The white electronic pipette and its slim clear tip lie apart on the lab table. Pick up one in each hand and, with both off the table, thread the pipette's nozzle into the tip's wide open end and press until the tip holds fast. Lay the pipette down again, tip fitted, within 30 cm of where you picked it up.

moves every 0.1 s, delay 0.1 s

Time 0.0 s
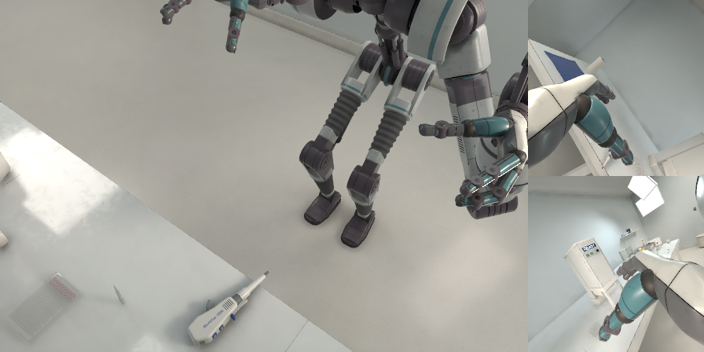C549 R467612445455537419411472537119t521486652i530630654m506630655e434574549 L575629373402509480480499598119t521513652i530370654m506370654e654732437

hold
Ri499500500m500498500
Ri497500500m500476498
Ri494500500m501446482
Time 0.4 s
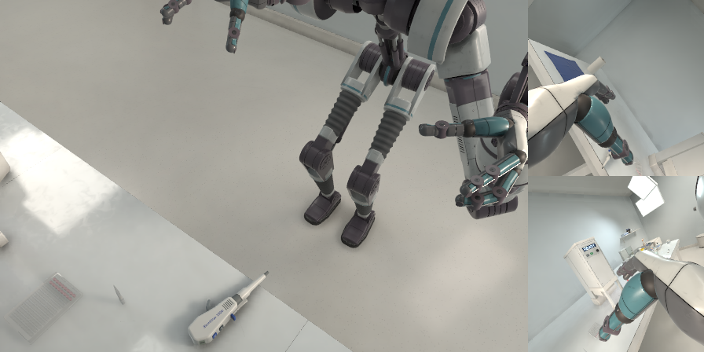C549 R467612445455537419411472537119t521486652i529630654m506629654e434574549 L575629373402509480480499598119t521513652i530370654m506370654e654732437

Ri493500499m502433454
Rm502452448
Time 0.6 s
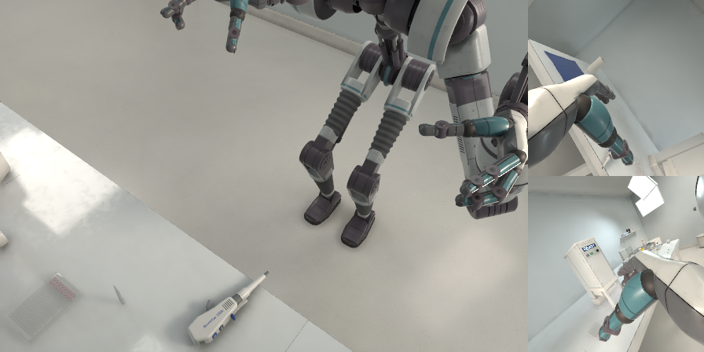C549 R467612445455537419411472537102t521486652i525629653m506589645e434574549 L575629373402509480480499598119t521513652i530370654m506370654e654732437

Rm502479463
hold
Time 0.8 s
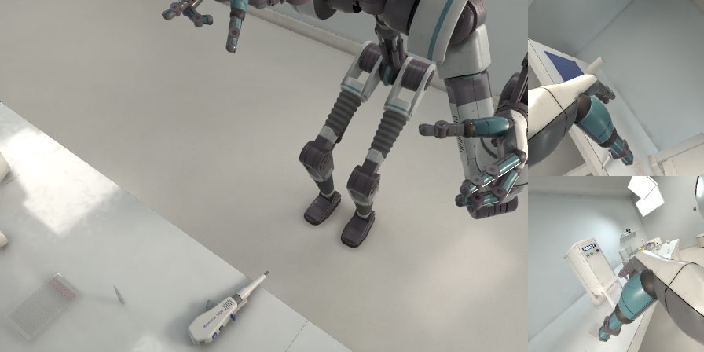C549 R467612445455537419411472537085t521486652i522626654m508557606e434574549 L575629373402509480480499598119t521513652i530370654m506370654e654732437

Rm500498492
Ri499499500m500500494
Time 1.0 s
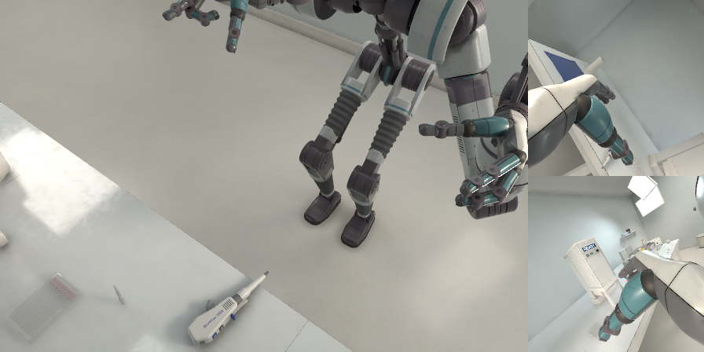C549 R467612445455537419411472537084t521486652i522625654m508554598e434574549 L575629373402509480480499598119t521513652i530370654m506370654e654732437

R498502496499502497500t500503501i499496500 L493501496497501498500t500497501i500503501m500504500
R496506490498505492500t500507501i500493500e500501489 L481502489492504495500t500493501i500507501m500507500
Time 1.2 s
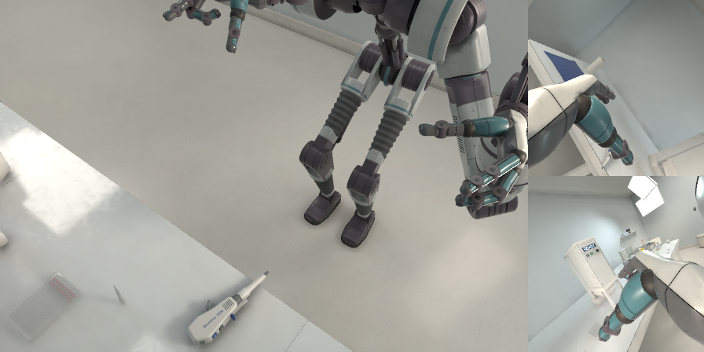C549 R467612445455537419411473537082t521486652i522623655m508554594e434574549 L574629373402510480480500598119t521513652i530370654m506370654e654732437

R493510484498507487500t500510501i500493499e500505484 L471503482489506493500t500490501i500510501m500510500
R491511481498508485500t500511501i500493499e498510482 L467504479487507492500t500489500i500510500m500511500
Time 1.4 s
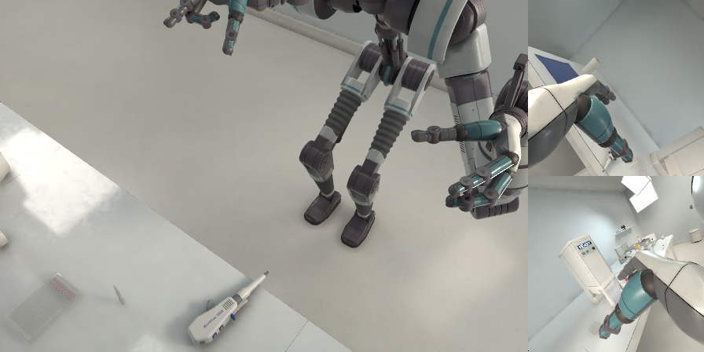C549 R466614443454539420411481541074t522491653i521617656m508555593e434575547 L569629370402513483484508598112t522508653i530376655m506375654e654732436

R491511481497509484500t500510500i500493499e497512482 L465504480485507492500t500490500i500510500m500511500
R491511482497509484500t500510500i500492500 L465504481485507493500t500490500i500510500m500511500
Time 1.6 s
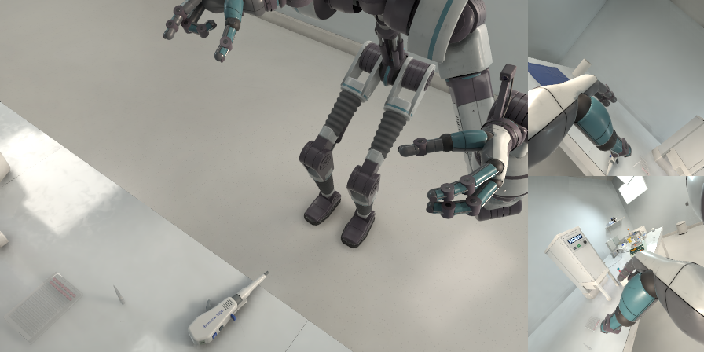C549 R464617438454543422412492547066t522498653i521613655m508555593e434577543 L562631366403518487490519598098t522501653i530383655m506382654e654730433

R491511482497509484500t500511500i500490496 L467505482485507493500t500489500i500510500m500511500
R492511482497509484500t500509498i501490490 L469506483484507493500t500489500i500510500m500511500
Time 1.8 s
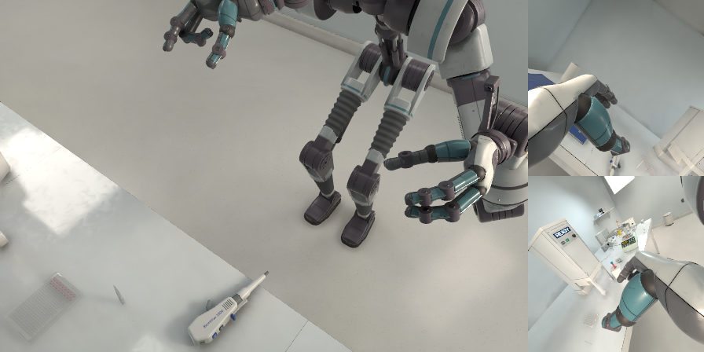C549 R462619434454547425416504554056t522505653i522607655m508555593e433580539 L554632362403523490497530595086t522495653i530390655m506389654e654727430

R492512482497509484500t500510493i502490485 L470508484484507494500t500496500i500501500m500501500
R491513482497509484500t502510487i503491485 L470508484484507494500t500488500i500506500m500503500
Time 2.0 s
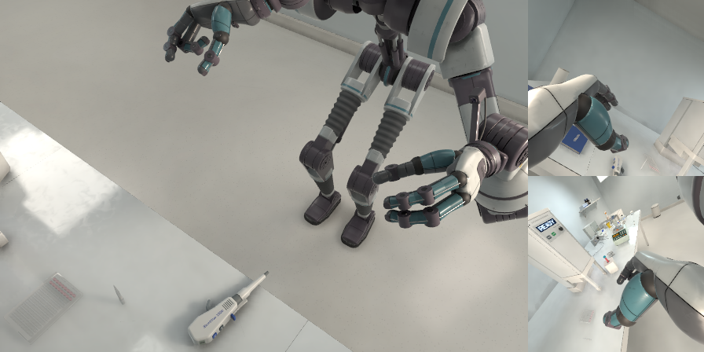C549 R461622430455551427421515559045t522511652i522599648m508555593e433583535 L547633358404527492504542591073t522489653i530396655m506396654e655724427

R490513482496508484500t502511482i502491490 L471508485483507495500t500499500i500501500m500502500
R490513482496508484500i501496496 L472508486483507495500t500498500i500504500m500504500
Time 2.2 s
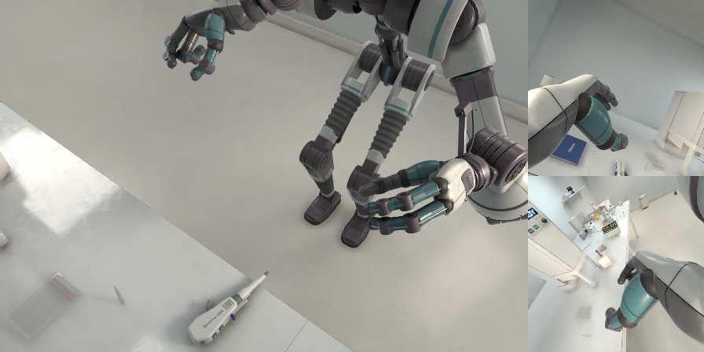C549 R459625427457555429428526564035t523519644i524593637m508555593e432586532 L541635355405531494512552584068t522484653i530397655m506395655e656721424

R491513482497509484500t500506492i500497499e497513490 L473509488484508495500t500495500i500504500m500503500
R491513481497509484500t500504498i500497500e498512490 L474509488484508495500t501486499i500509499m500505499
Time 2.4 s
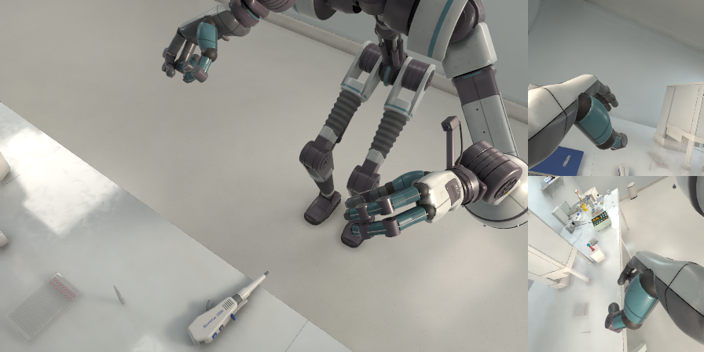C549 R457628423459558430436537568028t524524634i525590635m508555593e431590530 L535637352406534495519562576067t522485653i530398655m506398655e657718421

R492513481497508484500e497513492 L476510488484508496500t500499500i500501500m500501500
R491515482497508483500e500504495 L476511489484508496500t499506500i500497500m500499500
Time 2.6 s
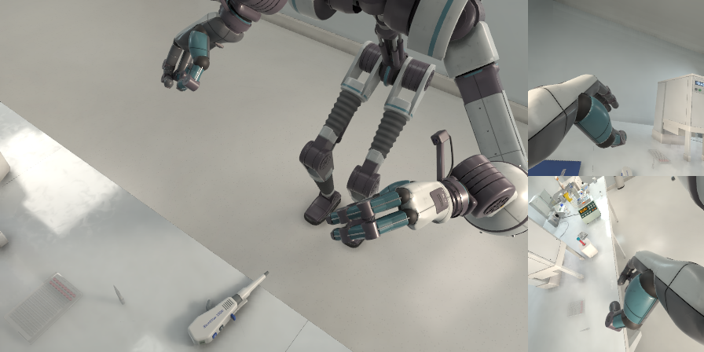C549 R455631418461561431446545571025t524526633i525588635m508555593e431593527 L529639350408538496526570567054t522476653i530404654m506401654e659713418

R490515482496509483500t500503500e501501496 L476511489484508496500
R490514483496509484500t500501499i500498499e499507495 L477510490484508496500t500505500
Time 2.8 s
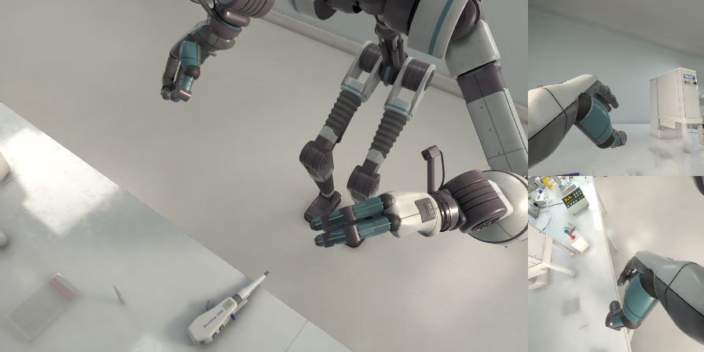C549 R453635414465565432457553573024t524527633i525587635m508555593e431594526 L524642347409541497532576556062t521482653i530400655m506399654e659708414

R490515483497508484500t501503499i501496499m500500497 L478511491484508496500
R490515482497508484500t501500500i500500501m500499500 L478512491484509496500
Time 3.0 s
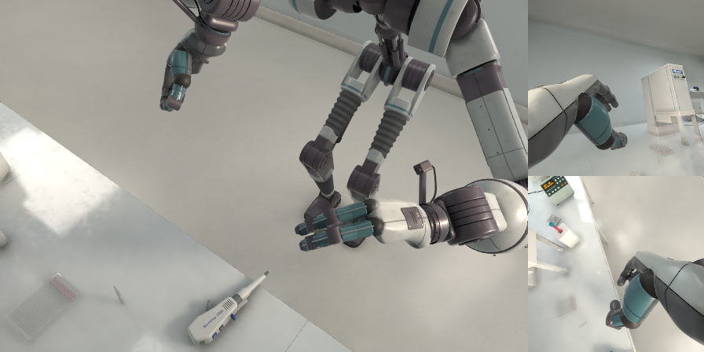C549 R451638410468567433470560574022t524528633i525586635m508555593e431595524 L519644345410543497538581544065t521484653i530399655m506399654e656706411

R490517482496508484500t500502500i500499500m500499500 L478512492484509496500
R490516482496509484500t500500501i500502500m500500502 L479512493485509496500
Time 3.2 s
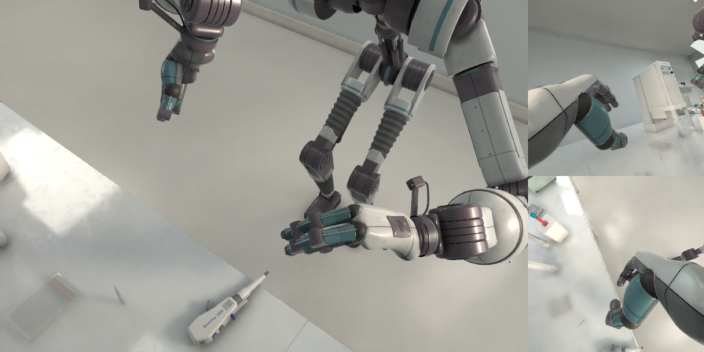C549 R449642406472569434482564575020t525529633i526585635m508554592e430599522 L514647343411546498543585532066t521485653i530399655m506399654e650706409

R490516483496509484500 L480512493485510495500
R491517482496508484500 L480512493484510495500
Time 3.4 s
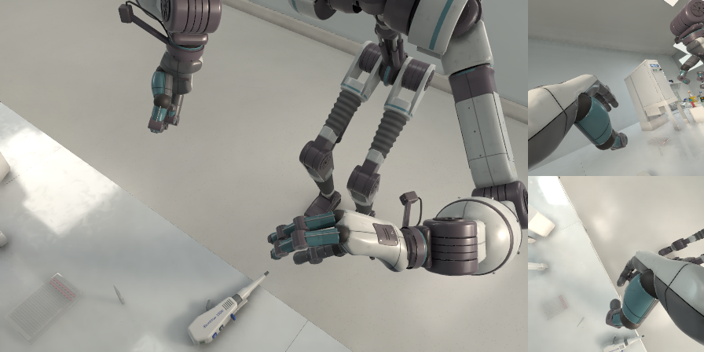C549 R447645402476571434496567574020t524530633i526585635m508554593e429603521 L510650342413549499547586519066t521485653i530399655m506399654e642708408

R490518482496508484500 L480513494484509495500
R490518482496509484500 L481513494485509495500
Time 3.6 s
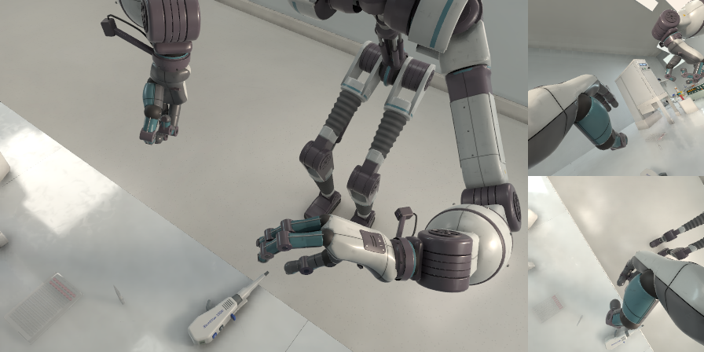C549 R446649398480572433509569572020t524530634i526586635m508554593e428608519 L505653340414552499551586504066t521485653i530399655m506399654e634707406

R490518483496509484500 L482512494485509495500
R490518483496508484500 L482513495485510495500
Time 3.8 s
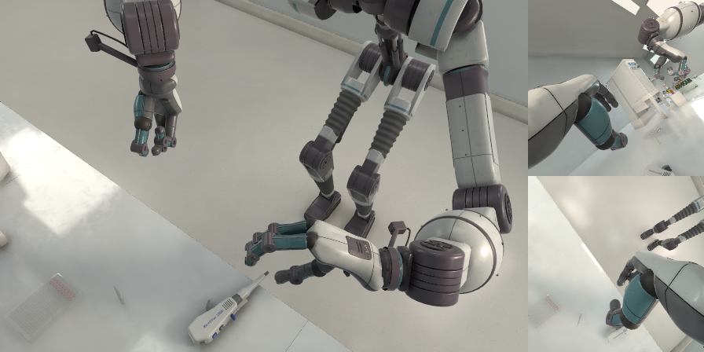C549 R444653394484573433523569569021t524530634i526586635m508554593e428612517 L501656339416554499554583491066t521485653i530399655m506399654e628705404

R490518483496508484500 L482514496485510494500
R490519483496509484500 L483514495485509494500
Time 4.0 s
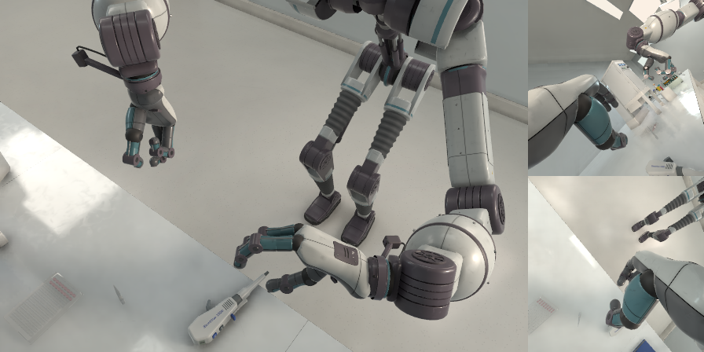C549 R442657390489573432535567566021t524530634i526586635m508554593e428617516 L497659338418557499556580477066t521485653i530399655m506399654e622703402

R490520482496509484500 L484513496485509494500
R490520482496509484500 L484513496485510494500
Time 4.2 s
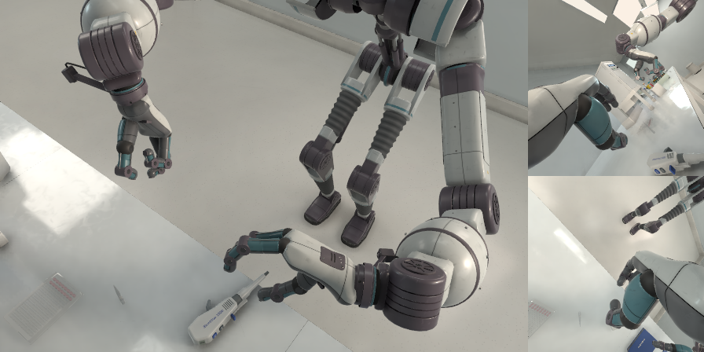C549 R440661386493572431548563561021t524530634i526586635m508554593e427622514 L494662337420560497557574464066t521485653i530399655m506399654e617699400

R491521483496509484500 L484513496486510494500
R491521483496508484500 L484514497486509494500
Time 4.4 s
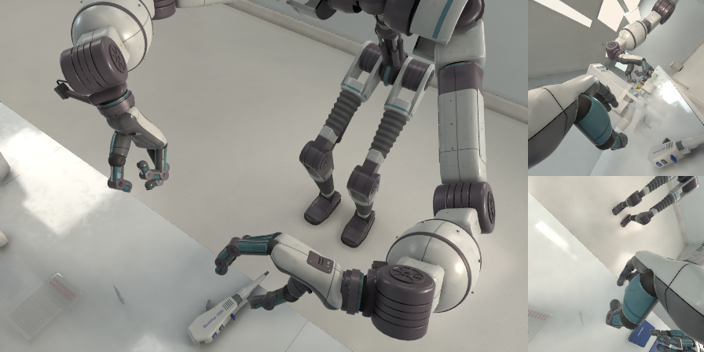C549 R438666382497571430560558556021t524530634i526586635m508554593e428627512 L490665336423563496557566451066t521485653i530399655m506399654e612695398

R490521483496508484500 L484514497485509493500
R490521483496509484500 L484514497485509493500
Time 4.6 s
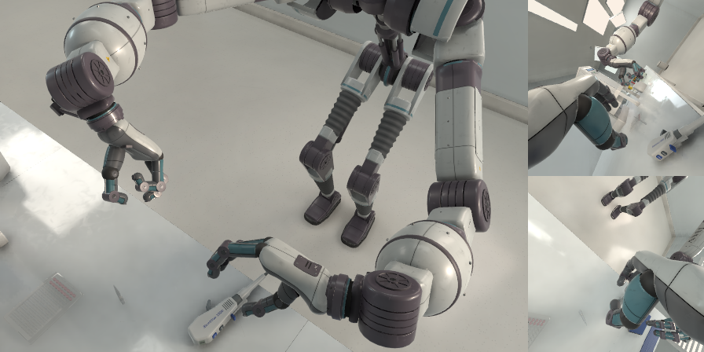C549 R436670378502570428570551551021t524530634i526586635m508554593e428633511 L487669335425566495556558441066t521485653i530399655m506399654e607691396

R491521482496509484500 L485514498485509493500
R491522483496509484500 L486515498485509493500
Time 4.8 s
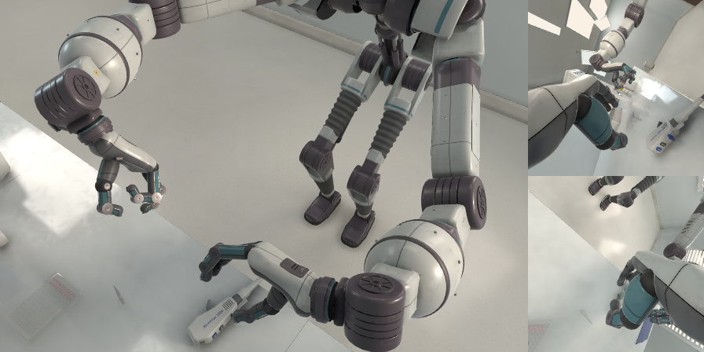C549 R434675375505568427579542544021t524530634i526586635m508554593e429638509 L483672334428569492554548430066t521485653i530399655m506399654e603687394

R491523483496509484500 L486515498486509493500
R491523483496509484500 L486515499486509492500
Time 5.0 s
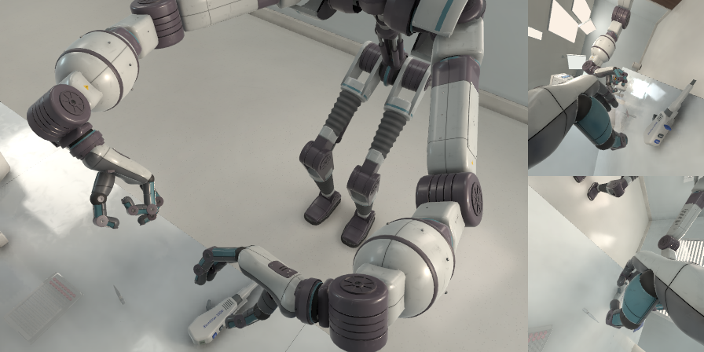C549 R432680371508565425587533538021t524530634i526586635m508554593e431643506 L480675334431571489550537422066t521485653i530399655m506399654e598683393

R491523482496510485500 L486514499485509492500
R492522483496509485500 L487514499486509493500
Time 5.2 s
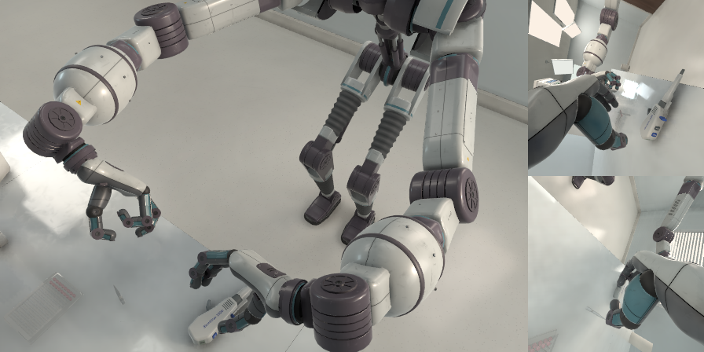C549 R430685367511562422592523531021t524530634i526586635m508554593e433649504 L477679333434574486546525415066t521485653i530399655m506399654e594679393

R493520485496508486500 L489513499488508494500
R494517488496507489500 L490511499489506495500
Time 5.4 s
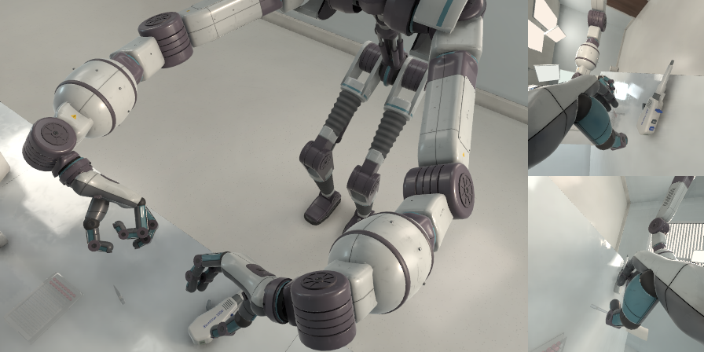C549 R429689363513559420596512525021t524530634i526586635m508554593e435654501 L475682333436575483541514410066t521485653i530399655m506399654e590675392

R495513490497506491500 L492509500491505495500
R496510493498505493500 L494505500493504496500
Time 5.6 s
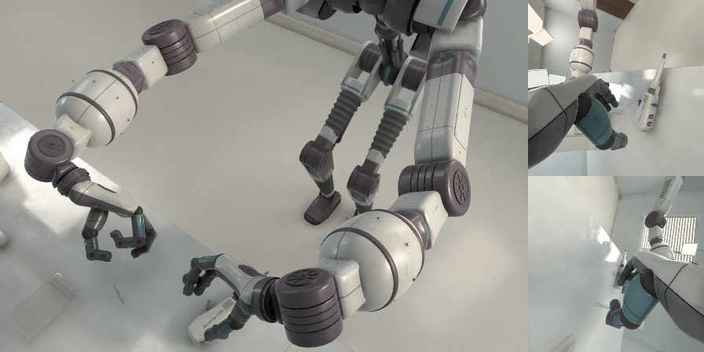C549 R427693360513556418598505520021t524530634i526586635m508554593e437658499 L473685332438576480537506407066t521485653i530399655m506399654e587673393

R498507495499503496500 L496503500496502498500
hold
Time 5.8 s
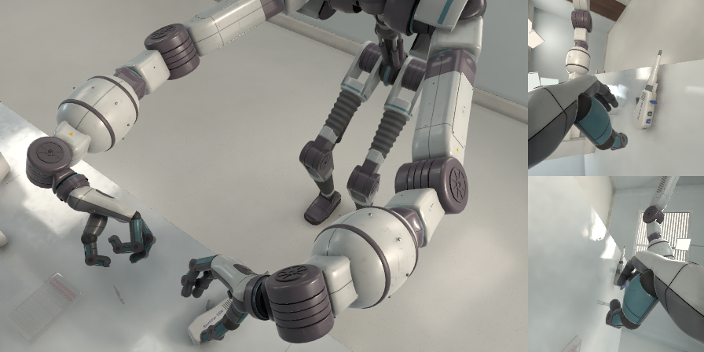C549 R427695359514555418599500516021t524530634i526586635m508554593e439660497 L471686332439576478535500406066t521485653i530399655m506399654e585671393

hold
hold
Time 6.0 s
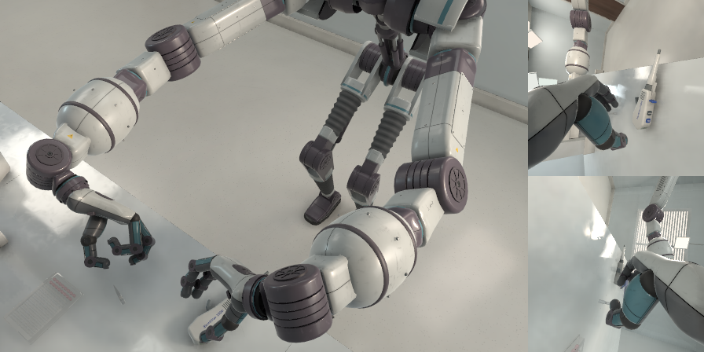C549 R426695358514555417599500516021t524530634i526586635m508554593e439661497 L471686332440577478535500406066t521485653i530399655m506399654e585671393

hold
hold
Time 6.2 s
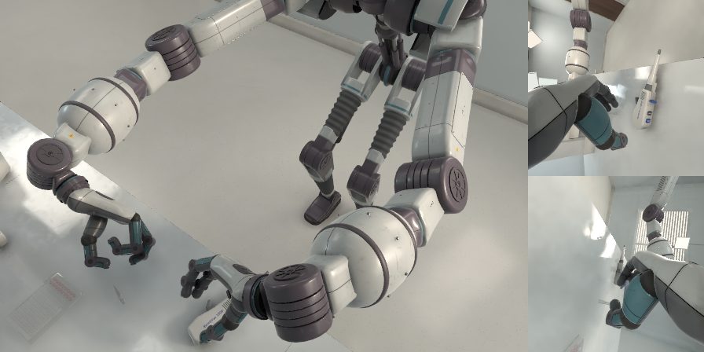C549 R427695359514555417599500516021t524530634i526586635m508554593e439661497 L471686332440577478535500406066t521485653i530399655m506399654e585671393

R502502498499505500500 L499505500501500497500
R505504496498510500500 L498510500502501494500
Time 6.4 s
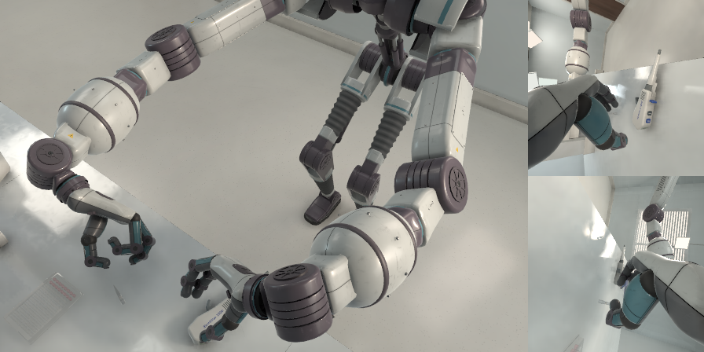C549 R427695358513554417599500515021t524530634i526586635m508554593e439661497 L471686332440577478535500406066t521485653i530399655m506399654e585671393

R506507495497514500500 L496512500502501493500
R507508494497516500500 L497513499503500492500
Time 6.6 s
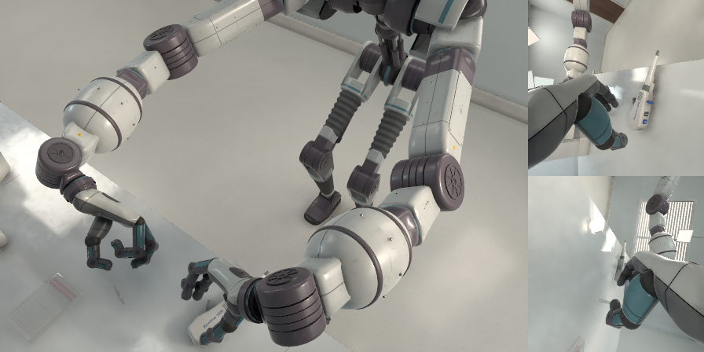C549 R428696357505553416600500506021t524530634i526586635m508554593e436663502 L471689332444580480534500406066t521485653i530399655m506399654e582669393

R508507493497517500500 L498514500503500491500
R509507493496517500500 L498514499502500492500
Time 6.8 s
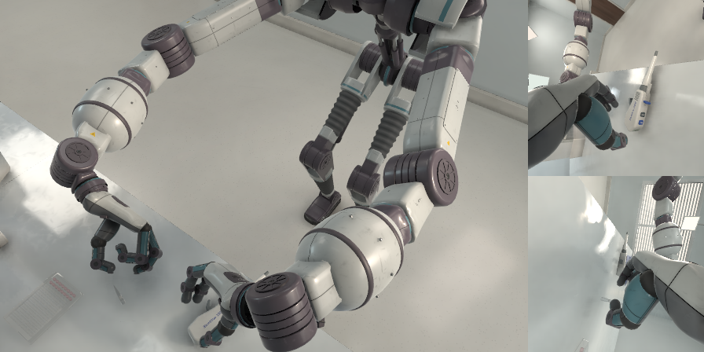C549 R429698355494552415600500493021t524530634i526586635m508554593e434666507 L470692332449584482534501406066t521485653i530399655m506399654e579666393

R508508493496516501500 L498516500502500493500
R506508492497515500500 L498516501502500494500
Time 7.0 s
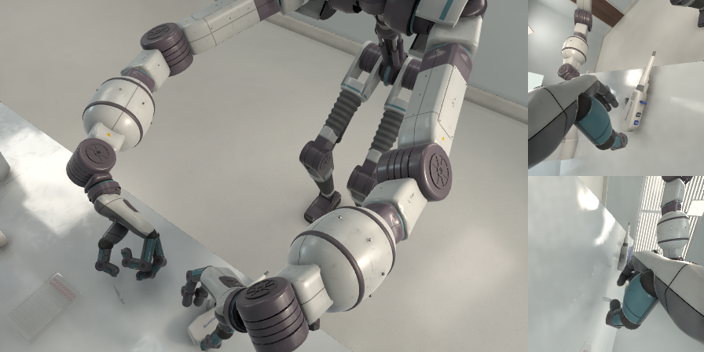C549 R430699354483550415598500481021t524530634i526586635m508554593e431668512 L470696332453587484534500406066t521485653i530399655m506399654e575663394

R503508489497512500500 L499515501
R501508486498508500500 L501512500
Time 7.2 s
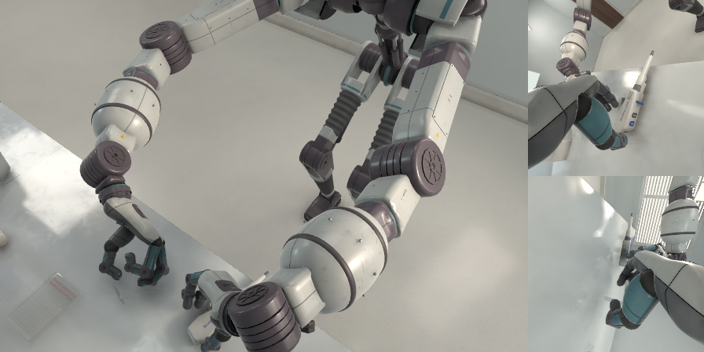C549 R430701352474548416595500470021t524530634i526586635m508554593e430668514 L470699333457589485533500406066t521485653i530399655m506399654e571661395

R498507486499504500500 L502510499
R497505488 L501507500
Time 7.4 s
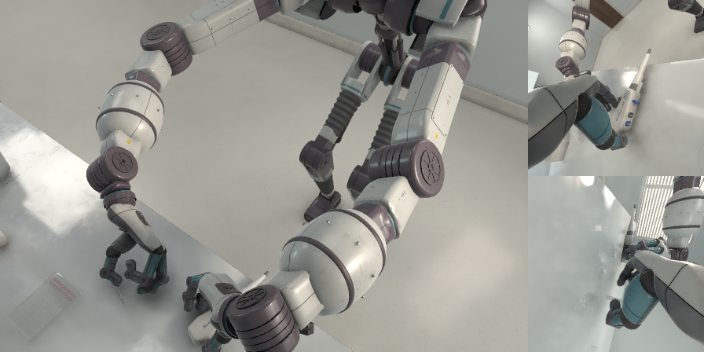C549 R430703349470548417594500466021t524530634i526586635m508554593e431669513 L470702332457589485534500406066t521485653i530399655m506399654e571662396

R497503494 L500504501
R499501498
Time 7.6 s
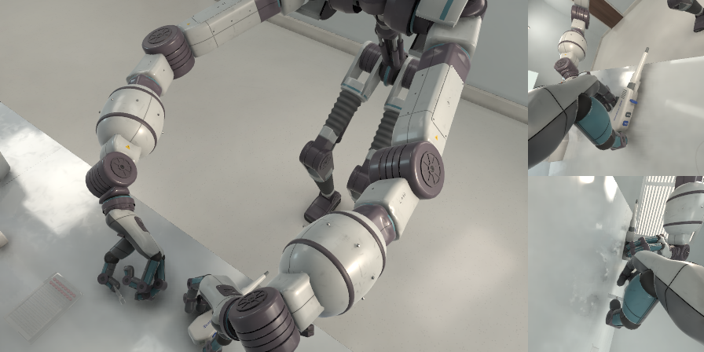C549 R429704346470547417594500465021t524530634i526586635m508554593e433669510 L470703333457589485534500406066t521485653i530399655m506399654e571663396

hold
hold
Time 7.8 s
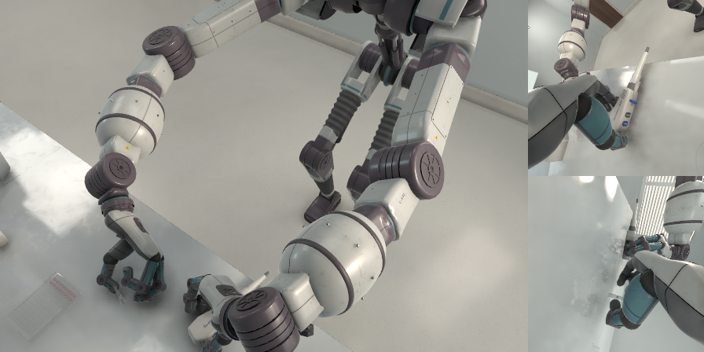C549 R429704346470547417594500465021t524530634i526586635m508554593e433670510 L470703333457589485534500406066t521485653i530399655m506399654e571664396

R497501497t500502500i500499501 Lt500497500i500502500m500502500
R494501495t500505500i500496501 Lt500494500i500505500m500505500
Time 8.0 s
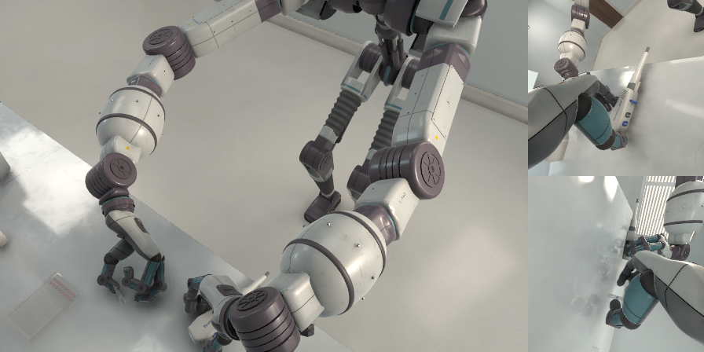C549 R429704346469547417594500465021t524530634i526586635m508554593e433670510 L470703333457589485534500406066t521485653i530399655m506399654e571664396

R496501496i500495500
Ri501495500 Lt500496500i500505500m500505500
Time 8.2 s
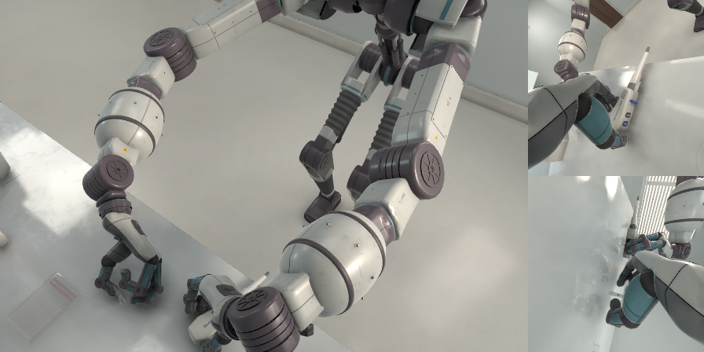C549 R428704345470547417594500465017t524532634i526584636m508554593e434670508 L470703333457589485534500406059t522481653i530402655m506402654e571664396

Rt500502500i501495500 Lt500496500i500505500m500505500
R500500500i501495500 L500500500i500505500m500505500
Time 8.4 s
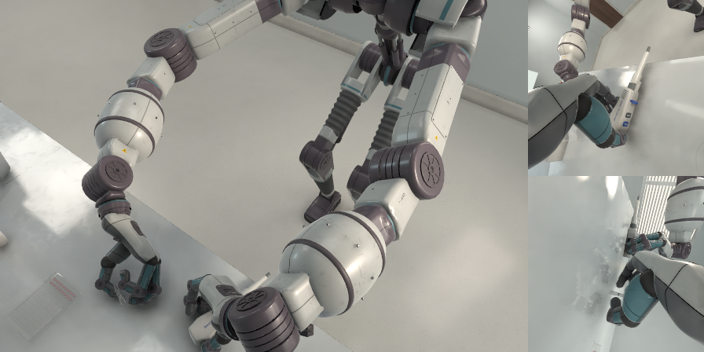C549 R428704345470547417594500465013t525534634i526581635m508554593e434670508 L470703333457589485534500406055t522480653i530404655m506405654e571664396

Rt499502500i500495500 Lt500502500i500505500m500505500
Rt499503500i500495500 Li500506500m500505500
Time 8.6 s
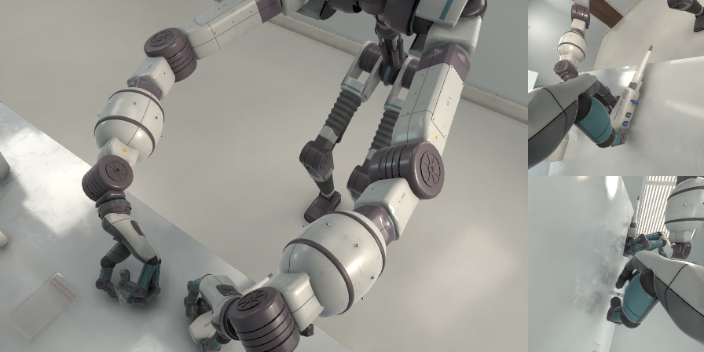C549 R428704345469547417594500465011t525535634i527578635m508554593e434670508 L470703333457589485534500406050t522478653i530407655m506408654e571664396

Rt500503499i500495500 Li501500500m500505500
Rt500504500i500495500 Lt500501500i500498500m500505500
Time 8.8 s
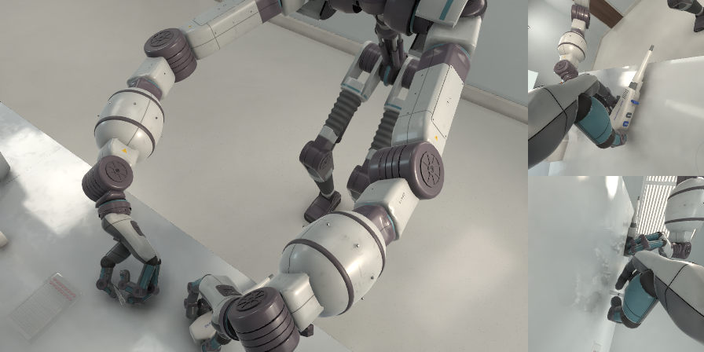C549 R428704345469547417594500465007t524537634i527575636m508554593e434670508 L470703333457589485534500406049t521480653i529410655m506411654e571663396

Rt500504500i500495500 Lm500505500
Rt500504500i501495500 Lm500505500
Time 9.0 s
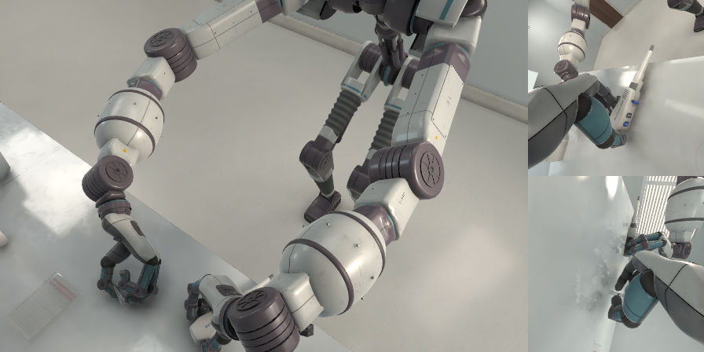C549 R428704345469547417594500465004t524539634i527572636m508554593e434670508 L470703333457589485534500406049t521481653i530408655m506414654e571663396

Rt500504500i501495500 Lm500505500
Rt500505500i500496500 Lm500505500
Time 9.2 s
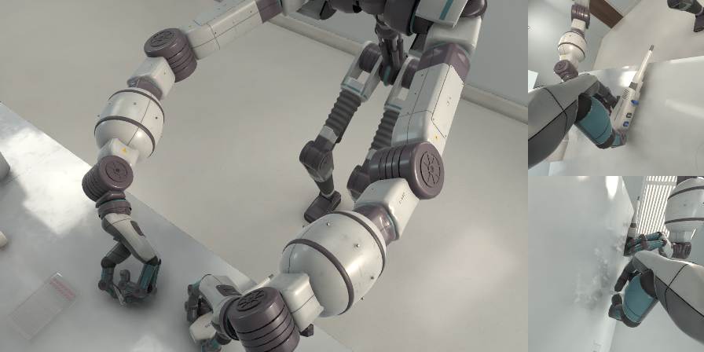C549 R428704345469547417594500465000t524542634i527569636m508554593e434670508 L470703333457589485534500406048t521481653i530408655m506417654e571663396

Rt500505500i500497500 Lm500505500
Rt500505500 Lm500505500
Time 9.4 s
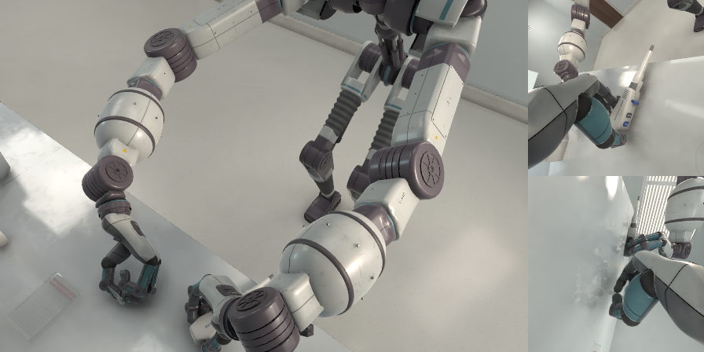C549 R428704345469547417594500465000t524544634i527567636m508554593e434670508 L470703333457589485534500406047t521481653i530408655m506420654e571664396

Rt501501498i501497498m500500499 Lm500505500
Rt501502497i501495496m500499496 Lt500496500i500502500m500500499
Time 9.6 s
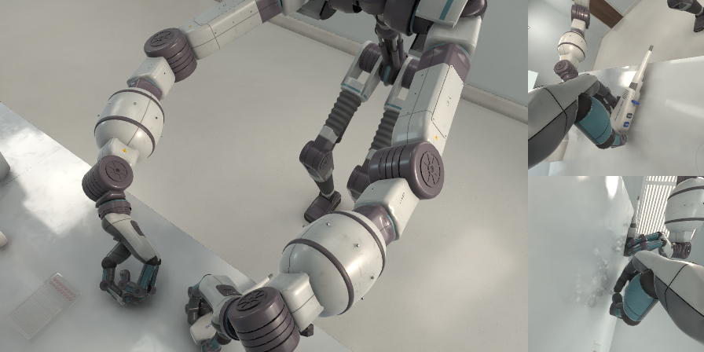C549 R428704345469547417594500465000t524545635i527567637m508554593e434670508 L470703333457589485534500406046t521481653i530408655m506423655e571664396

Lt500492499i500504499m500500499
Rt501505498i501495498m500500496 Lt500491499i500505499
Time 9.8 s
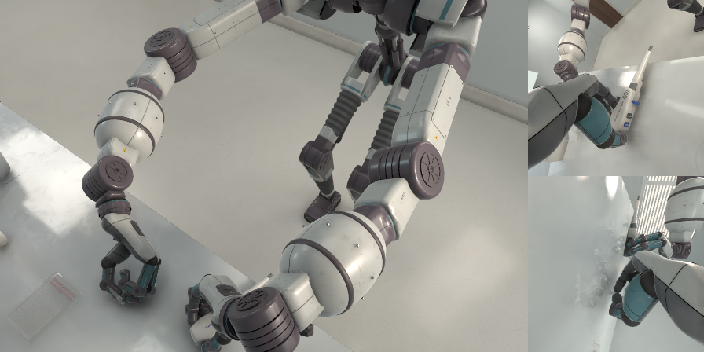C549 R428704345469547417594500465000t524544633i528566636m508554591e434670508 L470703333457589485534500406045t521480653i529409655m506423654e571664396

Rt500505498m500500496 Li500504499m500503499
Lm500505499
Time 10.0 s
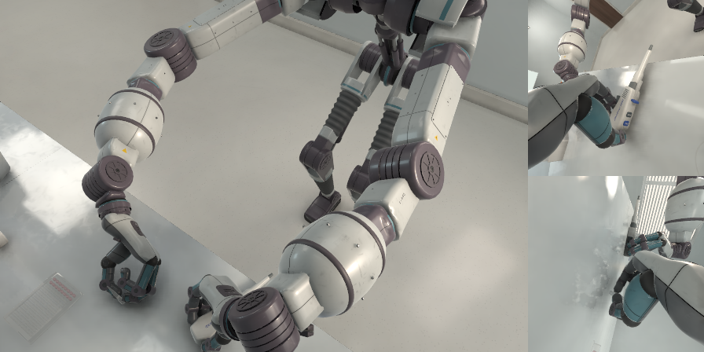C549 R428704345469547417594500465000t524544633i528566636m508554588e434670508 L470703333457589485534500406041t522478653i529411654m506421654e571664396

Rm500500496
Lt500494500
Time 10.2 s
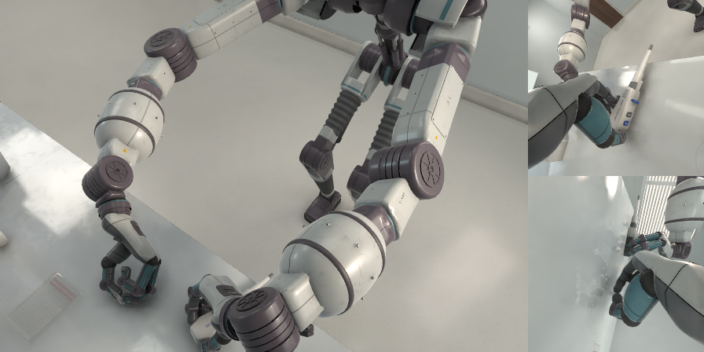C549 R428704345469547417594500465000t524544633i528566636m509554586e434670508 L470703333457589485534500406040t522478653i529412654m506422655e571664396

Rt501506498i501494497m500500496 Lt500492499i500503500
Rt501508497i501492496 Lt500488499i500505500m500506498
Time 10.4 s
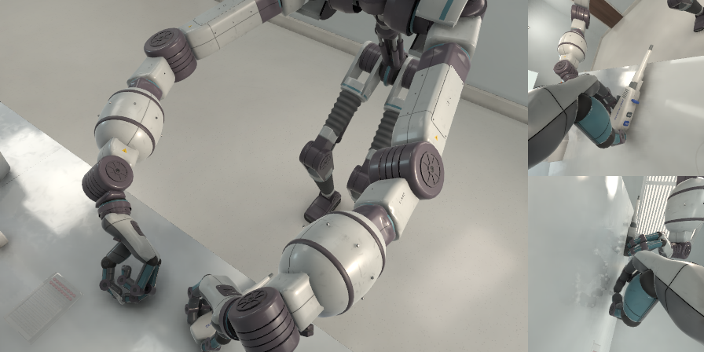C549 R428704345469547417594500465000t524544633i528566636m509554584e434670508 L470703333457589485534500406040t522478653i529412654m506422655e571664396

Ri501492495m500501497 Lt500488498
Rm500501497 Lt500487498i500507499m500508498
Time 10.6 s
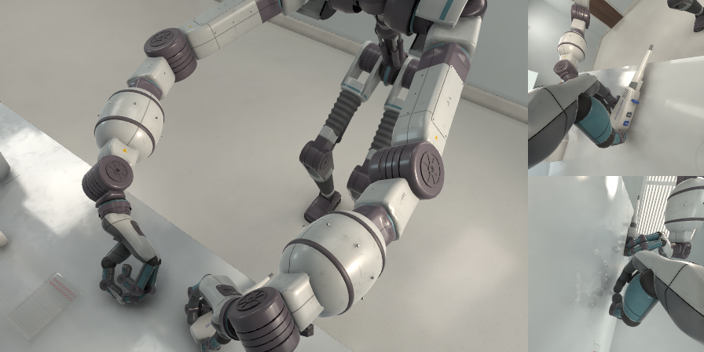C549 R428704345469547417594500465000t524544634i528566637m509554582e434670508 L470703333457589485534500406039t522477653i529412654m506422655e571664396

hold
hold
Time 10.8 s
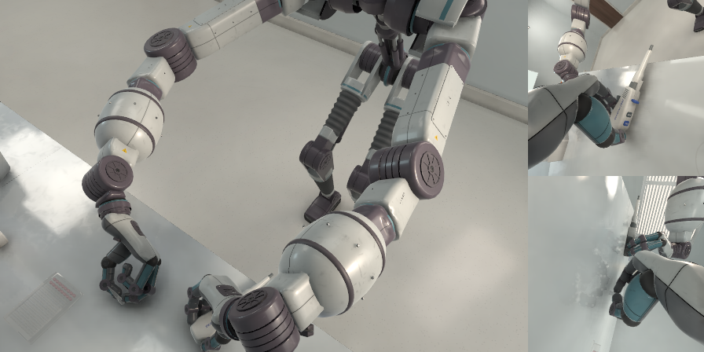C549 R428704345469547417594500465000t524544634i527566636m509555580e434670508 L470703333457589485534500406039t521477653i529413654m505423655e571663396

hold
Rt502512494i503488492m500501500 Lt501480496i500510497m501509496
Rt502517491i503484489 Lt502472494i500515496m501512495
Lt502471493i500515496
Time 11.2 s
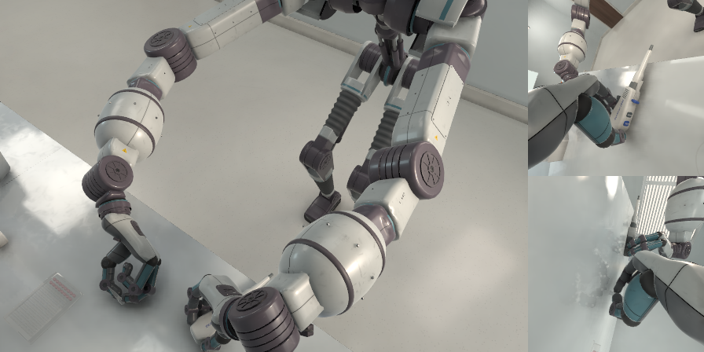C549 R428704345469547417594500465000t524544634i527566636m509555579e434670508 L470703333457589485534500406038t522477653i529413654m505423655e571663396

R500499500 L500499500t502471493i500516496m501512495
R499496500m500500499 L500492500
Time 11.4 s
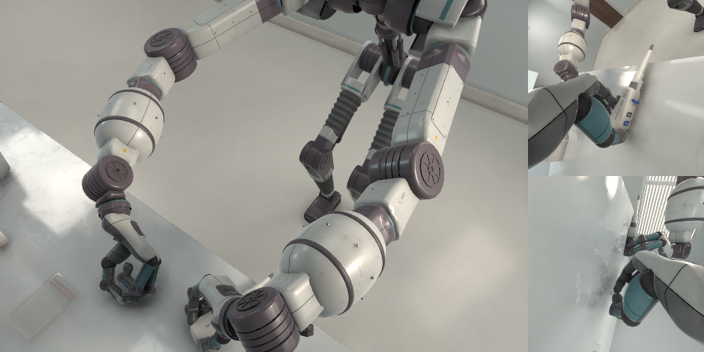C549 R428704345469547417594500465000t524544634i528566637m509556579e434670508 L470703333457589485534500406037t522476653i529414654m505424655e571664396

R499492500 L500484500m501513495
R500488500 L499480500503498500500
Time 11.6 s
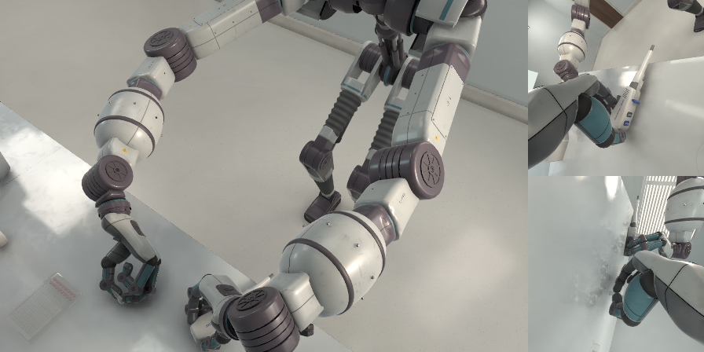C549 R427703345469547417594500465000t524544634i529566637m509556579e434670508 L470702333457589485534500406037t522476653i530414654m506424655e571663396

R500484501500501500500 L498481501506494500500e500489498
R500481502499501499500 L496484501509490501500
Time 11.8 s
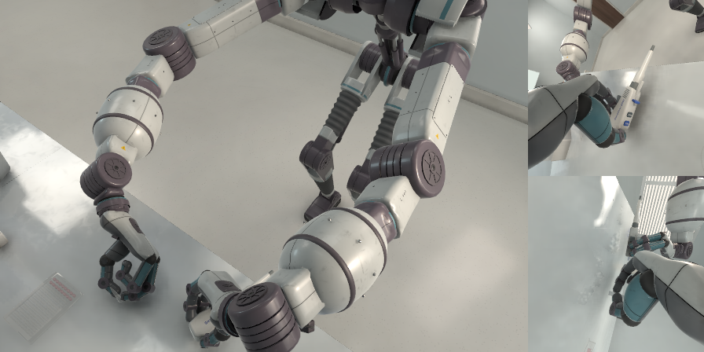C549 R428701345469547417594500465000t524544634i529566637m509556579e434668508 L470698333457589486535502406037t522476653i530414654m506424655e570661396

R501479504497501498500 L496489500511488502500
R503478506496502496500 L494492500512488502500
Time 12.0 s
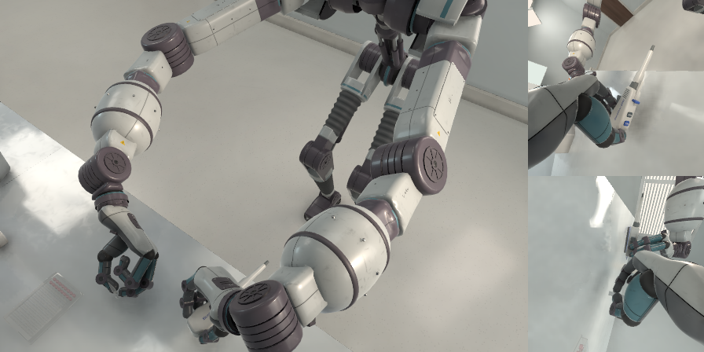C549 R427697345469547417593499464000t524544634i529566637m509556578e433666509 L469694333458590488542508409037t522476653i530414654m506424655e571659395

R502475507495502494500 L494493500512488502500
R502472509494502494500 L494493501512487503500
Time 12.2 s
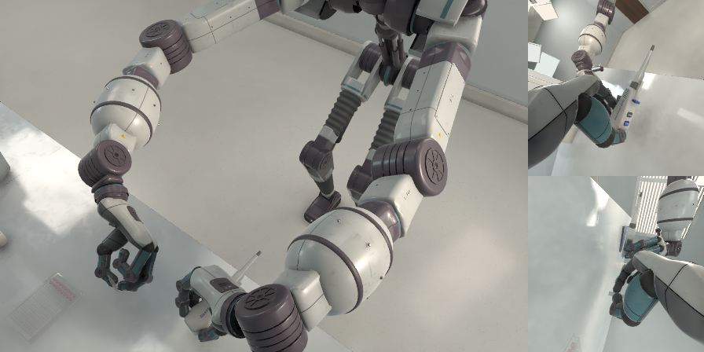C549 R428692346469545416593495463000t524544634i529566637m509556578e431665511 L468693333457590492550516415037t522476653i530414654m506424655e571660395

R503471510493503493500 L496495501512487503500
R504470510493504493500 L496495500512487502500
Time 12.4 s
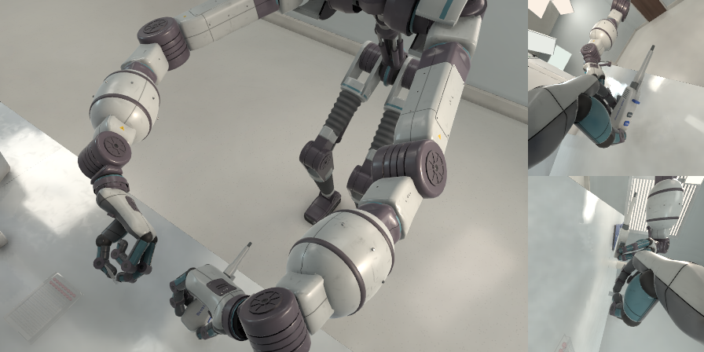C549 R428686348469543415592489462000t524544634i529566637m509556578e429665515 L467691333456590497557525422037t522476653i530414654m506424655e572662395

R504472510493503493500 L495495501512487502500
R503472511493503492500 L494495501512487503500
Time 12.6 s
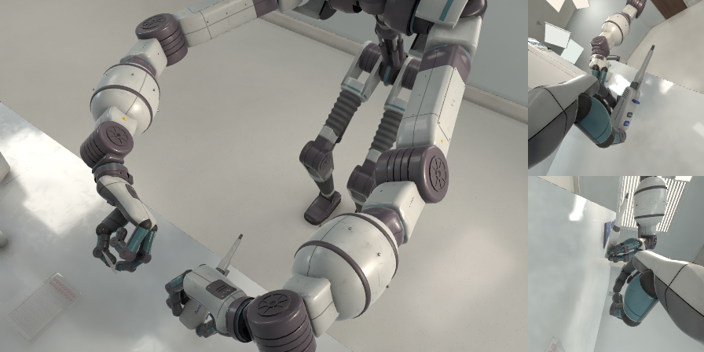C549 R429679350469541414590482459000t524544634i529566637m509556578e427664519 L466690333455589500564533431037t522476653i530414654m506424655e574665395

R503473511493503492500 L495497501512487503500
R503472510492503493500t503517491i502483488 L495496500512487503500
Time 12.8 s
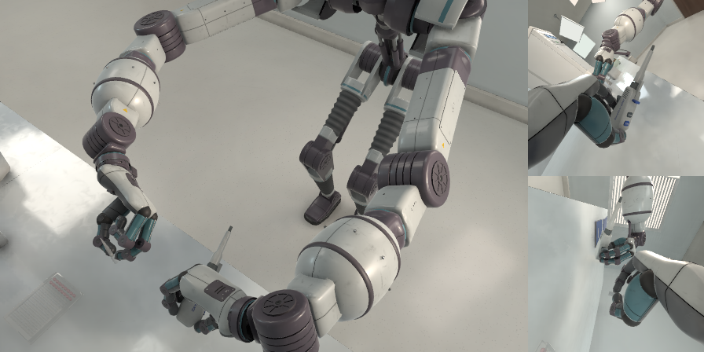C549 R430673352469538413587475458000t524544634i529566637m509556578e426664522 L464689334453588504570540441037t522476653i530414654m506424655e576669395

R504473510492503493500 L496496500512487502500
R504474510493503492500 L495496501512487502500
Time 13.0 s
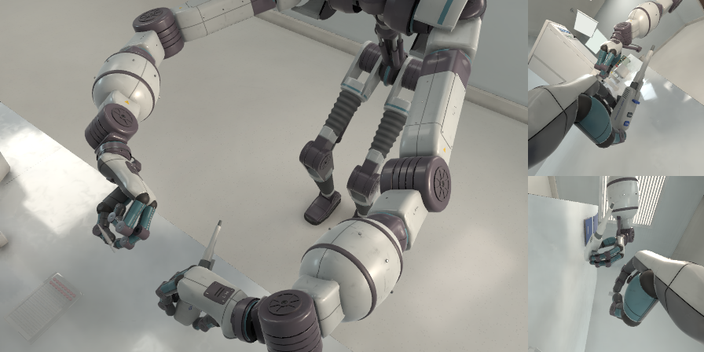C549 R430666355469535412585468458000t524544634i529566637m509556578e424664525 L463688334451587507575546452037t522476653i530414654m506424655e578673395

R504474509493503492500 L495496502512487503500e514520502
R504474509492504493500 L495497501512487503500e515519502
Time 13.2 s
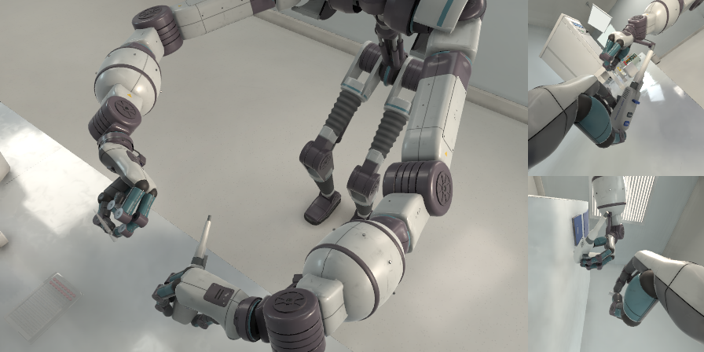C549 R431661357469533411581460457000t524544634i528566637m509556578e423663528 L462687334450586510579551464037t522476653i530414654m506424655e581677396

R505476508492504493500 L496497500512487503500
R505477508493503493500 L495496501512487503500
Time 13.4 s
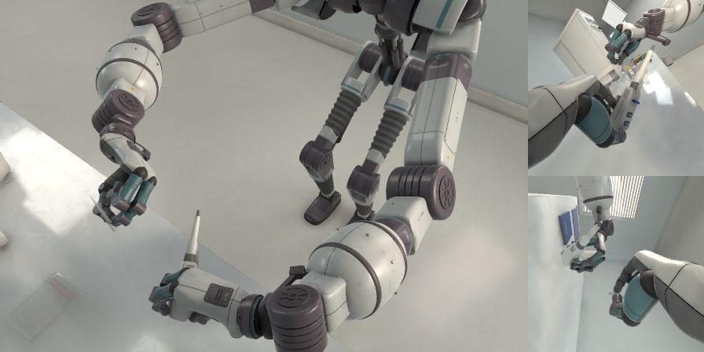C549 R432655359468529410578454457000t524544634i528566637m509556578e422662531 L461686335447584513581555477037t522476653i530414654m506424655e584681396

R505479507493503493500 L495496501512487503500
R506481506492503493500 L495496502512487502500
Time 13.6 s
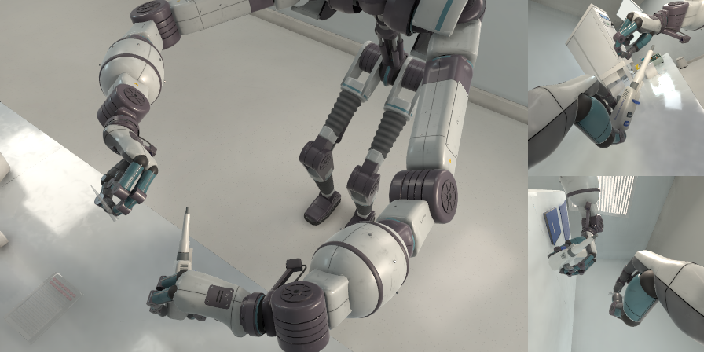C549 R433649360467527409574447458000t524544634i528566637m509556578e421661533 L460685335444581515581558490037t522476653i530414654m506424655e586684397

R506484504493503493500 L496498501512487502500t501471493
R505488502494503493500 L495497501512487503500
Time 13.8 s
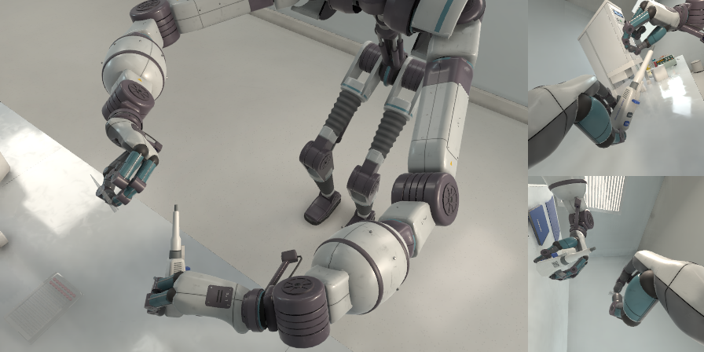C549 R434645362466523409570441459000t524544634i528566637m509556578e421662534 L458684335441579517581559504037t522476653i530414654m506424655e588688398

R505490501494503494500 L495497501511487503500
R506493500495503495500 L495496502511487502500
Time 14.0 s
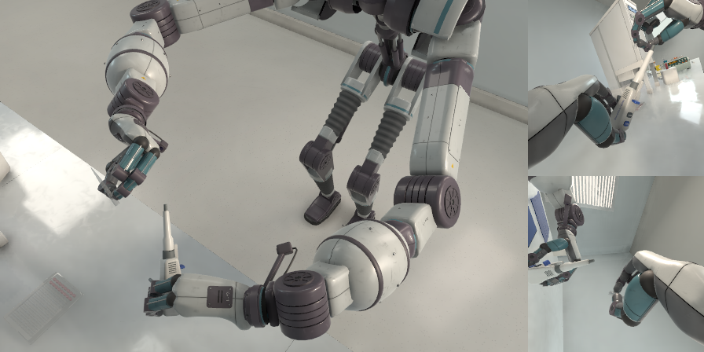C549 R435642362465521409565435460000t524544634i528566637m509556578e421662534 L457684335438576519579559517037t521476653i530414654m506424655e591691399

R504493500495502496500 L496497502510488502500
R504494501496502497500 L497497501509490502500
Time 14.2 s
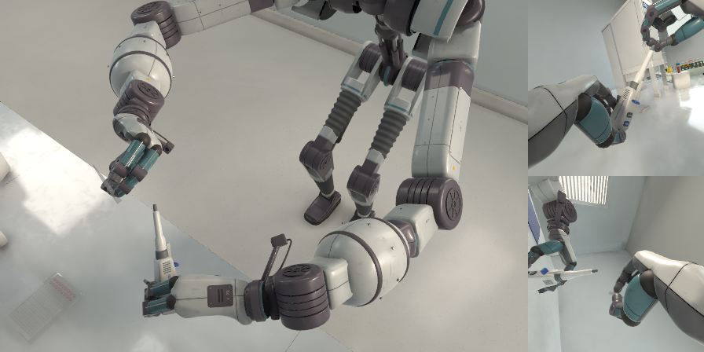C549 R436640362464520409561431461000t524544634i528566637m509556578e421663534 L456683336435574519575558530037t521476653i530414654m506424655e593694400

R504497501497502497500 L497498501508492501500
R503496500497501498500 L498497501506494501500
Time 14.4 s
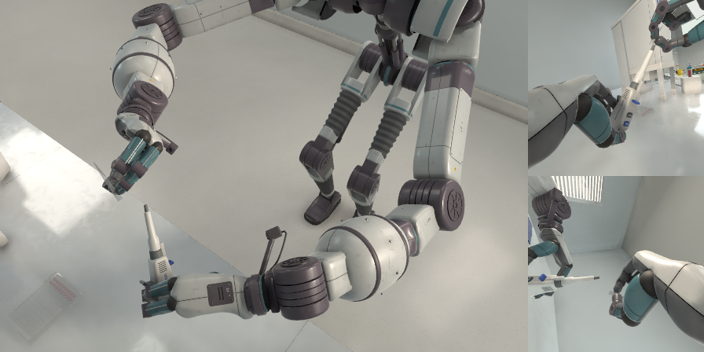C549 R437639363464518409559429462000t524544634i528566637m509556578e422665534 L455682336433572519572557540037t521476653i530414654m506424655e594696400

R502498500498501498500 L499499500504495501500
L499500500
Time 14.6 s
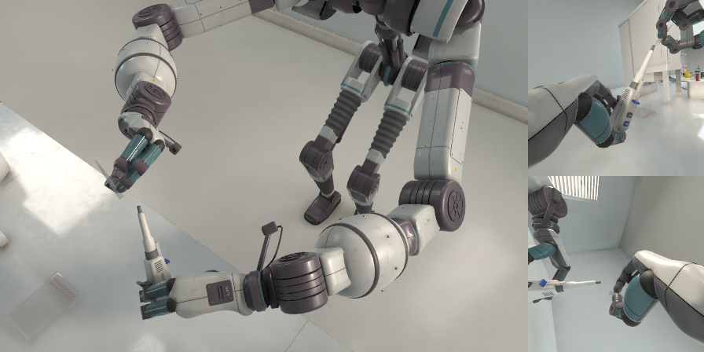C549 R438638363463517409557427464000t524544634i528566637m509556578e422666533 L455681336431570519569555546037t521476653i530414654m506424655e595696401

R500498500
hold
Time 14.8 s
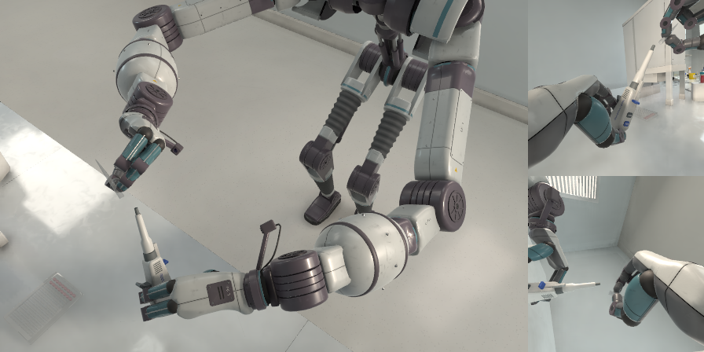C549 R438638363463516409556426464000t524544634i528566637m509556578e422666533 L454681336431570519568555549037t521476653i530414654m506424655e595697401

hold
R506501496502499501500
R512502493503499501500
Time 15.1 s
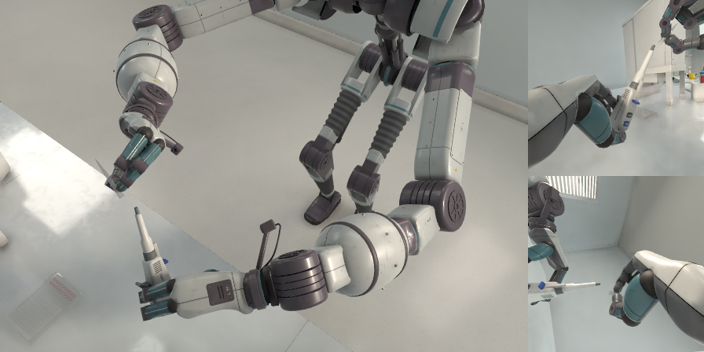C549 R438637363463516409556426464000t524544634i528566637m509556578e422666533 L454681336431570519568555548037t521476653i530414654m506424655e595697401

R512502493504499501500
R508501495504499501500e497478497
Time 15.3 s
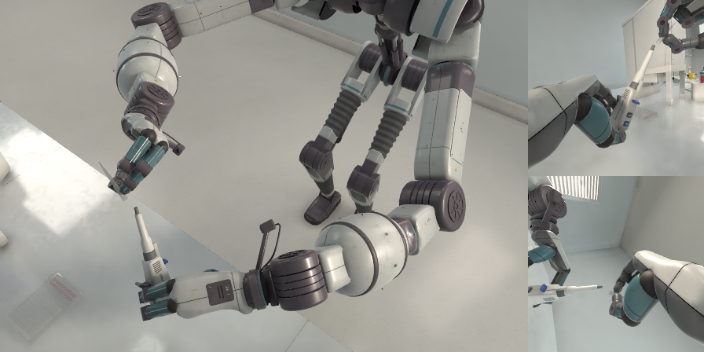C549 R440638361463518409557427463000t524544634i528566637m509556578e422663532 L454681336431570519568555548037t521476653i530414654m506424655e595697401

R503500498e498486499
Rt503517492e499495500
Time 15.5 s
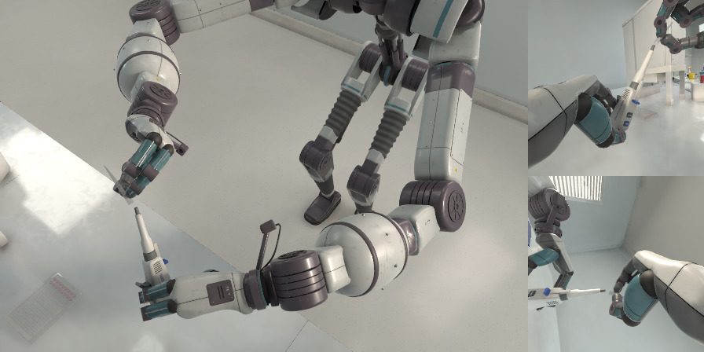C549 R442638360464520409558429461000t524544634i528566637m509556578e421658531 L454681336431570519568555548037t521476653i530414654m506424655e595697401

hold
hold
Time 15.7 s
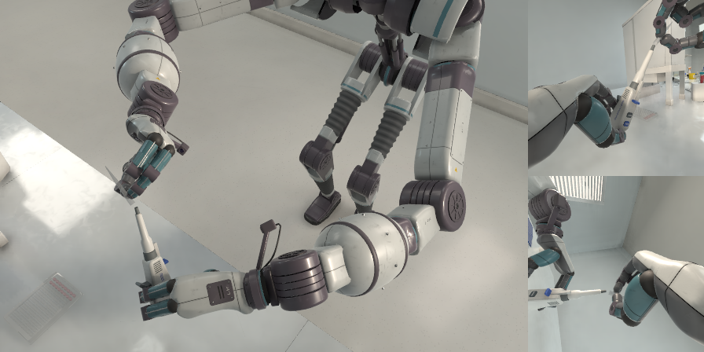C549 R442638360464521409558429461000t524544634i528566637m509556578e421657531 L454681336431570519568555548037t521476653i530414654m506424655e595697401

R501500500 Li500515497m501514494
hold
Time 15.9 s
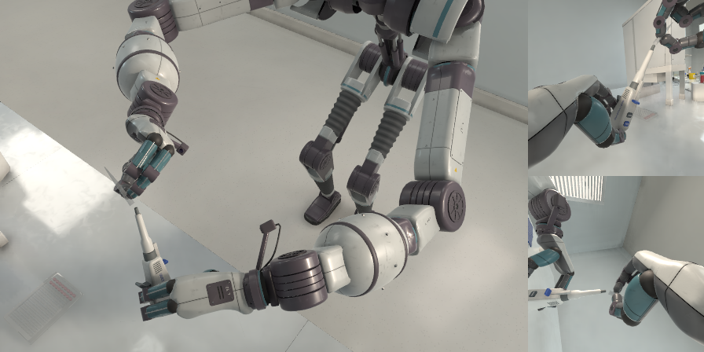C549 R442638360464521409558429461000t524544634i528566636m509556578e421657531 L454681336431570519568555548037t521476653i530414654m506424655e595697401

hold
R501502499
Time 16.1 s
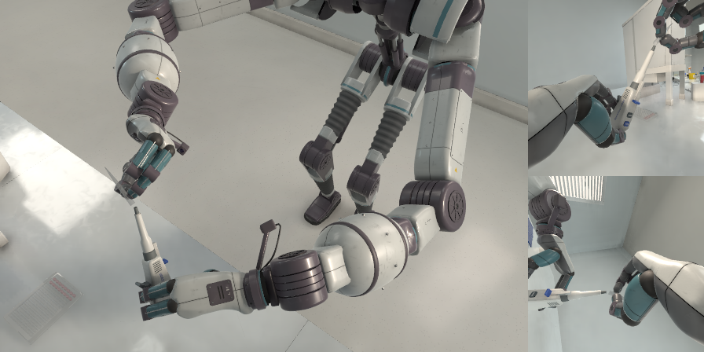C549 R442638360464521409558429461000t524544635i528566636m509556578e421657531 L454681336431570519568555548037t521476653i530414654m506424655e595697401

R502504498
R502504498
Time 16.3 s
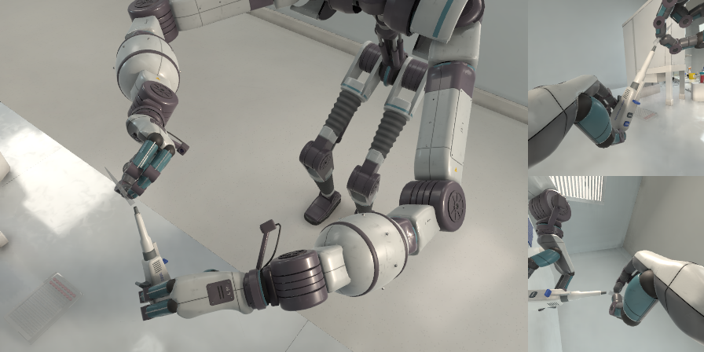C549 R443639360464521409558429461000t524544635i528566636m509556578e421657531 L454681336431570519568555548037t521476653i530414654m506424655e595697401

R502502499
R503500499
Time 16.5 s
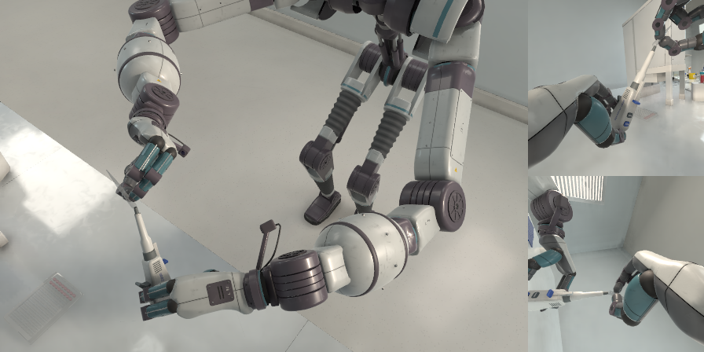C549 R443640359464521409558429461000t524544635i528566636m509556578e421658530 L454682336431570519568555548037t521476653i530414654m506424655e595697401

R505498499500501501500
R506499499502503507500
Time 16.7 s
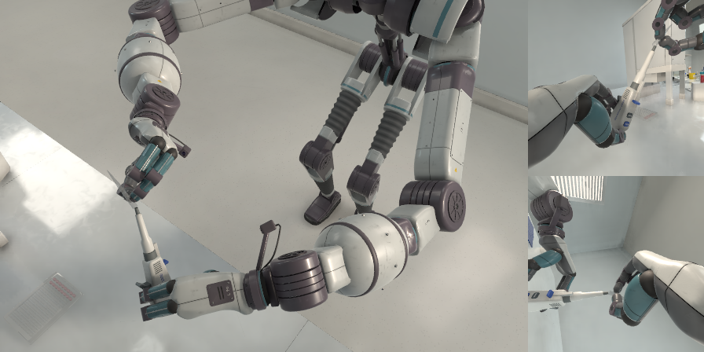C549 R444640359464521409558429461000t524544635i528566636m509556578e421658530 L454682336431570519568555548037t521476653i530414654m506424655e595697401

R506500499504506513500
R504501499505507516500e498449495
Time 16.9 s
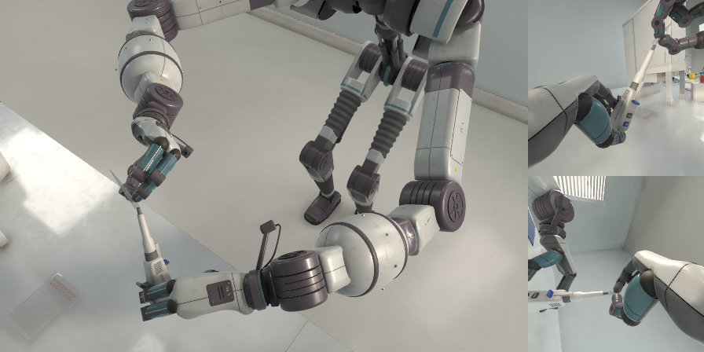C549 R445639359461520410560432459000t524544635i528566636m509556578e421653530 L454682336431570519568555548037t520477653i530415654m506424655e595697401

R503502498505508516500
R502503498506508515500
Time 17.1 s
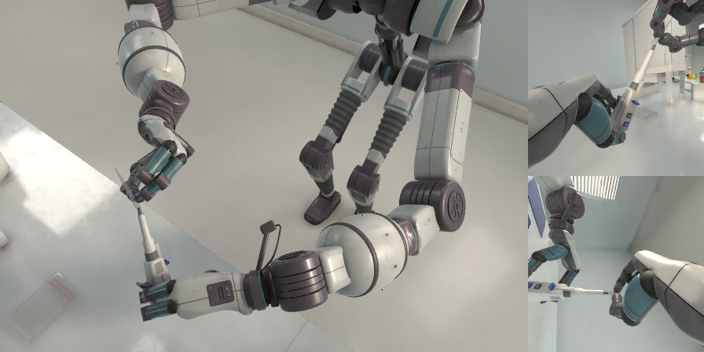C549 R445639359454517413566441454000t524544635i528566636m509556578e420643529 L454682336431570519568555548037t520477653i530415654m506424655e595697401

R502505498506507514500 Lt504470493i499514496
R502504498504505509500
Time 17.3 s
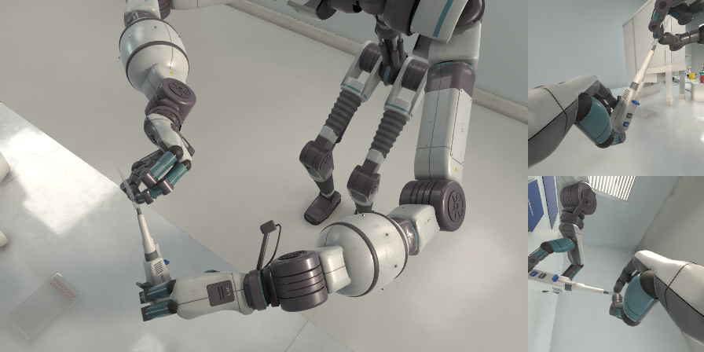C549 R445639359447514416569451448000t524544635i528566636m509556578e421634527 L454682336431570519568555548037t520477653i530415654m506424655e595697401

R502504498502502503500
hold
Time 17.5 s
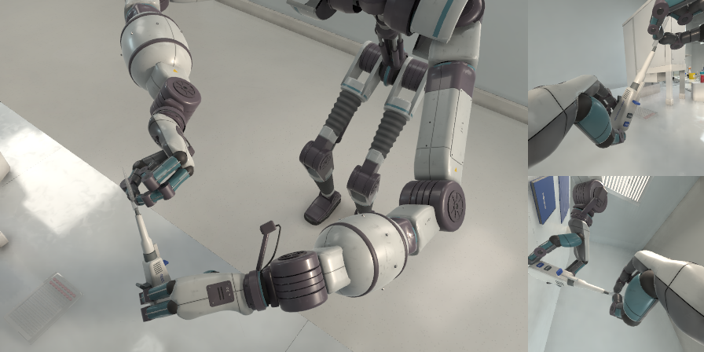C549 R446640358443512419571458444000t523544635i528566636m509556578e422629526 L454682336431570519568555548037t520477653i529415654m506424655e595697401

hold
R501502499
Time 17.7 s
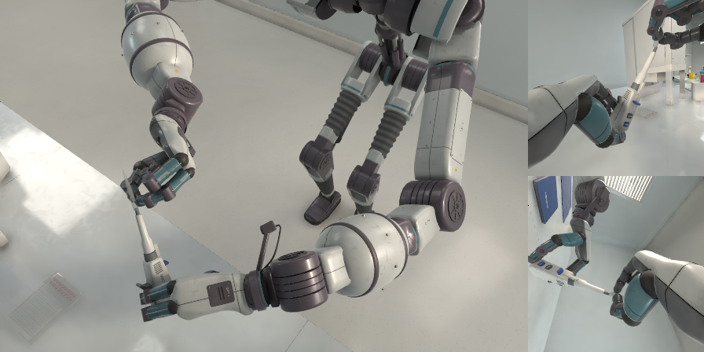C549 R446640358442512419571458443000t523544635i528566636m509556578e422628526 L454682336431570519568555548037t520477653i529415654m506424655e595697401

hold
hold
R500500500
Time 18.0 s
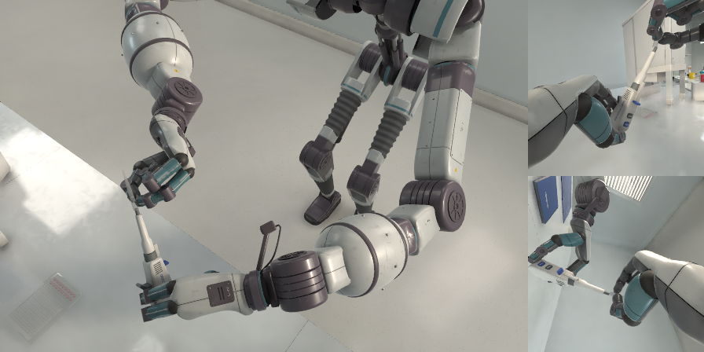C549 R446640358442512419571458443000t523544635i528566636m509556578e422628526 L454682336431570518568555548037t520477653i529415654m506424655e595697401

R500498501
R499497502499499498500
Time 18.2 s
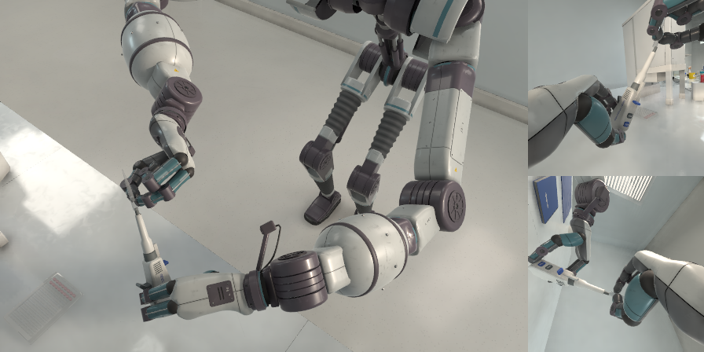C549 R445640358442513419571458443000t523544635i528566636m509556578e422628526 L454682336431570519568555548037t520477653i529415654m506424655e595697401

R498496502498498495500
R497496502497495490500t505517490i503484489e496519508
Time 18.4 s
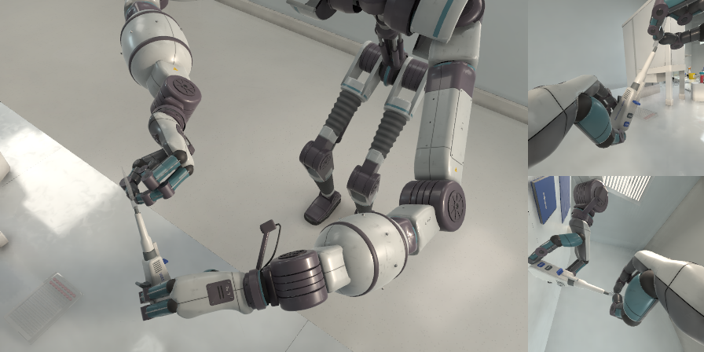C549 R445639359443513419570457444000t523544635i528566636m509556578e422628527 L454681336431570519568555548037t521477653i529415654m506424655e595697401

R495498502496493486500e496532508
R494499502495492485500e497543507
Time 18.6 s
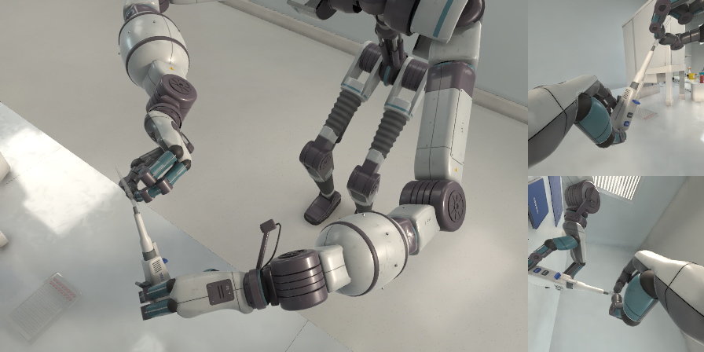C549 R445638359448516416569449448000t524543635i528565635m509556578e421632528 L454681336431570519568555548037t522477653i529415654m506424655e595697401

R493500502494492485500e499549507
R495501501495493486500e502549504
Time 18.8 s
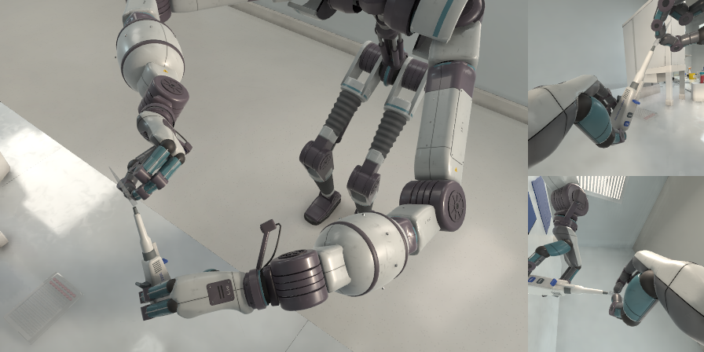C549 R444639359455519413565440453000t524543635i528565635m509556578e420640530 L454681336431570519568555548037t522477653i529415654m506424655e595697401

R496501500495495488500e504544502
R498501500497497493500e504530500
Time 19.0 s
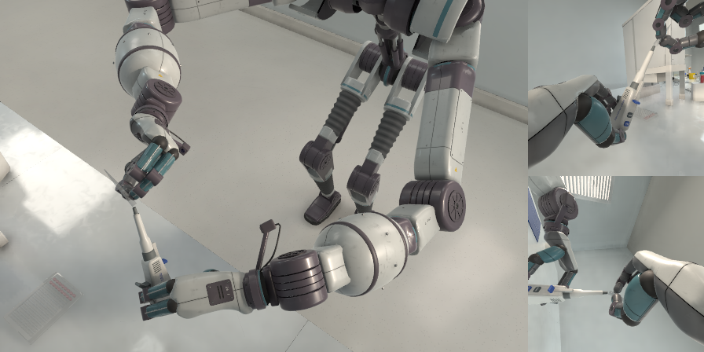C549 R443639359461521410560432458000t524543635i528565635m509556578e420649531 L454681336431570519568555548037t522477653i529415654m506424655e595697401

hold
hold
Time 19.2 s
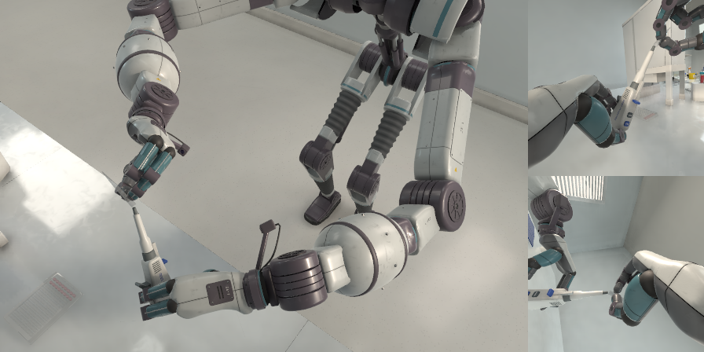C549 R442639359464521409558429460000t524543635i528565635m509556578e421656531 L454681336431570519568555548037t522477653i529415654m506424655e595697401

hold
R500500500
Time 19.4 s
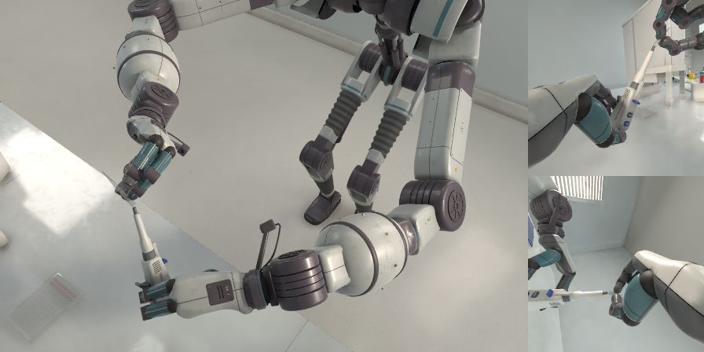C549 R443639360464521409558429460000t524543635i528565635m509556578e421656531 L454681336431570519568555548037t522477653i529415654m506424655e595697401

Rt504519489i503486491
hold
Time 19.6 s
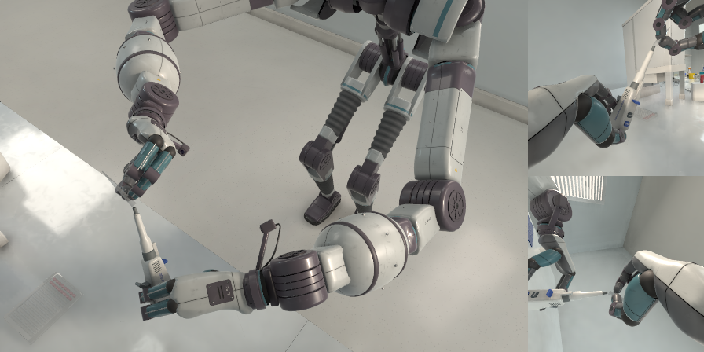C549 R443639359464521409558429460000t524543635i528565635m509556578e421657531 L454681336431570519568555548037t522477653i529415654m506424655e595697401

R499500500498501501500
R499501500497502502500
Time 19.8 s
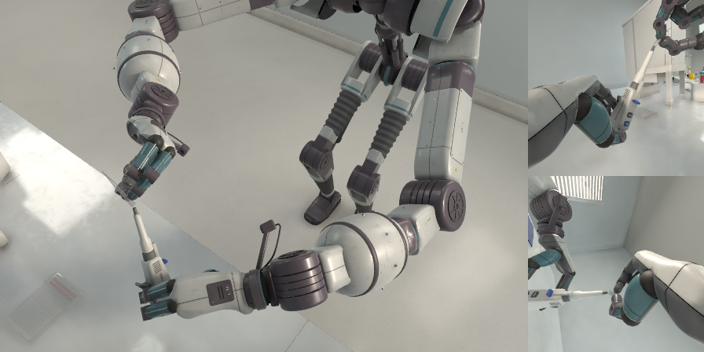C549 R443639359463520409558429461000t524543635i528565635m509556578e421657531 L454681336431570519568555548037t522477653i529415654m506424655e595697401

R500502499
hold
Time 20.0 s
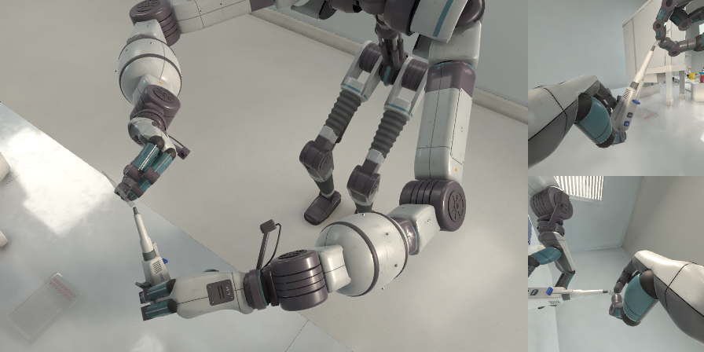C549 R442639359462518409559429461000t524543635i528565635m509556578e422659530 L454681336431570519568555548037t522477653i529415654m506424655e595697401

R501501499
hold
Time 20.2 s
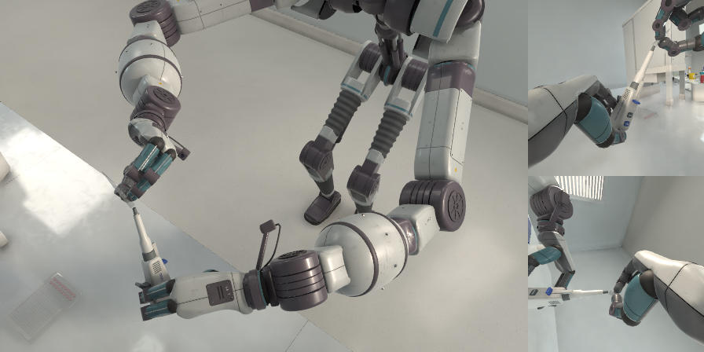C549 R442639359462518409559429461000t524543635i528565635m509556578e422660530 L454681336431570519568555548037t522477653i529415654m506424655e595697401

R500500500
hold
hold
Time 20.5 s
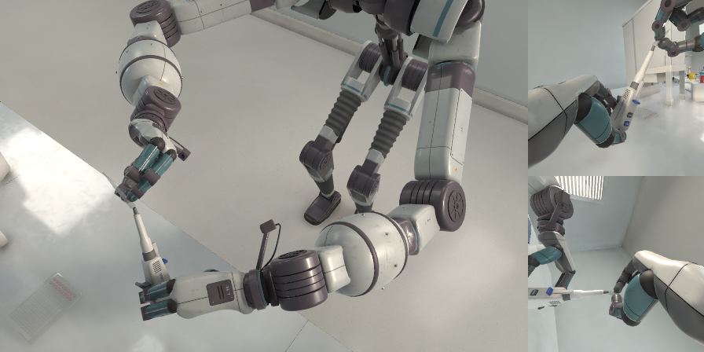C549 R442640359462518409559429461000t524543635i528565635m509556578e422660530 L454681336431570519568555548037t522477653i529415654m506424655e595697401

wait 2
R501501500501500500500
hold
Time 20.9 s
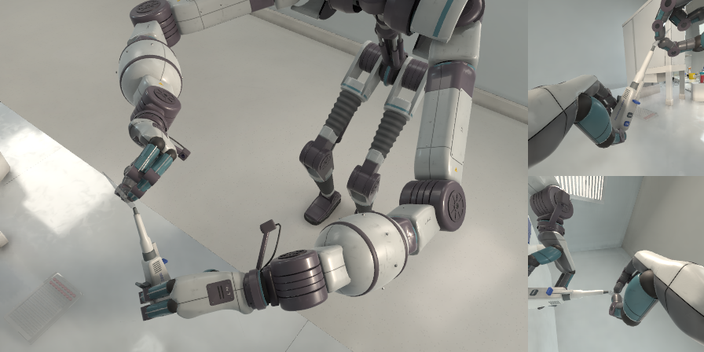C549 R442640359462518409559429461000t524543635i528565635m509556578e422660530 L454681336431570519568555548037t522477653i529415654m506424655e595697401

R502499500
R504499499501502505500e497479499
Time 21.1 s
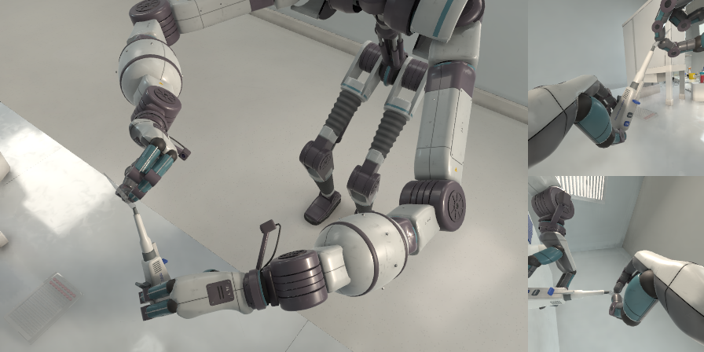C549 R443640359462519409559429461000t524543635i528565635m509556578e422659530 L454681336431570519568555548037t522477653i529415654m506424655e595697401

R504499499503505511500e495462499
R504500499504507513500
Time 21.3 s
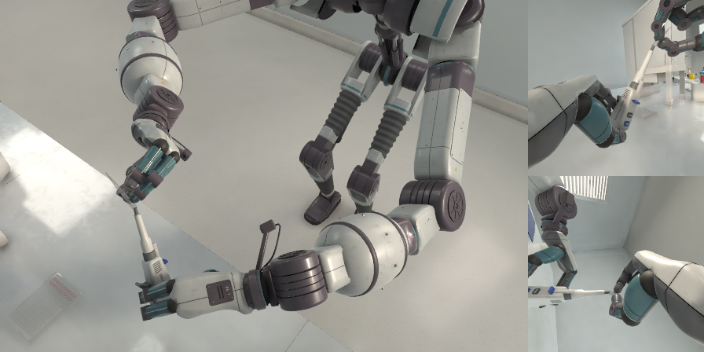C549 R443640359459517411562433459000t524543635i528565635m509556578e421656530 L454681336431570519568555548037t522477653i529415654m506424655e595697401

R505501499505507514500t504519488i503486492
R504501499505507515500
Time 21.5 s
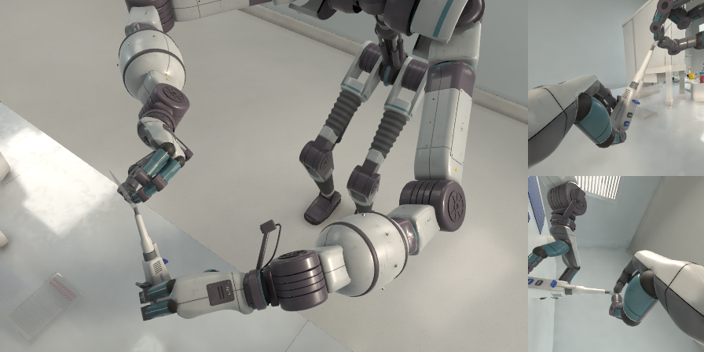C549 R444640359452515413566441454000t524543635i528565635m509556578e421647529 L454681336431570519568555548037t522477653i529415654m506424655e595697401

R503502499505507515500
R503503498505507514500e505460490
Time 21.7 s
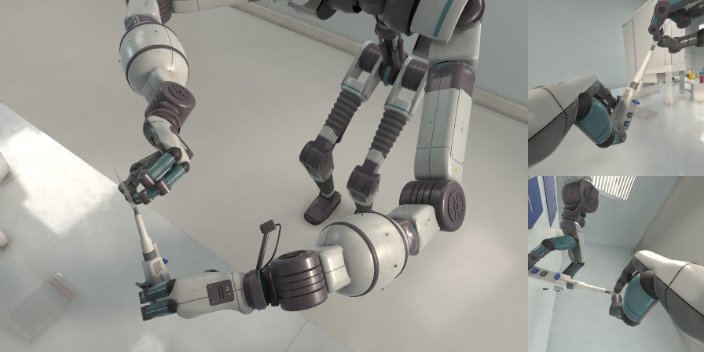C549 R445640359446511416570450448000t524544635i528565636m509556578e421640528 L454681336431570519568555548037t522477653i529415654m506424655e595697401

R503503498505507513500
R502502498504505508500
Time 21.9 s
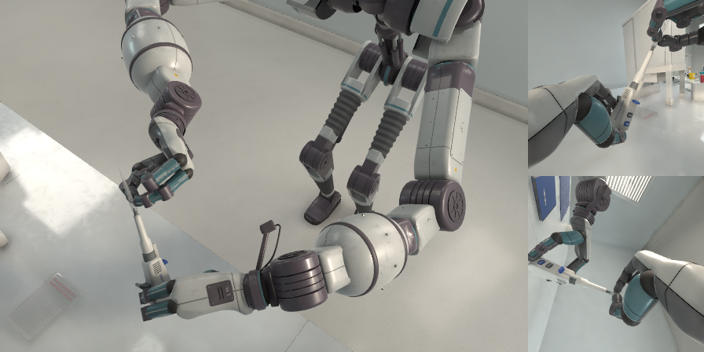C549 R445640358441508420572460443000t524544634i527566637m509556578e421632526 L454682336431570519568555548037t522477653i529415654m506424655e595697401

hold
hold
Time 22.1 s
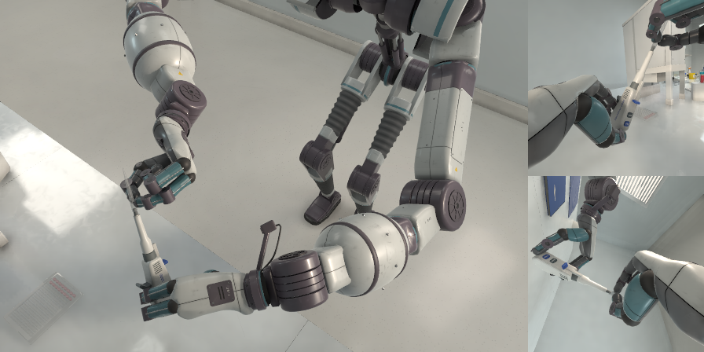C549 R445640358438506422572464440000t524544634i527566637m509556578e422627524 L454682336431570519568555548037t522477653i529415654m506424655e595697401

hold
hold
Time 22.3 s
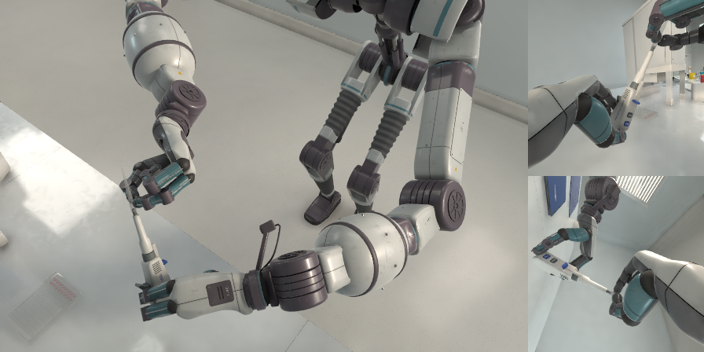C549 R445640358438507422572464440000t524544634i527566637m509556578e423626524 L454682336431570519568555548037t522477653i529415654m506424655e595697401

hold
R502503499
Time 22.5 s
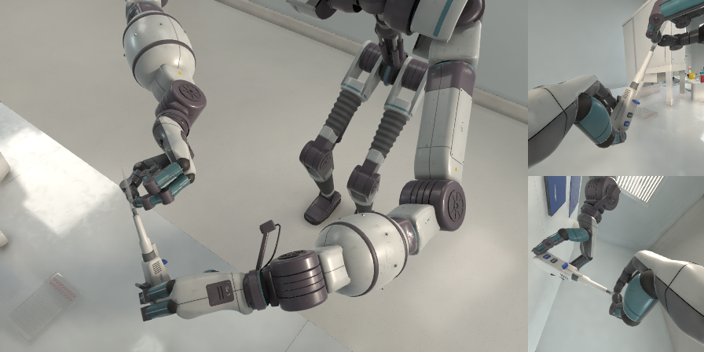C549 R445640358438507422572465440000t524544634i527566637m509556578e423626524 L454682336431570519568555548037t522477653i529415654m506424655e595697401

R502505497 Lt501470493
R502506496
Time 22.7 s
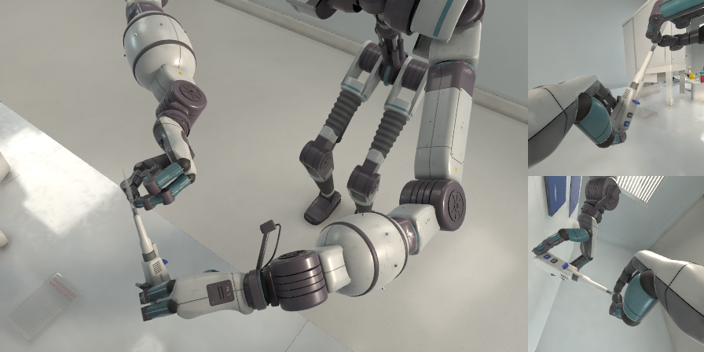C549 R445640358438507422572465440000t524544634i527566637m509556578e423626524 L454682336431570519568555548037t522477653i529415654m506424655e595697401

R502507496
R502508497
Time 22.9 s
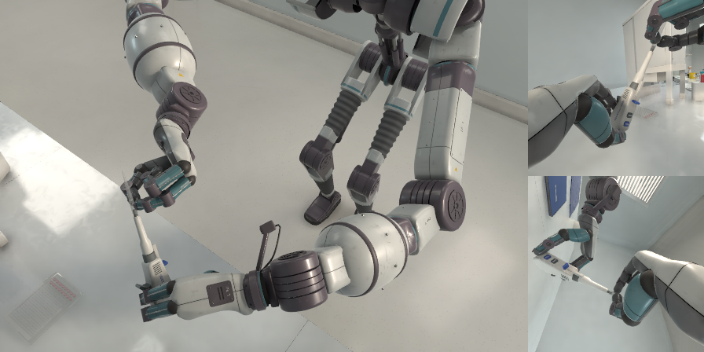C549 R445641357438507422572464440000t524544634i527566637m509556578e423626524 L454682336431570519568555549037t521477653i529415654m506424655e595697401

R502508497
R502509496
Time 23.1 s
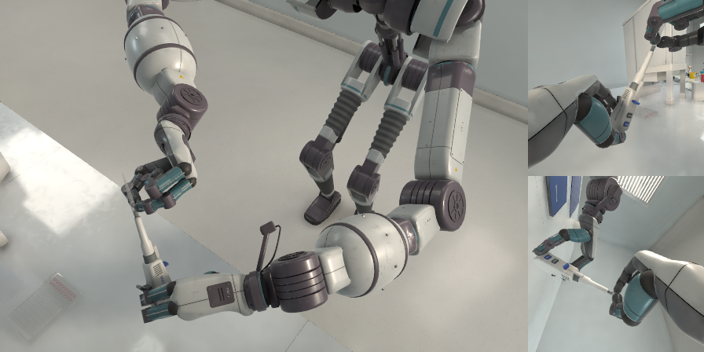C549 R445642357438507422572464440000t524544634i527566637m509556578e423627523 L454683336431570519568554549037t521477653i529415654m506424655e595697401

R503509495
hold
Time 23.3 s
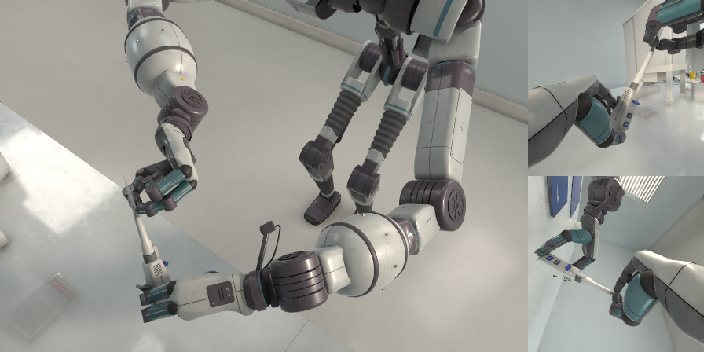C549 R446643357438507422572464440000t524544634i527566637m509556578e423628523 L454682336431570519568554549037t520477653i529415654m506424655e595697401

R501506498
hold
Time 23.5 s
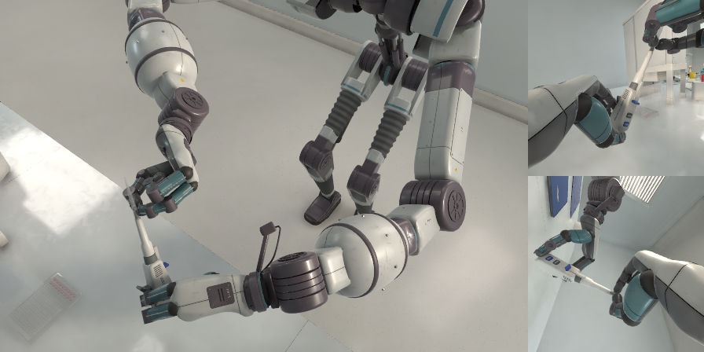C549 R446643356438507422572465440000t524544634i527566637m509556578e423628522 L454683336431570519568554549037t520477653i529415654m506424655e595697401

hold
hold
R501502499i504484489
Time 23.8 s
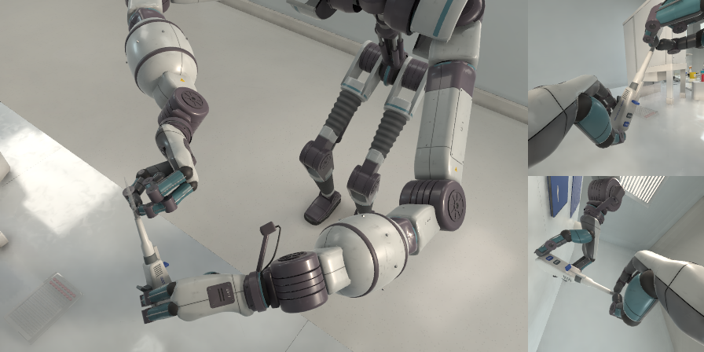C549 R446643356438507422572464440000t524544634i527566637m509556578e423628522 L454683336431570519568554549037t520477653i529415654m506424655e596697401

R500499501
R499498502
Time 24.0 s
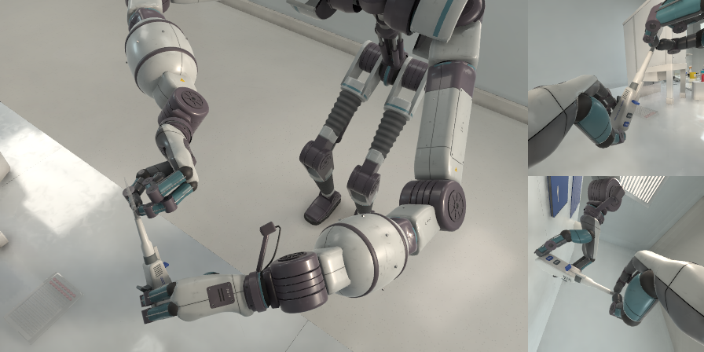C549 R446643356438507422572465440000t524544634i527566637m509556578e423628522 L454683336431570519568554549037t520477653i529415654m506424655e595697401

R499497502
R499497501
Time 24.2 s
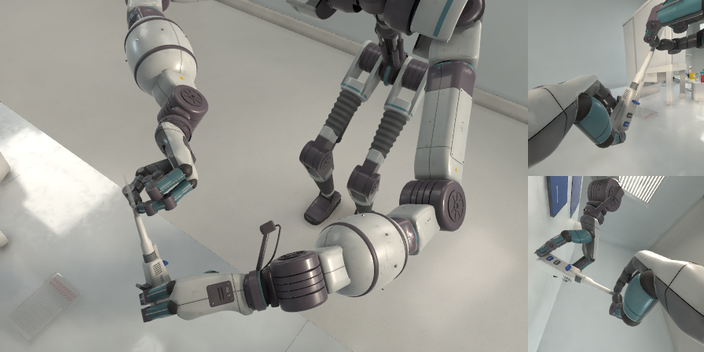C549 R446642357438507422572465440000t524544634i527566637m509556578e423628523 L454682336431570519568555549037t521477653i529415654m506424655e595697401

R500497501
R500498501
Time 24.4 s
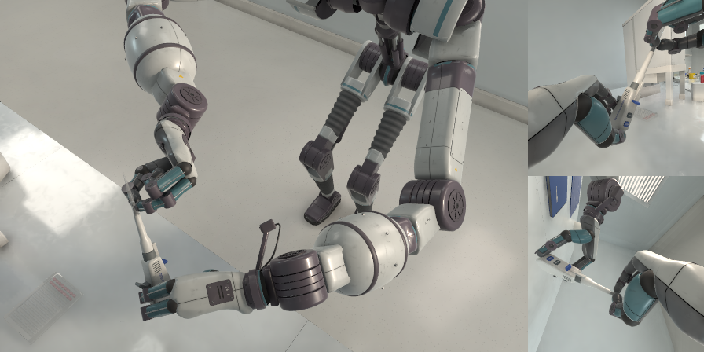C549 R445642357438507422572465440000t524544634i527566637m509556578e423627523 L454681336431570519568555548037t521477653i529415654m506424655e595697401

hold
hold
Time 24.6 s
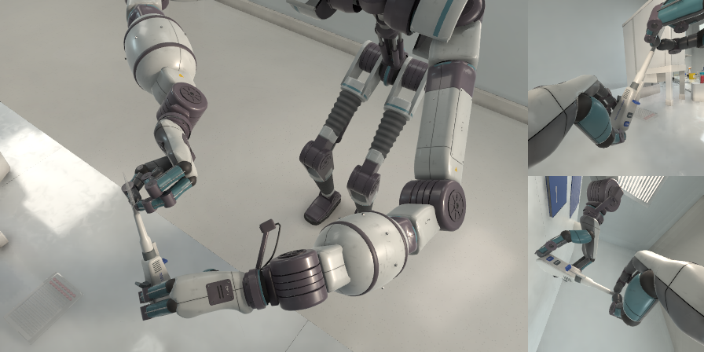C549 R445641358438507422572464440000t524544634i527566637m509556578e423627524 L454681336431570519568555548037t521477653i529415654m506424655e595697401

hold
Rt502509495i502492495
Rt499500500i500499500
Rt500499500i500501500
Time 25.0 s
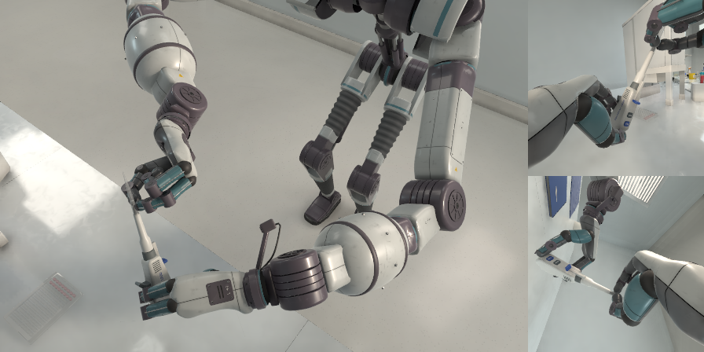C549 R445641358438507422572464440000t524544634i527566637m509556578e423627524 L454681336431570519568555548037t521477653i529415654m506424655e595697401

hold
Rt500498500i500502500
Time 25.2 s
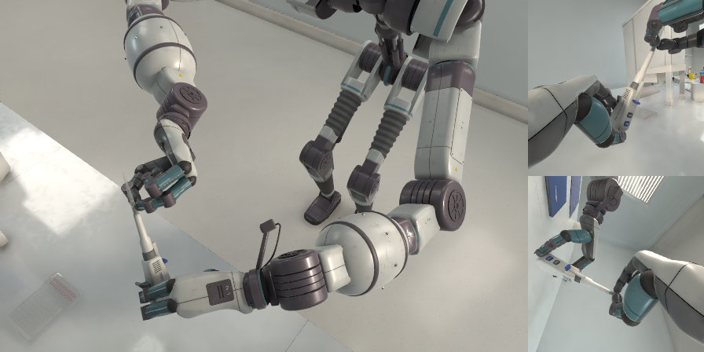C549 R445641358438507422572464440000t524544634i527566637m509556578e423627524 L454681336431570519568555548037t521477653i529415654m506424655e595697401

Rt500498500i500502500
Rt500495500i499505500m500500501
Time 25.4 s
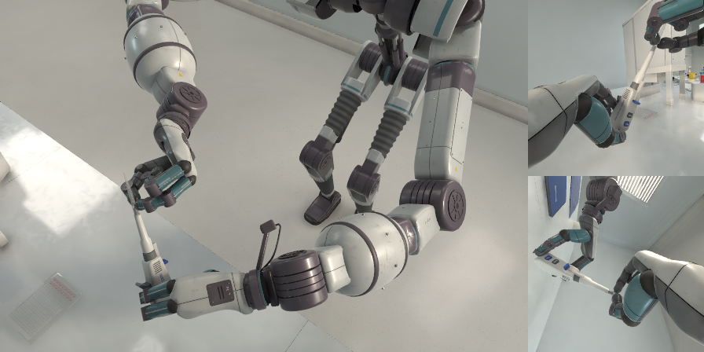C549 R445641358438507422572464440000t524543634i527567637m509556578e423627524 L454682336431570519568555548037t521477653i529415654m506424655e595697401

Rt500493499i499510499m500499506
Rt500490501i498512499m500498509
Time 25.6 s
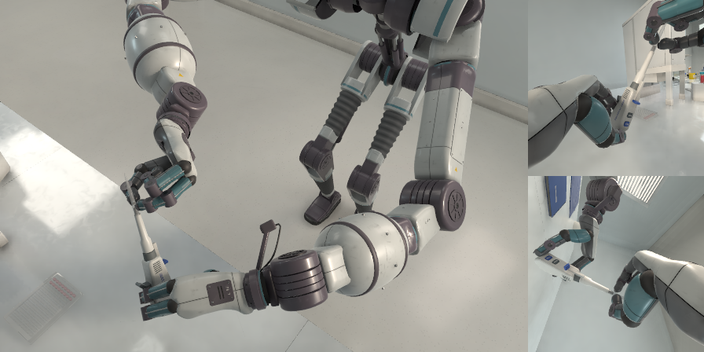C549 R445641358438507422572464440003t524540634i527570637m509556579e423627524 L454681336431570519568555548037t521477653i529415654m506424655e595697401

Rt500493500i499509499m500498509
Rt500497499m500500507
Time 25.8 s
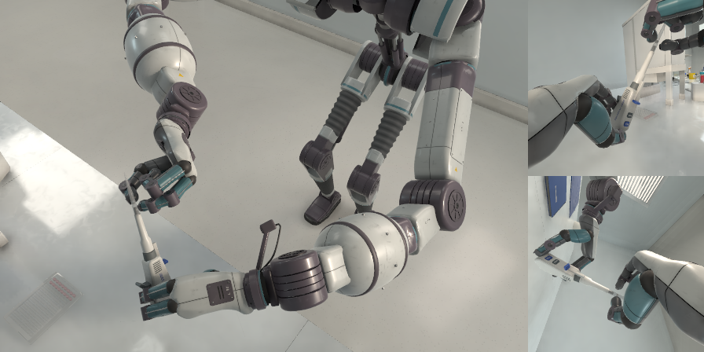C549 R445641358438507422572464440012t524534634i526578636m509554586e423627524 L454681336431570519568555548037t521477653i529415654m506424655e595697401

Rt500501499m500501505 Lt503470493m501514493
R504499506t500502499m500501504
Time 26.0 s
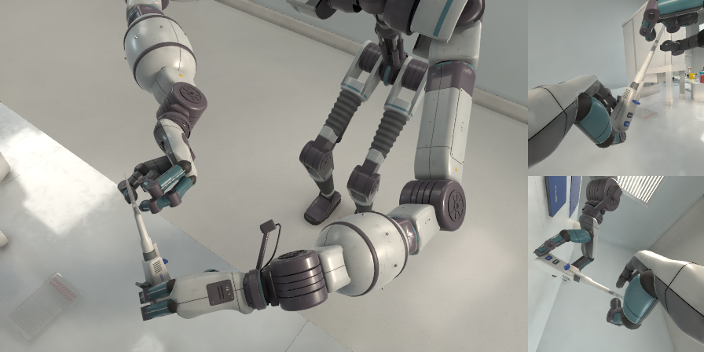C549 R445641358438507422572464440014t524533634i526581636m509554590e423627524 L454681336431570519568555548037t521477653i529415654m506424655e595697401

R512498516t500502500
R514495528e494491520
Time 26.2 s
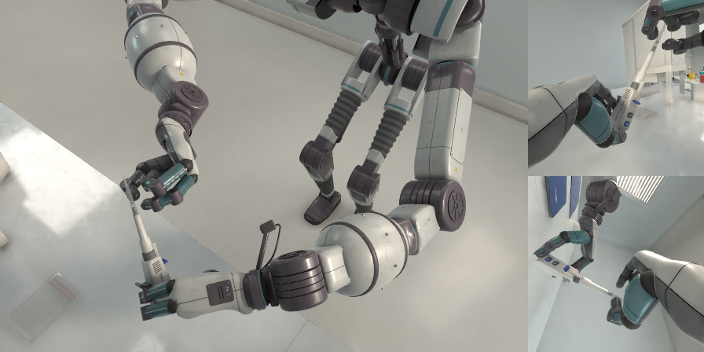C549 R447641359438507422572464440013t524534633i526581636m509554592e422627524 L454682336431570519568555548037t522477653i529415654m506425654e595697401

R508492540e491488532
R501489547e489490542 L500499501499500499500
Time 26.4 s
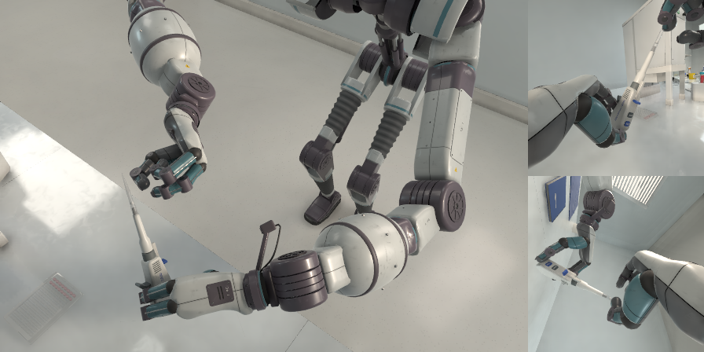C549 R450640366438507422572464440013t524535633i526581636m509555593e421625529 L454682336431570519568555548037t522477653i529415654m506425654e595697401

R495487550e491490547 L500501502497500496500
R492487548e492492548 L500501502494500493500
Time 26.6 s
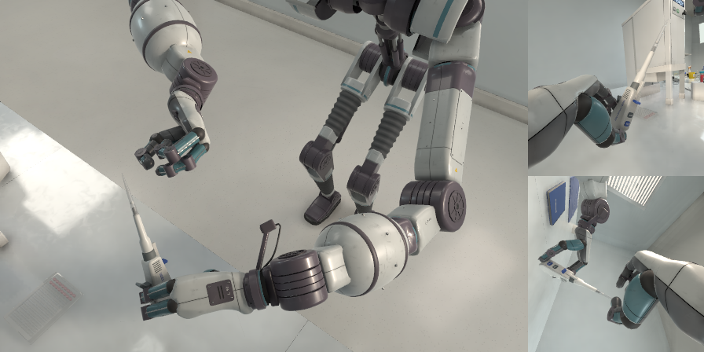C549 R449637377438507422572464440013t524535633i526581636m509555593e419623537 L454681336432571518569555548037t522477653i529415654m506425654e595697401

R492490543e494495545 L500504502492500490500
R493489536e497496537 L499501501490501489500
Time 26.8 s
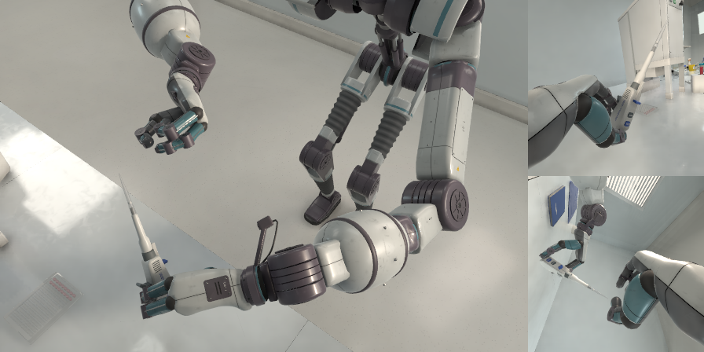C549 R448635387438507422572464440013t524535633i526581636m509555593e417622548 L454682337436576514572553545037t522477653i529415654m506425654e596695400

R495493529e498498531 L500505502489501487500
R496495518e499497521 L500504502489501486500
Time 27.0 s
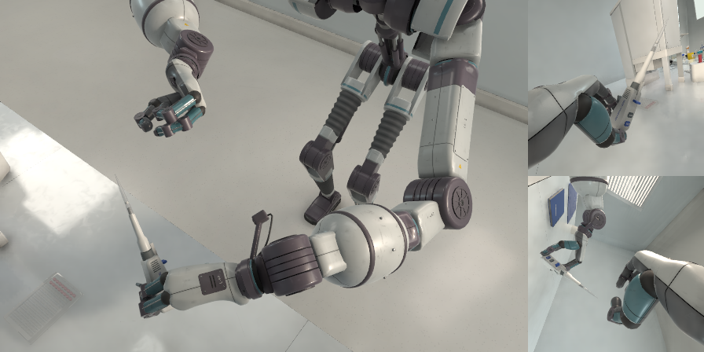C549 R446633395438507422572464440013t524535633i526581636m509555593e416621557 L455684337443582508577549540037t522477653i529415654m506425654e596692398

R498498507e500499508 L500503503489501486500
L499505503489501486500t501470493
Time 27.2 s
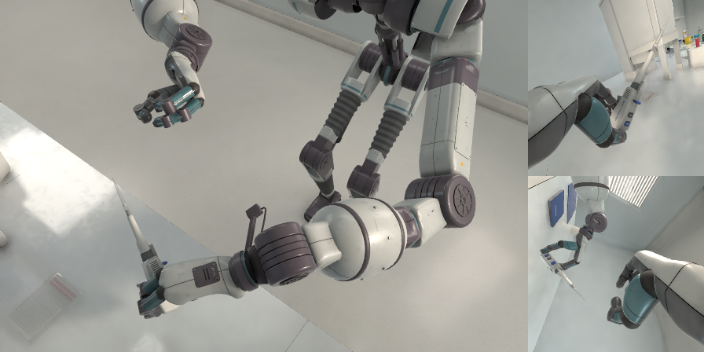C549 R445632398438507422572464440013t524535633i526581636m509555593e416620561 L455685337453588501582544536037t522477653i529415654m506425654e596688396

L499506503489501486500e495481493
R500499500 L499504503488501486500
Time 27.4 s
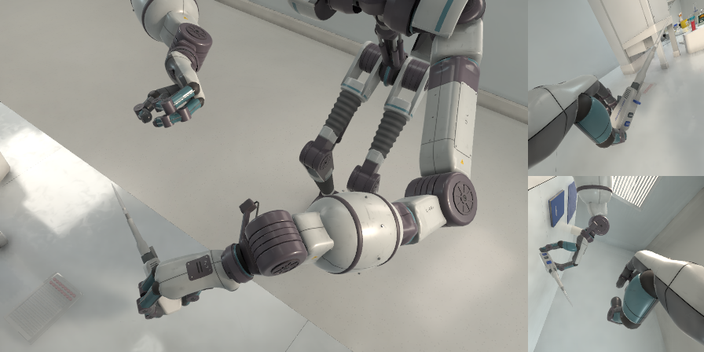C549 R445632398438507422572464440013t524535633i526581636m509555593e416620562 L455687337462592494587538532037t522477653i529415654m506425654e595685395

L500504504488501486500
L499506504489501486500
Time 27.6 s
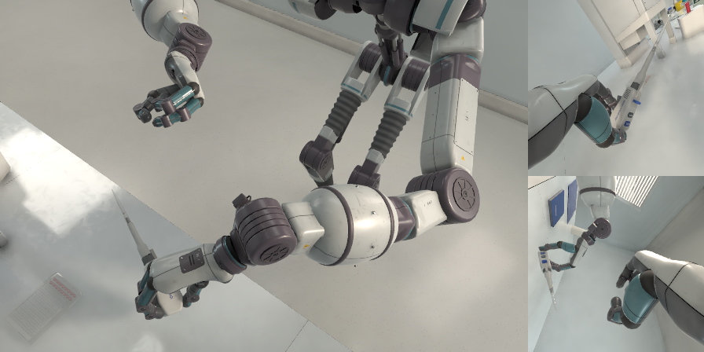C549 R446632398438507422572464440013t524535633i526581636m509555593e416620562 L455688338472595486591531528037t522477653i529415654m506425654e594681394

L499506503489501486500
L499508503489501485500
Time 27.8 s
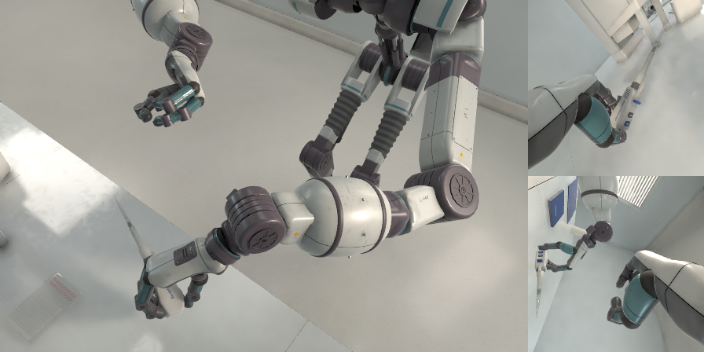C549 R446632398438507422572464440013t524535633i526581636m509555593e416620562 L456689338482596478594523525037t522477653i529415654m506425654e592678393

L499508504489501486500
L499509504489501487500
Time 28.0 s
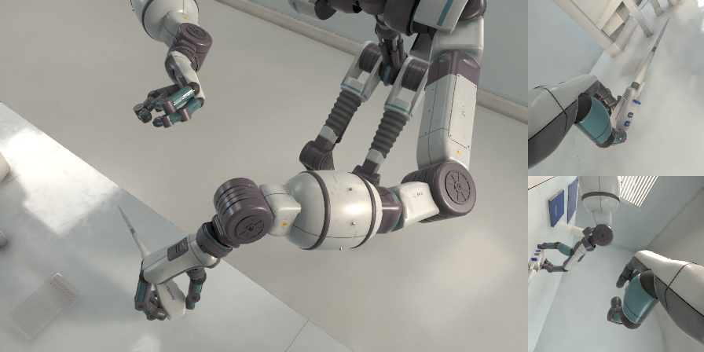C549 R445632398438507422572464440013t524535633i526581636m509555593e416620562 L456691338493595469596515523037t522477653i529415654m506425654e589675393

L500510503490501487500
L500514502492501490500
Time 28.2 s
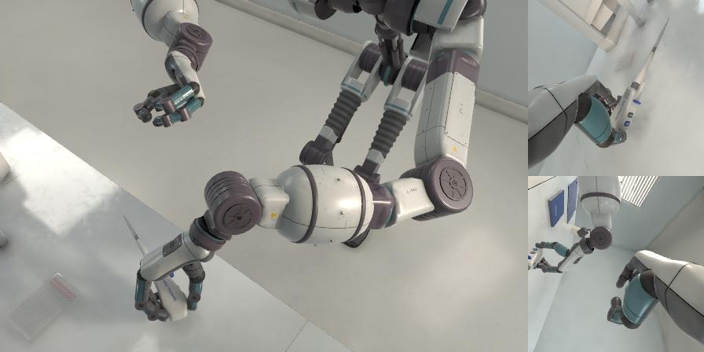C549 R446632398438507422572464440013t524535633i526581636m509555593e416620562 L456693339501592462597507521037t522477653i529415654m506425654e587674393

L499519502495500494500
L500520501498500497500
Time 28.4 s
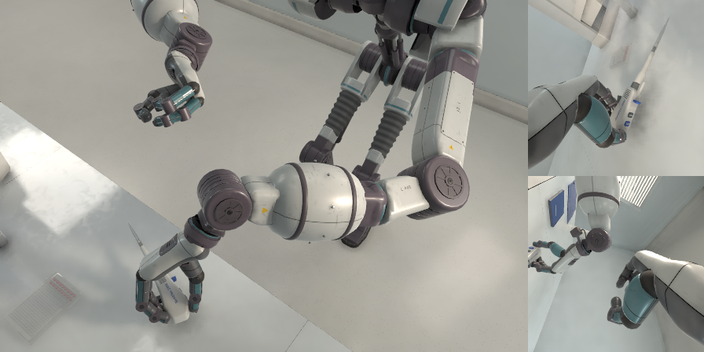C549 R445632398438507422572464440013t524535633i526581636m509555593e416620562 L456697339507590457598502520037t522477653i529415654m506425654e585673393

L500516500
L501510500
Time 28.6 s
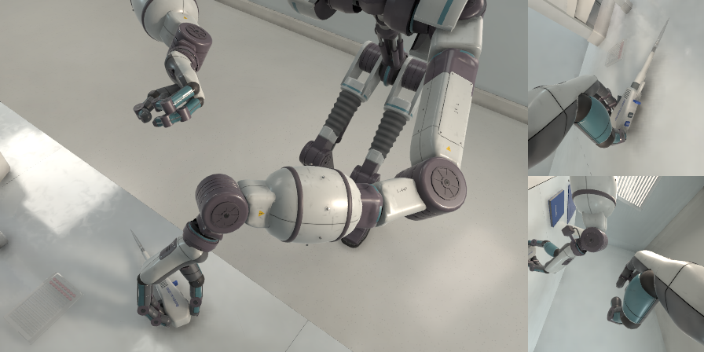C549 R445632398438507422572464440013t524535633i526581636m509555593e416620562 L456701339509589456598500520037t522477653i529415654m506425654e585674394

L500504501500500500500t500470493m500513494
hold
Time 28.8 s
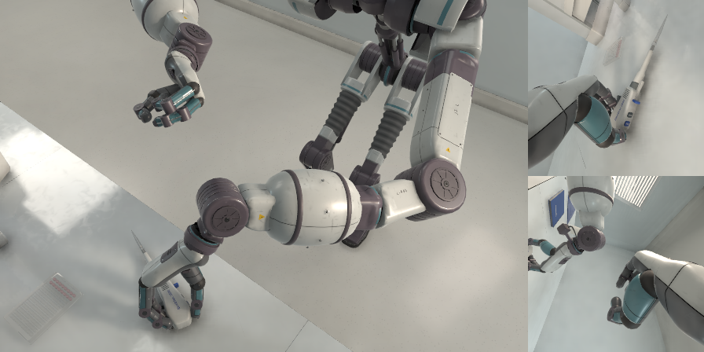C549 R445632398438507422572464440013t524535633i526581636m509555593e416620562 L456703339509589456598500520037t522477653i529415654m506425654e585676394

hold
hold
L500502500t500485497i500507498m501507497
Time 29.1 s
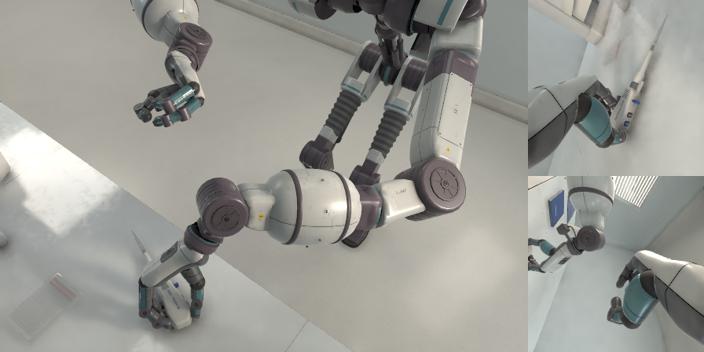C549 R445632398438507422572464440013t524535633i526581636m509555593e416620562 L456703339509589456598500520037t522477653i529415654m505425654e585676394

L500503500t501500500i500501500m500501500
Lt500501500i500499500m500499500
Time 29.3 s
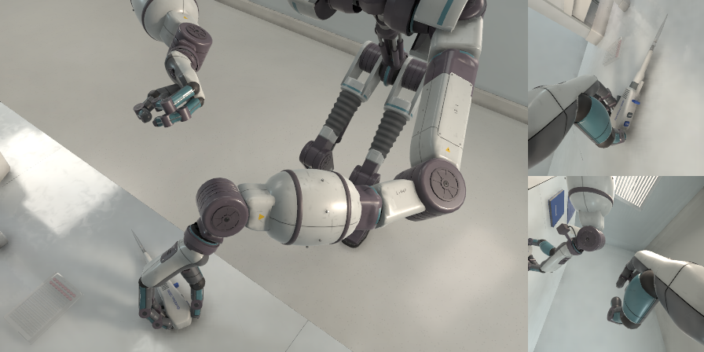C549 R446632398438507422572464440013t524535633i526581636m509555593e416620562 L456703339509589456598500520037t521477653i529415654m505424654e585676394

L500500500e501497498
L500491500t501500500i500499500e501492497
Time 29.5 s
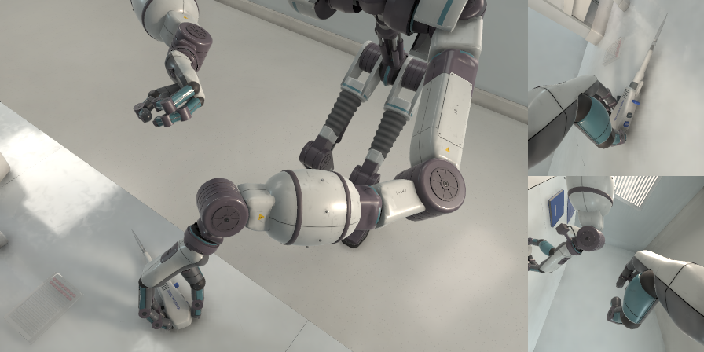C549 R446632398438507422572464440013t524535633i526581636m509555593e416620562 L456703339509589456598500520040t521479653i529414654m505423655e585676394

L500478501i500499500m500499500
L499465507t500504500i500495500m500495500
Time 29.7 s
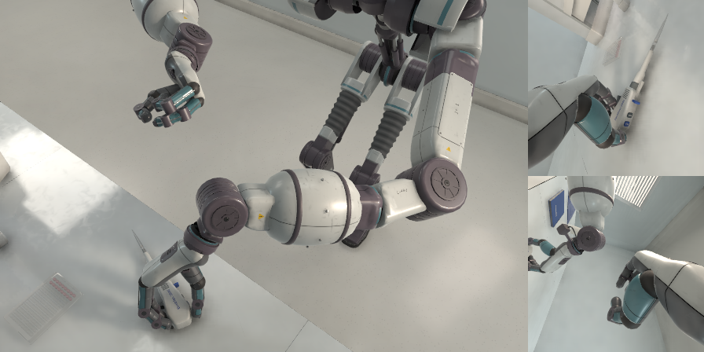C549 R445632398438507422572464440013t524535633i526581636m509555593e416620562 L456702339509589456598500520041t522479653i529413654m505423655e585674394

L498460513t499506500i500492500m500488500
L497460515t499507500i500489500m500485500
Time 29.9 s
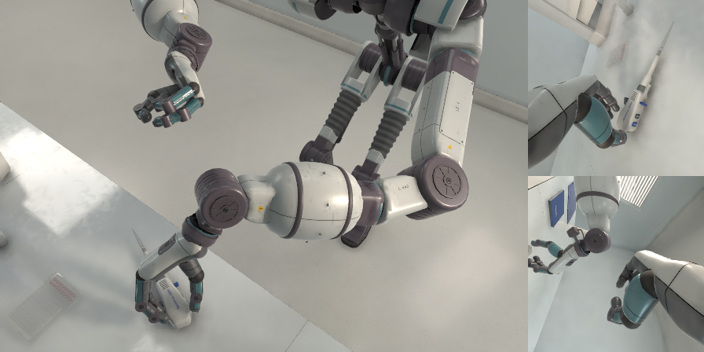C549 R445632398438507422572464440013t524535633i526581636m509555593e416620562 L456695340509589456598500520043t522480653i529411654m505421655e584672393

L496465515i500491500m500484500
L497470513t500501500i501496500m500489500
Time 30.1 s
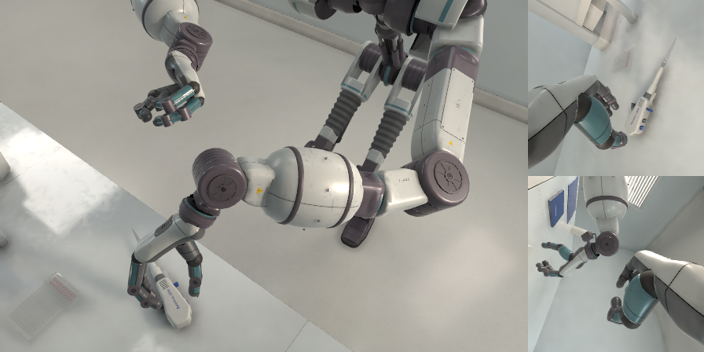C549 R446632398438507422572464440013t524535633i526581636m509555593e416620562 L456686344509589456598500520056t521484653i529405654m505412655e583668392

L498477510t500499500
R500500500 L499487505t500497500
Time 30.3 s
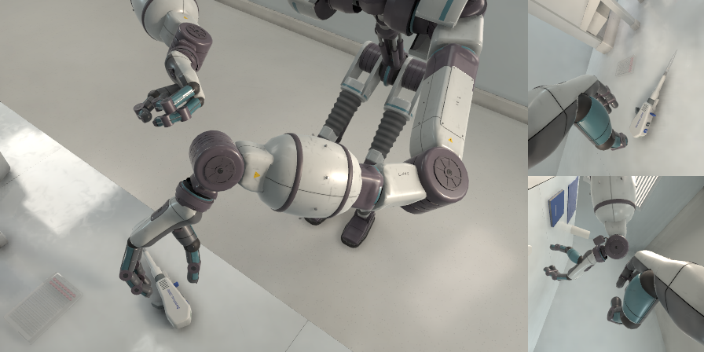C549 R446632398438507422572464440013t524535633i526581636m509555593e416620562 L455679347509589456598500520064t521486653i529400654m505403655e582665392

hold
L500501500
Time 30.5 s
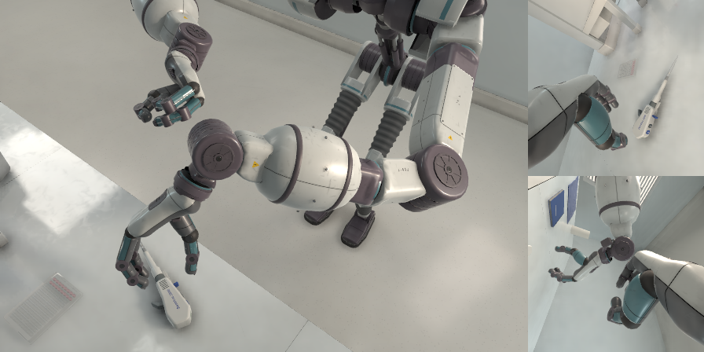C549 R446632398438507422572464440013t524535633i526581636m509555593e416620562 L455676348509589456598500520064t521485653i530401654m505401655e581664392

hold
hold
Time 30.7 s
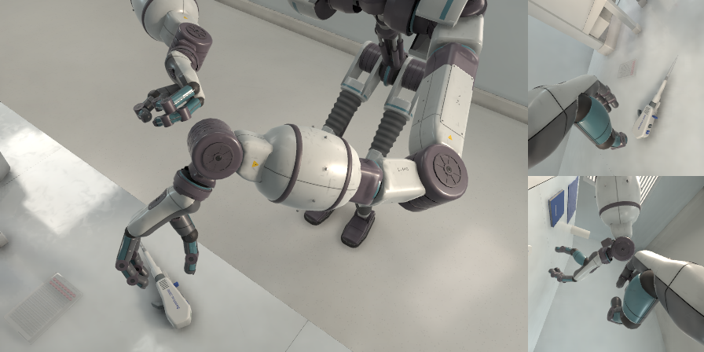C549 R445632398438507422572464440013t524535633i526581636m509555593e416620562 L455676348509589456598500520062t521483653i530401654m505401655e581664392

hold
hold
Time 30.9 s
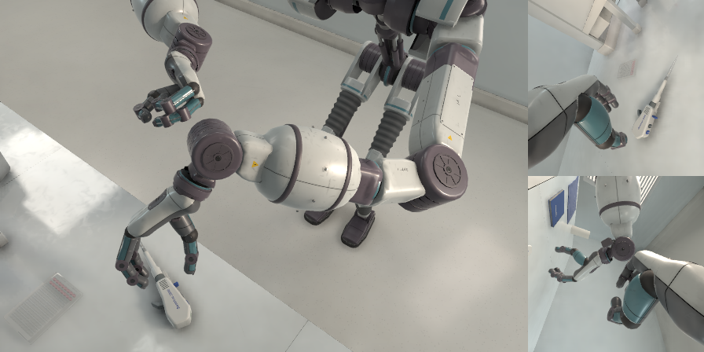C549 R445632398438507422572464440013t524535633i526581636m509555593e416620562 L455676348509589456598500520062t521483653i530401654m505401655e581664392

hold
hold
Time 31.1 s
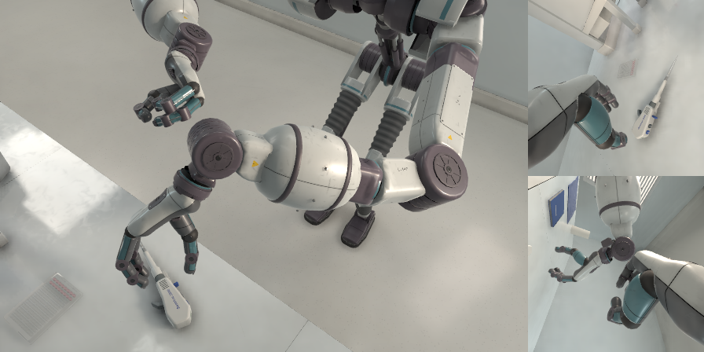C549 R445632398438507422572464440013t524535633i526581636m509555593e416620562 L455676348509589456598500520062t521483653i530401654m505401655e581664392

hold
hold
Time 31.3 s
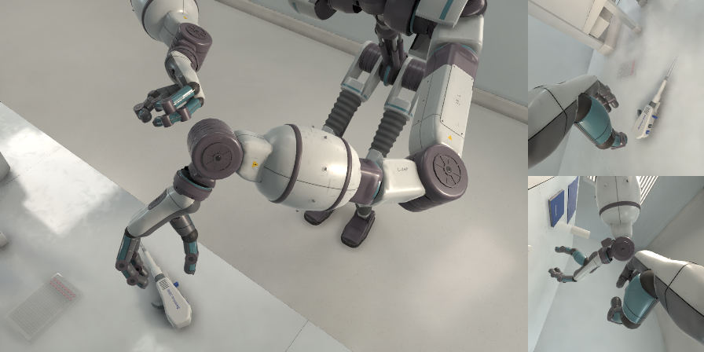C549 R445632398438507422572464440013t524535633i526581636m509555593e416620562 L455676348509589456598500520062t521483653i530401654m505401655e581664392

hold
hold
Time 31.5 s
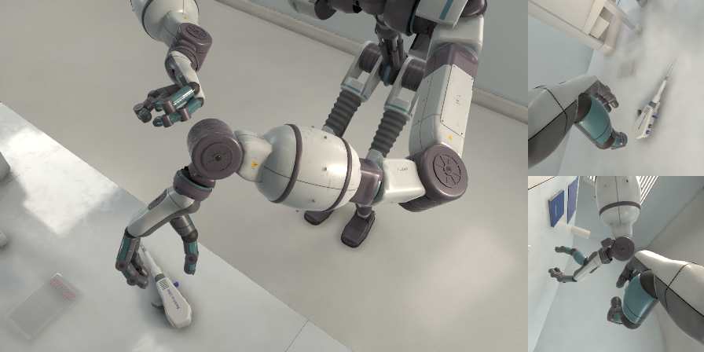C549 R445632398438507422572464440013t524535633i526581636m509555593e416620562 L455676348509589456598500520062t521483653i530401654m505401655e581664392

done
